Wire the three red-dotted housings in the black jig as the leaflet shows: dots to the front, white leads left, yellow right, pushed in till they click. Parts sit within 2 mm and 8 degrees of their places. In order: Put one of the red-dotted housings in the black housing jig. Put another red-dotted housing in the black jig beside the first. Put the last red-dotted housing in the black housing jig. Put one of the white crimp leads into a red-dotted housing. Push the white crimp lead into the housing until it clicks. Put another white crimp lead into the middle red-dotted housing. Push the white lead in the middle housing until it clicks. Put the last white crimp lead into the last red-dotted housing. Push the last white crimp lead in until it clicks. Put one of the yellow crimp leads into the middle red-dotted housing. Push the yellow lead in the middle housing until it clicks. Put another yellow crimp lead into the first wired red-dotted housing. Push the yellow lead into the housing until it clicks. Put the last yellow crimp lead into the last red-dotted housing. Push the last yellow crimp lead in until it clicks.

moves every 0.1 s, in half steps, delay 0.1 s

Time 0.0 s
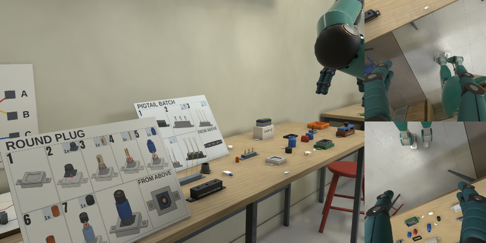C510 R676539540500600500406500467126t500425646i512574647m488574647e743494568 L617524496500600500594500533126t500575645i512426647m488426647e585497437

hold
B501501501
B502503503
B504507506
B506511509
B508514512
B510517515
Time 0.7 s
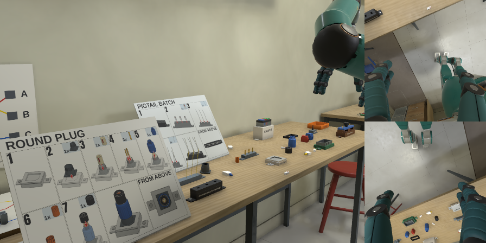C510 R669539540500600500406500465126t500425646i512574647m488574647e735494569 L611524494500600500593500536126t500575645i512426647m488426647e580497434

B512521518
B513524520
B515526522
B516528524
B518531527
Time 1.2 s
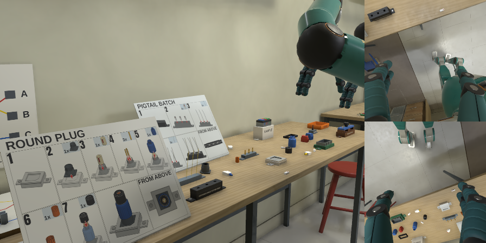C510 R650539538500600500409500458126t500425646i512574647m488574647e712494573 L596524489500600500591500542126t500575645i512426647m488426647e568497426

B519533529
B520535530
B520537531
B521538532
B521538533
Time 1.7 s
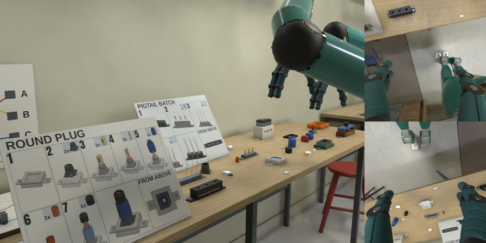C510 R620539533500600500414500448126t500425646i512574647m488574647e676494574 L572524478500600500585500552126t500575645i512426647m488426647e550497412

B522539534
B522539534
B522539533
B521539533
B521538533
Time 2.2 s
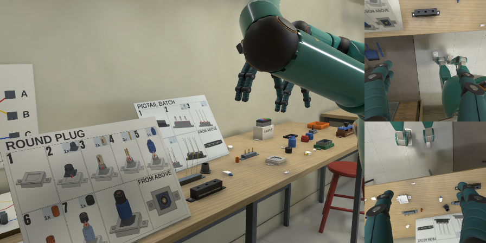C510 R587539523500600500422500438126t500425646i512574647m488574647e637494571 L546524462500600500578500563126t500575645i512426647m488426647e534497394

B521537532
B520536530
B519534529
B518532528
B516530525
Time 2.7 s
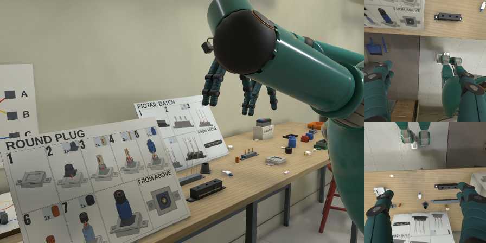C510 R558540510500600500430500429126t500425646i512574647m488574647e603494564 L524524445500600500570500572126t500575645i512426647m488426647e520497376

B515528523
B514524521
B513521519
B511518516
B509515513
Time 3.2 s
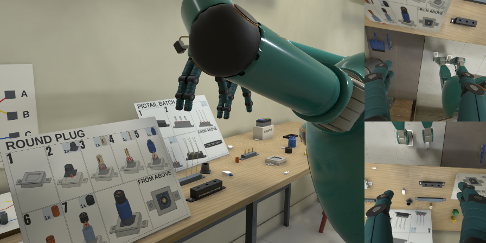C510 R539539499500600500436500423126t500425646i512574647m488574647e581494557 L511524431500600500564500577126t500575645i512426647m488426647e513497363

B507512510
B505508507
B502505504
hold
hold
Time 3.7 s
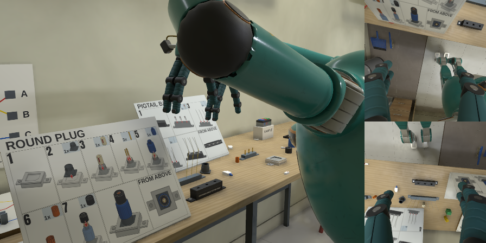C510 R532540495500600500438500422126t500425646i512574647m488574647e574494554 L506524426500600500562500579126t500575645i512426647m488426647e511497359

hold
hold
hold
hold
hold
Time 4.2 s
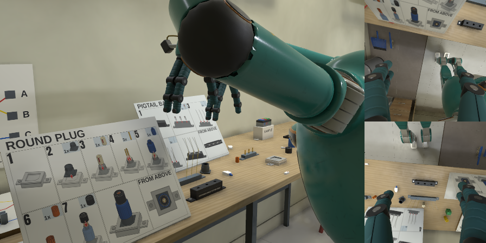C510 R532539495500600500438500422126t500425646i512574647m488574647e574494554 L506524426500600500562500579126t500575645i512426647m488426647e511497359

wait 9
R512506521500506500500t500506500i500494500m500494500
R527514546500514500500t500512500i500488500m500488500
R542524574500522500500t500511500i500489500m500489500
R551528592500528500500t500509499i500490499m500490499
R557530600498532499500t500507500i500489500m500489500
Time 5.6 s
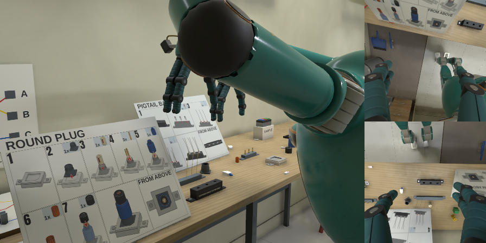C510 R539543506500600500429500430108t500437646i512562647m488562647e585498567 L506524426500600500562500579126t500575645i512426647m488426647e511497359

R559532600499532497500t500506500i500489500m500489500e597514572
R559534600501532498500t500506500i500488500m500488500e602516563
R558532602501532498500t500507500i500489498m500489498e607516555
R558532602501532498500t500507500i500489493m500489493
R560532603500532500500t500508500i500488487m500488487
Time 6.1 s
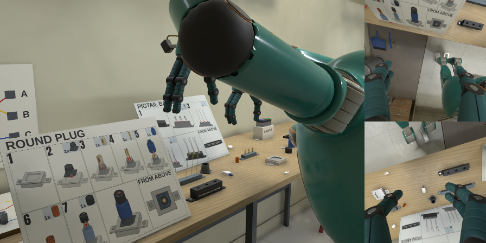C510 R555552534500600500411500455081t500447646i512545646m488545646e614503584 L506524426500600500562500579126t500575645i512426647m488426647e510497359

R558532602500532500500t500508498i500488486m500488486
R558532602501532498500t500509494i500489490m500489490
R558532602501532498500t500509491i500489496m500489496
R559532600502532501500t500510488i500490499m500490499
R562534597502532501500t500511489i500488500m500488500
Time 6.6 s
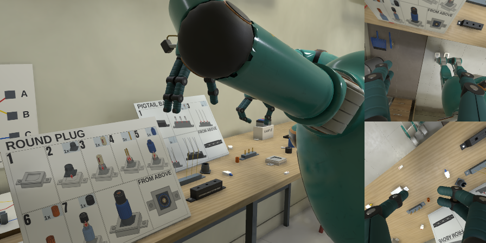C510 R572561562500600499401500484048t500461639i512526631m488526631e644506587 L506524426500600500562500579126t500575645i512426647m488426647e511497359

R569532595500532500500t500510493i500490500m500490500
R578532585500532500500t500507497i500495500m500495500
R589532576502532501500t500506499i500496500m500496500
R592530573503532499500t500505500
R593528571501530498500t500508500
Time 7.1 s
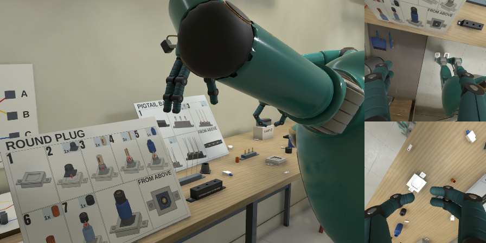C510 R593570585500600500401500514025t500474630i512516631m488516631e669502579 L506524426500600500562500579126t500575645i512426647m488426647e511497359

R593530571500530500500
R592532573500532500500t500506500
R594532574500532500500t500505500
R594530574502532501500t500501499i500499499m500499499e531490474
R594530574503532499500t500503497i500497498m500497498
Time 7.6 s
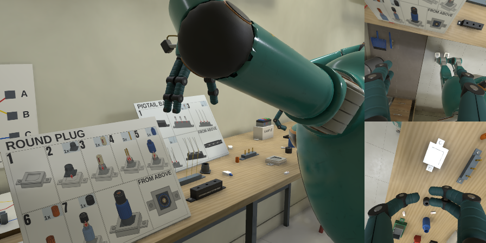C510 R619578605500600499410500543014t500483630i512514631m488514631e681496570 L506524426500600500562500579126t500575645i512426647m488426647e511497359

R593530571501532498500t500502500i500500499m500500499
R595532572501532498500i500501501m500501501
R595532572502532501500
R588538568502532501500i500501501m500501501
R576542559501530498500
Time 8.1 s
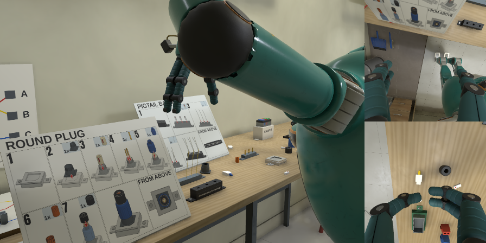C510 R645587624499600500427500568012t500485630i512514631m488514631e682497569 L506524426500600500562500579126t500575645i512426647m488426647e511497359

R556542543501522498500
R534536525503514499500
R515520511
hold
hold
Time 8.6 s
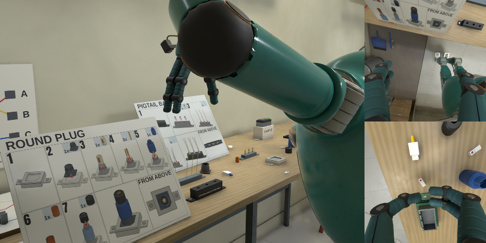C510 R656596632500600500438500578012t500485630i512514631m488514631e680500572 L506524426500600500562500579126t500575645i512426647m488426647e511497359

hold
hold
R502518494500498500500
R503534490500494500500
R502546492
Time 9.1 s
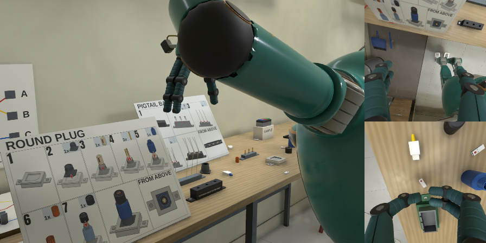C510 R656599631500600500436500577012t500485630i512514631m488514631e679501573 L506524426500600500562500579126t500575645i512426647m488426647e510497359

R503548497
R501538498
R500524500
R500512500
R500504500
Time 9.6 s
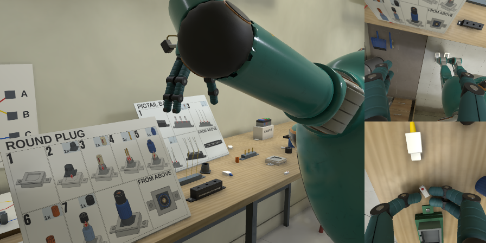C510 R656608631500600500436500576012t500485630i512514631m488514631e677504575 L506524426500600500562500579126t500575645i512426647m488426647e510497359

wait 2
R499502502t500505500i500495500m500495500
R499504502
Rt500505500i500495500m500495500
Rt500504500i500495500m500495500
Rt500499500i500499500m500495500
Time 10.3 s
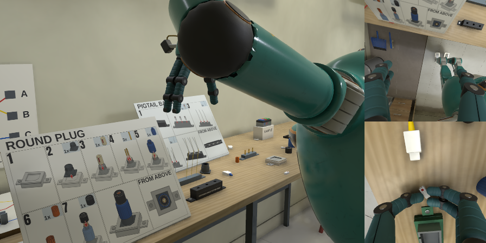C510 R656608631500600500436500577003t500489630i512511632m488509631e677505576 L506524426500600500562500579126t500575645i512426647m488426647e511497359

Rt500500498i500498498m500499499
Rt500502497i500497497m500500498
Ri500498498
Rt500503499i500497499m500499500
Rm500499500
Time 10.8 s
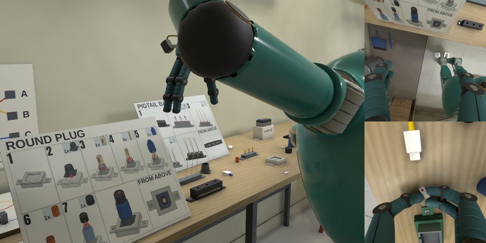C510 R656608631500600500436500577003t500489629i512510631m488507629e677505576 L506524426500600500562500579126t500575645i512426647m488426647e511497359

hold
hold
R498490499500498500500
R495476496500494500500
R481454488500482500500
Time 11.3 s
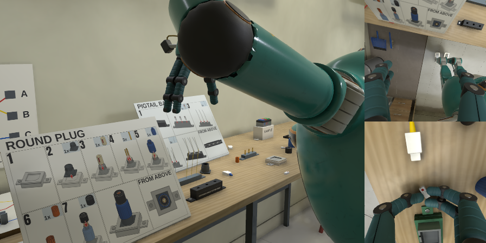C510 R655606631500600500434500575002t500489629i512510631m488506630e678503575 L506524426500600500562500579126t500575645i512426647m488426647e511497359

R463440478500468500500
R446436466500456500500
R429442452498446499500
R414462439497442501500
R404482432497444501500
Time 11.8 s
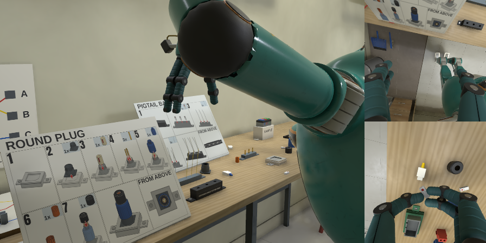C510 R639591620500600500409500541002t500489629i512510631m488506630e681497570 L506524426500600500562500579126t500575645i512426647m488426647e510497359

R401490429500444500500
R399492428500444500500
R401494429497444501500
R401494429497444501500
R401494427500444500500
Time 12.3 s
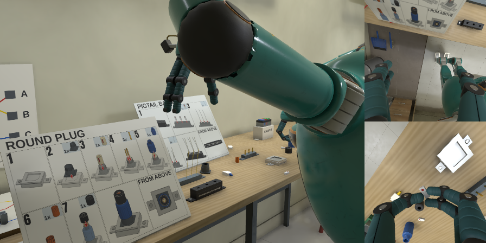C510 R612589601500600500401500489002t500489629i512510631m488506630e675501575 L506524426500600500562500579126t500575645i512426647m488426647e510497359

R401492427500444500500e445524535
R401492429500444500500
R401492429499444502500
R406496424498444499500
R409496423500446500500
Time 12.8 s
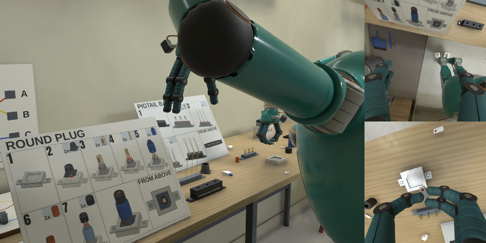C510 R585587581500600500420500439002t500489629i512510631m488506630e656508585 L506524426500600500562500579126t500575645i512426647m488426647e511497359

R415498417499446502500
R421500410499444502500e402522513
R426504403500444500500e395516507
R431506401500444500500
R431506399498444499500
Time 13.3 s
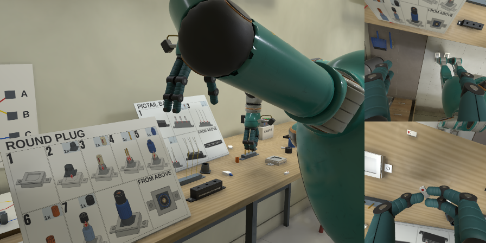C510 R563587556500600500462500407002t500489629i512510631m488506630e628515588 L506524426500600500562500579126t500575645i512426647m488426647e511496359

R433506401498444499500i500496498
R430504402499444502500
R431504401499444502500e387514460
R429504400499444502500
R431504401500444500500
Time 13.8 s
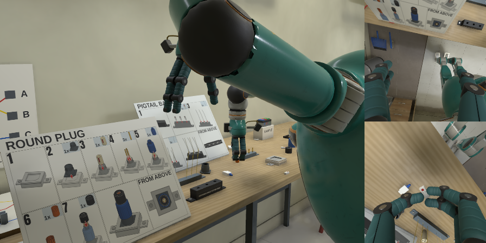C510 R544589529500600500515500401002t500489630i512510631m488506630e597520580 L506524426500600500562500579126t500575645i512426647m488426647e511496359

R431506401500444500500
R431506401499444502500
R428508402499444502500e414506420
R426510408499446502500e422504415
R421518417499446502500
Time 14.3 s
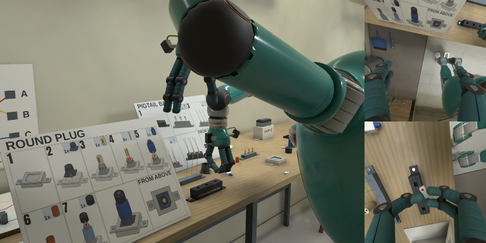C510 R524591503501600500563499422002t500489630i512510631m488506630e572524558 L506524426500600500562500579126t500575645i512426647m488426647e511497359

R422522429501450503500
R437520447501460503500
R458514466499474502500
R478508485499486502500
hold
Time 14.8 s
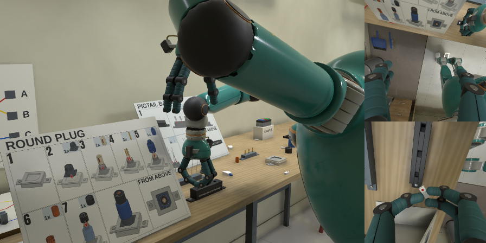C510 R509595490501600500584499446002t500489630i512510631m488506630e562527541 L506524426500600500562500579126t500575645i512426647m488426647e511497359

R499500502499500502500
hold
R500502500
R501514498
R501524498500502500500
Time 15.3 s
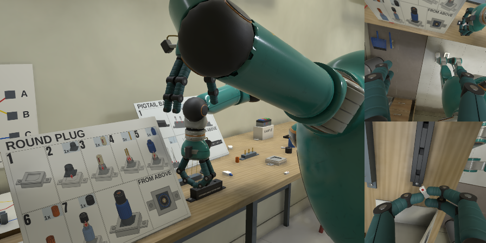C510 R509596490500600500584500446002t500489630i512510631m488506630e562528541 L506524426500600500562500579126t500575645i512426647m488426647e511497359

R500524500
R500518500
R501514498
R501512498
R501512498
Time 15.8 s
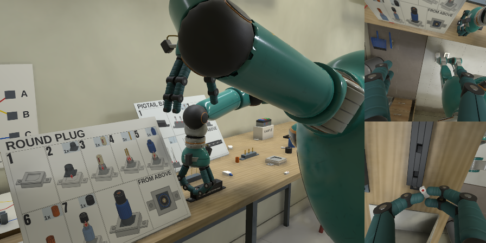C510 R509601489500600500584500445002t500489630i512510631m488506630e562531541 L506524426500600500562500579126t500575645i512426647m488426647e511497359

R500512500
R501510504
R501510504
R500508506
R500506506
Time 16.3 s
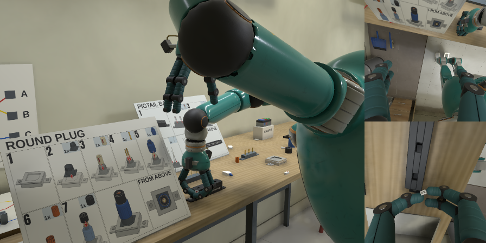C510 R509604490500600500584500445002t500489630i512510631m488506630e562533541 L506524426500600500562500579126t500575645i512426647m488426647e511497359

R500504508
R500502508
R500500506
R499498502
R501496498
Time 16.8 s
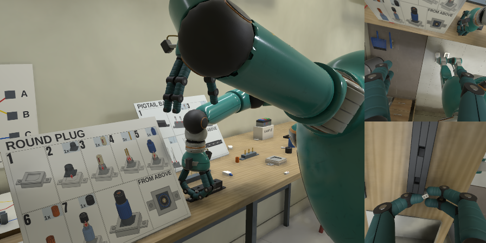C510 R509605491500600500584500445002t500489630i512510631m488506630e563533542 L506524426500600500562500579126t500575645i512426647m488426647e511497359

R500494494500498500500t500502499i500495497
R500488494500486500500e495484494
R499482496502474501500
R500478500502468501500
R500478500503466499500
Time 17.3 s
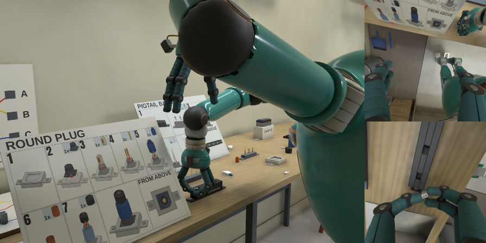C510 R509601490500600501592500460002t500489630i512510631m488506630e562529541 L506524426500600500562500579126t500575645i512426647m488426647e511496359

R500478500504466499500
R501480498504468501500
R501482503502468501500
R503488509502468501500
R507494513502468501500
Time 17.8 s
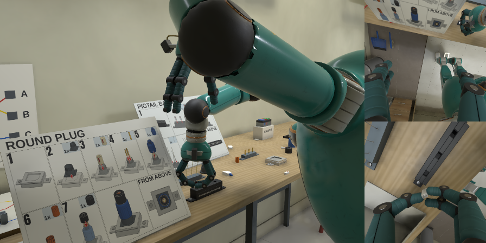C510 R510596491499600503599501490002t500489630i512510631m488506630e562526542 L506524426500600500562500579126t500575645i512426647m488426647e511496359

R507498517502466501500
R507500519502466501500
R507500519502468501500
R508500521504468501500
R509502519502468501500
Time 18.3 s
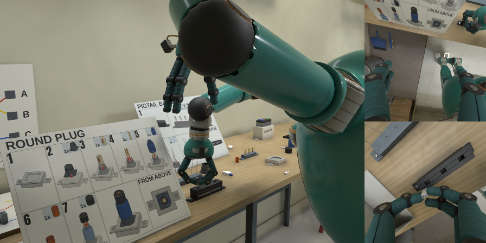C510 R512595496497600505598502521002t500489630i512510631m488506630e564525547 L506524426500600500562500579126t500575645i512426647m488426647e511496359

R506508514502476501500e508494515
R502512507502486501500
R501508503500494500500
hold
hold
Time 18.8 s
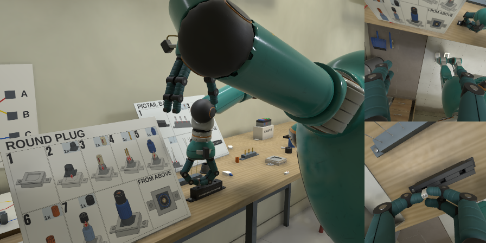C510 R513597498496600505594502534002t500489630i512510631m488506630e565525549 L506524426500600500562500579126t500575645i512426647m488426647e511497359

hold
R498504499502500501500
R498508499504502501500
R498508499
R500506500502500501500
R500506500
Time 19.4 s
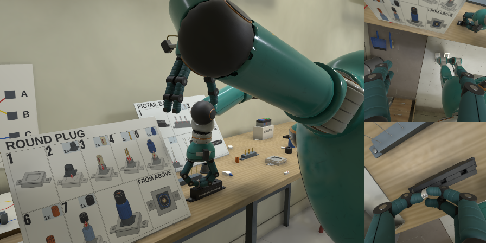C510 R512599498495600507594502533002t500489630i512510631m488506630e565526548 L506524426500600500562500579126t500575645i512426647m488426647e511497359

R501506498
R501506498
R500504500
hold
hold
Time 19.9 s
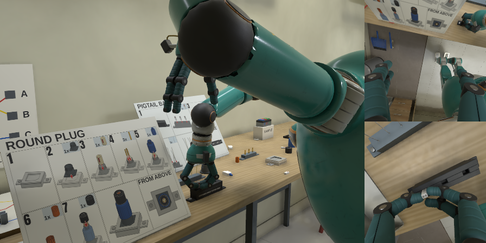C510 R512600498495600507594502533002t500489630i512510631m488506630e565526547 L506524426500600500562500579126t500575645i512426647m488426647e511497359

Rt500501499i500496498
Rt500501500i500499499
Rt500499500i500501500m500501500
Rt500498500i500503500m500503500
Rt500496500i500504500m500504500
Rt500496500i500504500m500504500
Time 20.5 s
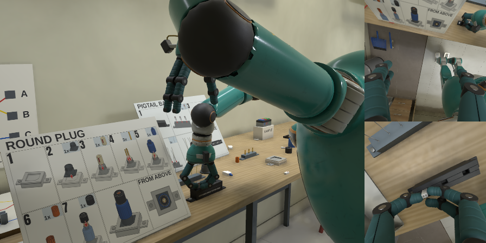C510 R512600498495600507594502533006t500487630i512512631m488508629e565526547 L506524426500600500562500579126t500575645i512426647m488426647e511497359

Ri500502500m500505501
Rt500499500m500504501
Rm500503501
hold
R500498500
R500484500m500501500
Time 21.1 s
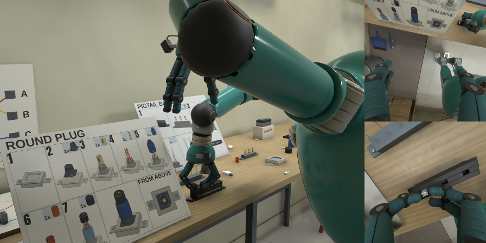C510 R512600498495600507594502533012t500484630i512514631m488513630e565526547 L506524426500600500562500579126t500575645i512426647m488426647e511497359

R503470503500502500500
R515458511500518500500
R531454522498538499500
R549456543498560499500
R566464563499576497500e547472565
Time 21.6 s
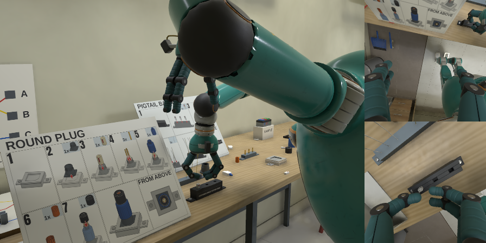C510 R517590502496600507599503514013t500484630i512514631m488514630e569521555 L506524426500600500562500579126t500575645i512426647m488426647e511497359

R575476574499582497500
R577486581499584497500
R577492583496582499500
R575494587498584499500
R571496587499584497500e590486560
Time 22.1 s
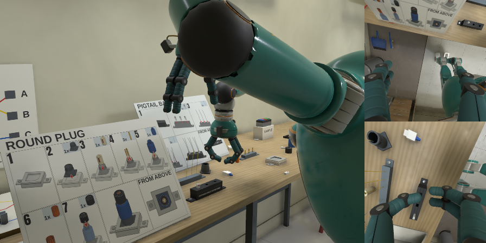C510 R538585523502600506581502441013t500484630i512514631m488514630e590517575 L506524426500600500562500579126t500575645i512426647m488426647e511497359

R568498591499584497500
R563498593498582499500
R564500598500584500500
R564500598500584500500
R560500595500582500500e605482520
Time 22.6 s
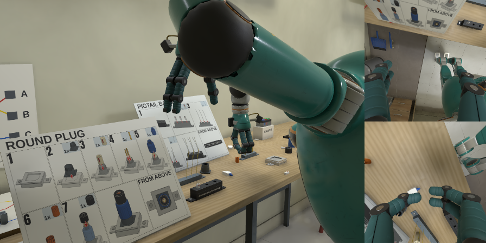C510 R557585548505600502514501401013t500484630i512514631m488514631e619514587 L506524426500600500562500579126t500575645i512426647m488426647e511497359

R560500595500582500500e603478512
R560500595499582502500
R564502596500582500500
R562504595500582500500
R562504597502582501500
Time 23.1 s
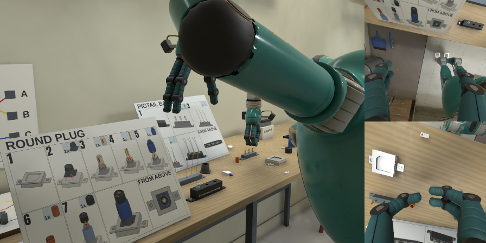C510 R574585574504600498439501420013t500484630i512514631m488514630e646510588 L506524426500600500562500579126t500575645i512426647m488426647e511496359

R562504597502582501500
R562506595502582501500
R562506595502582501500
R562506595502582501500
R562506595502582501500
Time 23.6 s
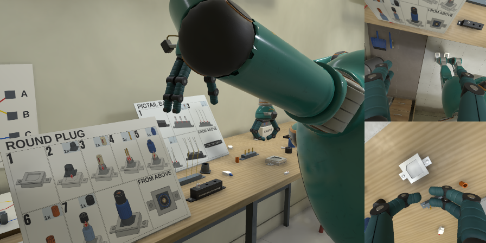C510 R592586600501600497401500488013t500484630i512514631m488514630e661507583 L506524426500600500562500579126t500575645i512426647m488426647e511496359

R562508595503582499500
R562508595503580499500
R562508595503582499500
R562510595503582499500e496502501
R558522590503580499500
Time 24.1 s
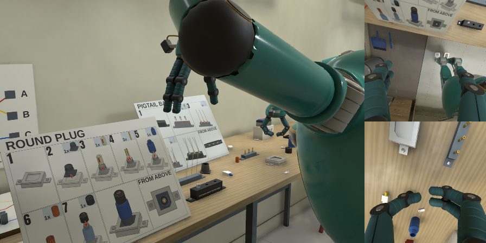C510 R609588626499600498421501562013t500484630i512514631m488514630e664507583 L506524426500600500562500579126t500575645i512426647m488426647e511497359

R551532583503576499500
R541534563503560499500
R527526542503540499500
R512514521503520499500
hold
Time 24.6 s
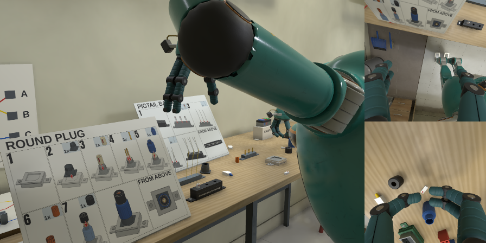C510 R620595643500600500466500594013t500484630i512514631m488514630e659512585 L506524426500600500562500579126t500575645i512426647m488426647e511497359

hold
hold
R504516495
R507534490
R505546491
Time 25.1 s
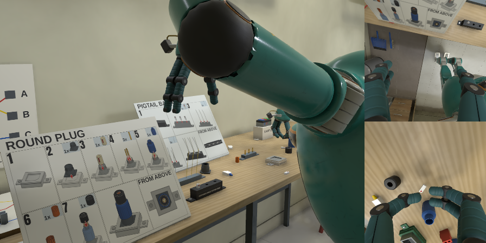C510 R621598643500600500466500594013t500484630i512514631m488514630e659513585 L506524426500600500562500579126t500575645i512426647m488426647e511497359

R501548496
R500538500
R500524500
R500510500
hold
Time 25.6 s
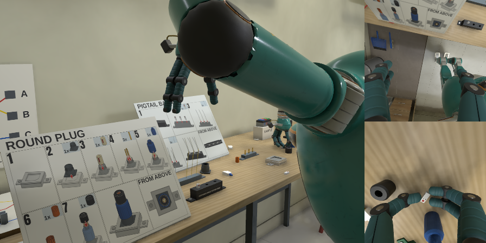C510 R621608642500600500466500594013t500484630i512514631m488514630e658517586 L506524426500600500562500579126t500575645i512426647m488426647e511497359

hold
R500504500t500505500i500495500m500496500
R499506502m500495500
Rt500505500i500494500m500495500
R500502500t500504500i500494500m500495500
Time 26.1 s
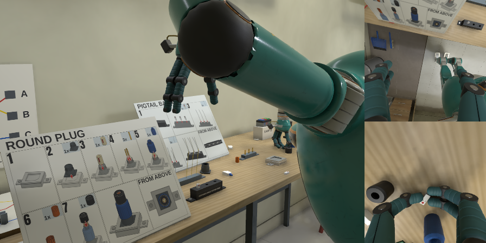C510 R621608642500600500466500594005t500489630i512510631m488511631e657517586 L506524426500600500562500579126t500575645i512426647m488426647e511497359

Rt500499500i500494500m500500499
Rt500500499i500499499m500498499
Rt500502498i500500498m500497498
Rt500502498
Rt500503499i500499500m500496499
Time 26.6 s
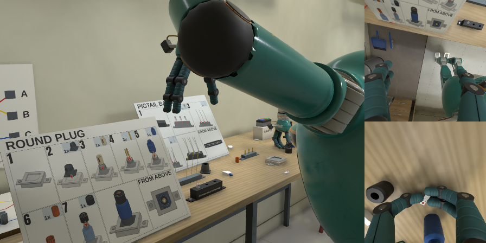C510 R621608642500600500466500594002t500489629i512506629m488511631e657517586 L506524426500600500562500579126t500575645i512426647m488426647e511497359

hold
hold
R498490499500498500500
R497476495500492500500
R490452486500476500500
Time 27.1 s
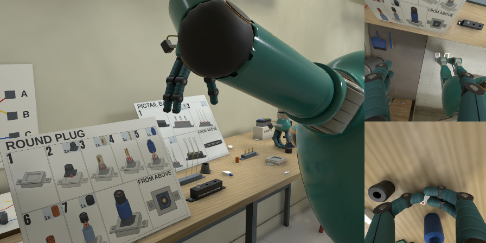C510 R621606642500600500464500593002t500489630i512505630m488510631e658516586 L506524426500600500562500579126t500575645i512426647m488426647e511497359

R480438471500460500500
R464442447500446500500
R451458424498434499500
R441476408498430499500
R437486400497430501500e504482495
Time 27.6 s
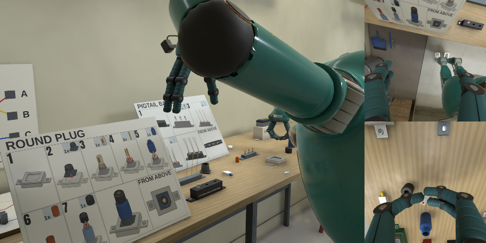C510 R610593626500600501421500562002t500489630i512505630m488510631e665508582 L506524426500600500562500579126t500575645i512426647m488426647e511497359

R436492398497430501500
R436492398498432499500
R436494396498432499500
R432492395499430502500
R434492395499430502500
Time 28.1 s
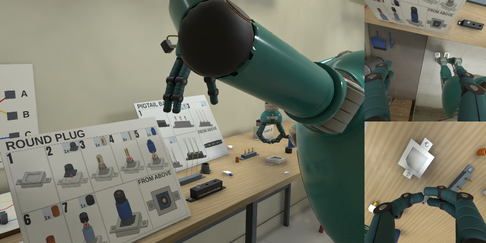C510 R592591598500600501400500500002t500489630i512505630m488510631e661508584 L506524426500600500562500579126t500575645i512426647m488426647e511497359

R434494395498430499500e449508515
R436496398498430499500
R436498398498430499500
R439502395500432500500
R437506394499430502500e409520509
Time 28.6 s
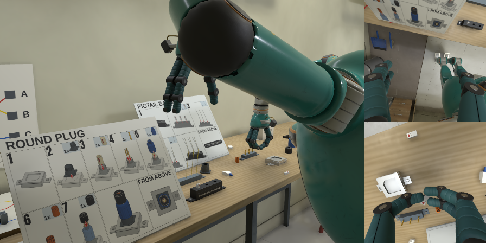C510 R574590570500600500421500438002t500489630i512505630m488510631e643512588 L506524426500600500562500579126t500575645i512426647m488426647e511496359

R436508396498430499500e400520504
R438508399500432500500e394522496
R438508397499432502500e391524487
R439510395498430499500e384524476
R436510396500430500500e386522468
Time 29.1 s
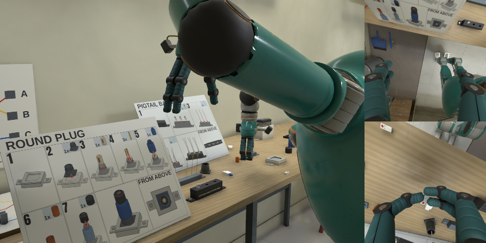C510 R557593541500600500476500403001t500489630i512505630m488510631e613518586 L506524426500600500562500579126t500575645i512426647m488426647e511497359

R438510397499430502500e388520456
R436510404499434502500e395518448
R435510414499438502500e406516445
R445508436500450500500
R462508461500466500500
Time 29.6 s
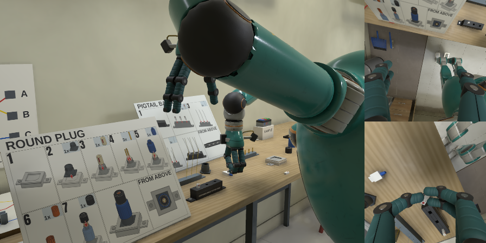C510 R539595517501600500534500406002t500489630i512505630m488510631e586522573 L506524426500600500562500579126t500575645i512426647m488426647e511497359

R481504481499484502500
Rt500502499m500496497
hold
hold
R499510502
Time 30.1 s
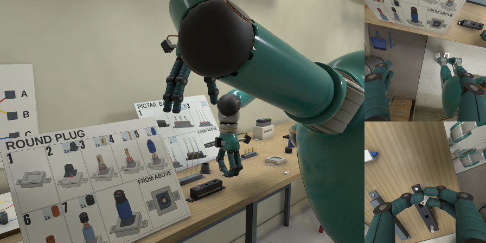C510 R537596515500600500541500409002t500489630i512505630m488510631e584523571 L506524426500600500562500579126t500575645i512426647m488426647e511497359

R499518504
R499520502
R500516500
R501514498
R503512499
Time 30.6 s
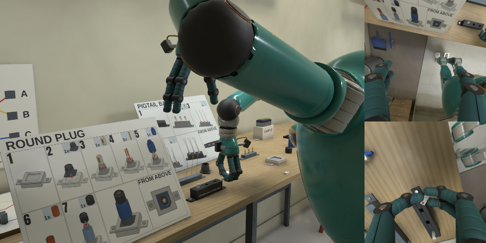C510 R537600515500600500541500409002t500489630i512505630m488510631e584526571 L506524426500600500562500579126t500575645i512426647m488426647e511497359

R502512501
R500512500
R498510499
R496510501
R494508500
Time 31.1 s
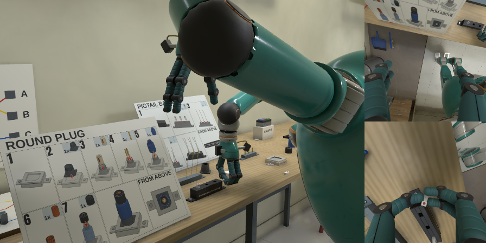C510 R537603515500600500541500409001t500489630i512505630m488510630e584528570 L506524426500600500562500579126t500575645i512426647m488426647e511497359

R494506500
R493502502
R491500501
hold
hold
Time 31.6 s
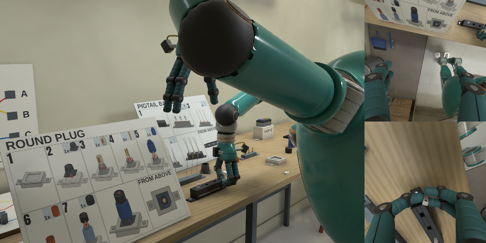C510 R535604515500600500541500409001t500489630i512505630m488510630e583528570 L506524426500600500562500579126t500575645i512426647m488426647e511497359

R502498501
R506494500500502500500
R506482500500514500500
R503472499499526502500
R500466500499532502500
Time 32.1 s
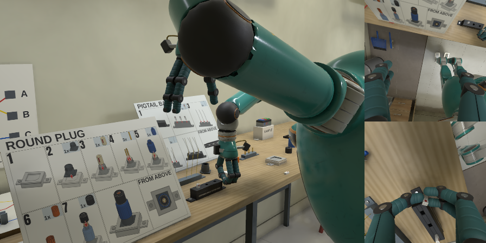C510 R536600515499600500531500405001t500489630i512505630m488510630e584527571 L506524426500600500562500579126t500575645i512426647m488426647e511497359

R499466497499534502500
R488476492501534503500e490482493
R477488486501534503500
R470496482501534503500
R469498480501534503500
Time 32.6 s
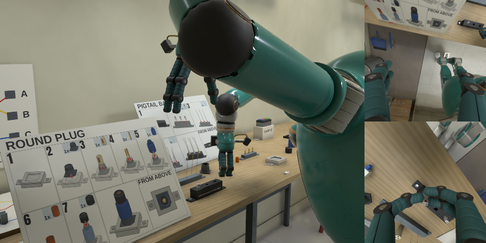C510 R532595513497600501499501400001t500489630i512505630m488510630e581524568 L506524426500600500562500579126t500575645i512426647m488426647e511497359

R467498479501534503500
R466500481501534503500
R466502481501534503500
R469502480503534503500
R476508484501526503500
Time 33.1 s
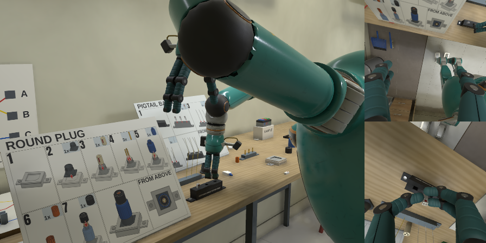C510 R523595508495600504467502406001t500489630i512505630m488510630e574525560 L506524426500600500562500579126t500575645i512426647m488426647e511497359

R484514491501516503500
R493510496
R499504497500502500500
hold
hold
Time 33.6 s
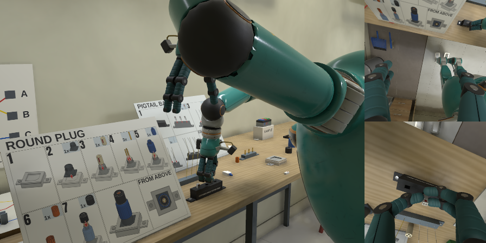C510 R520597506495600505460503408001t500489630i512505630m488510630e572527558 L506524426500600500562500579126t500575645i512426647m488426647e511497359

R498502499497506503500
R499506497496512505500
R499506497
R500506500
R500506500
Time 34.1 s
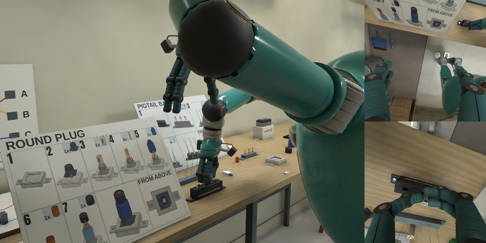C510 R520598506493600504455500411001t500489630i512505630m488510630e572528559 L506524426500600500562500579126t500575645i512426647m488426647e511497359

R500506500
R500506500t500503498m500497499e498496499
hold
R499504502
hold
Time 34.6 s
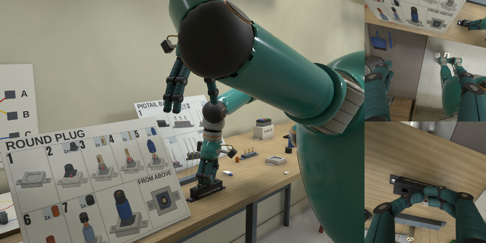C510 R520599506493600504455500411001t500489630i512505630m488510630e572527559 L506524426500600500562500579126t500575645i512426647m488426647e511497359

hold
hold
R500498500
R500492500
R498488499
R500488500
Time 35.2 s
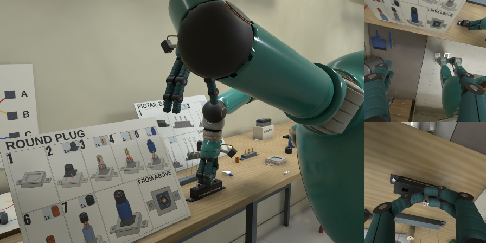C510 R520598506493600504455500411001t500489630i512505630m488510631e572527559 L506524426500600500562500579126t500575645i512426647m488426647e510497359

R500494500498502499500
R500498500
hold
hold
R502504501500494500500
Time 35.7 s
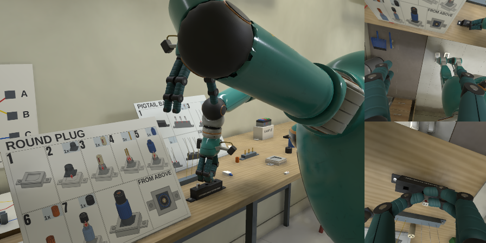C510 R520597506493600503454500411001t500489630i512505630m488510631e572526559 L506524426500600500562500579126t500575645i512426647m488426647e510497359

R504508501499490502500
R503508503
R501506503
R500506500
R501506498
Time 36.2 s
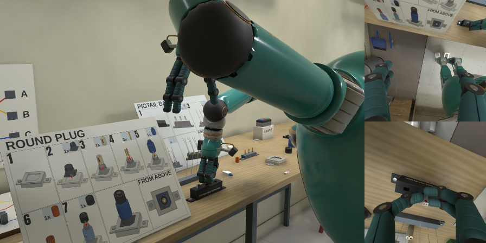C510 R521599506492600502458499409001t500489630i512505630m488510631e573528560 L506524426500600500562500579126t500575645i512426647m488426647e511497359

R500504500
R500504500
hold
hold
hold
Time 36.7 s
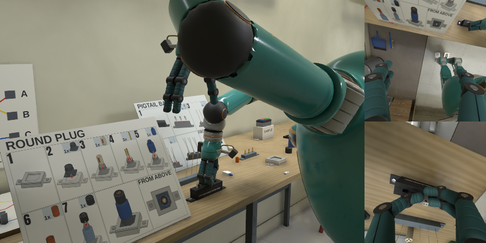C510 R521600506492600502458499409001t500489630i512505630m488510631e573528560 L506524426500600500562500579126t500575645i512426647m488426647e510497359

Rt500501499m500498499
Rt500501500m500499500
R500498500t500498500i500502500m500502500
Rt500497500i500503500m500503500
Rt500495500i500505500m500505500
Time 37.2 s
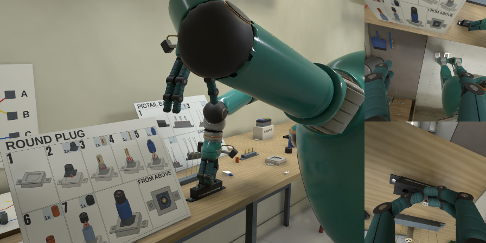C510 R521599506492600502458499409003t500488630i512506630m488511631e573528560 L506524426500600500562500579126t500575645i512426647m488426647e510497359

Ri500506500
Rt500498500i500506501m500501500
hold
hold
hold
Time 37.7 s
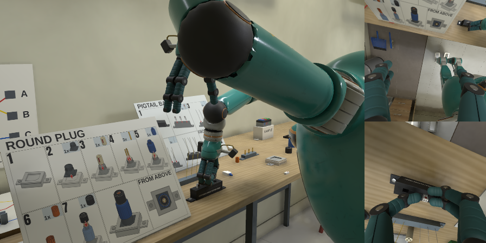C510 R521599506492600502458499409012t500484630i512513631m488514631e573528560 L506524426500600500562500579126t500575645i512426647m488426647e510497359

R500492500i500501500
R500478500
R510464509500504500500
R524458524501512498500
R540464546499522497500
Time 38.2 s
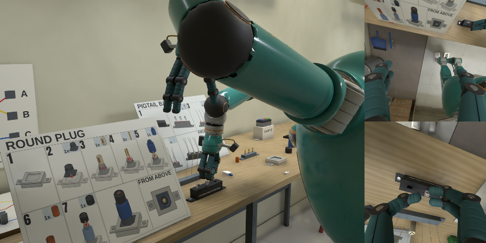C510 R523592508493600503455499411013t500484630i512514631m488514631e575524563 L506524426500600500562500579126t500575645i512426647m488426647e510497359

R559476571499530497500e564478562
R575488587499534497500e583482570
R580496592499536497500e595486570
R580502592497536497500e600490561
R581500595499536497500
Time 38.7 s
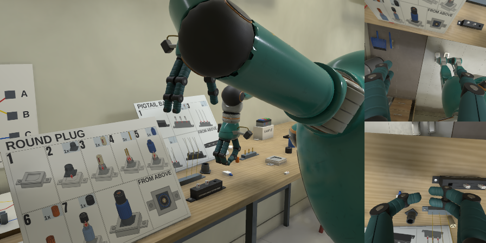C510 R543589531495600503429498429013t500484630i512514631m488514631e598520580 L506524426500600500562500579126t500575645i512426647m488426647e511497359

R581500595499536496500
R580500592497536495500
R580500592497536497500
R582502591499536497500
R589504585499536497500e618472504
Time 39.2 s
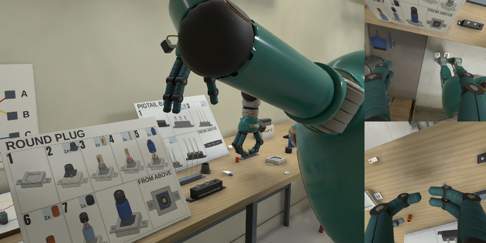C510 R566589556498600502409499458013t500484630i512514631m488514631e631516589 L506524426500600500562500579126t500575645i512426647m488426647e511497359

R594506576498536499500e616468492
R600508569498536499500
R605510565499536497500
R605510560499534497500
R602510557498534499500
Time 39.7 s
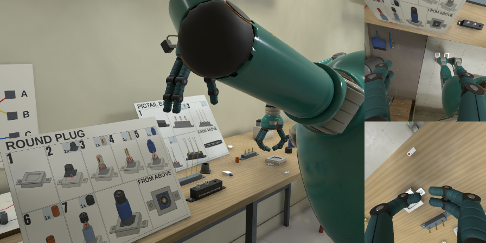C510 R596592576500600501400500493013t500484630i512514631m488514631e663507583 L506524426500600500562500579126t500575645i512426647m488426647e511497359

R587508550498530499500
R566506538498522499500
R541504523500514500500
hold
hold
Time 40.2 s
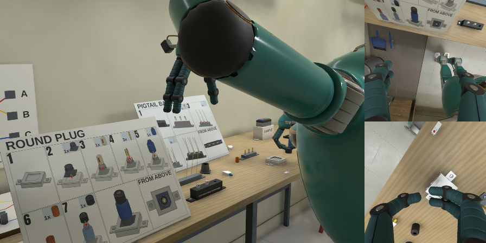C510 R609593583499600500400499508013t500484630i512514631m488514631e675501575 L506524426500600500562500579126t500575645i512426647m488426647e511497359

R500500500
R500500500
B500501499
B500505497
B501511495
B501517492
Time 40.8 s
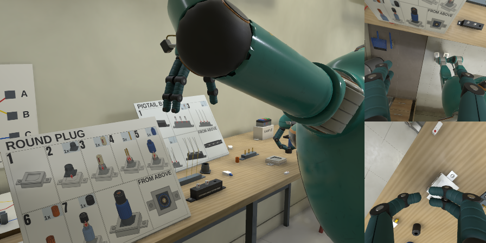C510 R609593582499600500400499509013t500484630i512514631m488514631e675501573 L505524426500600500562500578126t500575645i512426647m488426647e508497358

B501522490
B502527487
B503530486
B503533485
B502535483
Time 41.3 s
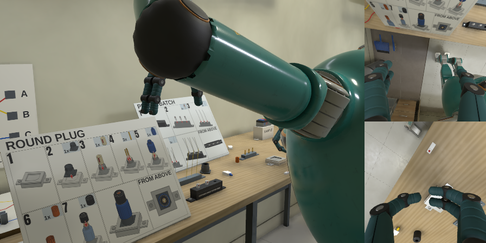C510 R605593571499600500401499514013t500484630i512514631m488514631e670501559 L493524420500600500566500575126t500575645i512426647m488426647e494497353

B502535482
B502535483
B503534484
B503531485
B502528487
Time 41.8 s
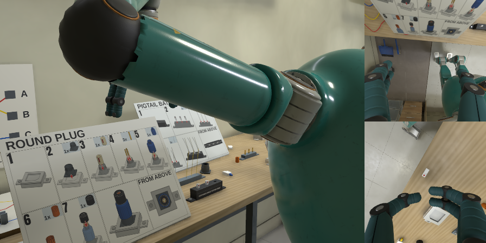C510 R599593557500600500402500520013t500484630i512514631m488514631e664501542 L478524414500600500571500571126t500575645i512426647m488426647e475497347

B501524488
B501519490
B501515493
B501509496
hold
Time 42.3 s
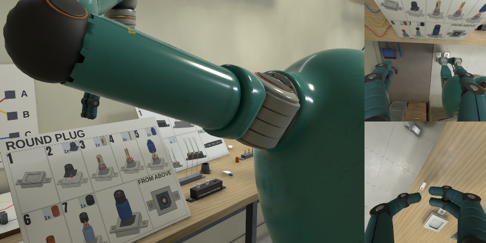C510 R596593551500600500403500523013t500484630i512514631m488514631e661501533 L470524411500600500573500568126t500575645i512426647m488426647e465497344

hold
hold
hold
hold
R503520497500502500500
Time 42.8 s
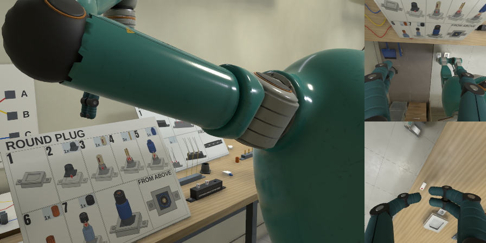C510 R596593551500600500403500523013t500484630i512514631m488514631e661501533 L471524411500600500573500568126t500575645i512426647m488426647e465497344

R509542497
R507556498
R502558501
R500546500
R501528498
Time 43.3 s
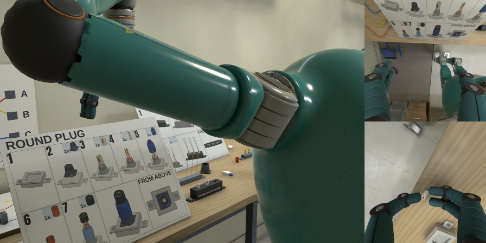C510 R597606550500600500403500524013t500484630i512514631m488514631e658506537 L471524412500600500573500568126t500575645i512426647m488426647e465497344

R501512498
R500504500
hold
hold
R500504500t500505500i500495500m500496500
R500506500m500495500
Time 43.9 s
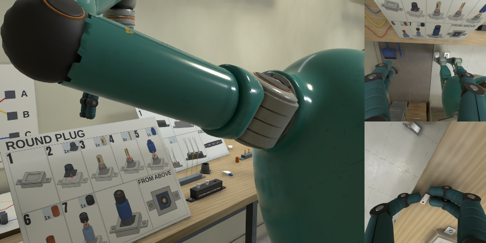C510 R598608550500600500403499524011t500485630i512513631m488513631e657507537 L471524411500600500573500568126t500575645i512426647m488426647e465497344

Rt500505500i500495500m500495500
Rt500504500i500495500m500495500
Rt500499500i500495500m500499500
Rt500500498i500499499m500498498
Rt500502497i500500498m500497497
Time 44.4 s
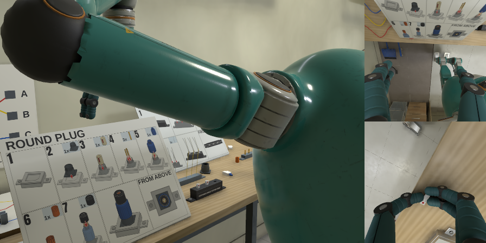C510 R598608550500600500403499524003t500488630i512506631m488510631e657507538 L471524411500600500573500568126t500575645i512426647m488426647e465497344

Rm500498498
Rt500503499i500499500m500497499
Ri500499500
hold
hold
R497490501500498500500
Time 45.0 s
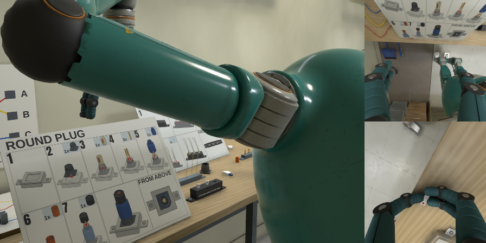C510 R598609550500600500403500524002t500489629i512506630m488510631e657507538 L471524411500600500573500568126t500575645i512426647m488426647e465497344

R491478501500492500500
R472466502500470500500
R451460501500448500500
R432460495500432500500
R421466485501424498500
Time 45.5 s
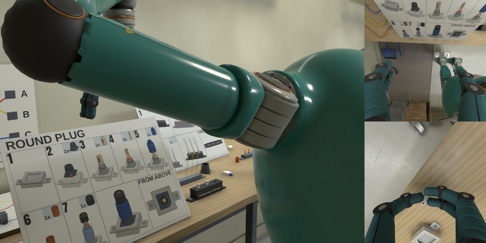C510 R590601551499600500400499496002t500489629i512506630m488510631e653507540 L471524411500600500573500568126t500575645i512426647m488426647e465497344

R414476475500420500500
R412486466500420500500e431522539
R411490462500420500500
R411490462502420501500
R418494455500420500500
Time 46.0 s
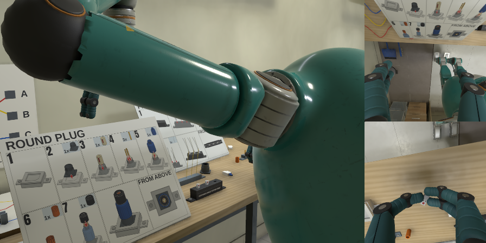C510 R566595543500600500430500429002t500489629i512506630m488510631e634515550 L471524411500600500573500568126t500575645i512426647m488426647e465496344

R422494448499418502500
R431498439499420502500e418516514
R436500431502422501500e413512510
R439502426500420500500
R443502428499424502500
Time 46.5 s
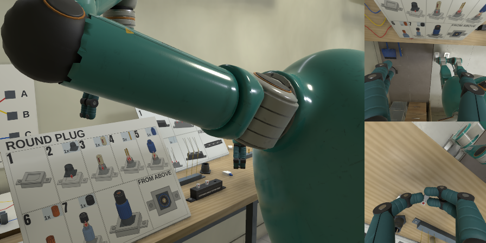C510 R546595527500600500499500400002t500489629i512506630m488510631e611520554 L471524411500600500573500568126t500575645i512426647m488426647e465497344

R456504440499438502500
R469504459500456500500
R484502478500476500500
hold
hold
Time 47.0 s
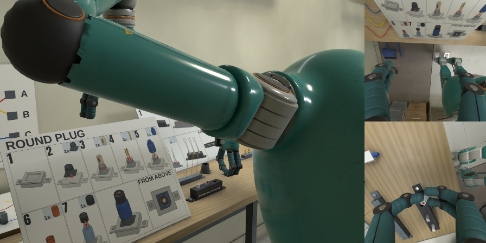C510 R537595515500600500541500409002t500489629i512506630m488510631e599523553 L471524411500600500573500568126t500575645i512426647m488426647e465497344

hold
hold
R500514500
R500526500
R500524500
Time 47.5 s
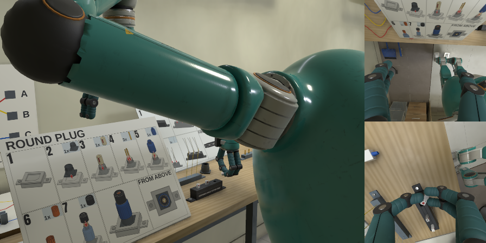C510 R537597515500600500541500409002t500489629i512506630m488510631e599524553 L471524411500600500573500568126t500575645i512426647m488426647e465497344

R500518500
R502514501
R503512499
R503512499m500496498
R500512500
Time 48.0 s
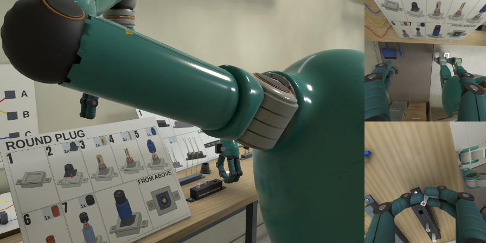C510 R537602515500600500541500409002t500489629i512506630m488510631e599526553 L471524411500600500573500568126t500575645i512426647m488426647e465497344

R497512501
R496510501
R494506500
R494504500
R493502502
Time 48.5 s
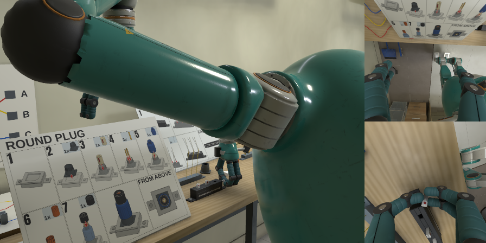C510 R536604515500600500541500409002t500489629i512506630m488510631e598528552 L471524411500600500573500568126t500575645i512426647m488426647e465497344

R491502501
hold
hold
R503496499
R507494498500502500500
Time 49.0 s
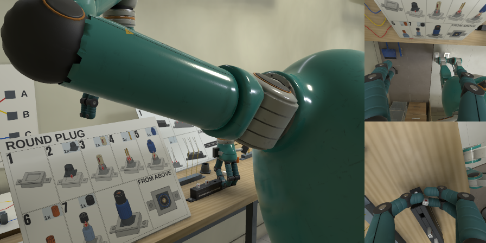C510 R535604515500600500541500409002t500489629i512506630m488510631e598528552 L471524411500600500573500568126t500575645i512426647m488426647e465497344

R506488500500512500500
R504480501499526502500e506484500
R500474500499534502500
R500476500501534503500
R501478498501534503500
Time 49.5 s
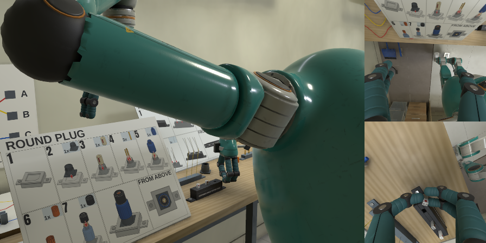C510 R536600515498600500522501402002t500489629i512506630m488510631e599525553 L471524411500600500573500568126t500575645i512426647m488426647e465497344

R496478499499534502500
R490484497499534502500
R485490495501534503500
R481496494501534503500
R477500493501534503500
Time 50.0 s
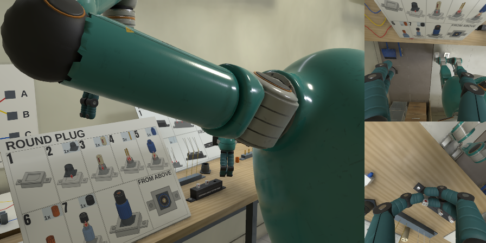C510 R534595514496600502489502401002t500489629i512506630m488510631e597524552 L471524411500600500573500568126t500575645i512426647m488426647e465497344

R475500494501534503500
R477500493501532503500
R483508495502526501500
R489514496502516501500
R496510499
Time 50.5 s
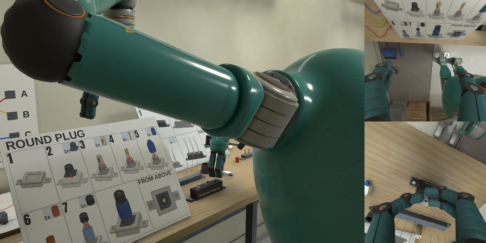C510 R528596513495600505462503408002t500489629i512506630m488510631e592527551 L471524411500600500573500568126t500575645i512426647m488426647e465497344

R500504500
hold
hold
R499504502497498503500
R501508503494494506500
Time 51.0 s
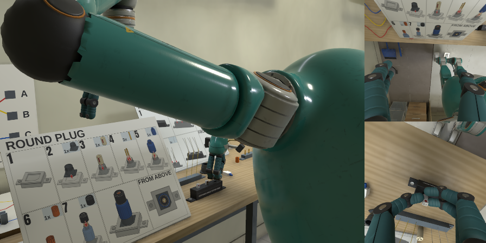C510 R528598513494600504461502408002t500489629i512506630m488510631e592528551 L471524411500600500573500568126t500575645i512426647m488426647e465497344

R502508501496496507500
R500506500
R500506500
R500506500
R500506500t500501500m500495497e494496498
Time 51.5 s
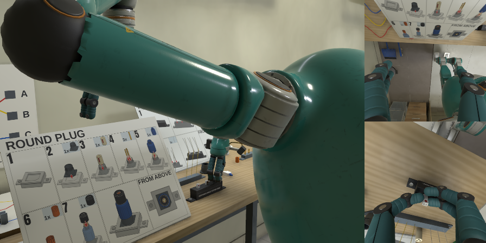C510 R528600513491600502463499407001t500489629i512506630m488510631e595529552 L471524411500600500573500568126t500575645i512426647m488426647e465497344

hold
R500502500
hold
hold
hold
Rm500498499
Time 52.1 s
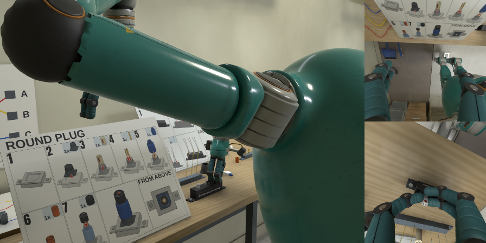C510 R528600513491600502463499407002t500489630i512506630m488509631e594528552 L471524411500600500573500568126t500575645i512426647m488426647e465497344

Rt500501500m500499500
Rt500498500i500502500m500502500
Rt500497500i500503500m500503500
Rt500495500i500505500m500504499
Rt500496500m500504500
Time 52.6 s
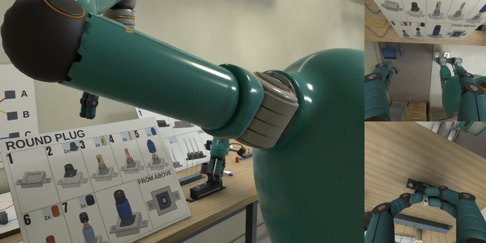C510 R528600513491600502463499407007t500486630i512509629m488512631e594528552 L471524411500600500573500568126t500575645i512426647m488426647e465497344

Ri500503500
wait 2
Ri500503501
Rt500501500
hold
R500490500
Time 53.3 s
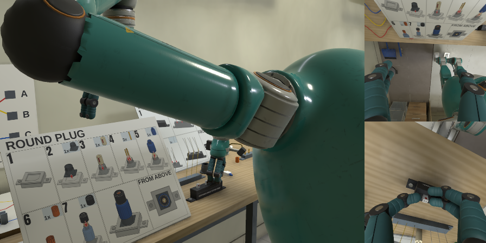C510 R528600513491600502463499407013t500484630i512514630m488515631e594528552 L471524411500600500573500568126t500575645i512426647m488426647e465497344

R498472499
R490452499499498497500
R474440496498498493500
R456422494499498491500
R443410495499496491500
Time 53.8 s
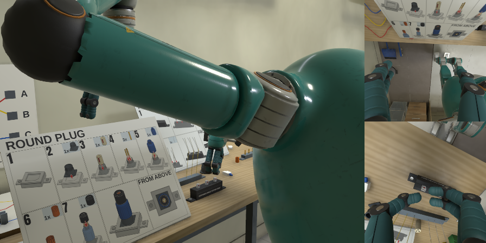C510 R524589513494600501464499407013t500484630i512514630m488515631e589521551 L471524412500600500573500568126t500575645i512426647m488426647e465497344

R444414493499496491500
R458436493500498494500
R476462497499498496500
R490484499
R497498501
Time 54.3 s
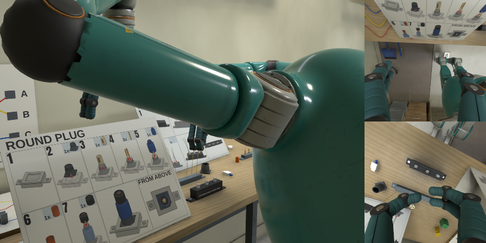C510 R513571511500600500466500406013t500484630i512514630m488515631e579514547 L471524411500600500573500568126t500575645i512426647m488426647e465497344

hold
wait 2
Rt500502507i500492502m500492502
Rt500508506
Rt500508505i500492502m500492502
Rt500506503i500493502m500492502
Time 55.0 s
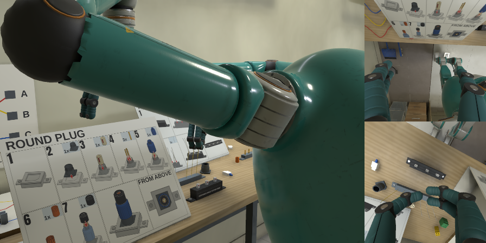C510 R513571511500600500466500406000t500490636i512507633m488508633e579515547 L471524411500600500573500568126t500575645i512426647m488426647e465497344

Rt500502502i500496502m500495502
Rt500500502i500498503m500498503
Ri500501504m500502504
Rt500500501i500502504m500503504
Rt500500501i500503504m500503504
Ri500504504m500504504
Rt500499501i500504504m500504504
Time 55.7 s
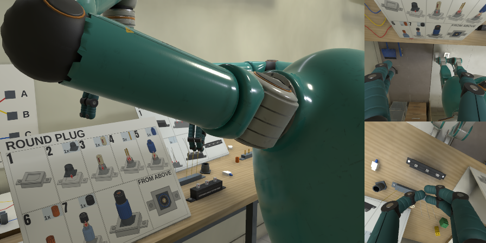C510 R513571511500600500466500406000t500492639i512507640m488508641e579515547 L471524411500600500573500568126t500575645i512426647m488426647e465497344

Rt500498502i500504504m500504504
R496500499t500497503i500505504m500504504
R478500497t500496504i500505504m500504503
R455500496t500495504e462494482
R424498495
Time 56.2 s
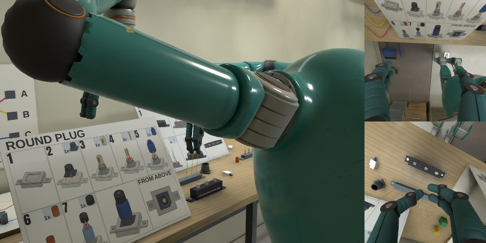C510 R508572511500600499466500406010t500487644i512514646m488514646e575514545 L471524412500600500573500568126t500575645i512426647m488426647e465497344

R399496493502500501500
R394498496
R399504500
R427512511
R458516520
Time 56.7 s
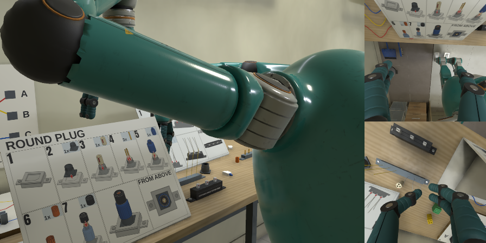C510 R483572511501600499466500406013t500485645i512515647m488514646e555516531 L471524411500600500573500568126t500575645i512426647m488426647e465497344

R484512516501500503500
R496504505
hold
hold
R504508508
R507516513
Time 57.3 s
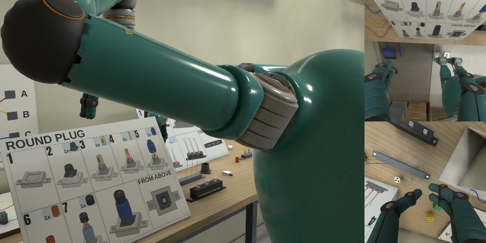C510 R481574513500600500466500406013t500485645i512515647m488514646e554517530 L471524411500600500573500568126t500575645i512426647m488426647e465497344

R505520510
R503518505
R502518501
R500518500
hold
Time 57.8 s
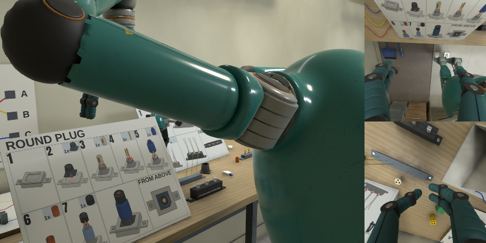C510 R482579515500600500466500406013t500485645i512515647m488514646e555520531 L471524411500600500573500568126t500575645i512426647m488426647e465497344

hold
R500500500
hold
hold
R501500498
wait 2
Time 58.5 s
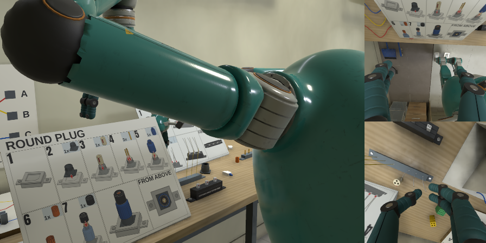C510 R482580515500600500466500406013t500485645i512515647m488514646e555520531 L471524411500600500573500568126t500575645i512426647m488426647e465497344

hold
R502500501
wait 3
Rt500502500i500498499m500498500
hold
Rt500502500
Rt500502500i500498500m500498500
Rt500502500m500498500
Rt500503499m500498499
Ri500498499m500497499
Rt500503499
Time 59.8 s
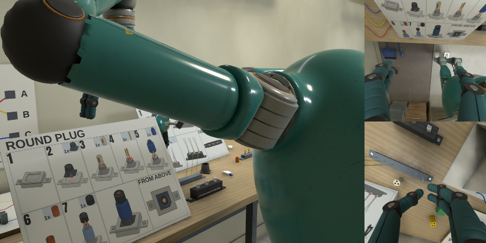C510 R483580515500600500466500406004t500489645i512511646m488510646e555520531 L471524411500600500573500568126t500575645i512426647m488426647e465497344

Ri500498500
Rt500502500m500498500
Rt500502500
Rt500502500i500498500m500498500
Rt500503499i500497499m500498499
Rm500497499
Ri500497499
hold
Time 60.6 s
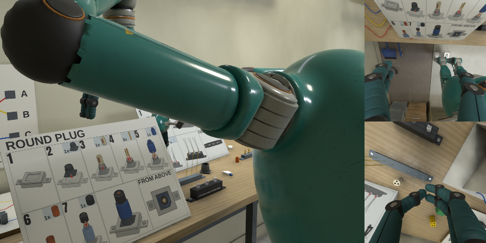C510 R483580515500600500466500406000t500494644i512507645m488506645e555520531 L471524411500600500573500568126t500575645i512426647m488426647e465497344

Ri500498499
Ri500498499
Rt500501500
Rt500502500m500499500
Ri500499500
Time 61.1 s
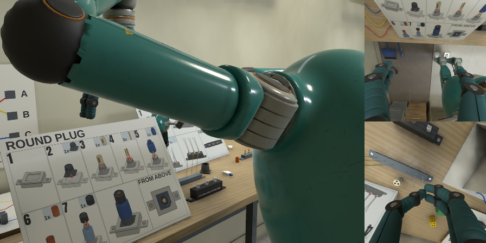C510 R483580515500600500466500406000t500494644i512506645m488506645e555520531 L471524411500600500573500568126t500575645i512426647m488426647e465497344

Rt500501500
hold
Ri500498500
Rt500499500
Ri500498499
Rt500499499i500497498
hold
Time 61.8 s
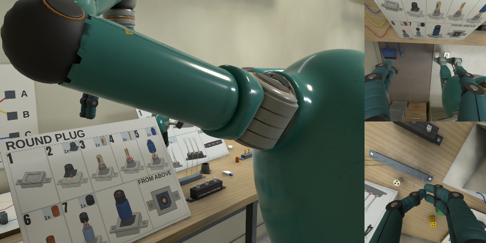C510 R483580515500600500466500406000t500493644i512505645m488505645e555520531 L471524411500600500573500568126t500575645i512426647m488426647e465497344

R500498500
R502494501497500501500e507490504
R503488503494500505500
R505482504
R506478502497500503500
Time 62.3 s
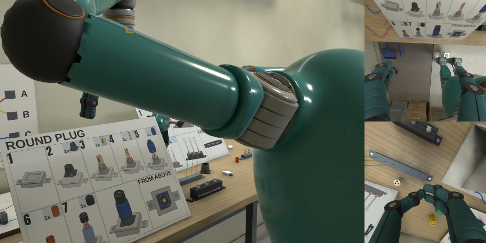C510 R483578515498600498466497406000t500493644i512504644m488505645e557519533 L471524411500600500573500568126t500575645i512426647m488426647e465497344

R511468491
R525462481498502499500
R553466466
R578478453500504500500
R589488444e547486531
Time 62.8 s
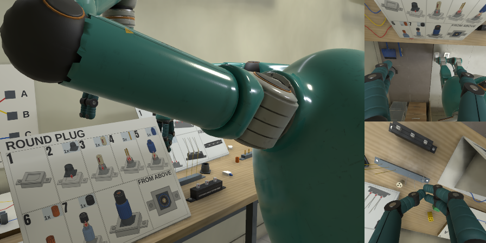C510 R494569508497600497465496407000t500493644i512504644m488505645e564515539 L471524411500600500573500568126t500575645i512426647m488426647e465497344

R581494444499502497500e538490525
R559500453499502497500e521494513
R536506465
R516502482
hold
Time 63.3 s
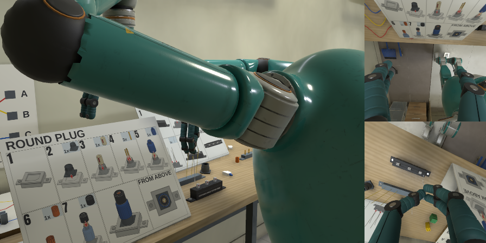C510 R508569497497600498463496407000t500493644i512504644m488505645e570513542 L471524411500600500573500568126t500575645i512426647m488426647e465497344

hold
hold
R503502505501500503500
R506504508503500503500
R510504509505500504500
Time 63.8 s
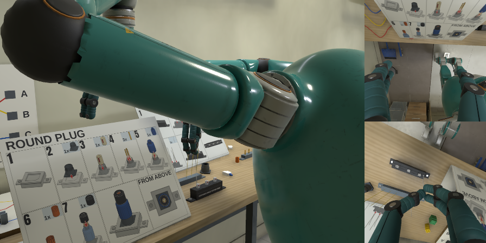C510 R508569498496600498463497407000t500493644i512504644m488505645e571513543 L471524411500600500573500568126t500575645i512426647m488426647e465497344

R508504509505500506500
R504504508
hold
R502502501
hold
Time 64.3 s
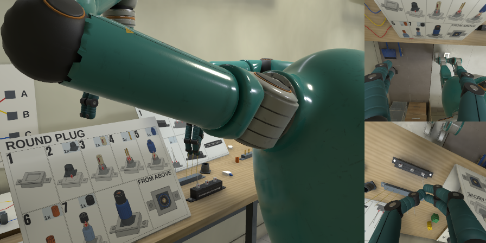C510 R510570500493600500463498407000t500493644i512504644m488505645e573513544 L471524411500600500573500568126t500575645i512426647m488426647e465497344

R500500500
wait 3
R500502500
R500504500
R500506500
hold
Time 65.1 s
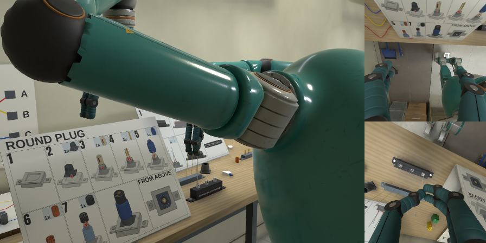C510 R510571500493600500463498407000t500493644i512504644m488505645e573514544 L471524411500600500573500568126t500575645i512426647m488426647e465497344

hold
hold
R500506500
R500510500
R500512500
R500510500
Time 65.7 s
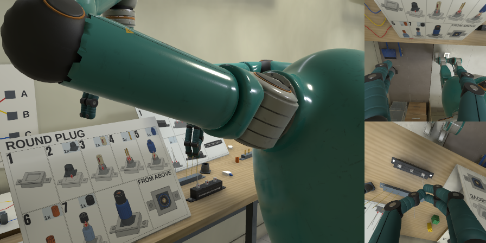C510 R510573500493600500463498407000t500493644i512504644m488505645e573515544 L471524411500600500573500568126t500575645i512426647m488426647e465497344

R501506498
hold
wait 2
Rt500498500i500503501m500502501
hold
hold
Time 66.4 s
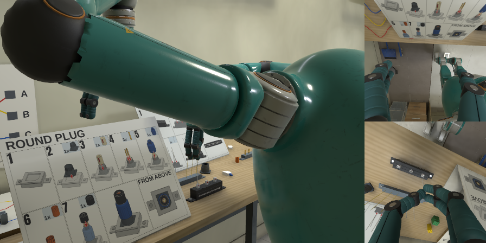C510 R510574499493600500463498407000t500492644i512505644m488505645e573515544 L471524411500600500573500568126t500575645i512426647m488426647e465497344

Rt500498500i500503501m500502500
Rt500497501i500503501
Rt500496501i500503501m500502500
Rt500496501i500503501m500502500
Rt500497501i500503501m500502501
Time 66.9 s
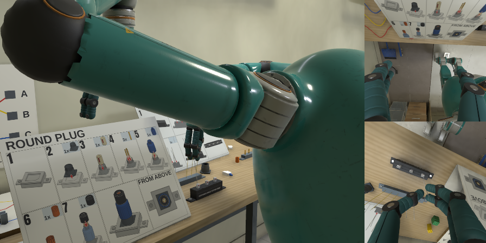C510 R510574499493600500463498407003t500488644i512509645m488508645e573515544 L471524411500600500573500568126t500575645i512426647m488426647e465497344

Ri500503501m500503501
hold
hold
R500496500t500482497i500523492m500524493
R500490500t500482490i500520484m500521484
R498490499501500498500t500485485
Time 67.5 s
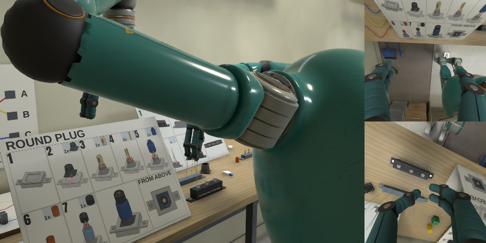C510 R510573500493600501463498407033t500474642i512525639m488524640e573515544 L471524411500600500573500568126t500575645i512426647m488426647e465497344

R497494497499500496500t500495488i500503492m500504491
R495496496500500494500t500501493i500494497m500494497
R495496496500500494500i500488499m500489499
R495496494500500494500t500502499i500494500m500495500
R495496496499500496500t500505500i500495500m500495500
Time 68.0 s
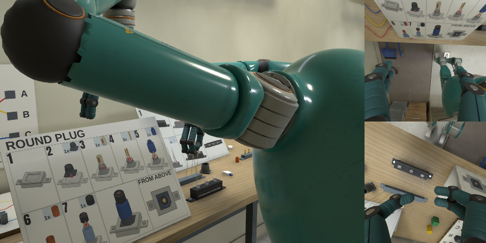C510 R509571498498600500463500407033t500471629i512521631m488521630e570514542 L471524411500600500573500568126t500575645i512426647m488426647e465497344

Rt500506500i500497500m500497500
R498498499501500498500
Rt500504500m500498500
Rt500504500
Rt500500499i500499500
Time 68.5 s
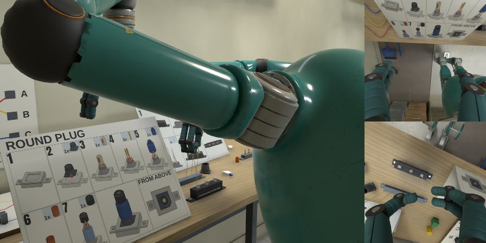C510 R508571498500600500463500407023t500478630i512518631m488518631e569514541 L471524411500600500573500568126t500575645i512426647m488426647e465497344

R497502510505500491500t500503498i500496499m500496499
R492504518510500482500t500501500i500499500m500499500
R487504521511500478500t500504499i500497499m500497499
R487504521512500481500t500501501i500502500m500502500
R493504515508500488500
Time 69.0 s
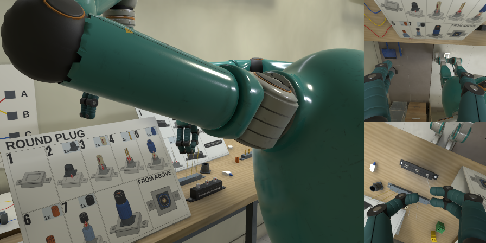C510 R506571503514599508464512407017t500482629i512516630m488516630e562513536 L471524411500600500573500568126t500575645i512426647m488426647e465497344

R500506506504500495500
R501504503
hold
hold
R500502500
hold
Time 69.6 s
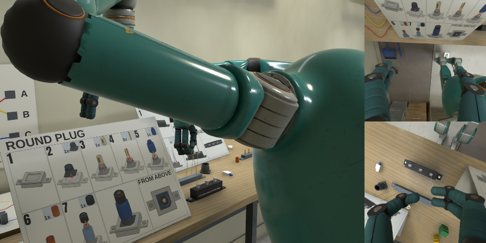C510 R506572504517598509464515408020t500481629i512518630m488518630e561513536 L471524411500600500573500568126t500575645i512426647m488426647e465497344

R500504500
R500506500
R501510498
R501510498
hold
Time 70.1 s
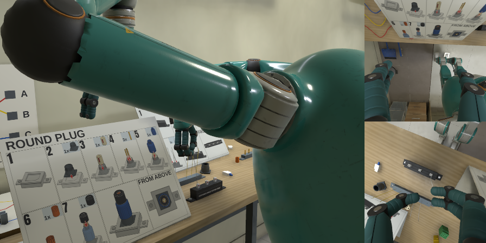C510 R506574503517598509464514408019t500481629i512517629m488518630e561514536 L471524411500600500573500568126t500575645i512426647m488426647e465497344

Ri500502502
R500504500i500502503
Ri500503503
Ri500503504
R502506501i500504504
R504510499501498504500i500505504
R504512499i500505505
R506516500501500504500i500506505
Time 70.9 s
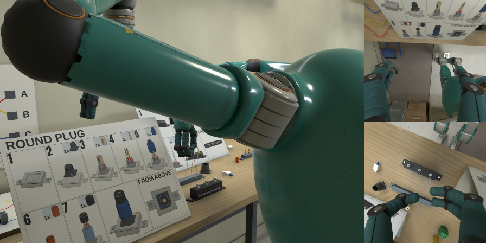C510 R506574503515599509465514407018t500481629i512515628m488518630e561514536 L471524411500600500573500568126t500575645i512426647m488426647e465497344

R506518500500500506500i500507506
R506520502i500509508e513504511
R506520502499500502500i500511509e505500504
R506520502i500512509e503506503
Ri500500499
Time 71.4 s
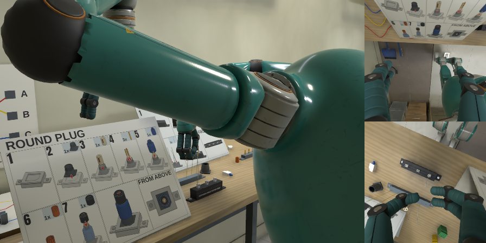C510 R508577503512599508464512407022t500481629i512522634m488518630e563515538 L471524412500600500573500568126t500575645i512426647m488426647e465497344

R500500500i500496496
Ri500495496
hold
hold
R497482501
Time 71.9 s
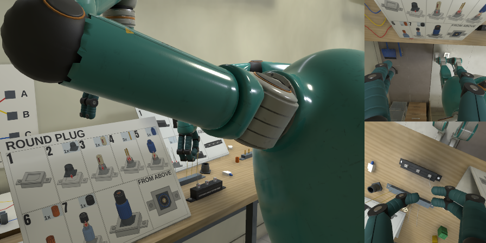C510 R508577503511599508464512407020t500481629i512519631m488518630e563515538 L471524411500600500573500568126t500575645i512426647m488426647e465497344

R494464506
R474458523496500505500
R451466541493498510500
R424490549489496513500
R409514549489496513500
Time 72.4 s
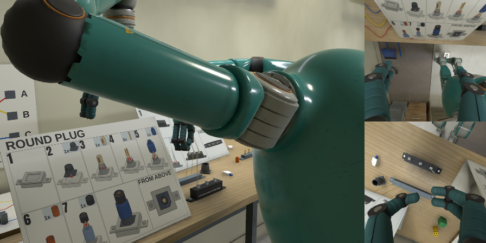C510 R500569509506600505465506407020t500481629i512518631m488518630e563513537 L471524411500600500573500568126t500575645i512426647m488426647e465497344

R427524540493498510500
R453522529e482510484
R478514516
hold
hold
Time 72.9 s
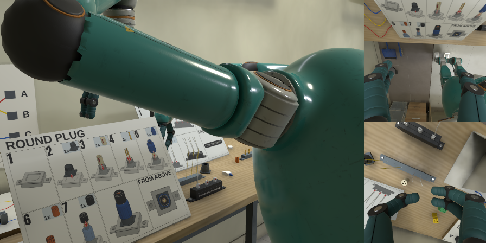C510 R486574517501600500466500406020t500481629i512518631m488518630e558516533 L471524411500600500573500568126t500575645i512426647m488426647e465496344

hold
Rt500504506i500493503m500493503
Rt500509506
Rt500510505i500492503m500493503
Rt500509502i500492502m500492502
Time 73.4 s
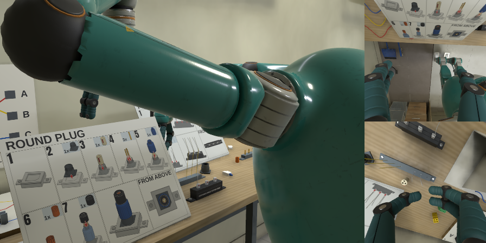C510 R486574517500600500466500406007t500488635i512512634m488512633e558516534 L471524411500600500573500568126t500575645i512426647m488426647e465496344

Rt500505502i500492502m500492502
Ri500494502m500493502
Rt500500502i500498503m500497503
Ri500501504m500500504
Ri500503504m500502504
Rt500499501i500503504m500504504
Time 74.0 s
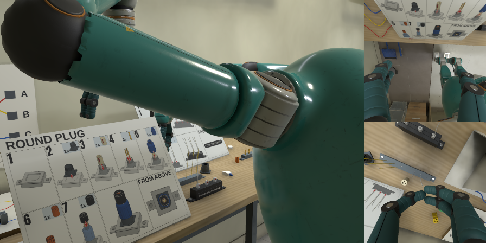C510 R486574517500600500466500406000t500492638i512508640m488507640e558516534 L471524411500600500573500568126t500575645i512426647m488426647e465496344

Rt500499501i500504504m500504504
Rt500498502i500504504m500505504
R500502500t500500501i500501501m500501501
R505510506t500499502i500501501m500501501
R508516509
R508518509t500499502
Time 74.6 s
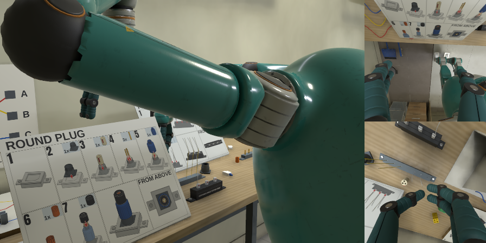C510 R486575518500600500466500406004t500490641i512511644m488511644e559517534 L471524411500600500573500568126t500575645i512426647m488426647e465496344

R503518503t500498502m500501501
R500520500i500501501
R500518500t500497502
R500510500m500501501
Rt500497502i500501501
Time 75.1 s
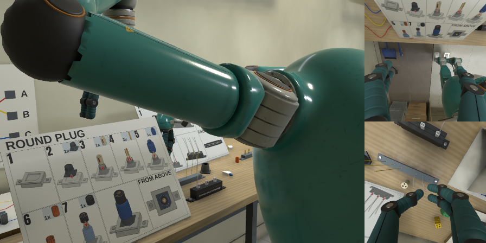C510 R487580519500600500466500406008t500487644i512513645m488512645e559519535 L471524411500600500573500568126t500575645i512426647m488426647e465496344

hold
Rt500498501m500501501
R500500500t500502500i500499500m500499500
Rm500499500
Ri500498500
Rt500502500m500499500
Rt500502500i500498500m500499500
Rt500502500i500498500
Rt500503499m500499500
Rt500503499i500498499m500498500
Rt500503499i500497499
Rm500498500
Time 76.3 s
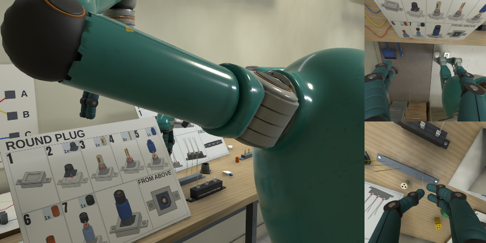C510 R487580519500600500466500406001t500492644i512509645m488510646e559520535 L471524411500600500573500568126t500575645i512426647m488426647e465496344

Rt500502500m500498500
Rt500502500i500498500
Rm500498500
Ri500498499m500497499
Rt500501499i500498499
Ri500498499m500497499
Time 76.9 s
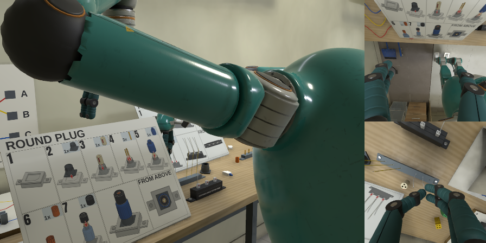C510 R487580519500600500466500406000t500494644i512507645m488507645e559519535 L471524411500600500573500568126t500575645i512426647m488426647e465496344

hold
Rt500501500m500498499
hold
Rt500502500
hold
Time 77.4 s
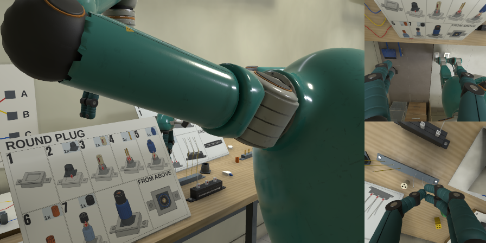C510 R487580519500600500466500406000t500494644i512506645m488505644e559519535 L471524411500600500573500568126t500575645i512426647m488426647e465496344

Rt500501500
R500498500
R501494503497500503500
R505488506494500505500t500500499
R505484506494500505500
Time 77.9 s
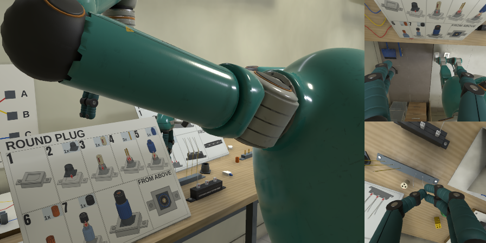C510 R487579519499600498466498406000t500494644i512506645m488505644e561519536 L471524411500600500573500568126t500575645i512426647m488426647e465496344

R506478502
R513468492497500501500
R528460484
R561466473500502500500
R589478463500504500500e561478538
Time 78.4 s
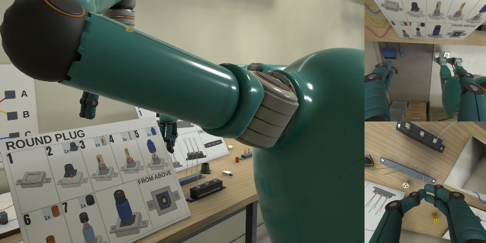C510 R492571517497600496466495406000t500494644i512506645m488505644e567516541 L471524411500600500573500568126t500575645i512426647m488426647e465496344

R597490457
R588496452499502497500
R564498457499502497500
R540504466
R519504481
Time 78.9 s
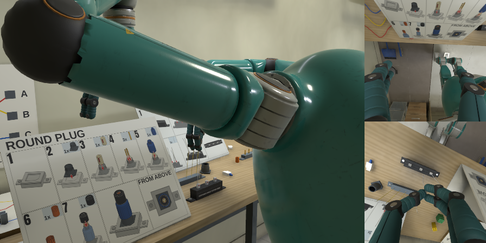C510 R514569506496600497464496407000t500494644i512506645m488505644e579513547 L471524411500600500573500568126t500575645i512426647m488426647e465497344

hold
hold
hold
R501502504
R506504508501502498500
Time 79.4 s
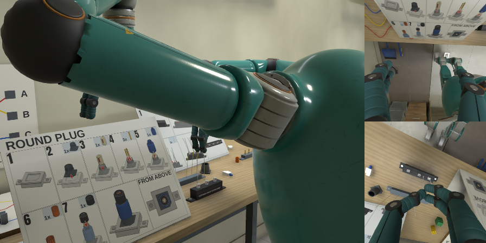C510 R515569504497600497464496407000t500494644i512506645m488505644e579513547 L471524411500600500573500568126t500575645i512426647m488426647e465497344

R507504511
R507504511503500499500
R504504508
R501504503
hold
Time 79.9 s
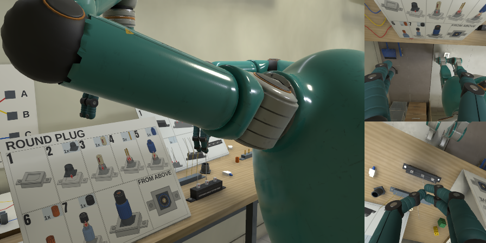C510 R517570507498600498463497407000t500494644i512506645m488505644e581514547 L471524411500600500573500568126t500575645i512426647m488426647e465497344

hold
R500500500
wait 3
R499500502499500497500
hold
hold
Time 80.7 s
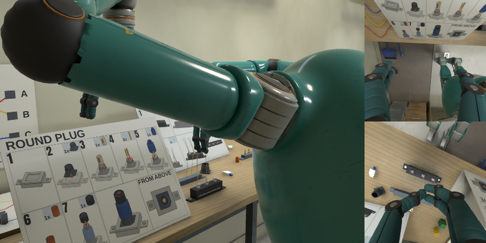C510 R517570507499600497463497407000t500494644i512506645m488505644e580514547 L471524411500600500573500568126t500575645i512426647m488426647e465497344

hold
hold
R500500500499500502500
hold
hold
R500502500
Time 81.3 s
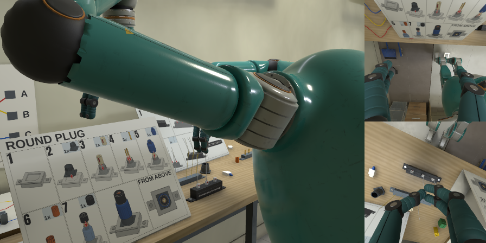C510 R517570507498600497463497407000t500494644i512506645m488505644e581514547 L471524411500600500573500568126t500575645i512426647m488426647e465497344

hold
R500504500
R500504500
R500504500
hold
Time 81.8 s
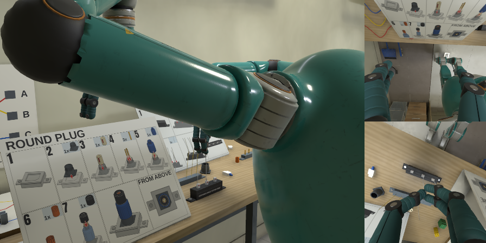C510 R517571507498600497463497407000t500494644i512506645m488505644e581514548 L471524411500600500573500568126t500575645i512426647m488426647e465497344

hold
hold
R500506500
R500510500
R500512500
R500510500
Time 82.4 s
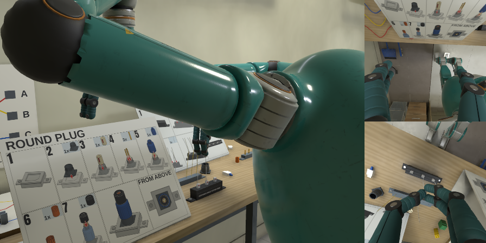C510 R517574507498600497463497407000t500494644i512506645m488505644e581516548 L471524411500600500573500568126t500575645i512426647m488426647e465497344

R500506500
hold
hold
R500502500
hold
hold
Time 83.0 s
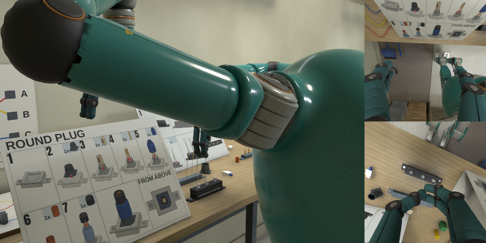C510 R517574507498600497463497407000t500494644i512506644m488505644e581516548 L471524411500600500573500568126t500575645i512426647m488426647e465497344

hold
Rt500498500i500501500m500503501
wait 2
Rt500498500i500502500m500503501
Rt500497501i500503501m500503501
Rt500496501m500503501
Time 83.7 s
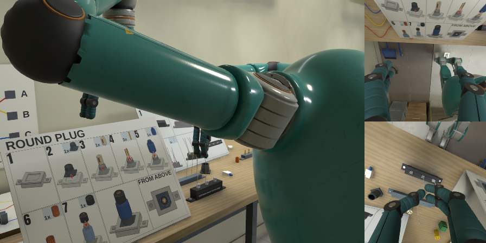C510 R517574507498600497463497407000t500491644i512507644m488508645e581516548 L471524411500600500573500568126t500575645i512426647m488426647e465497344

Rt500496501i500503501m500503501
Rt500496501i500503501
Ri500503501m500502501
hold
Ri500502501
Rm500501500
Rt500487500i500516500m500516499
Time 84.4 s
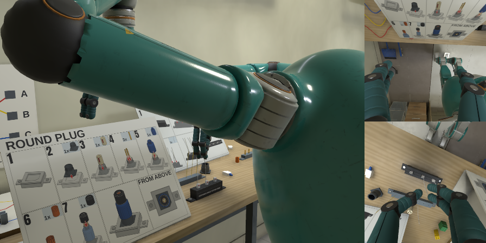C510 R517574507498600497463497407009t500486645i512513647m488512647e581516548 L471524411500600500573500568126t500575645i512426647m488426647e465497344

R500494500t500482494i500519484m500520484
R500490500t500484487
R499490497t500491485i500509487m500508487
R497492495503500499500t500499490i500497496m500497496
R495494494t500502495i500494499m500493499
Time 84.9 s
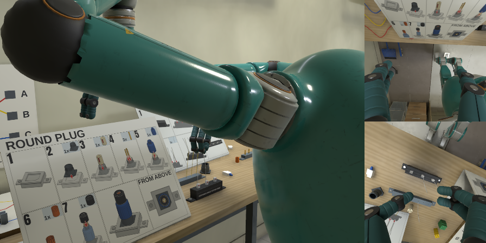C510 R516572506499600498463498407042t500470631i512529631m488529631e580515547 L471524412500600500573500568126t500575645i512426647m488426647e465497344

R497496495503500499500t500503499i500489500m500489500e493488496
R497494495503500499500t500505500i500495500m500494500
R497494495503500499500t500507500i500495499m500495499
R497498497t500504500i500497500
Rt500503500m500498500
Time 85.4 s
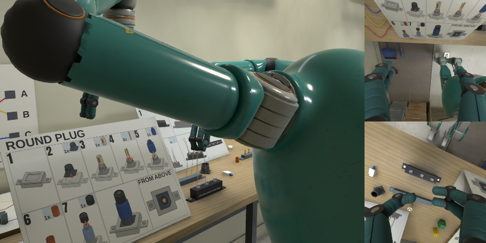C510 R515571505500600500463500407025t500477630i512519630m488519630e578513546 L471524411500600500573500568126t500575645i512426647m488426647e465497344

Rt500503500i500499500
Rt500500499
R501500503501500498500t500503499i500497499m500497499
R497502516508500488500t500501499i500499499m500499499
R493504527514500481500t500504499i500497499m500497499
R495506523514500483500t500502501i500501501m500502501
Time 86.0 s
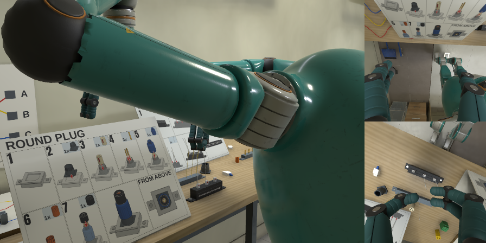C510 R515571508507600505463507407019t500480629i512516630m488516630e574512544 L471524411500600500573500568126t500575645i512426647m488426647e465497344

R498506514507500490500t500501501m500502501
R500504506i500502501
Ri500501500m500501500
hold
hold
hold
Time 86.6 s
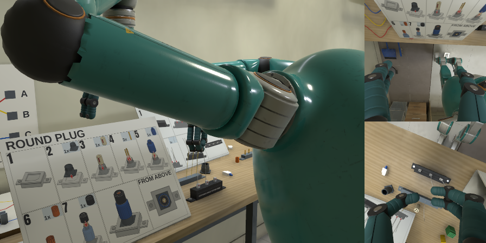C510 R515572510512599508464512408020t500481630i512518631m488518631e572512543 L471524411500600500573500568126t500575645i512426647m488426647e465497344

R500502500
R500504500
R500508500
R498508499
R499508497
hold
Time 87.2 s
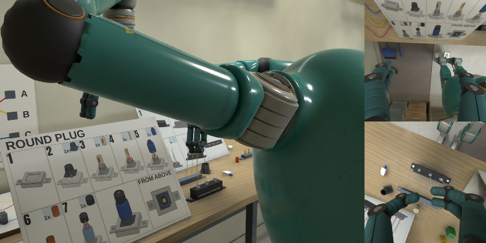C510 R515573510512599508463512408019t500481630i512517629m488518631e572513543 L471524411500600500573500568126t500575645i512426647m488426647e465497344

Ri500502502
R502504501
Ri500503503
Ri500504503
R503508499502500501500
R504510499501500503500
R506512500501500504500i500505504
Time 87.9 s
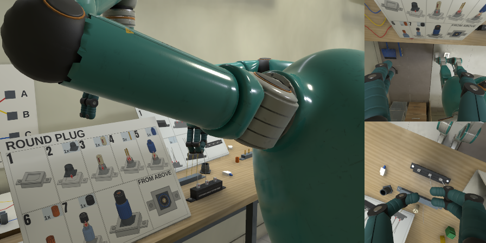C510 R515574510511599508464512408019t500481630i512516628m488518631e572513543 L471524411500600500573500568126t500575645i512426647m488426647e465497344

R506514500501500504500i500506505
R504516499499500504500i500507506
R504518499499500504500i500508508
R506520502i500510509
R505522504i500512510
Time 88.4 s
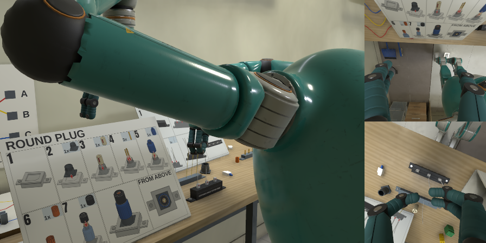C510 R515575509507599507463510408018t500481630i512514627m488518631e574514545 L471524411500600500573500568126t500575645i512426647m488426647e465497344

Ri500504502
R498500499i500497497
Ri500495496
Ri500496497
hold
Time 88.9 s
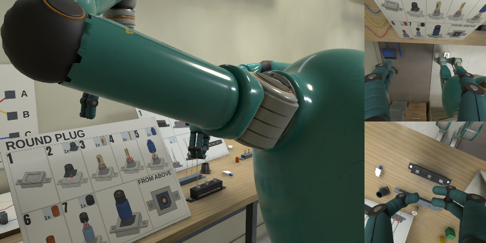C510 R516577510507599508463510408021t500481630i512519631m488518631e574515545 L471524411500600500573500568126t500575645i512426647m488426647e465497344

hold
R500484500
R497470501
R484466510499498502500
R468470521497498503500
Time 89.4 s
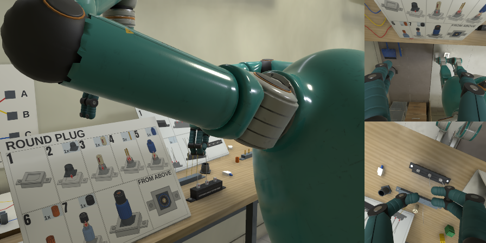C510 R515573510507599508463510408020t500481630i512518631m488518631e574513544 L471524411500600500573500568126t500575645i512426647m488426647e465497344

R442478532494498506500
R421488538491496508500e468498482
R414506534492496506500
R418518527494498506500
R441526521496498505500
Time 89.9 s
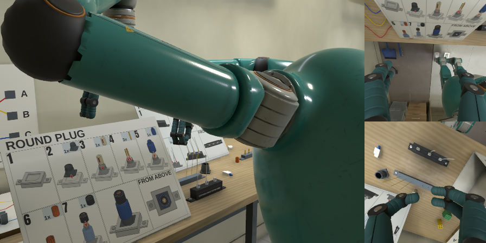C510 R497570518502600501466502406020t500481630i512518631m488518631e565514539 L471524411500600500573500568126t500575645i512426647m488426647e465496344

R465520518
R484512512
hold
hold
hold
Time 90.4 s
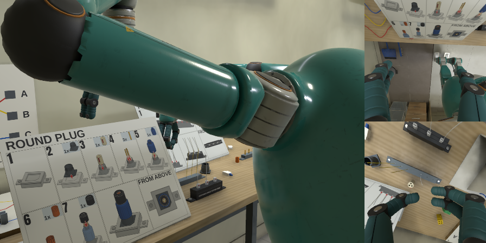C510 R490574522500600500466500406020t500481630i512518631m488518631e563516537 L471524411500600500573500568126t500575645i512426647m488426647e465496344

Rt500504506i500493503m500493503
Rt500509506
Rt500510504i500492502m500492502
Rt500509502i500492502m500492502
Rt500505502i500492502m500492502
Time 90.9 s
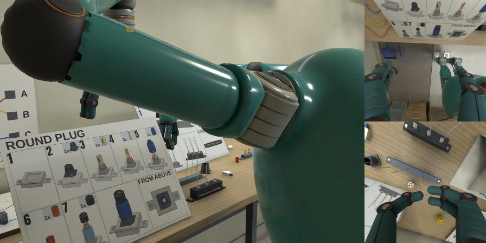C510 R490574522500600500466500406002t500490635i512510634m488510634e563516537 L471524411500600500573500568126t500575645i512426647m488426647e465496344

Rt500502502i500493502
Rt500500502i500497503m500498503
Ri500501504m500501504
Rt500499501i500503504m500502504
Rt500499501i500504504m500503504
Ri500504504m500504504
Rt500499502i500504504m500504504
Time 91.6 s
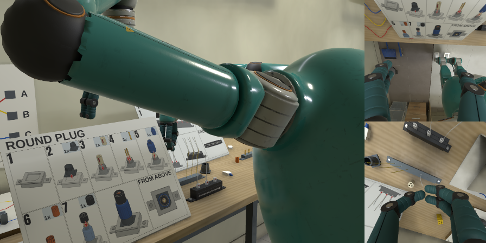C510 R490574522500600500466500406001t500491639i512509642m488510642e563516537 L471524411500600500573500568126t500575645i512426647m488426647e465496344

R502502501t500500501i500501501m500501501
R505508506t500499502i500501501m500501501
R507516511
R508520509
R505520504t500498502i500501501
R502518501m500501501
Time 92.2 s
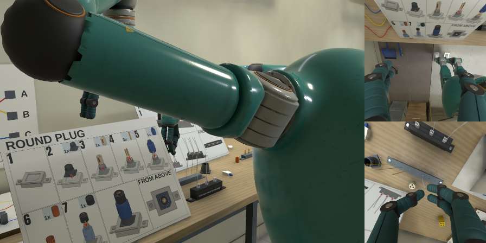C510 R492577523500600500466500406004t500490642i512511644m488511644e564518539 L471524412500600500573500568126t500575645i512426647m488426647e465496344

R500518500
Rt500498502i500501501
R500504500m500501501
Rt500498502
Rt500498501i500501501
Rt500502500i500499500m500499500
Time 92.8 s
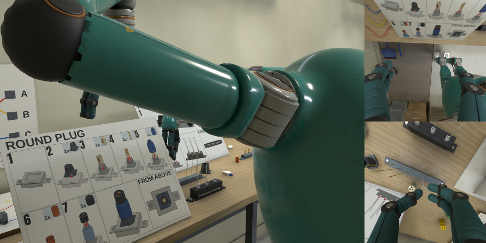C510 R492580523500600500466500406008t500487645i512513646m488512645e564520539 L471524411500600500573500568126t500575645i512426647m488426647e465496344

Rt500502500i500499500
hold
Rt500502500i500499500m500499500
Rt500502500i500499500m500499500
Rt500503499i500499500m500499500
Ri500498500m500499500
Rt500503499m500499500
Ri500498500m500499500
Rt500502500i500498500m500499500
Rt500502500i500498500m500499500
Rt500502499i500498499m500499500
Ri500497499m500498500
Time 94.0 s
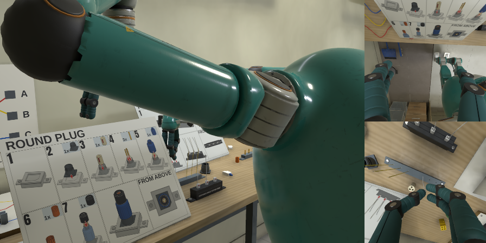C510 R492580523500600500466500406000t500493644i512509646m488510645e564520539 L471524411500600500573500568126t500575645i512426647m488426647e465496344

Rt500501500
Rm500498500
Ri500498499m500498499
hold
Rm500498500
Rt500501500
Ri500499500m500498500
Rm500498499
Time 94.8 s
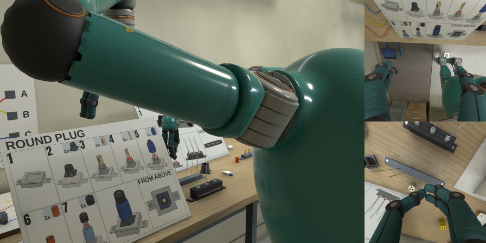C510 R492580523500600500466500406000t500494644i512506645m488505645e564520539 L471524411500600500573500568126t500575645i512426647m488426647e465496344

Rt500501499m500498499
hold
Ri500498500
hold
hold
Ri500497499
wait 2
R501494503497500503500
R503486505494500505500
R505480506495500503500
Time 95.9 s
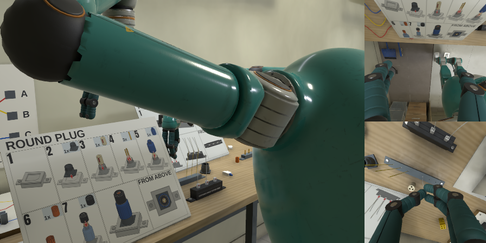C510 R492578524498600498466497406000t500494644i512505645m488505645e566519540 L471524412500600500573500568126t500575645i512426647m488426647e465496344

R506476500497500503500
R518466491
R535460484500502500500e526474517
R567468479e552476529
R598482476498504499500e575480536
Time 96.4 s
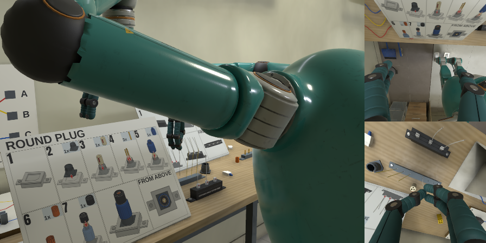C510 R501570521497600497466497406000t500494644i512505645m488505645e573515544 L471524411500600500573500568126t500575645i512426647m488426647e465497344

R604488470498504499500e580486533
R596494463e567494525
R568502465499502497500e541500515
R539504468e519498506
R517504480
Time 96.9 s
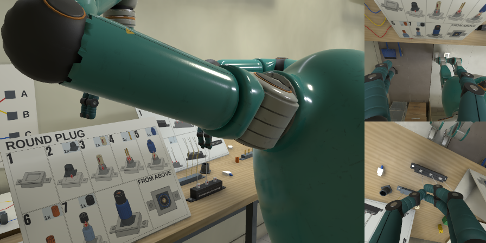C510 R522569512497600497463496407000t500494644i512505645m488505645e588513550 L471524411500600500573500568126t500575645i512426647m488426647e465497344

hold
hold
hold
R503500505498500499500
R508502509498502499500
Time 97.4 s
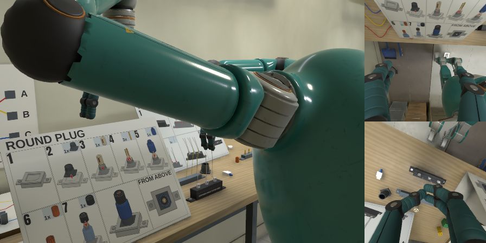C510 R523569512497600496463496407000t500494644i512505645m488505645e589513550 L471524411500600500573500568126t500575645i512426647m488426647e465497344

R509504511498502499500
R507504511
R504504508
R501504503
hold
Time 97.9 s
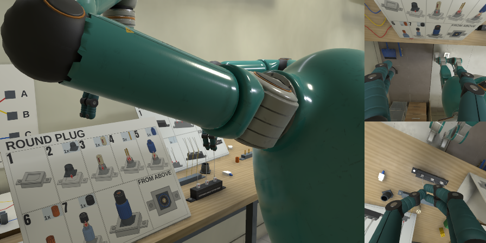C510 R524570514497600496462495407000t500494644i512505645m488505645e591513551 L471524411500600500573500568126t500575645i512426647m488426647e465497344

R500502500
hold
hold
R502500501498500499500
hold
hold
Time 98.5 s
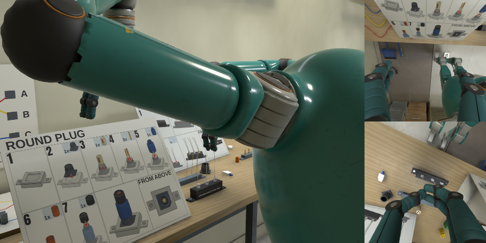C510 R524571514498600495462494408000t500494644i512505645m488505645e591514551 L471524411500600500573500568126t500575645i512426647m488426647e465497344

hold
hold
R497500501
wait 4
R500502500
R500504500
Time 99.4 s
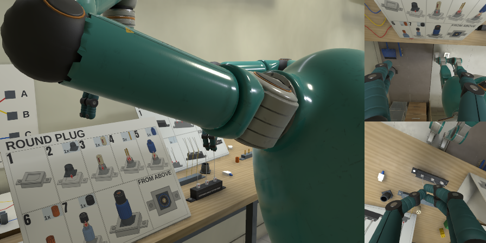C510 R524571514498600495462495408000t500494644i512505645m488505645e591514551 L471524411500600500573500568126t500575645i512426647m488426647e465497344

R500506500
hold
hold
hold
R500506500
R500512500
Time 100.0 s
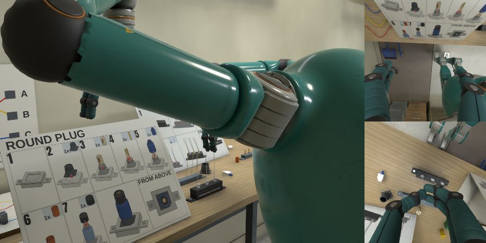C510 R524572514498600495462495408000t500494644i512505645m488505645e591514551 L471524411500600500573500568126t500575645i512426647m488426647e465497344

R500512500
R500510500
hold
hold
R500502500
hold
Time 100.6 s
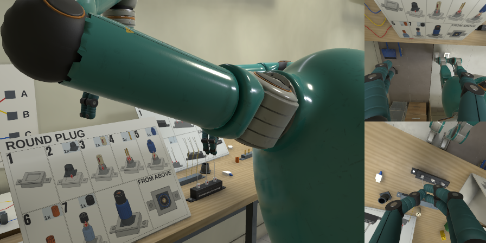C510 R524574514498600495462494408000t500494644i512505645m488505645e591515551 L471524411500600500573500568126t500575645i512426647m488426647e465497344

hold
hold
Rt500498500i500501500m500503501
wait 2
Rt500498500i500501500m500503501
Rt500498500i500502500
Rt500497501m500502501
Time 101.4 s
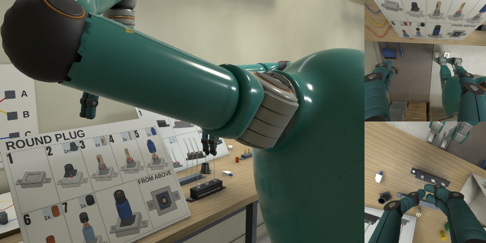C510 R524574514498600495462495408000t500491644i512506645m488509646e591516551 L471524411500600500573500568126t500575645i512426647m488426647e465497344

Rt500496501i500502501m500502501
Rt500496501i500503501m500502500
Rt500497501
Rm500502500
Ri500502501
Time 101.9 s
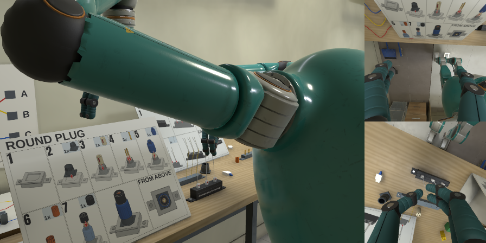C510 R524574514498600495462494408007t500487645i512510646m488512646e591516551 L471524411500600500573500568126t500575645i512426647m488426647e465497344

Ri500502500
Rt500487500i500518500m500517500
R500494500t500481493i500521484m500520484
R500490500t500483487m500517484
R499490497503500499500t500490485i500509487m500508487
R497492495t500499490i500498496m500497496
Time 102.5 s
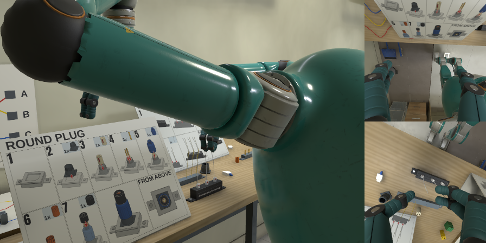C510 R524573514498600496462495408043t500469634i512529631m488529632e591515551 L471524412500600500573500568126t500575645i512426647m488426647e465497344

R495494494504500499500t500502495i500493499m500493499
R495496494505500497500t500503499i500489500m500489500
R497496495505500497500t500506500i500495500m500495500
R497496495t500507500i500495500m500495500
R497498497503500499500t500504500
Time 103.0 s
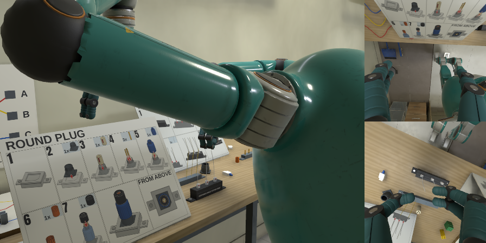C510 R523571512500600499462499407028t500475630i512520631m488520631e588513550 L471524411500600500573500568126t500575645i512426647m488426647e465497344

Rt500503500i500498500
R500500500t500503500
Rt500500499
Rt500502499i500497499m500498499
Rt500503500i500500501m500501500
R498500508504500495500t500503499i500498499m500498499
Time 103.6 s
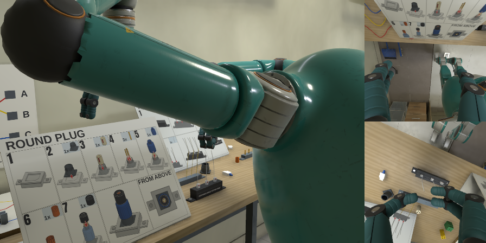C510 R523571512500600500462500407021t500479629i512517630m488517630e587513549 L471524411500600500573500568126t500575645i512426647m488426647e465497344

R493504521512500483500t500502500i500501500m500501500
R492506525513500479500i500501500
R494506519511500485500t500500501
R499504510507500492500
R501504504
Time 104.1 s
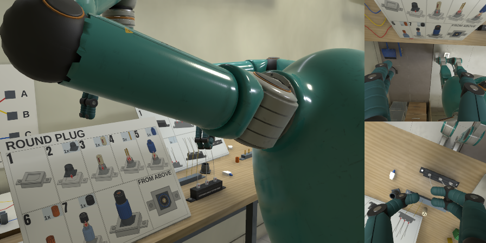C510 R522572517514599509463513408020t500481629i512518630m488518630e580512547 L471524411500600500573500568126t500575645i512426647m488426647e465497344

hold
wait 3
R500502500
R500504500
R501506498
R501508498
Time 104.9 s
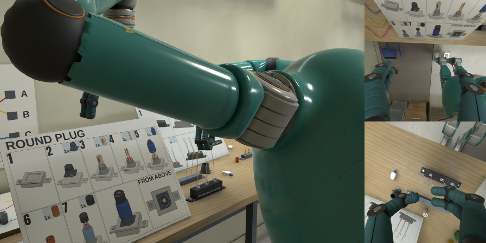C510 R522573517514599509463513408020t500481629i512518630m488518630e579513547 L471524411500600500573500568126t500575645i512426647m488426647e465497344

R501510498
hold
Ri500503503
hold
Ri500505504
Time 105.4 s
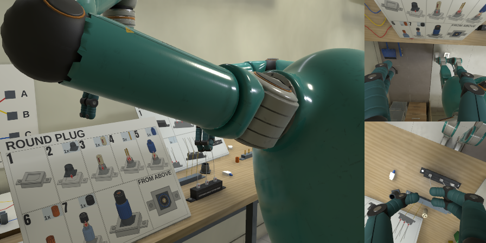C510 R522574517514599509463513408019t500481629i512515628m488518630e579513547 L471524411500600500573500568126t500575645i512426647m488426647e465497344

Ri500505505
R502508501i500506505
R504512499501500504500i500506505
R505514497500500506500i500507506
R506516500
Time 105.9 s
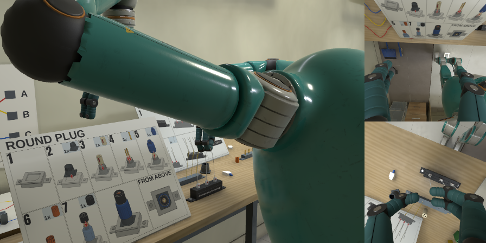C510 R522574516512599508463512408018t500481630i512515627m488518630e581514547 L471524411500600500573500568126t500575645i512426647m488426647e465497344

R506520502501500504500i500509507
R506522502501500504500i500510508
R506522502i500512510
R502508501i500500499
Ri500495496e502494501
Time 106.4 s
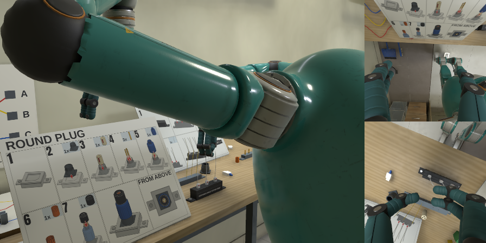C510 R523577517509599508462511408023t500481630i512524635m488518630e582515548 L471524412500600500573500568126t500575645i512426647m488426647e465497344

R500500500
hold
hold
hold
hold
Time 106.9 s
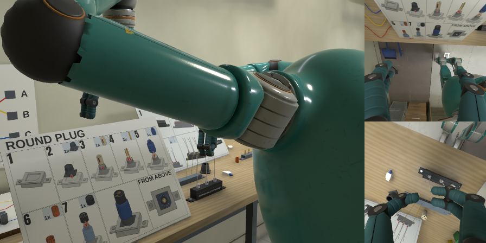C510 R523578516509599509462511408020t500481630i512519631m488518630e582515548 L471524412500600500573500568126t500575645i512426647m488426647e465497344

R497482501
R494464505
R474458521496498505500
R449464543491496508500
R431490560489494509500
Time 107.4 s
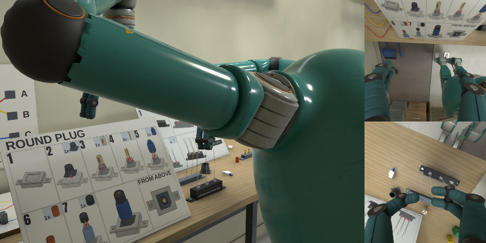C510 R519570520506600507463508407020t500481630i512519631m488518630e582512548 L471524411500600500573500568126t500575645i512426647m488426647e465497344

R422512568491494510500e477518493
R438524558495496509500e475518492
R458524539498498506500e482512492
R481514519
R496504507
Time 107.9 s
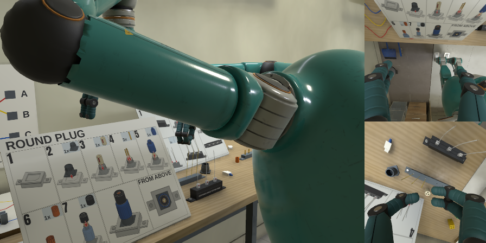C510 R504573534500600500466500406020t500481630i512519631m488518630e577515546 L471524412500600500573500568126t500575645i512426647m488426647e465497344

hold
hold
Rt500504506i500493503m500493503
Rt500509506
Rt500510504i500492502m500492502
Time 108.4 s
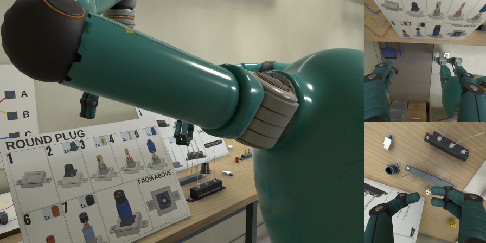C510 R504574534500600500466500406013t500484634i512515633m488514633e577516546 L471524411500600500573500568126t500575645i512426647m488426647e465497344

Rt500509502i500492502m500492502
Rt500505502i500492502m500492502
Ri500493502m500493502
Rt500500502i500497503m500497503
Ri500501504m500501504
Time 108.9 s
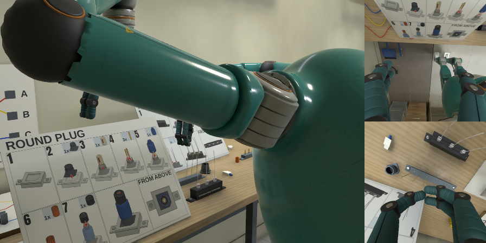C510 R504574534500600500466500406000t500492638i512505637m488505637e577516546 L471524411500600500573500568126t500575645i512426647m488426647e465497344

Rt500499501i500503504m500503504
Rt500499501i500504504m500504504
Rt500499501i500504504m500504504
Rt500499502i500504504m500504504
R500502500t500500501i500501501m500500501
R501514504t500499502i500501501m500500501
R504524508m500501501
R505528506m500501501
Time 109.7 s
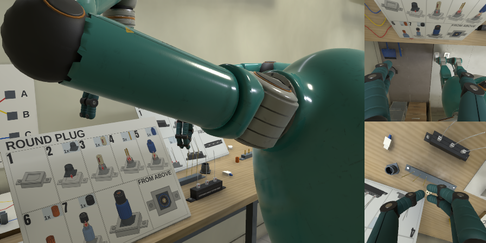C510 R504576535500600500466500406003t500490641i512511644m488510643e577517546 L471524411500600500573500568126t500575645i512426647m488426647e465497344

R501524503t500498502m500501501
R500516500i500501501m500501501
R500506500m500501501
Rt500498502m500501501
Ri500501501m500501501
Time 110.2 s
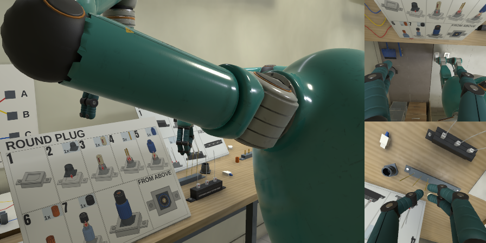C510 R504580535500600500466500406009t500487645i512513645m488512645e578519546 L471524411500600500573500568126t500575645i512426647m488426647e465497344

Rt500498502m500501501
R503500499t500498501m500501501
R503500497i500501501m500502501
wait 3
R499498502
hold
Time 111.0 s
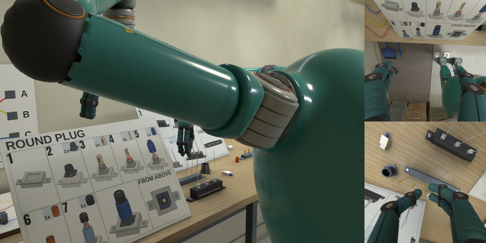C510 R505580535500600500466500406012t500485646i512514647m488514647e578519547 L471524411500600500573500568126t500575645i512426647m488426647e465497344

R497500501
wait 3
Rt500502500i500498499m500498499
hold
Rt500502500
Rt500502500i500498500m500498500
Rt500503499
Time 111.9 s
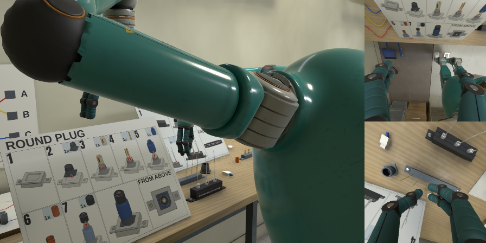C510 R504580535500600500466500406006t500488645i512512646m488512646e578519546 L471524411500600500573500568126t500575645i512426647m488426647e465497344

hold
Rt500503500i500498500m500498500
Rt500502500
Rt500502500i500498500m500498500
Rt500503499i500497499m500498499
Rt500503499m500497499
Rt500503499i500497499
hold
Ri500498500m500498500
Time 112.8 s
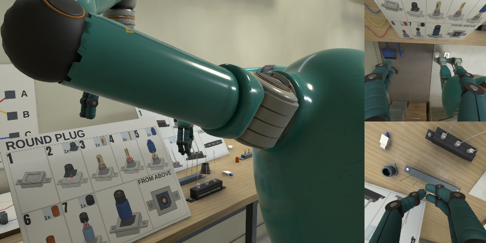C510 R504580535500600500466500406000t500494644i512507645m488507645e578519546 L471524411500600500573500568126t500575645i512426647m488426647e465497344

Ri500498500
Rm500498500
Ri500497499m500498499
Rt500501500m500498499
Ri500497499
hold
Rt500502500
R500498500
R497494497501500496500t500502499
R495490496504500493500
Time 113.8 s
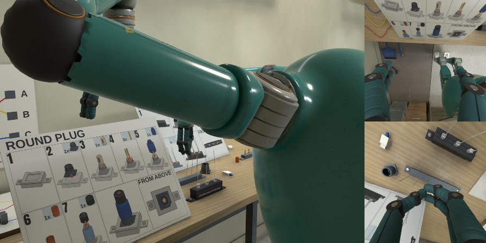C510 R504579535501600501466501406000t500494645i512505645m488505645e577519546 L471524412500600500573500568126t500575645i512426647m488426647e465497344

R495484494506500494500
R499478496
R507466490501500498500
R522460482497502497500
R553468471495502496500
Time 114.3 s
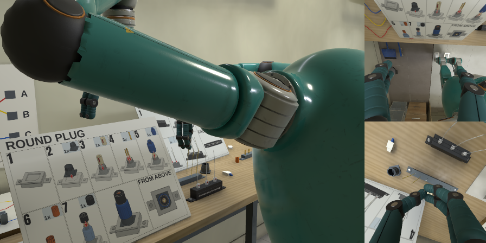C510 R506572532505600502466504406000t500494644i512505645m488505645e576515545 L471524411500600500573500568126t500575645i512426647m488426647e465497344

R582478461492502498500e563484526
R595488452492504498500e570484524
R587494450492504498500
R560500456494502498500
R538508466495502496500
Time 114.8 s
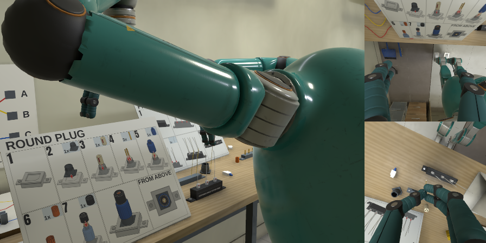C510 R527569520506600497464500407000t500494644i512505645m488505645e592512551 L471524411500600500573500568126t500575645i512426647m488426647e465496344

R519502481
hold
hold
hold
R494502498498500499500
R491504495
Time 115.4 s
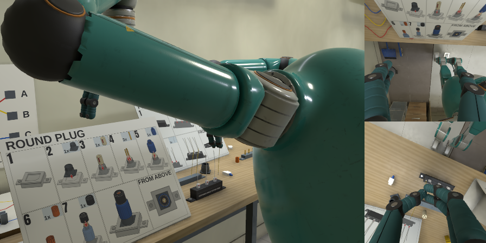C510 R529569517507600496463499407000t500494644i512505645m488505645e592512551 L471524411500600500573500568126t500575645i512426647m488426647e465496344

R490504493496500499500
R492504493
R495506496
R498508499
hold
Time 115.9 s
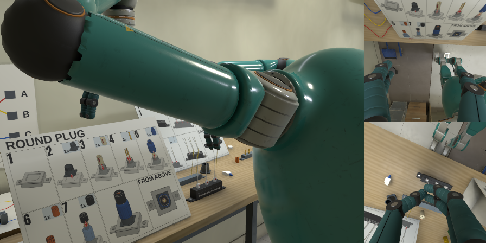C510 R527571516507600494463497407000t500494644i512505645m488505645e590513550 L471524411500600500573500568126t500575645i512426647m488426647e465496344

hold
hold
R500498500
R500494500
R498496499
hold
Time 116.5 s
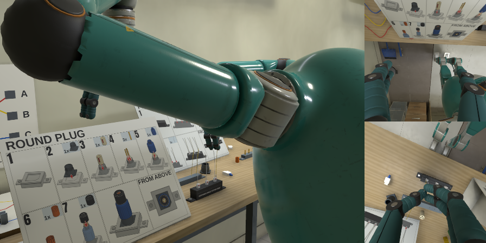C510 R527570516507600494463497407000t500494644i512505645m488505645e590513550 L471524411500600500573500568126t500575645i512426647m488426647e465496344

R499502497
hold
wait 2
R500502500
hold
R500504500
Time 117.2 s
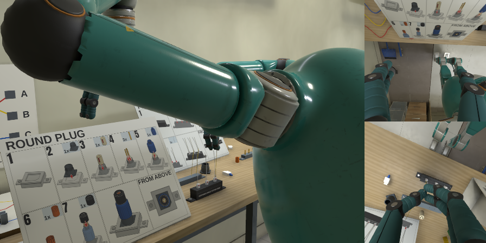C510 R527571516507600494463497407000t500494644i512505645m488505645e590513550 L471524411500600500573500568126t500575645i512426647m488426647e465496344

R500506500
hold
hold
hold
R500504500
R500510500
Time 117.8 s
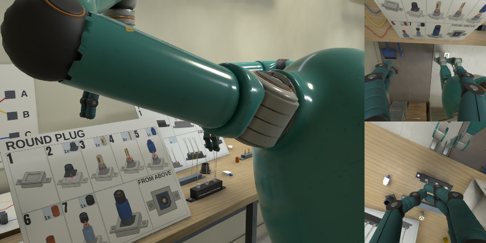C510 R527572516507600494463497407000t500494644i512505645m488505645e590514550 L471524411500600500573500568126t500575645i512426647m488426647e465496344

R500514500
R499512502
hold
hold
hold
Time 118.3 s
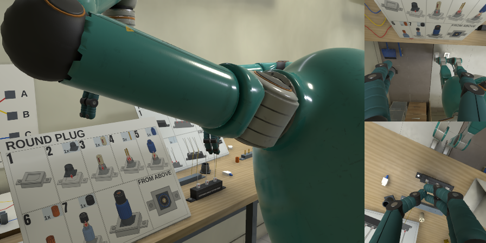C510 R527574516507600494463497407000t500494644i512505645m488505645e590515550 L471524411500600500573500568126t500575645i512426647m488426647e465496344

Rt500498500i500501500m500502501
hold
hold
Rt500498500i500501500m500502500
Rt500498500i500501500
Rt500497500i500502500m500502500
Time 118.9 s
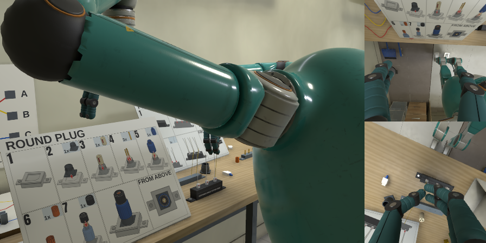C510 R527574516507600494463497407000t500492644i512506645m488507645e590515550 L471524411500600500573500568126t500575645i512426647m488426647e465496344

Rt500497501m500502501
Rt500497501i500502501m500503501
Rt500497501i500502501
hold
Rt500498500i500502500m500502500
Rt500498500
R501500498499502502500t500498500i500502500m500502500
R504500499501512504500t500498500i500502500m500502500
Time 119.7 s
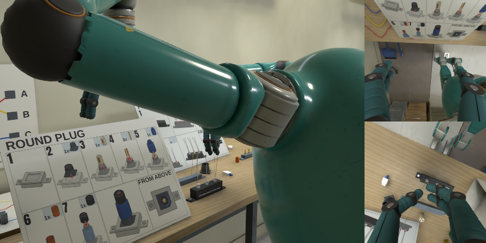C510 R526574516507600494463497407007t500486645i512510646m488512646e590515551 L471524411500600500573500568126t500575645i512426647m488426647e465496344

R508498500503522509500i500502501m500502501
R510498501505526512500i500502501
R510498501505528512500i500502500
R510498501505528512500i500502500m500501500
R510498503505526510500e522488503
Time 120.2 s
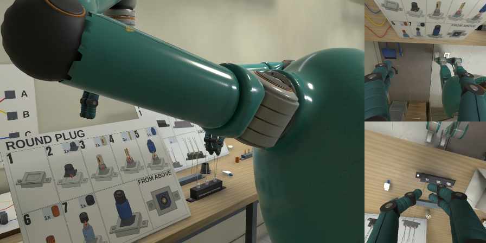C510 R529574516497600497444496417012t500485645i512513646m488514647e597515552 L471524411500600500573500568126t500575645i512426647m488426647e465496344

R506500502505516506500
hold
Ri500501500
hold
hold
R497500503
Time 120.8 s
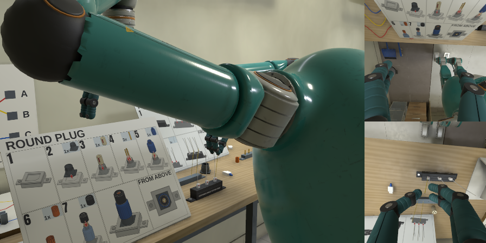C510 R529574516493600500436496423013t500485645i512514646m488515647e599513552 L471524411500600500573500568126t500575645i512426647m488426647e465496344

R494500506
hold
hold
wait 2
R499500502
hold
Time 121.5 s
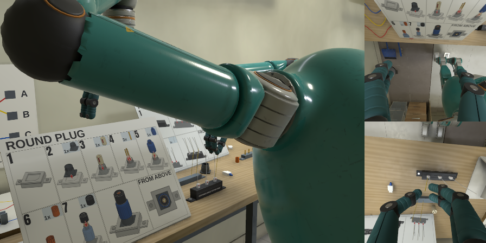C510 R529574517493600500436496423013t500485645i512514646m488515647e598513552 L471524411500600500573500568126t500575645i512426647m488426647e465496344

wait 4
R502500501
hold
hold
hold
Rt500502500i500498500m500497499
hold
hold
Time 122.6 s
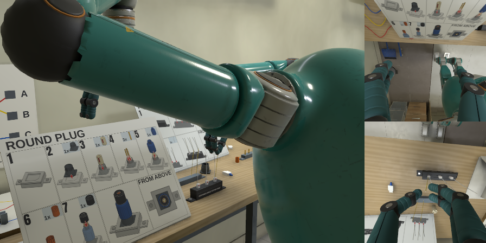C510 R529574518493600500436496423008t500487645i512512646m488512646e599513552 L471524411500600500573500568126t500575645i512426647m488426647e465496344

Rt500502500i500498499m500498499
Ri500498499m500498500
Rt500502500
Rt500502500i500498500
Rt500502500m500498500
Rt500502500m500498499
Rt500503499i500498499m500497499
hold
Rt500503499
Ri500499500m500498500
Rt500502500
Ri500499500m500498499
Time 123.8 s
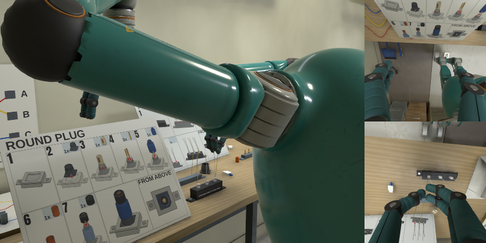C510 R529574518493600500436496423000t500493644i512509645m488507645e599513552 L471524411500600500573500568126t500575645i512426647m488426647e465496344

Rt500501500i500498500m500498499
Rm500498499
Ri500498500
Ri500498500
Ri500498499
Rt500501500i500497499
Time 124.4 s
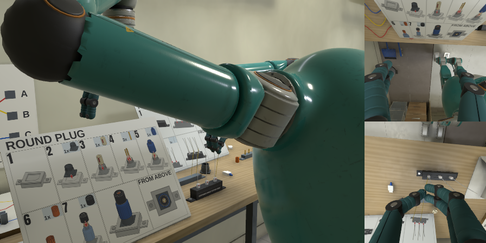C510 R529574518493600500436496423000t500494644i512506645m488505644e599513552 L471524411500600500573500568126t500575645i512426647m488426647e465496344

hold
Rt500502499i500497499
hold
hold
Rt500498500i500501500m500503501
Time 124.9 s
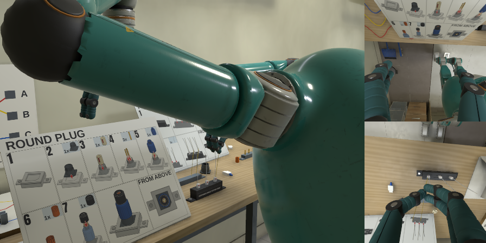C510 R529574518493600500436496423000t500494644i512505645m488505644e599513552 L471524411500600500573500568126t500575645i512426647m488426647e465496344

hold
hold
Rt500498500i500501500m500503501
Rt500497500i500502500m500503501
Rt500497501m500503501
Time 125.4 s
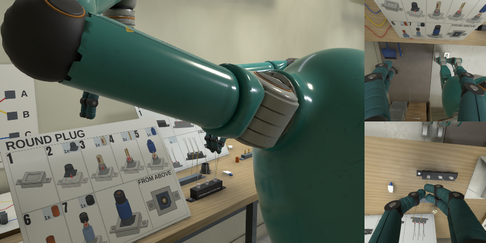C510 R529574518493600500436496423000t500492644i512506645m488509645e599513552 L471524411500600500573500568126t500575645i512426647m488426647e465496344

Rt500497501i500503501m500503501
Rt500496501i500503501
Ri500503501m500502500
Ri500503501m500502500
Ri500503501
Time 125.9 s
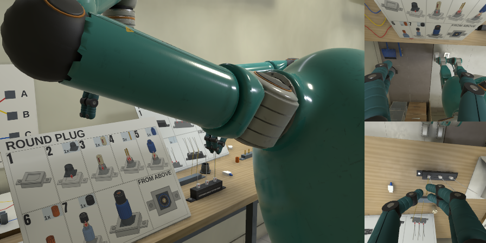C510 R529574518493600500436496423008t500486645i512511646m488513646e599513552 L471524411500600500573500568126t500575645i512426647m488426647e465496344

Ri500503501
R498498499
R493500502
R488500505
hold
R497500501
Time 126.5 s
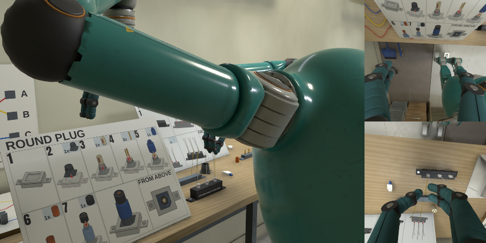C510 R527574518493600500436496423010t500486645i512513647m488513646e597514552 L471524411500600500573500568126t500575645i512426647m488426647e465496344

R499500502
hold
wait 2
R496500505
R493502508
hold
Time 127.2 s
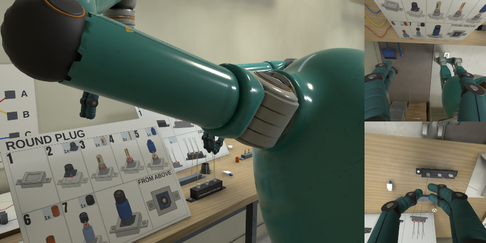C510 R527574519493600500436496423010t500486645i512513647m488513646e597514552 L471524411500600500573500568126t500575645i512426647m488426647e465496344

hold
hold
R497500503
R494500506
hold
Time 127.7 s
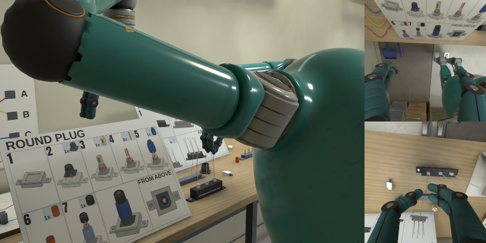C510 R526574520493600500436496423010t500486645i512513647m488513646e597514552 L471524411500600500573500568126t500575645i512426647m488426647e465496344

hold
R499500502
hold
Rt500502500i500497499m500498499
hold
Rt500502500
Rt500502500i500498500m500498500
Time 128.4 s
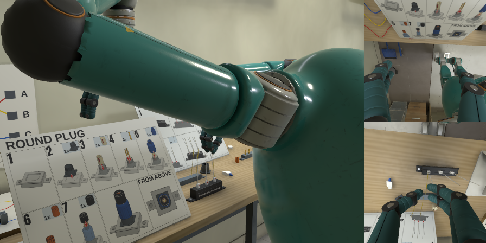C510 R525574520493600500436496423006t500488645i512510646m488512646e597514552 L471524411500600500573500568126t500575645i512426647m488426647e465496344

Rt500503499i500498499
Ri500498499
Rt500503499i500498499m500498499
hold
Rt500502500m500498500
Rt500502500i500499500
Rt500502500i500499500
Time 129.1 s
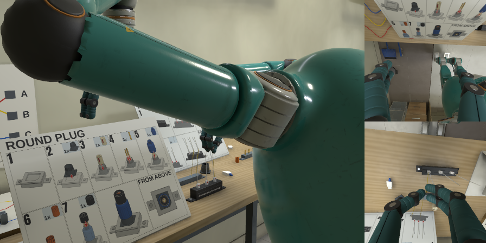C510 R525574520493600500436496423000t500492644i512508645m488509645e597514552 L471524411500600500573500568126t500575645i512426647m488426647e465496344

Ri500499500m500498499
Ri500498500m500497499
hold
Ri500498500
Ri500498499m500498499
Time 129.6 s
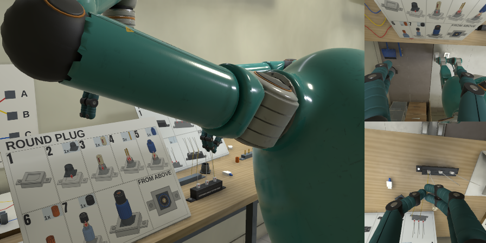C510 R525574520493600500436496423000t500494644i512506645m488506645e597514552 L471524411500600500573500568126t500575645i512426647m488426647e465496344

Rm500498500
hold
Rm500499500
hold
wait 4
Rt500498500i500503501m500502501
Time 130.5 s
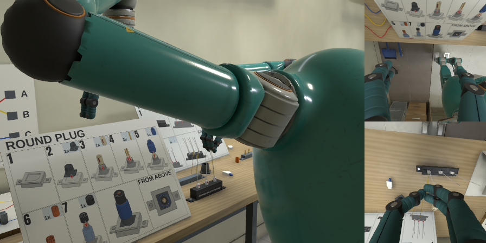C510 R525574520493600500436496423000t500494644i512505644m488505645e597514552 L471524411500600500573500568126t500575645i512426647m488426647e465496344

hold
Ri500503501
Rt500498500i500503501m500502500
Rt500497500i500503501
Rt500497501i500503501m500502500
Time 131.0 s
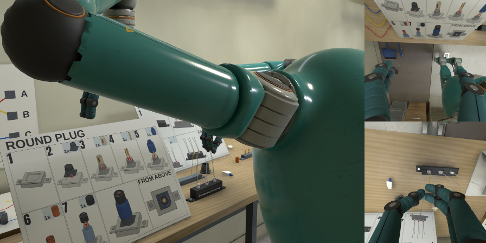C510 R525574520493600500436496423000t500491644i512509646m488507645e597514552 L471524411500600500573500568126t500575645i512426647m488426647e465496344

Rt500497501i500503501m500502501
Rt500497501m500502501
Ri500502501m500502501
Rt500498500i500502500m500502500
hold
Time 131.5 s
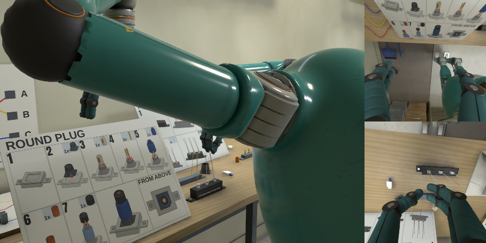C510 R525574520493600500436496423007t500487645i512512647m488510646e597514552 L471524411500600500573500568126t500575645i512426647m488426647e465496344

Ri500501500m500502500
R501500498m500503500
R506498495
R511498491
R512498489
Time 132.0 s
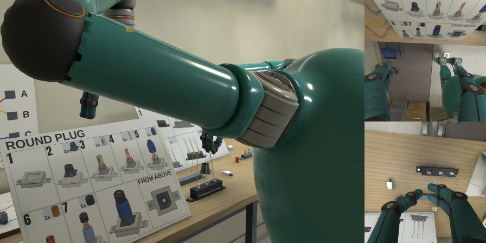C510 R526574519493600500436496423009t500486645i512513647m488513646e597514552 L471524411500600500573500568126t500575645i512426647m488426647e465496344

R512498489
R511496491
R511492493
R506484495
R503478499
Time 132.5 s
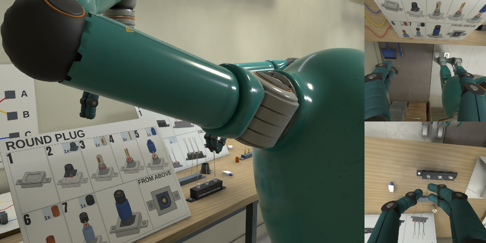C510 R529571517493600500436496423010t500486645i512513647m488513646e599513552 L471524411500600500573500568126t500575645i512426647m488426647e465496344

R500476500
R500480500
R500488500
hold
hold
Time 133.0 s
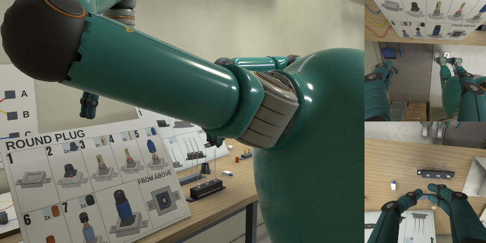C510 R529567517493600500436496423010t500486645i512513647m488513646e599511552 L471524411500600500573500568126t500575645i512426647m488426647e465496344

hold
R492502506494468498500
R486504510487438494500
R484506512487428489500e478508497
R484504510488432490500e470506495
R490502505494460494500
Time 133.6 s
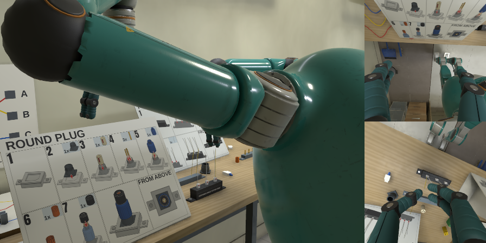C510 R527568519501600490474491404010t500486645i512513647m488513646e595513551 L471524412500600500573500568126t500575645i512426647m488426647e465496344

R497502501498486499500
hold
hold
R503512499
R503522497
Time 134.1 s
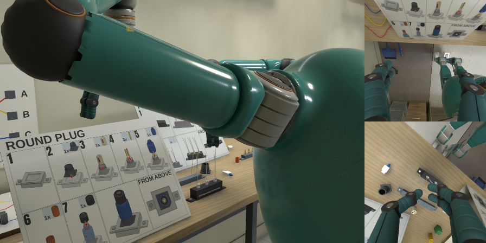C510 R526569519503599488486489402010t500486645i512513647m488513646e594514551 L471524411500600500573500568126t500575645i512426647m488426647e465496344

R503526497
R501522498
R501514498
hold
hold
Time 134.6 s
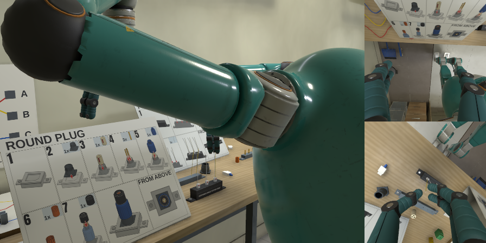C510 R527574519503599488485489402008t500487645i512512646m488512646e594516552 L471524411500600500573500568126t500575645i512426647m488426647e465496344

hold
Rt500502500i500497499m500498500
hold
Rt500502500
Rt500502500i500498500m500498500
Rt500503499i500498499m500498499
Ri500498499m500497499
Rt500503499i500498499
Ri500498500
Rt500502500m500498500
Rt500502500i500498500
Rt500502500m500498500
Ri500498499m500498499
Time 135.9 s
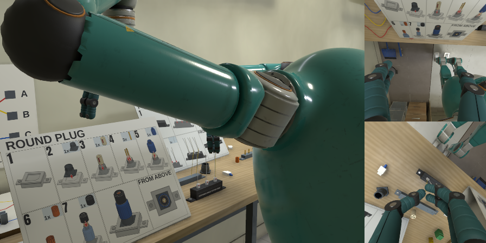C510 R527574519503599488485489402000t500493644i512507645m488507645e594516552 L471524411500600500573500568126t500575645i512426647m488426647e465496344

Ri500498499m500497499
hold
Rt500501500
Ri500498500
Rt500502499
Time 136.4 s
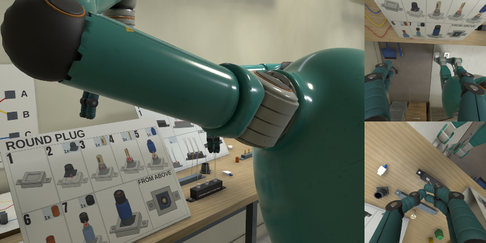C510 R527574519503599488485489402000t500494644i512505644m488505645e594516552 L471524411500600500573500568126t500575645i512426647m488426647e465496344

hold
hold
Ri500498499
hold
Ri500499499
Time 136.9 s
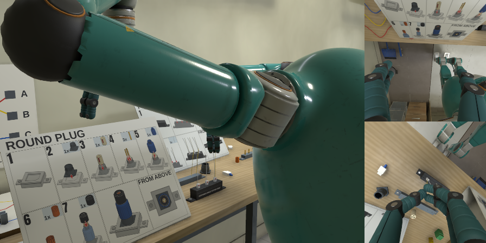C510 R527574519503599488485489402000t500494644i512504645m488505645e594516552 L471524411500600500573500568126t500575645i512426647m488426647e465496344

hold
hold
hold
hold
Rt500496501i500503501m500503501
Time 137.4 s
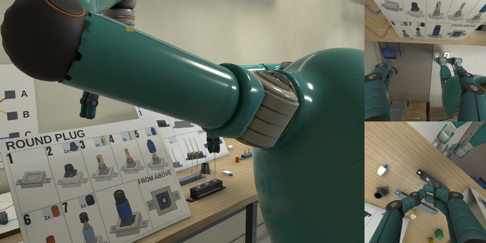C510 R527574519503599488485489402000t500494644i512504644m488505645e594516552 L471524411500600500573500568126t500575645i512426647m488426647e465496344

Rt500496502
Rt500496502
Rt500497501i500503501m500502501
Rm500502501
hold
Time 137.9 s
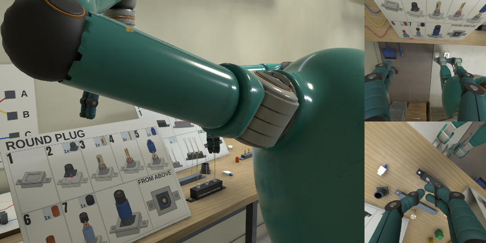C510 R527574519503599488485489402001t500490646i512507645m488508646e594516552 L471524411500600500573500568126t500575645i512426647m488426647e465496344

Ri500501501
hold
hold
R498500499i500501501
R496500499
hold
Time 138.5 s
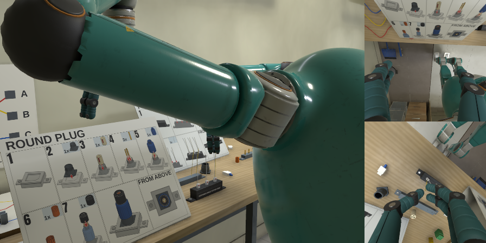C510 R526574519503599488485489402003t500489646i512510647m488509646e594516552 L471524411500600500573500568126t500575645i512426647m488426647e465496344

hold
hold
hold
R502500501
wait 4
R502500501
hold
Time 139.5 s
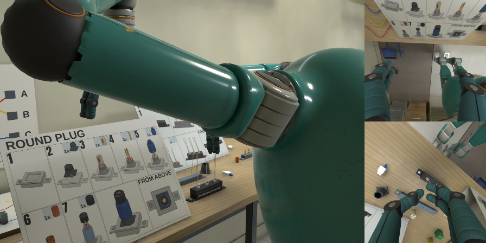C510 R526574519503599488485489402003t500489646i512510647m488509646e594516552 L471524411500600500573500568126t500575645i512426647m488426647e465496344

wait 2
Rt500504499i500497499m500497499
hold
Ri500497499
Rt500503499i500497499m500497499
Rt500502499
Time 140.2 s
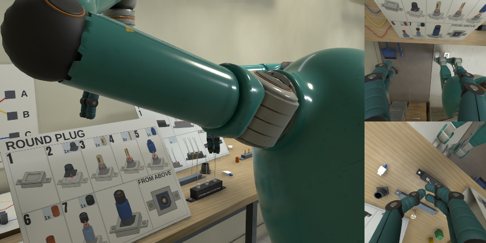C510 R527574519503599488485489402000t500493645i512507646m488506645e594516552 L471524411500600500573500568126t500575645i512426647m488426647e465496344

hold
Rm500499499
Rt500501499
Rt500502499
hold
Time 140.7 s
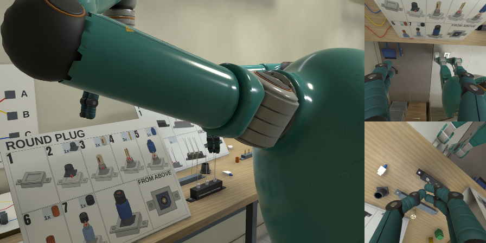C510 R527574519503599488485489402000t500494644i512506646m488505644e594516552 L471524411500600500573500568126t500575645i512426647m488426647e465496344

hold
hold
Ri500498499
hold
Rt500501500
hold
Ri500498499
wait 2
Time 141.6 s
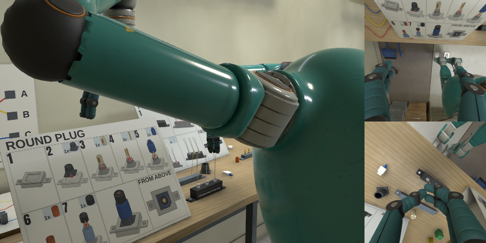C510 R527574519503599488485489402000t500494644i512506645m488505644e594516552 L471524411500600500573500568126t500575645i512426647m488426647e465496344

R502498494506500500500
R502496488514500502500
R502492486514500502500
R501488490510500501500
R502486492508500502500
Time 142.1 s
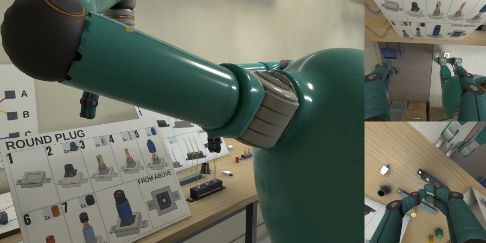C510 R527572517502600498485498401000t500494644i512506645m488505644e592514551 L471524411500600500573500568126t500575645i512426647m488426647e465496344

R500484492504500501500
R495484482501502498500
R489486469497504497500
R479494474495504496500
R472502489497504497500
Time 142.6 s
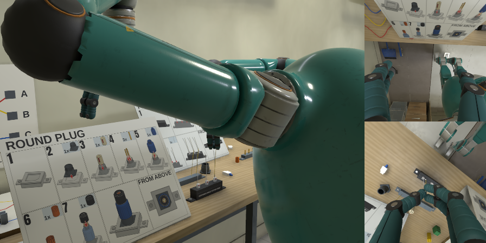C510 R525569511503600497483498401000t500494644i512506645m488505644e587513550 L471524411500600500573500568126t500575645i512426647m488426647e465496344

R482504496498502499500
R494500500
hold
R500500500
hold
R495502496498502499500
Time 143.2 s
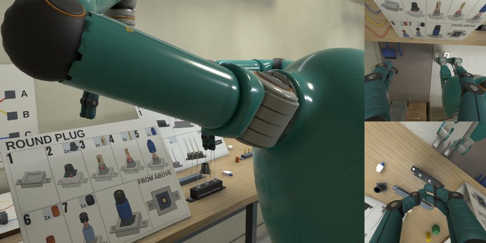C510 R522569511503600497482497402000t500494644i512506645m488505644e585513549 L471524411500600500573500568126t500575645i512426647m488426647e465496344

R492502493497504501500
R490504493497506501500
R489504494497506501500
R493506496
R499506497
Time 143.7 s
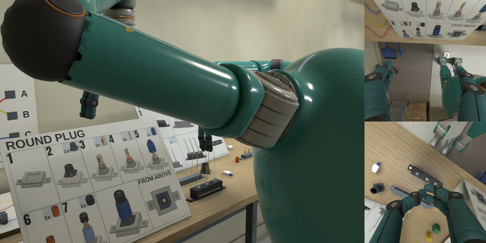C510 R520570509502600494478495403000t500494644i512506645m488505644e583514548 L471524411500600500573500568126t500575645i512426647m488426647e465496344

R500506500
hold
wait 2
R500498500
R500494500
R501496498
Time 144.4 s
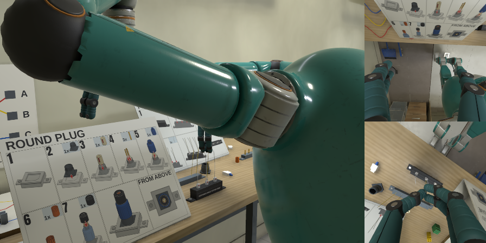C510 R520571509502600494478495402000t500494644i512505645m488505644e583515548 L471524411500600500573500568126t500575645i512426647m488426647e465496344

R499500497
hold
hold
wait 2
R500502500
R500504500
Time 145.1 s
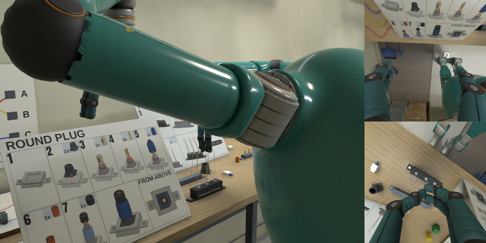C510 R519570509502600494478495403000t500494644i512505645m488505644e583515548 L471524411500600500573500568126t500575645i512426647m488426647e465496344

R500506500
hold
hold
hold
R500506500
R500510500
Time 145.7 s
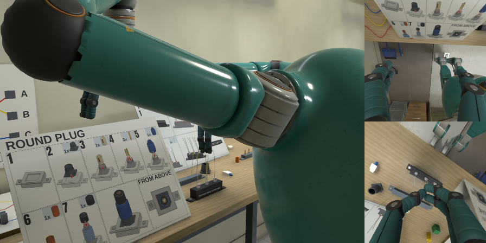C510 R519572509502600494478495402000t500494644i512505645m488505644e583515548 L471524411500600500573500568126t500575645i512426647m488426647e465496344

R500512500e498500499
R500510500e498498499
R500506500
hold
hold
Rt500498500i500501500m500503501
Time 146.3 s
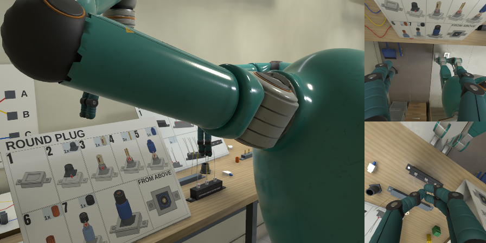C510 R519574509502600494478495402000t500494644i512505645m488505644e583516548 L471524411500600500573500568126t500575645i512426647m488426647e465497344

hold
hold
Rt500498500i500502500m500503501
Rt500498500
Rt500497501m500503501
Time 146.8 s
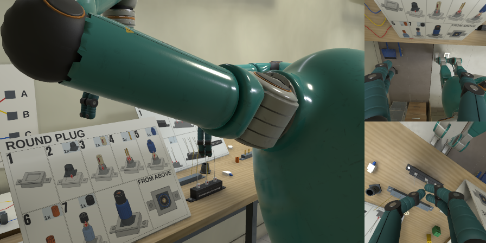C510 R519574509502600494478495402000t500491644i512507645m488509646e583516548 L471524411500600500573500568126t500575645i512426647m488426647e465497344

Rt500497501i500503501
Rt500497501m500502501
Ri500503501m500502500
Rt500498500m500502500
Rt500498500i500502500
Ri500502500
Rt500486500i500517500m500516500
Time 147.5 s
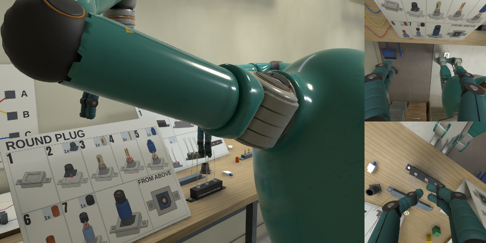C510 R519574509502600494478495402008t500487645i512511646m488512646e583516548 L471524411500600500573500568126t500575645i512426647m488426647e465497344

R500494500t500481493i500521484m500520484
R500490500t500484486
R500490500502496501500t500491485i500509487m500509487
R502494501504490501500t500499490i500497496m500497496
R503494499506488502500i500490499m500491499
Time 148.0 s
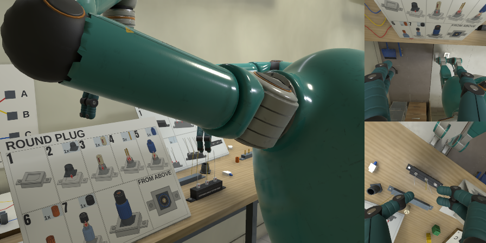C510 R519572509502600495481496402044t500469632i512530631m488530631e583515548 L471524411500600500573500568126t500575645i512426647m488426647e465497344

R501494498506488502500t500502499i500489500m500489500
R500496500503488503500t500506500i500495500m500495500
R502498501503488503500t500507500i500496500m500496500
R502498501t500505500
R500498500502498501500t500503500
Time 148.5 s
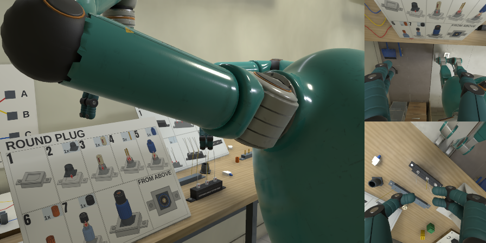C510 R520571509500600500492499400026t500476629i512519631m488520631e583514548 L471524412500600500573500568126t500575645i512426647m488426647e465497344

Rt500504500
Rt500500499i500499500m500499500
R499502502t500503500i500500501
R494502511501500503500t500502499i500498499m500498499
R491504520502500507500t500506498i500496498m500495498
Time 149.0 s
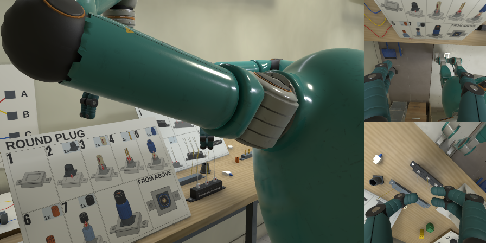C510 R519571510499600501492500400021t500480629i512518631m488518631e583514548 L471524411500600500573500568126t500575645i512426647m488426647e465497344

R493506517502500507500t500501500i500501500m500501500
R495506509i500502501m500502501
hold
hold
hold
R502502501
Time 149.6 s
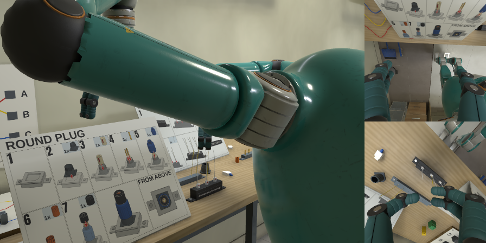C510 R518572512496600501492501400020t500481629i512518631m488518631e585514549 L471524411500600500573500568126t500575645i512426647m488426647e465497344

hold
R500504500
R499506497
R499508497
R501508498
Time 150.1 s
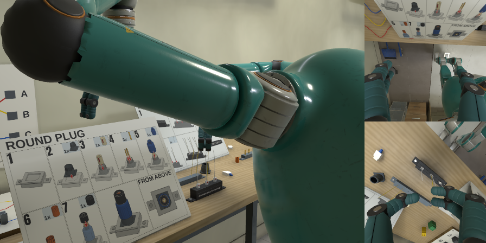C510 R518573512496600501492501400020t500481629i512518630m488518631e584515549 L471524411500600500573500568126t500575645i512426647m488426647e465497344

R501506498
hold
R500504500
Ri500502502
Ri500503502
R500506500i500503503
R501510498
R501514498i500504503
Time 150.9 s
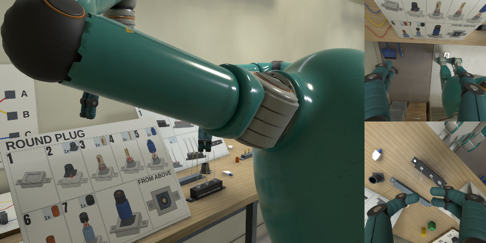C510 R518574512496600501492501400019t500481629i512516629m488518631e584516549 L471524411500600500573500568126t500575645i512426647m488426647e465497344

R501516498498498499500i500505504
R501516498i500507506
R500518500i500508507
R500518500i500510508
R501520498i500511509
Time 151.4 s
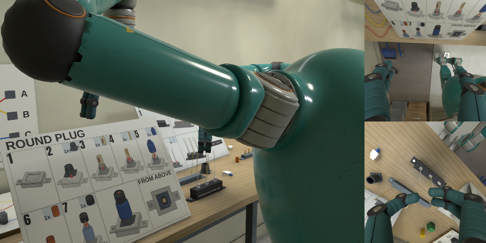C510 R518575512496600500493500400017t500481629i512513626m488518631e584516549 L471524411500600500573500568126t500575645i512426647m488426647e465497344

Ri500511509
R498502499i500499499
Ri500496497
Ri500495496
R500498500
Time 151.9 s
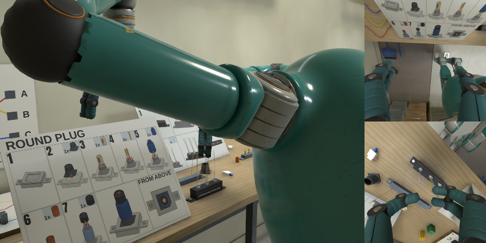C510 R518577511496600500493500400021t500481629i512519632m488518631e584518549 L471524411500600500573500568126t500575645i512426647m488426647e465497344

R500486500
R499470504500502500500
R492466518500506500500
R484470537501512498500
R474478563499520496500e499482497
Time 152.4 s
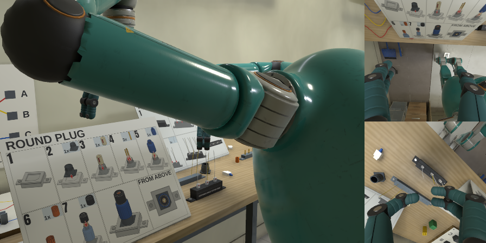C510 R516571515497600501488500401020t500481629i512518630m488518631e584515549 L471524411500600500573500568126t500575645i512426647m488426647e465497344

R467488584499526496500
R471504592499528496500
R478522583499524497500
R478524562501516498500
R481520534
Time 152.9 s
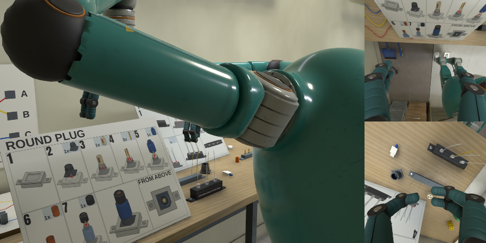C510 R509572537500600499467499406020t500481629i512518630m488518631e583515548 L471524412500600500573500568126t500575645i512426647m488426647e465496344

R489512515
hold
hold
hold
Rt500503506i500493503m500493503
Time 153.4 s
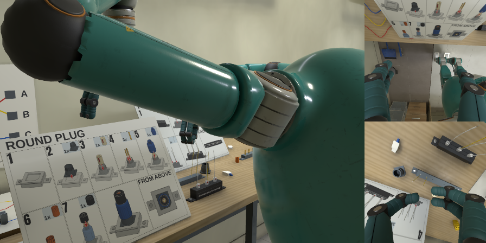C510 R508574539500600500467500406020t500481629i512518630m488518631e582516548 L471524411500600500573500568126t500575645i512426647m488426647e465496344

Rt500508506
Rt500509505i500492502m500492502
Rt500510502i500492502m500492502
Rt500506502i500492502m500492502
Rt500503502i500493502
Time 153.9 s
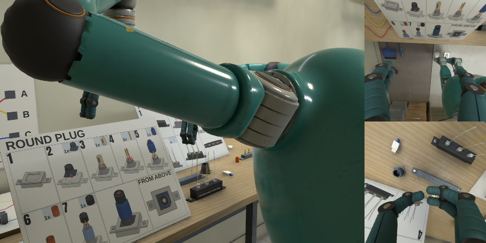C510 R508574539500600500467500406000t500492636i512508635m488508635e582516548 L471524411500600500573500568126t500575645i512426647m488426647e465496344

Rt500500502i500497503m500498503
Rt500499502i500501504m500501504
Ri500503504m500502504
Ri500504504m500503504
Rt500500501i500504504m500504504
Rt500499501i500504504m500504504
R500502500i500501501m500501501
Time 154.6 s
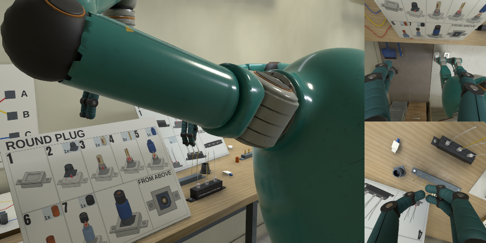C510 R508574539500600500467500406001t500491639i512509642m488510642e582516548 L471524411500600500573500568126t500575645i512426647m488426647e465496344

R502512501t500499502i500501501m500501501
R505524504
R505528504t500499501
R501524503t500498502m500501501
R500516500i500501501
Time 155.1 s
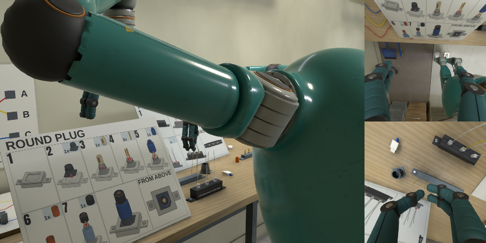C510 R509579539500600500467500406004t500490642i512511644m488511644e582519548 L471524412500600500573500568126t500575645i512426647m488426647e465496344

hold
Rt500498502m500501501
Ri500501501
Rt500501500i500499500m500499500
Rt500501500i500499500m500499500
Ri500499500
Rt500501500i500499500m500499500
Ri500499500m500499500
hold
Rt500501500i500499500m500499500
Ri500499500m500499500
Ri500499500m500499500
Rt500501500i500499500m500499500
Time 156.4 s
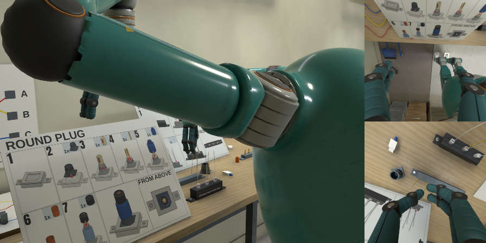C510 R509580539500600500467500406002t500490644i512509645m488510645e582520548 L471524411500600500573500568126t500575645i512426647m488426647e465496344

Ri500499500m500499500
Ri500499500m500499500
Ri500499500m500499500
Rt500502500i500499500m500499500
Ri500499500m500498500
Ri500499500
Rt500502500i500499500m500498500
Rt500502500i500499500m500498500
Rt500502500i500499500m500498499
Rt500502500i500498500m500498499
Rm500498499
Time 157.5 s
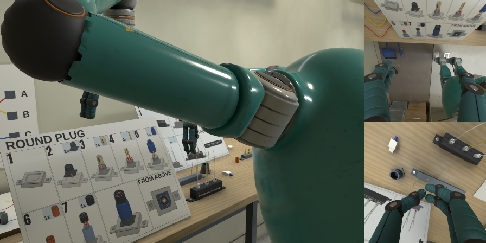C510 R509580539500600500467500406000t500493644i512508645m488507645e582520548 L471524411500600500573500568126t500575645i512426647m488426647e465496344

Ri500498500
Rm500498500
Ri500498499
Rt500501499i500497499
Rt500500499
Ri500497499
hold
Rt500501500
Rt500502500
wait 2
R496496499503500497500
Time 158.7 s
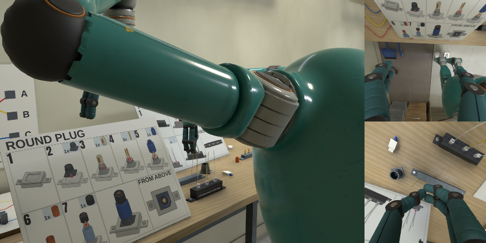C510 R509580539500600500467500406000t500494644i512505645m488505645e582520548 L471524411500600500573500568126t500575645i512426647m488426647e465496344

R493490496504500493500
R493484496504500493500
R497478495504500495500
R505468491501502498500e498476499
R516462482499502497500
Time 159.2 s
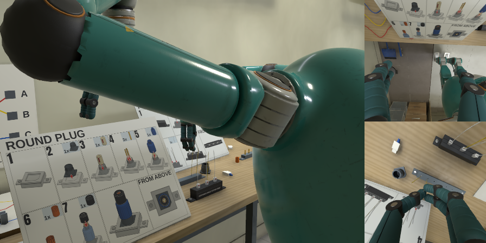C510 R508576538505600503467504406000t500494644i512505645m488505645e579516547 L471524411500600500573500568126t500575645i512426647m488426647e465497344

R542466461497502497500
R565474441494504498500
R575486434492504498500
R574494433492504498500e543490511
R555500446492502498500
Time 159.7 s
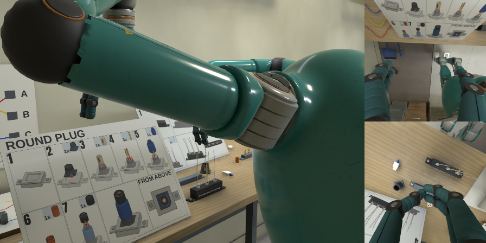C510 R522569525506600499464502407000t500494644i512505645m488505645e589512550 L471524411500600500573500568126t500575645i512426647m488426647e465497344

R537504463494502498500
R516506482
R504502495
hold
R500500500
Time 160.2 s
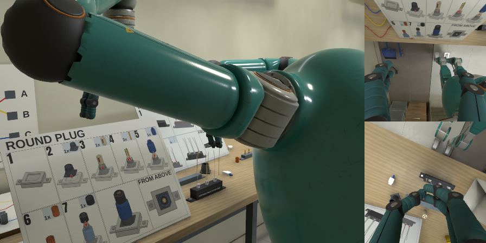C510 R529569518507600496463499407000t500494644i512505645m488505645e592512551 L471524411500600500573500568126t500575645i512426647m488426647e465497344

hold
R497502497502500501500
R494502492503500503500
R492502491503498505500
R492502493503498505500
R495506494
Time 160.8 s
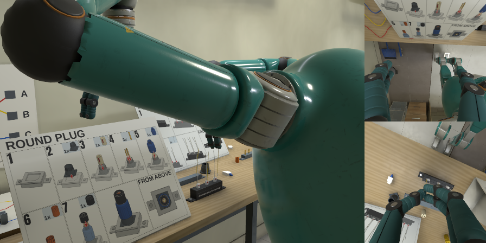C510 R527570516505600498464500407000t500494644i512505645m488505645e591512551 L471524411500600500573500568126t500575645i512426647m488426647e465497344

R499508497
hold
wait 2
R500502500
hold
hold
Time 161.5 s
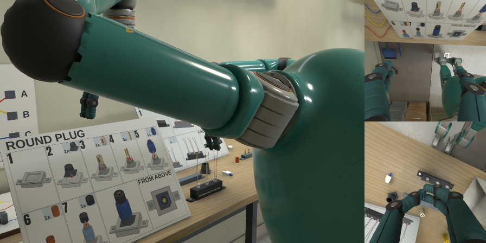C510 R527571516504600499464500407000t500494644i512504644m488505645e591513551 L471524411500600500573500568126t500575645i512426647m488426647e465497344

hold
R500498500
R498496499
hold
R497498497
hold
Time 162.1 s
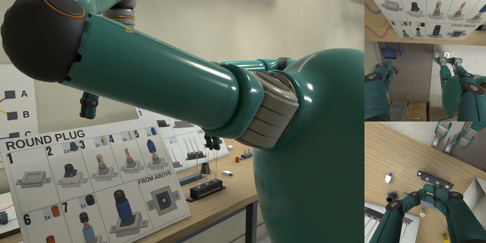C510 R527571516504600499464500407000t500494644i512504644m488505645e590513550 L471524411500600500573500568126t500575645i512426647m488426647e465497344

hold
hold
hold
R499502502
hold
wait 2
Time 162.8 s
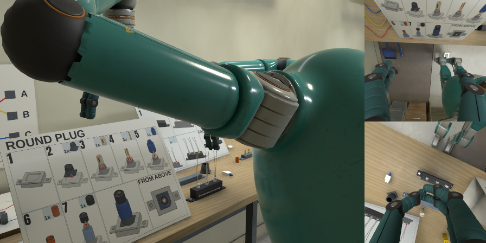C510 R526571516504600499464500407000t500494644i512504644m488505645e590513550 L471524411500600500573500568126t500575645i512426647m488426647e465497344

hold
hold
R500502500
R500504500
R500504500
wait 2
R500506500
R500512500
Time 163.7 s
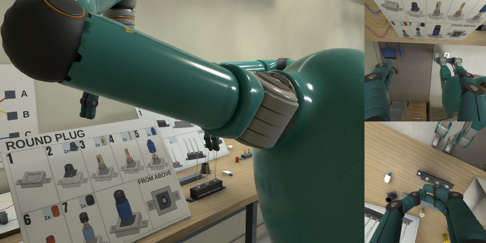C510 R526571516504600499464500407000t500494644i512504644m488505645e590513550 L471524411500600500573500568126t500575645i512426647m488426647e465497344

R500512500
R500510500
hold
hold
hold
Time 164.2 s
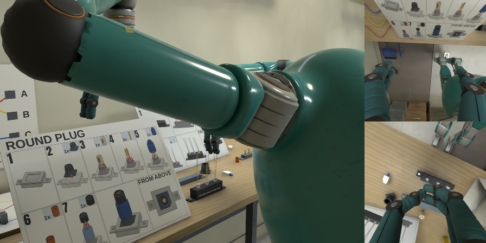C510 R526574516504600499464500407000t500494644i512504644m488505645e590515551 L471524411500600500573500568126t500575645i512426647m488426647e465497344

Rt500497500i500503501m500503501
hold
Rt500497501
Rt500497501i500503501m500503501
Rt500498501
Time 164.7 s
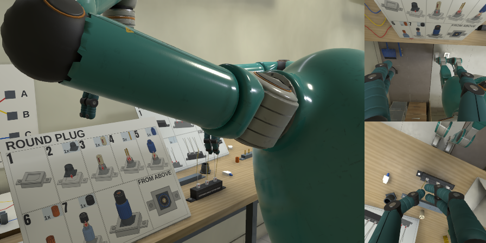C510 R526574516504600499464500407001t500490645i512507645m488508646e590515551 L471524411500600500573500568126t500575645i512426647m488426647e465497344

Ri500502501m500502501
hold
Ri500501501
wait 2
R506500502498510506500
R509500505497520510500
R511498506496524511500
R509498505496522511500
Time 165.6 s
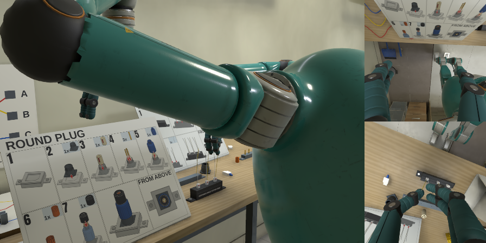C510 R527574516499600497455497411003t500489645i512509647m488509647e595515552 L471524411500600500573500568126t500575645i512426647m488426647e465497344

R506500502498514508500
hold
hold
hold
R502500501
hold
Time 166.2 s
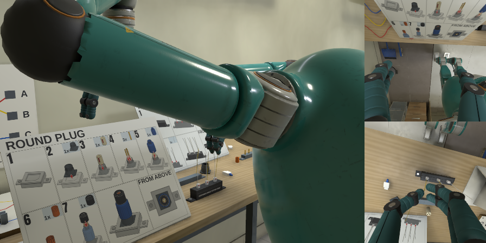C510 R528574517494600496448494415003t500489645i512509647m488509647e598515552 L471524411500600500573500568126t500575645i512426647m488426647e465497344

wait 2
Rt500504499i500497499m500497499
hold
Ri500497499m500497499
Rt500503499i500498499m500497499
Rt500502499i500498499m500498499
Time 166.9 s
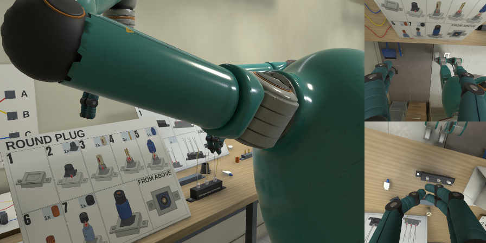C510 R529574517494600496448494415000t500493645i512507646m488507646e598515552 L471524411500600500573500568126t500575645i512426647m488426647e465497344

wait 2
Rm500499499
hold
Ri500499499
hold
Ri500498499
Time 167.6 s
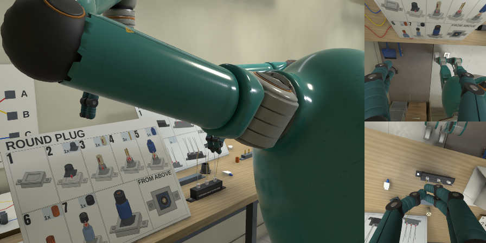C510 R529574517494600496448494415000t500494644i512505645m488505645e598515552 L471524411500600500573500568126t500575645i512426647m488426647e465497344

Ri500498499
Ri500497499
Ri500498499
hold
hold
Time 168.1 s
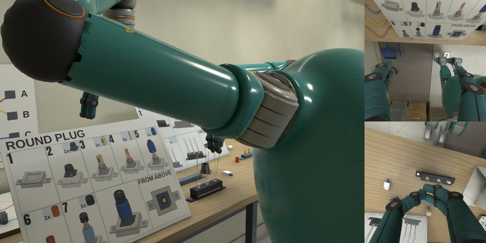C510 R529574517494600496448494415000t500494644i512504644m488505645e598515552 L471524411500600500573500568126t500575645i512426647m488426647e465497344

hold
Ri500501500
hold
hold
hold
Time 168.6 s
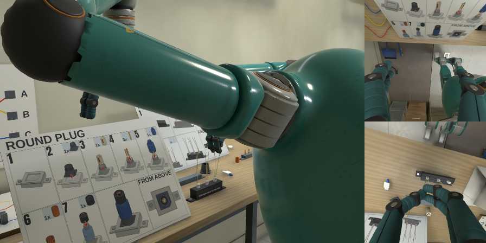C510 R529574517494600496448494415000t500494644i512504644m488505645e598515552 L471524411500600500573500568126t500575645i512426647m488426647e465497344

hold
Rt500498500i500503501m500503501
hold
Rt500498500i500503501
Rt500497501i500503501m500503501
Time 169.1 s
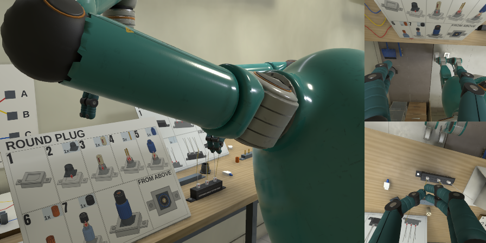C510 R529574517494600496448494415000t500492644i512507645m488507645e598515552 L471524411500600500573500568126t500575645i512426647m488426647e465497344

Rt500497501i500503501
Rt500497501i500503501m500502501
Rt500497500i500503501m500502500
Rt500497500i500503501m500502500
Rt500497501i500503501
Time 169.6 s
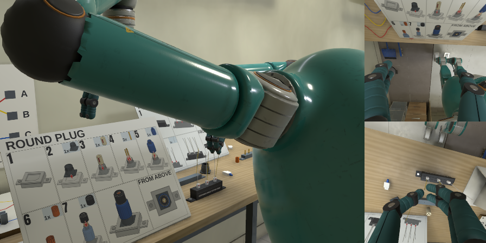C510 R529574517494600496448494415006t500488645i512511646m488511646e598515552 L471524411500600500573500568126t500575645i512426647m488426647e465497344

Rm500503501
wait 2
R500494500t500481496i500523492m500523492
R500488500500496500500t500482490i500520484m500519484
R498490499503482499500t500484484
R496494499503468497500t500495487i500502491m500502491
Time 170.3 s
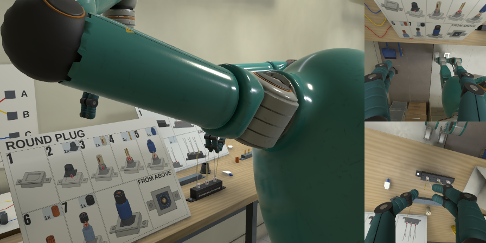C510 R529572517495600497453495412041t500470637i512529633m488528634e598514552 L471524411500600500573500568126t500575645i512426647m488426647e465497344

R494496498504460495500t500501493i500493497m500494497e482492496
R495496496506458495500i500488499m500490499
R497498497505458497500t500502499i500495500m500495500
R497496497505462497500t500505500i500495500m500495500
R498498499503476497500t500507500i500497500m500496500
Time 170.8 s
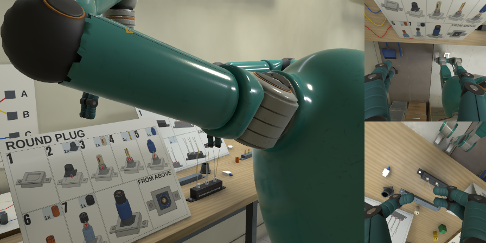C510 R528571516499600499485499401033t500472629i512521631m488522631e593513551 L471524411500600500573500568126t500575645i512426647m488426647e465497344

Rt500505500
Rt500504500
Rt500504500
R499500502499500502500t500501499i500498499m500498499
R505502512498500514500t500502500i500499500m500499500
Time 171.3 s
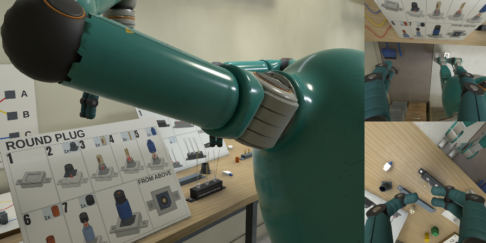C510 R527571516500600500492500400021t500480630i512518630m488518630e593513551 L471524411500600500573500568126t500575645i512426647m488426647e465497344

R507504523497500524500t500502499i500498499m500498499
R508506521498500520500t500501500i500501500m500501500
R503506511498498512500t500501500
R499504504498498506500i500501501
R499502502499500502500
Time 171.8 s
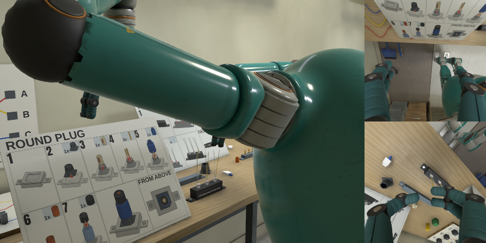C510 R528572520485599498494497400020t500481629i512518630m488518630e604515553 L471524411500600500573500568126t500575645i512426647m488426647e465497344

hold
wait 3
R500502500
R501504498
R499506497
R499508497
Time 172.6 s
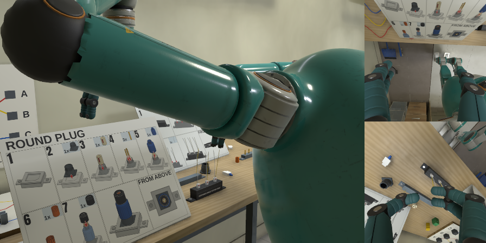C510 R528573520485599498493497400020t500481629i512518631m488518630e604515553 L471524411500600500573500568126t500575645i512426647m488426647e465497344

R499508497
hold
hold
hold
hold
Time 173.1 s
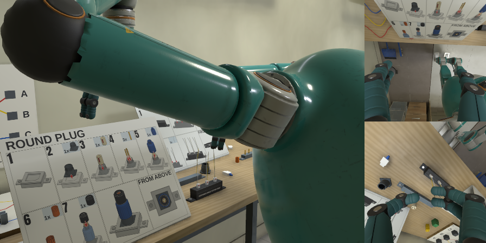C510 R528574520485599498493497400020t500481629i512518631m488518630e604516553 L471524411500600500573500568126t500575645i512426647m488426647e465497344

R500496500
R502492501
R502490501
R502490501
R502490501
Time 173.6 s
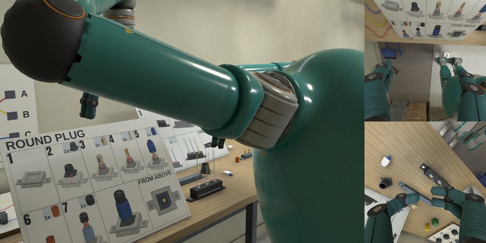C510 R528572520485599498493497400020t500481629i512518631m488518630e604515553 L471524411500600500573500568126t500575645i512426647m488426647e465497344

R500490500
R500490500
R500492500
R501494498501500496500
R500496494500500492500
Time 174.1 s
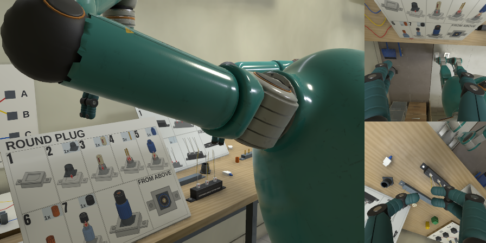C510 R529570520486599498493497400020t500481629i512518631m488518630e604514553 L471524411500600500573500568126t500575645i512426647m488426647e465497344

R495500488501500490500
R493504487502502486500
R494506486503502484500
R496506486502500486500
R498504493500500492500
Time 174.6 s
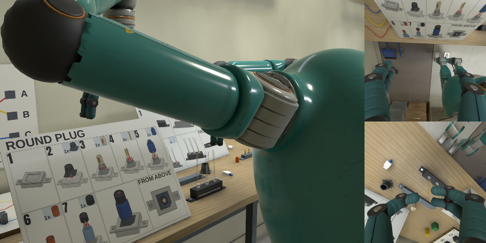C510 R528570517497600500492500400020t500481629i512518631m488518630e594514551 L471524411500600500573500568126t500575645i512426647m488426647e465497344

R499502497501500496500
hold
hold
R489502509499500496500
R480504517497500491500
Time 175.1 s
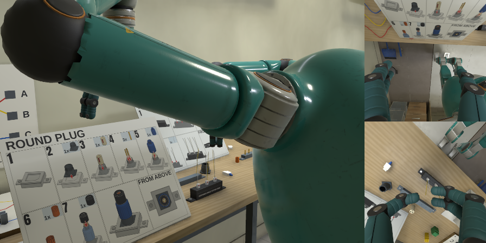C510 R527571516501600500492500400020t500481629i512518631m488518630e592514551 L471524411500600500573500568126t500575645i512426647m488426647e465497344

R478506518497498489500e471496491
R478506516499498489500e471496491
R486506510500498494500
R496506505
R499502502500500500500
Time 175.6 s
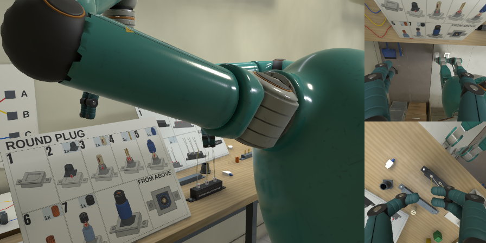C510 R523572520509600498494499400020t500481629i512518631m488518630e586514549 L471524411500600500573500568126t500575645i512426647m488426647e465497344

hold
hold
hold
R500502500
hold
R501504498
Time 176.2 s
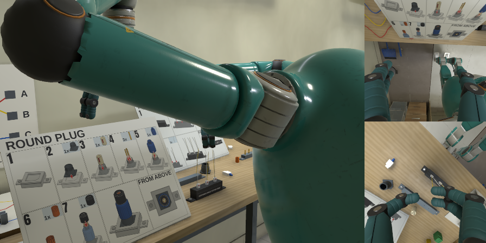C510 R523573520509600498494499400020t500481629i512518631m488518630e586514549 L471524411500600500573500568126t500575645i512426647m488426647e465497344

R501506498
R501508498
R501508498
R501506498
hold
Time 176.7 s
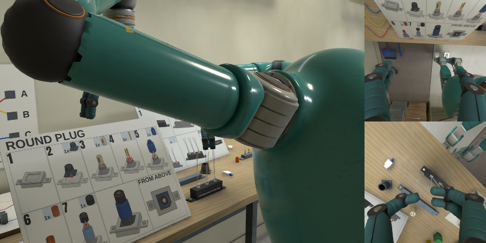C510 R523574520509600498493499400019t500481629i512516629m488518630e586515549 L471524411500600500573500568126t500575645i512426647m488426647e465497344

hold
R503506499499500502500i500503502
R503508497501500504500
R506510495501500504500i500504503
R506512495501500504500
R507514498500500506500i500506505
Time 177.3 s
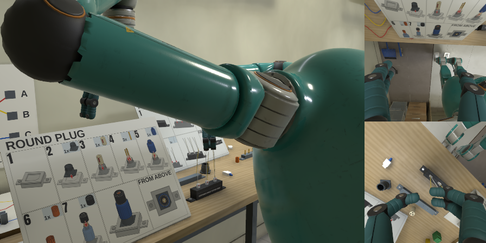C510 R523575519506600498494499400018t500481629i512514627m488518630e588516550 L471524411500600500573500568126t500575645i512426647m488426647e465497344

R507516498500500506500i500507506
R504518499501500503500i500509508
R503518499i500510509
R503518499i500512510
Ri500514511
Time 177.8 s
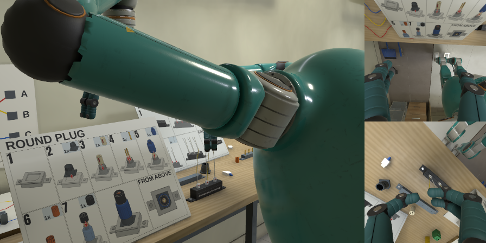C510 R524575519503600499494499400017t500481629i512512624m488518630e589516550 L471524411500600500573500568126t500575645i512426647m488426647e465497344

Ri500515512
Ri500517512
Ri500518513
R503520499i500520514
Ri500521514
R504522499i500522514
Ri500523514
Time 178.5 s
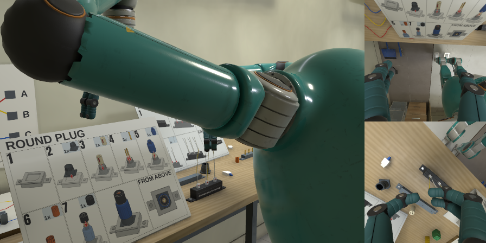C510 R523575519503600499494499400017t500481629i512513625m488518630e589516550 L471524411500600500573500568126t500575645i512426647m488426647e465497344

hold
Ri500523514
hold
Ri500522514
R504526501
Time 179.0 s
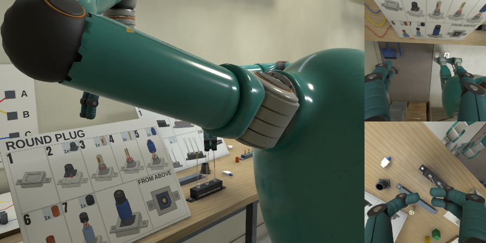C510 R523575518503600499494499400019t500481629i512516626m488518630e589516550 L471524411500600500573500568126t500575645i512426647m488426647e465497344

R504528501
hold
Ri500520514
hold
hold
R506530500i500519514
R506532500
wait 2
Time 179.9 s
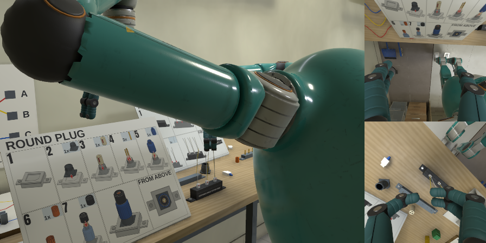C510 R523575518502600498494499400018t500481629i512515625m488518630e589516550 L471524411500600500573500568126t500575645i512426647m488426647e465497344

hold
R506528500
R506524500
R504518499
R504512501i500522514
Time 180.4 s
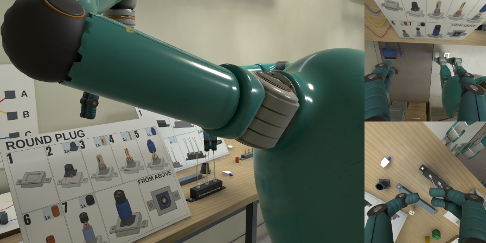C510 R523575519503600499494499400018t500481629i512515627m488518630e589516550 L471524411500600500573500568126t500575645i512426647m488426647e465497344

R503506503i500521513
R505504506
R504502508i500514509
R502500507i500509506
R501502504i500504504
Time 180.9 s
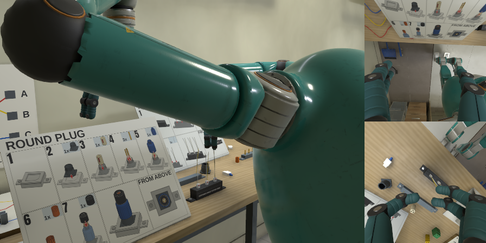C510 R524572519503600498494498400026t500481629i512530636m488518630e590515551 L471524411500600500573500568126t500575645i512426647m488426647e465497344

Ri500495499
Ri500488494
Ri500488493
Ri500491494
hold
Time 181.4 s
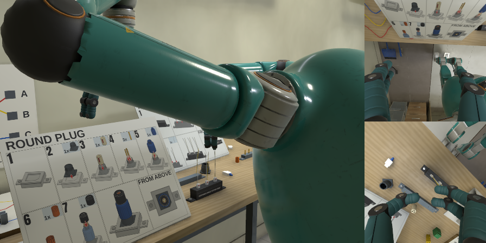C510 R524573520503600499494499400021t500481629i512521633m488518630e590515550 L471524411500600500573500568126t500575645i512426647m488426647e465497344

R500498500
R500494500
R499490502
R499490502
R500492500
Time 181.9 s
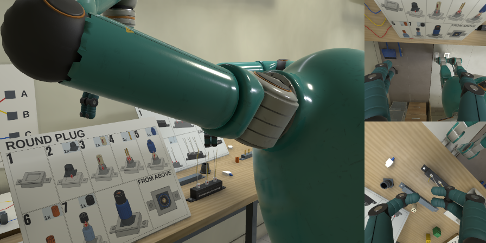C510 R524571520503600499494499400020t500481629i512519631m488518630e590514550 L471524411500600500573500568126t500575645i512426647m488426647e465497344

R500492500
R500490500
R500490500
R501494498
R503498497
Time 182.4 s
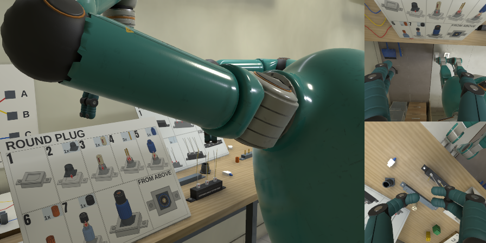C510 R524568520503600499494499400020t500481629i512519631m488518630e590513550 L471524411500600500573500568126t500575645i512426647m488426647e465497344

R506502494499502502500
R509506490501502503500
R510510488501500503500
R510510488499500502500
R511510491499502502500
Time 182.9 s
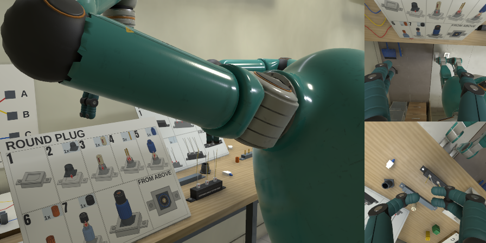C510 R526569518501600500493500400020t500481629i512519631m488518630e592513551 L471524411500600500573500568126t500575645i512426647m488426647e465497344

R511508491
R506506494
hold
hold
R500492513491528501500e520492504
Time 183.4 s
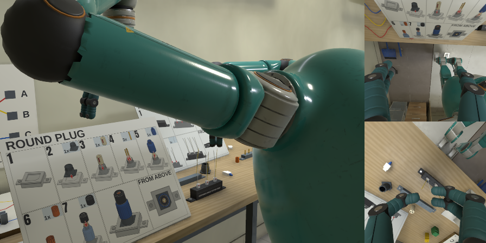C510 R527571516500600500492500400020t500481629i512519631m488518630e593514551 L471524411500600500573500568126t500575645i512426647m488426647e465497344

R502484521482552503500
R502486515485540502500
hold
R500500500
hold
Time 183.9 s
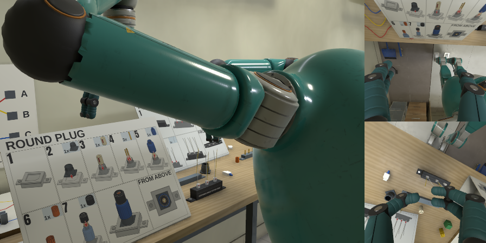C510 R528568519498600491467491406020t500481629i512519631m488518630e598513552 L471524412500600500573500568126t500575645i512426647m488426647e465497344

Rt500504505i500493502m500493502
Rt500508507i500493503m500493503
Rt500509506i500493502m500493502
Rt500511503i500492502m500492502
Rt500510501i500492502m500492502
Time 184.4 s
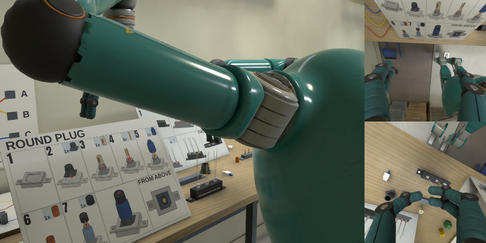C510 R528568519498600491467491406003t500490636i512511634m488510633e598513552 L471524411500600500573500568126t500575645i512426647m488426647e465497344

Rt500507501i500492502m500492502
Rt500503501i500492501m500492501
Ri500494502m500494502
Rt500501501i500496503m500496503
Ri500499503m500499503
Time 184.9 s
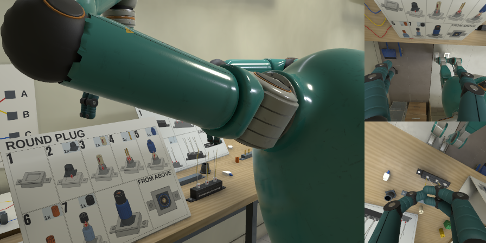C510 R528568519498600491467491406000t500494639i512503638m488503637e598513552 L471524411500600500573500568126t500575645i512426647m488426647e465497344

Rt500502500i500501504m500501504
Rt500501500i500503504m500503504
Rt500499502i500503504m500503504
R500502500t500500501i500500501m500500501
R500512500t500500501i500501501m500501501
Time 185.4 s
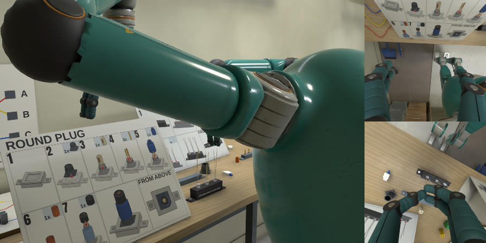C510 R528568519498600491467491406000t500493642i512506644m488506644e598513552 L471524411500600500573500568126t500575645i512426647m488426647e465497344

R501522498t500499501i500501501
R499524496
R499522497t500498501m500501501
R501514498t500498501i500501501
Ri500501501m500501501
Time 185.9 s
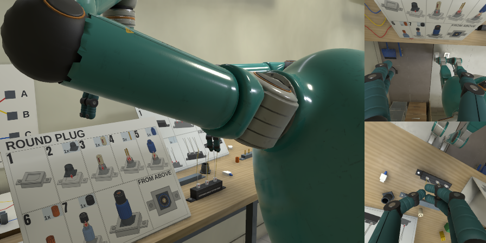C510 R527574518498600491467491406000t500492643i512507645m488507644e597516552 L471524411500600500573500568126t500575645i512426647m488426647e465497344

Rt500499501i500501501m500501501
Ri500501501
Rt500499501i500501501m500501501
Ri500501501m500501501
R501500503t500499501
Rm500501501
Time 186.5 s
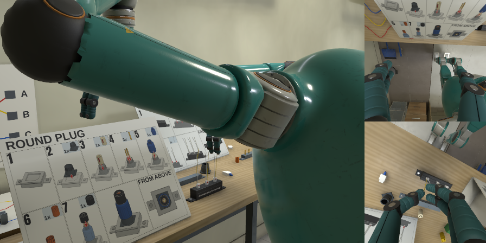C510 R528574518498600491467491406002t500490645i512509647m488509646e597516552 L471524411500600500573500568126t500575645i512426647m488426647e465497344

R501500503
hold
hold
hold
R498500499
hold
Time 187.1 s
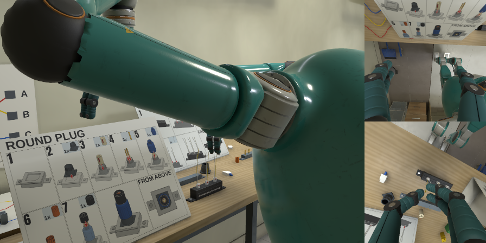C510 R528574519498600491467491406003t500489645i512510647m488510647e598516552 L471524411500600500573500568126t500575645i512426647m488426647e465497344

R498500499
hold
hold
R498500499
R496500501
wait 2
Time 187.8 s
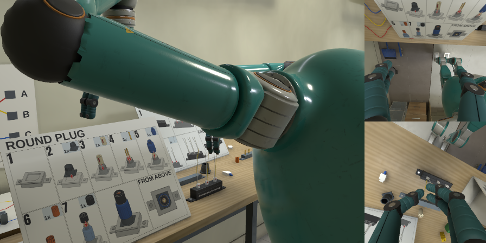C510 R527574519498600491467491406001t500491645i512508647m488509647e597516552 L471524411500600500573500568126t500575645i512426647m488426647e465497344

hold
Rt500503499i500497499m500497499
hold
Rt500503499i500497499m500497499
Rt500503499i500498499m500497499
Rm500498499
hold
Ri500499499
Rt500502499i500498499m500499499
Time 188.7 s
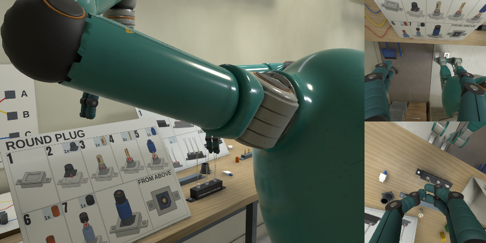C510 R527574519498600491467491406000t500493644i512506646m488506645e597516552 L471524411500600500573500568126t500575645i512426647m488426647e465497344

hold
Rt500502500i500497499
hold
hold
hold
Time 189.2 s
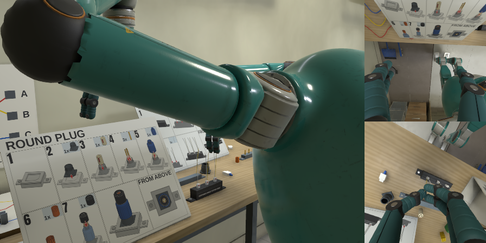C510 R527574519498600491467491406000t500494644i512505645m488505645e597516552 L471524411500600500573500568126t500575645i512426647m488426647e465497344

Rt500501499
Ri500498499
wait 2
R500498494506500500500
R497496489513500500500
R498492487513500498500
R499488491509500499500
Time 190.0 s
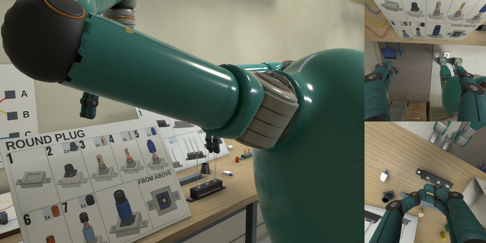C510 R527573517498600497467496406000t500494644i512505645m488505645e594514551 L471524411500600500573500568126t500575645i512426647m488426647e465497344

R500486494506500500500
R500484492503500499500
R496484480499502497500
R486488466497506497500
R466492454494508498500e450494484
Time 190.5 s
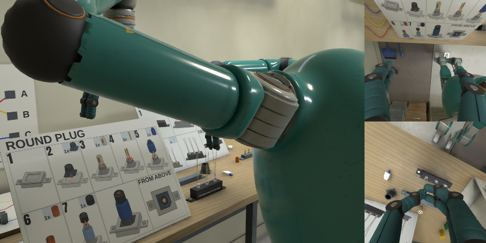C510 R526569513500600500466500406000t500494644i512505645m488505645e589512550 L471524412500600500573500568126t500575645i512426647m488426647e465497344

R450498446492508498500
R451502463494508498500
R464504487496506499500
R482502498
R496502501
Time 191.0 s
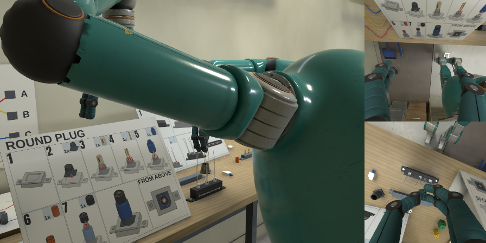C510 R515569505502600495460496409000t500494644i512505645m488505645e578513546 L471524411500600500573500568126t500575645i512426647m488426647e465497344

hold
hold
hold
R495500496497500501500
R490502493
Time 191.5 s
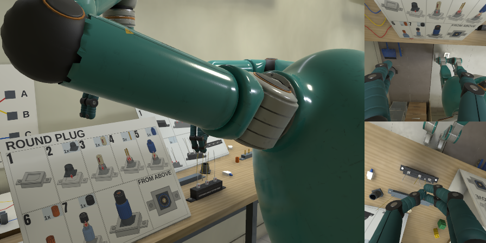C510 R515569504501600494460495409000t500494644i512505645m488505645e578513546 L471524411500600500573500568126t500575645i512426647m488426647e465497344

R488504490497498501500
R488504490497498501500
R492502493
R497502497
R498502499
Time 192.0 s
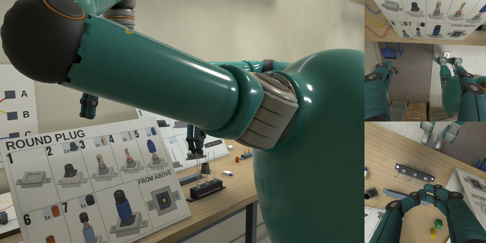C510 R512570502500600492461493408000t500494644i512505645m488505645e575514545 L471524411500600500573500568126t500575645i512426647m488426647e465497344

hold
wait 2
R500500500498500499500
hold
hold
R499500502
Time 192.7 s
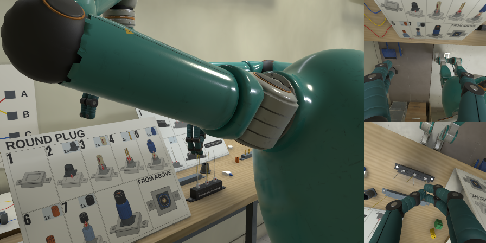C510 R512570502501600492461493408000t500494644i512505645m488505645e575515545 L471524411500600500573500568126t500575645i512426647m488426647e465497344

R499500502499500497500
hold
hold
hold
R498500499502500501500
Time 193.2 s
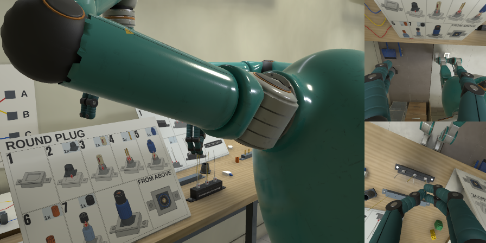C510 R512570502502600491461492408000t500494644i512505645m488505645e575515545 L471524411500600500573500568126t500575645i512426647m488426647e465497344

hold
hold
hold
R500500500501500498500
hold
hold
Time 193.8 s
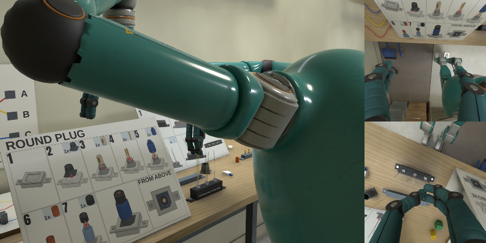C510 R512570502502600492461493408000t500494644i512505645m488505645e574515545 L471524412500600500573500568126t500575645i512426647m488426647e465497344

R500502500
R500504500
R500504500
R500504500
hold
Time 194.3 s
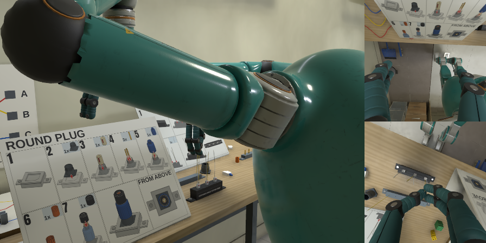C510 R512571502502600492461494408000t500494644i512505645m488505645e574515545 L471524411500600500573500568126t500575645i512426647m488426647e465497344

hold
hold
R502494501
R505488504
R512490508499500502500
R519496512501500504500
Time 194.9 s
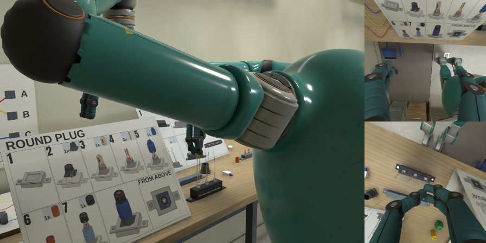C510 R512570503502600492461493408000t500494644i512505645m488505645e576514545 L471524411500600500573500568126t500575645i512426647m488426647e465497344

R514498509
hold
hold
R500500500
R500500500
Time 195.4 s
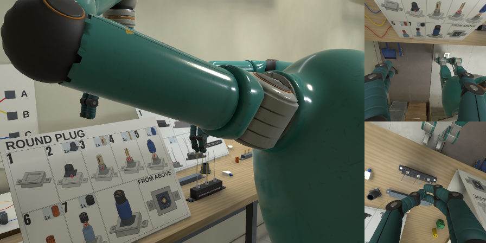C510 R515569504500600492461493408000t500494644i512505645m488505645e579514547 L471524411500600500573500568126t500575645i512426647m488426647e465497344

R495502496
R490504493
R488504490498500499500
R490502493
R493502496
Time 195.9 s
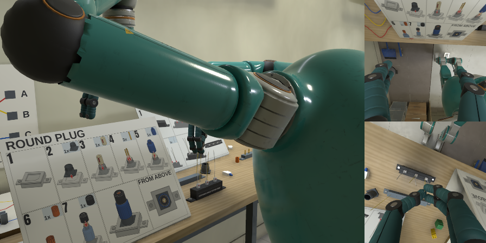C510 R513570503501600491461492408000t500494644i512505645m488505645e576515545 L471524411500600500573500568126t500575645i512426647m488426647e465497344

R497504497
hold
hold
hold
R497500501
hold
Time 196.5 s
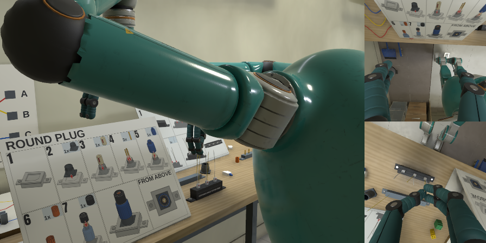C510 R512570502501600491461492408000t500494644i512505645m488505645e575515545 L471524411500600500573500568126t500575645i512426647m488426647e465497344

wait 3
R500502500
R500504500
R500506500
hold
hold
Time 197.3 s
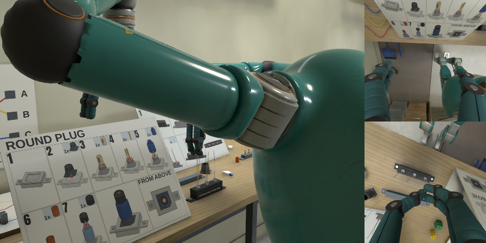C510 R512571502501600491461492408000t500494644i512505645m488505645e575516545 L471524411500600500573500568126t500575645i512426647m488426647e465497344

hold
R500506500
R500512500e502500501
R500512500
R499508502
R500506500
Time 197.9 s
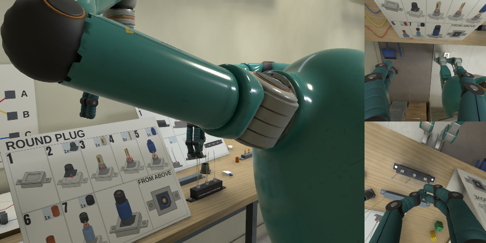C510 R512573502501600491461492408000t500494644i512505645m488505645e575516545 L471524411500600500573500568126t500575645i512426647m488426647e465497344

hold
hold
R500502500
hold
R500502500
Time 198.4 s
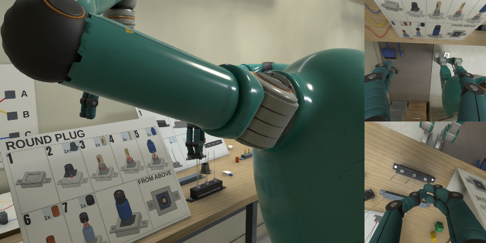C510 R512574502501600491461492408000t500493644i512505645m488506645e575516545 L471524411500600500573500568126t500575645i512426647m488426647e465497344

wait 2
Rt500498500i500501500m500502501
hold
Rm500502501
Rt500498500i500501500m500502500
Rt500497500i500502500m500502500
Rt500497501
Rt500496501i500503501m500502501
Rt500496501i500503501m500502501
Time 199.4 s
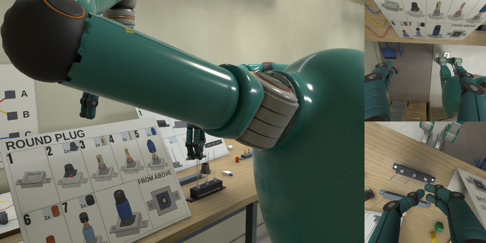C510 R512574502501600491461492408001t500490644i512507645m488508646e575516545 L471524411500600500573500568126t500575645i512426647m488426647e465497344

Rt500497501i500503501m500502501
Ri500503501m500502500
Ri500503501
Rm500502500
Ri500502500m500502500
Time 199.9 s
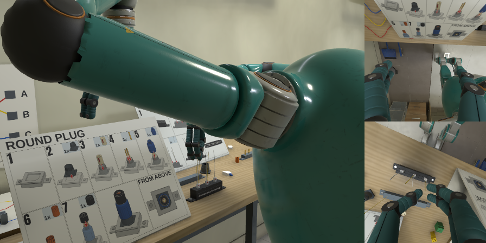C510 R512574502501600491461492408008t500486646i512512646m488511646e575516545 L471524411500600500573500568126t500575645i512426647m488426647e465497344

Rt500492501i500511501m500512501
R500496500t500481495i500521486m500521486
R500490500t500483488i500518484m500518484
R500488500502492501500t500488484i500512486m500511486
R502492501506480502500t500498488i500499494m500499494
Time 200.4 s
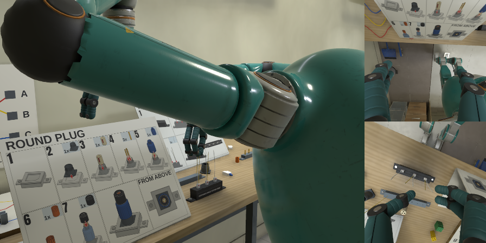C510 R512572502501600492463493407042t500469636i512529632m488529632e575516545 L471524411500600500573500568126t500575645i512426647m488426647e465497344

R503494499508472502500t500502494i500493499m500493499
R503494499508470502500t500502498i500489500m500489500
R503494497508470502500t500502500i500495500m500495500
R503496499508472502500t500505501i500495500m500495500
R503498499504482499500t500506500
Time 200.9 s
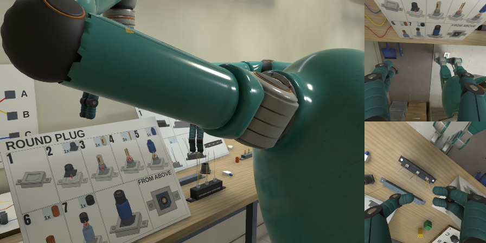C510 R512571502499600499489499401031t500473630i512521631m488520631e574514544 L471524411500600500573500568126t500575645i512426647m488426647e465497344

Rt500505500
R500500500500498500500t500504500
Rt500504500
Rt500502499i500497499m500498499
R495500509501500503500t500500499i500499499m500499499
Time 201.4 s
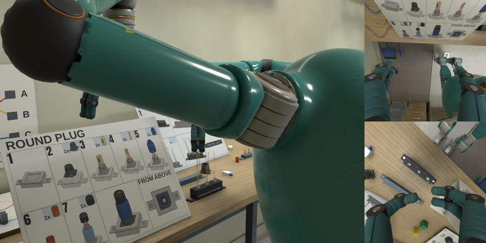C510 R513571502500600500493500400021t500479630i512518631m488518631e574514544 L471524411500600500573500568126t500575645i512426647m488426647e465497344

R489502522502500507500t500503498i500497499m500497499
R491506520502500507500t500502500i500501500m500501500
R496508511m500501501
Rt500500501
hold
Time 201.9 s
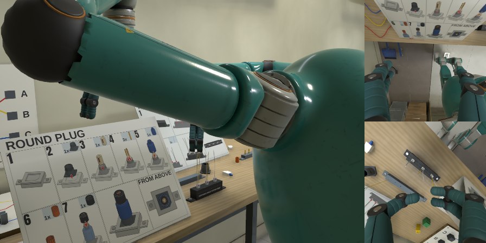C510 R511572506496600501493501400020t500481629i512518630m488518631e576515545 L471524411500600500573500568126t500575645i512426647m488426647e465497344

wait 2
R500502500
R498504499
R498508499
R500508500
R501508498
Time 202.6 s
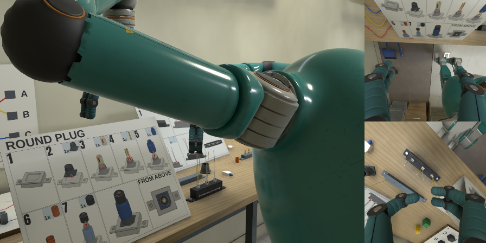C510 R511573506496600501493501400019t500481629i512517630m488518631e575516545 L471524411500600500573500568126t500575645i512426647m488426647e465497344

hold
Ri500501502
hold
Ri500502503
R500504500i500503503
R500506500
R501510498i500504503
R501514498i500505504
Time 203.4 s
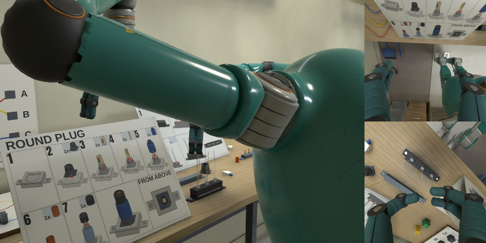C510 R511574505496600501493501400019t500481629i512516629m488518631e575516545 L471524411500600500573500568126t500575645i512426647m488426647e465497344

R501516498500500500500e500500500
R501516498i500507506
R500518500500500500500i500508507
R500520500i500510508
R502520501i500511509
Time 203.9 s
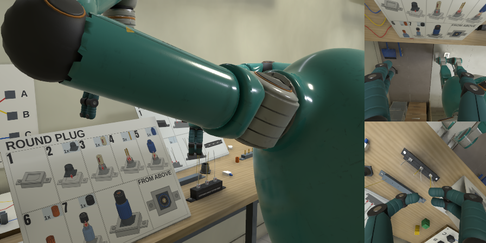C510 R511576505496600500493500400020t500481629i512519632m488518631e575517545 L471524411500600500573500568126t500575645i512426647m488426647e465497344

R500508500i500502501
Ri500496497
Ri500495496
hold
hold
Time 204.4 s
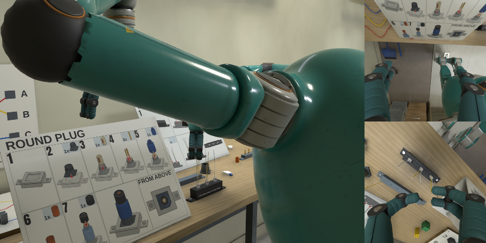C510 R511577505496600501493500400020t500481629i512519631m488518631e575517545 L471524411500600500573500568126t500575645i512426647m488426647e465497344

hold
R500482500
R500466508
R500462534498506499500
R501470563499514497500
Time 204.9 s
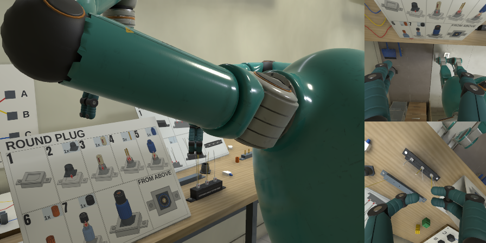C510 R511572508496600500491500400020t500481629i512518631m488518631e577514546 L471524411500600500573500568126t500575645i512426647m488426647e465497344

R504480594499522496500
R507492611499526496500
R513508617499526496500
R516520610501522498500
R506524582501514498500e519504506
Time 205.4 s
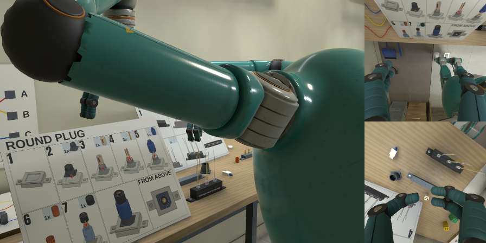C510 R514571536499600500470499405020t500481629i512518631m488518631e587515550 L471524412500600500573500568126t500575645i512426647m488426647e465497344

R493522550501508498500e498504499
R489510522
hold
hold
R501500498
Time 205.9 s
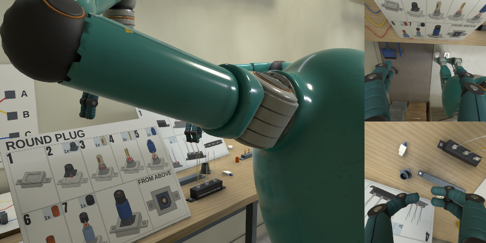C510 R513574543500600500466500406020t500481629i512518631m488518631e586515550 L471524411500600500573500568126t500575645i512426647m488426647e465497344

Rt500504506i500493503m500493503
Rt500509506
Rt500510505i500492503m500492503
Rt500509502i500492502m500492502
Rt500505502i500492502m500492502
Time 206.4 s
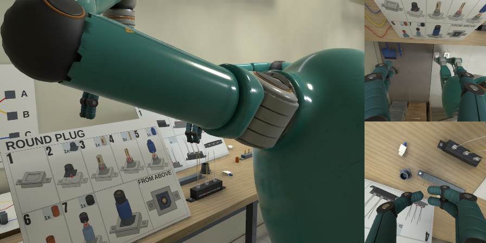C510 R513574543500600500466500406002t500490636i512510635m488510635e586515550 L471524411500600500573500568126t500575645i512426647m488426647e465497344

Ri500494502m500494502
Rt500500502i500498503m500498503
Ri500501504m500502504
Ri500503504m500503504
Rt500499501i500504504m500504504
Rt500499501i500504504m500504504
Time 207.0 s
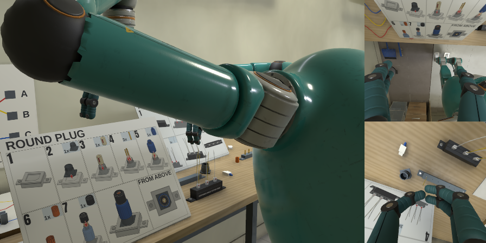C510 R513574543500600500466500406000t500492639i512508641m488508641e586515550 L471524411500600500573500568126t500575645i512426647m488426647e465497344

Rt500497503i500504504m500504504
Rt500494506i500504504m500504504
R500502500t500500501i500500501m500501501
R503514503t500499501i500501501m500501501
R507524504t500498502i500501501m500501501
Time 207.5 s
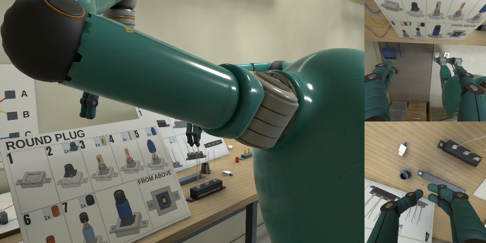C510 R513575543500600500466500406006t500489643i512512645m488513645e587516550 L471524411500600500573500568126t500575645i512426647m488426647e465497344

R505528504t500498502m500501501
R502526501t500498502m500501501
R500516500t500498501i500501501
hold
hold
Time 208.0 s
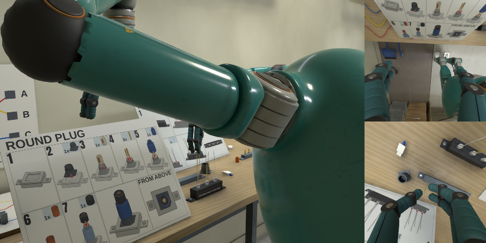C510 R513580543500600500466500406011t500485645i512514647m488514647e587519550 L471524411500600500573500568126t500575645i512426647m488426647e465497344

hold
Rt500501500i500499500m500499500
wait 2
Rt500501500i500499500m500499500
Ri500499500m500499500
Rt500501500i500499500m500499500
Rt500501500i500499500m500499500
Ri500498500m500499500
Rt500501500m500499500
Rt500501500i500498500m500499500
Rt500501500m500499500
Rt500502500i500498500m500499500
Rt500503500i500497499m500497499
Ri500497499m500497499
Rt500503499i500497499m500497499
Rt500504499i500497499m500497499
Ri500497499m500497499
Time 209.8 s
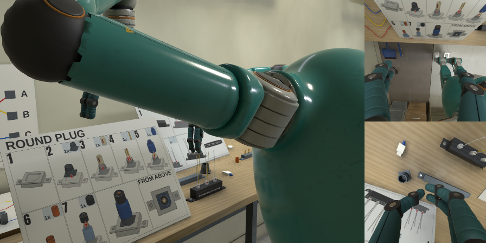C510 R513580543500600500466500406000t500492645i512507646m488508646e587519550 L471524411500600500573500568126t500575645i512426647m488426647e465497344

Rt500503499m500497499
hold
Rm500498499
Ri500498499
Rt500502499
hold
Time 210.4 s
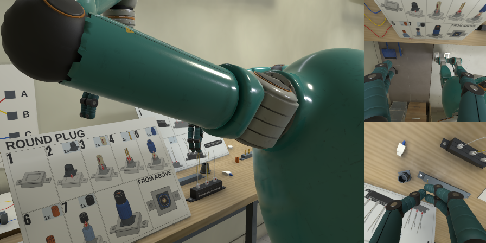C510 R513580543500600500466500406000t500494644i512506645m488505644e587519550 L471524411500600500573500568126t500575645i512426647m488426647e465497344

Ri500498499
hold
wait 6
R496494499501500498500
R494488498504500495500
R495482496504500495500
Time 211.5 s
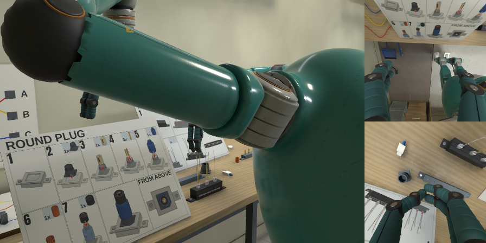C510 R513579543501600500466501406000t500494644i512505645m488505644e586518549 L471524412500600500573500568126t500575645i512426647m488426647e465497344

R499478496501500496500
R507468490499500496500
R518460476499502497500
R533466448496504499500
R546478420494504498500e527480507
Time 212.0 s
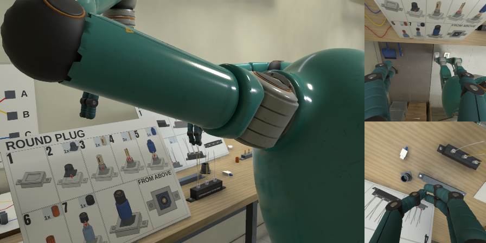C510 R515571539504600501465502406000t500494644i512505645m488505644e587514550 L471524412500600500573500568126t500575645i512426647m488426647e465497344

R552490414494502498500
R554494421494502498500
R546500441494504498500
R533504462
R516504482497500497500
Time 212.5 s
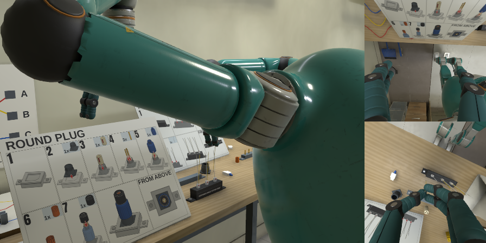C510 R529569519505600497463499407000t500494644i512505645m488505644e594512551 L471524411500600500573500568126t500575645i512426647m488426647e465497344

hold
hold
R500500500
hold
R495502496498500499500
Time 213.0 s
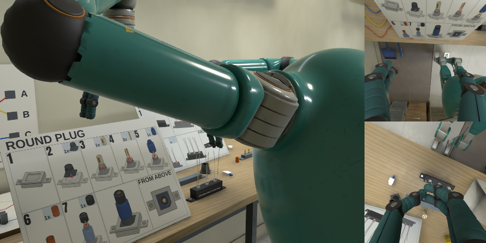C510 R529569518506600496463498407000t500494644i512505645m488505644e593512551 L471524411500600500573500568126t500575645i512426647m488426647e465497344

R490504493496500499500
R488504492494500498500
R490504493494500498500
R493504496
R497504497
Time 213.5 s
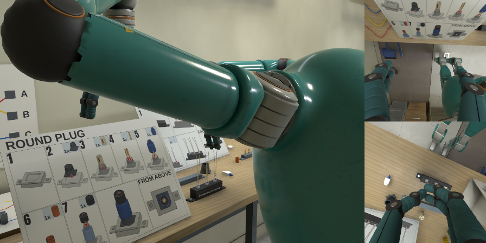C510 R527570516508599492463495407000t500494644i512505645m488505644e591514551 L471524411500600500573500568126t500575645i512426647m488426647e465497344

hold
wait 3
R500502500
R500504500
R500504500
hold
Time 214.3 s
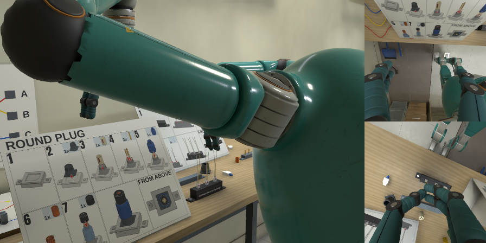C510 R527571516507599492463495407000t500494644i512505645m488505644e590514551 L471524411500600500573500568126t500575645i512426647m488426647e465497344

hold
R500506500
R500512500
R500514500
R500510500
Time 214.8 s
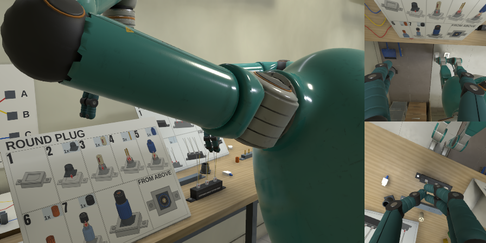C510 R527573516508599492463495407000t500494644i512505645m488505644e590515551 L471524411500600500573500568126t500575645i512426647m488426647e465497344

R500506500
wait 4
R500502500
hold
hold
hold
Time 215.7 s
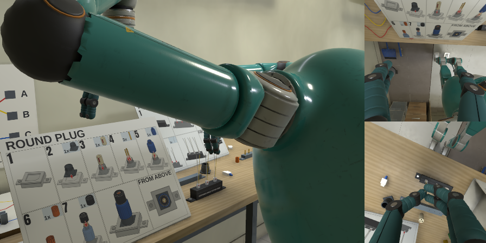C510 R527574516507599492463495407000t500494644i512506645m488506645e590516551 L471524411500600500573500568126t500575645i512426647m488426647e465497344

Rt500498500i500501500m500503501
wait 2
Rt500498500i500501500m500503501
Rt500497501i500502500m500503501
Rt500497501
Rt500496501i500502501m500503501
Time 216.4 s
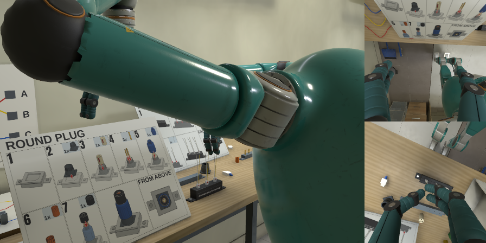C510 R527574516507599492463495407002t500490645i512508645m488510646e590516551 L471524411500600500573500568126t500575645i512426647m488426647e465497344

Ri500503501
Rt500497501
Rm500502500
Ri500502500
Rt500499500i500502501m500501500
Rt500486500i500518500m500516500
R500494500t500481493i500521484m500519484
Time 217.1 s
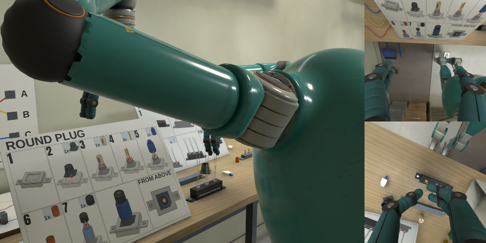C510 R527574516507599492463495407009t500486646i512512646m488513647e590516551 L471524411500600500573500568126t500575645i512426647m488426647e465497344

R500488500500498500500t500484487i500518484
R500490500503488503500t500491485i500509487m500508487
R503494499505478506500t500499490i500497496m500497496
R503494499506476508500t500502495i500491499m500493499
R503494499506474508500t500503498i500489500m500489500e506486500
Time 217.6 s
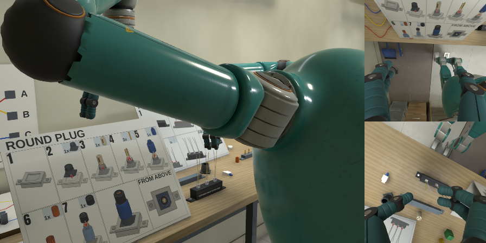C510 R527572516505600495474497404040t500470630i512527631m488527631e591515551 L471524411500600500573500568126t500575645i512426647m488426647e465497344

R503494499506474508500t500506500i500495500m500495500
R502494501506476508500t500507500i500496500m500495500
R502498501503486505500t500504500
Rt500503500
Rt500503500
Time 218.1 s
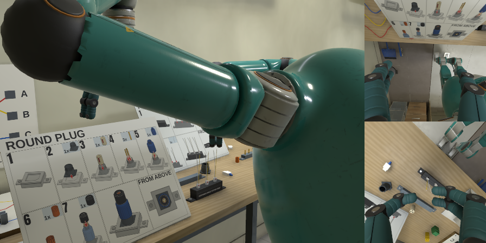C510 R527571516500600500492500400023t500478630i512518631m488518631e593513551 L471524412500600500573500568126t500575645i512426647m488426647e465496344

Rt500500499i500499500m500499500
R497500501t500503500
R494500511501500503500t500502499i500498499m500498499
R491502520503498505500t500506498i500496498m500496498
R492506518503498505500t500501500i500501500m500501500
R495508509
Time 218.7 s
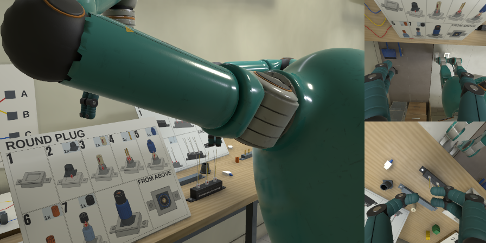C510 R526572519497600501493501400016t500482628i512516629m488516630e594513551 L471524412500600500573500568126t500575645i512426647m488426647e465496344

R499504504501500503500i500502501
hold
hold
hold
R501502498
hold
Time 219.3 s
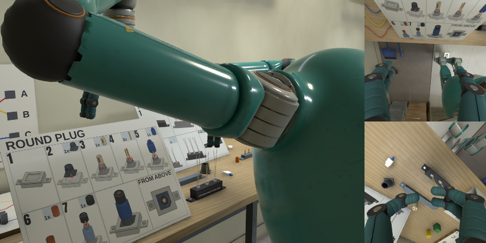C510 R526572520496600502493501400020t500481629i512518630m488518631e595514552 L471524411500600500573500568126t500575645i512426647m488426647e465496344

R500504500
R498506499
R499508497
R499508497
R501506498
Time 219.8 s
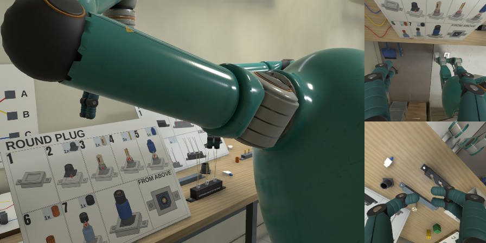C510 R525573519496600502493501400019t500481629i512517630m488518631e594514551 L471524411500600500573500568126t500575645i512426647m488426647e465496344

hold
Ri500502502
hold
R500504500i500503503
R500506500i500504503
R501510498
R501512498498500499500i500504504
R501514498i500505505
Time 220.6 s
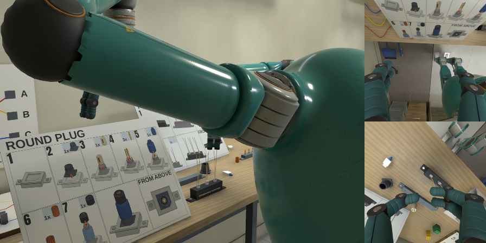C510 R526574519496600501493501400019t500481629i512515628m488518631e594515552 L471524411500600500573500568126t500575645i512426647m488426647e465496344

R498516499i500506506
R500518500i500508506
R500520500500500500500i500510507
R501520498i500511509
R500514500i500506504
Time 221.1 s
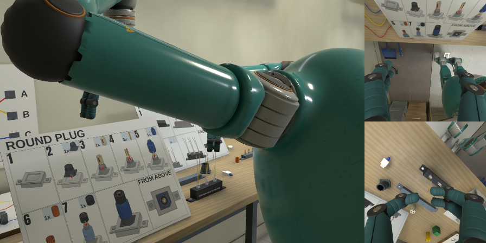C510 R525577518496600500493500400022t500481629i512521633m488518631e594517552 L471524411500600500573500568126t500575645i512426647m488426647e465497344

Ri500498498
Ri500496496
Ri500496497
hold
hold
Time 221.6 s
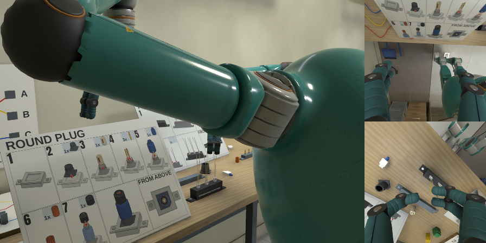C510 R525577518496600500493500400020t500481629i512519631m488518631e594517552 L471524411500600500573500568126t500575645i512426647m488426647e465496344

R500488500
R501472498
R506458494
R512452489
R521442481
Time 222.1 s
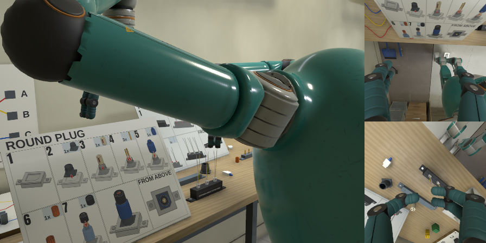C510 R527569517496600501493500400020t500481629i512518630m488518631e595513551 L471524411500600500573500568126t500575645i512426647m488426647e465496344

R528434471
R525442472
R519458479
R512478489
hold
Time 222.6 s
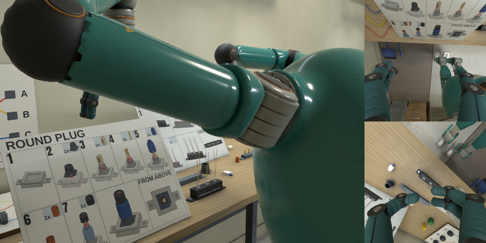C510 R532556511496600501493501400020t500481629i512518630m488518631e597506551 L471524411500600500573500568126t500575645i512426647m488426647e465496344

hold
hold
hold
R500500500
hold
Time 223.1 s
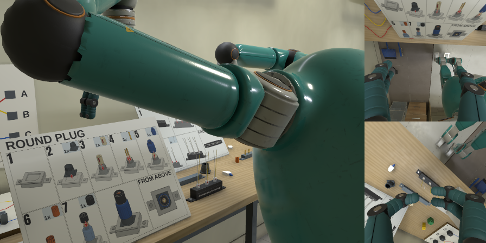C510 R533556511496600501493500400020t500481629i512518630m488518631e597506551 L471524411500600500573500568126t500575645i512426647m488426647e465496344

hold
hold
hold
hold
hold
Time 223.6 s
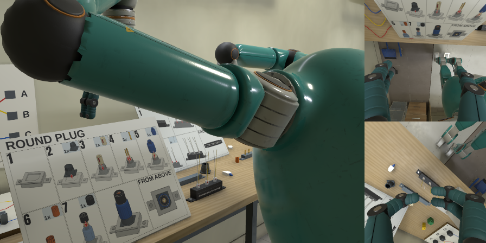C510 R533556511496600501493500400020t500481629i512518630m488518631e597506551 L471524411500600500573500568126t500575645i512426647m488426647e465496344

done
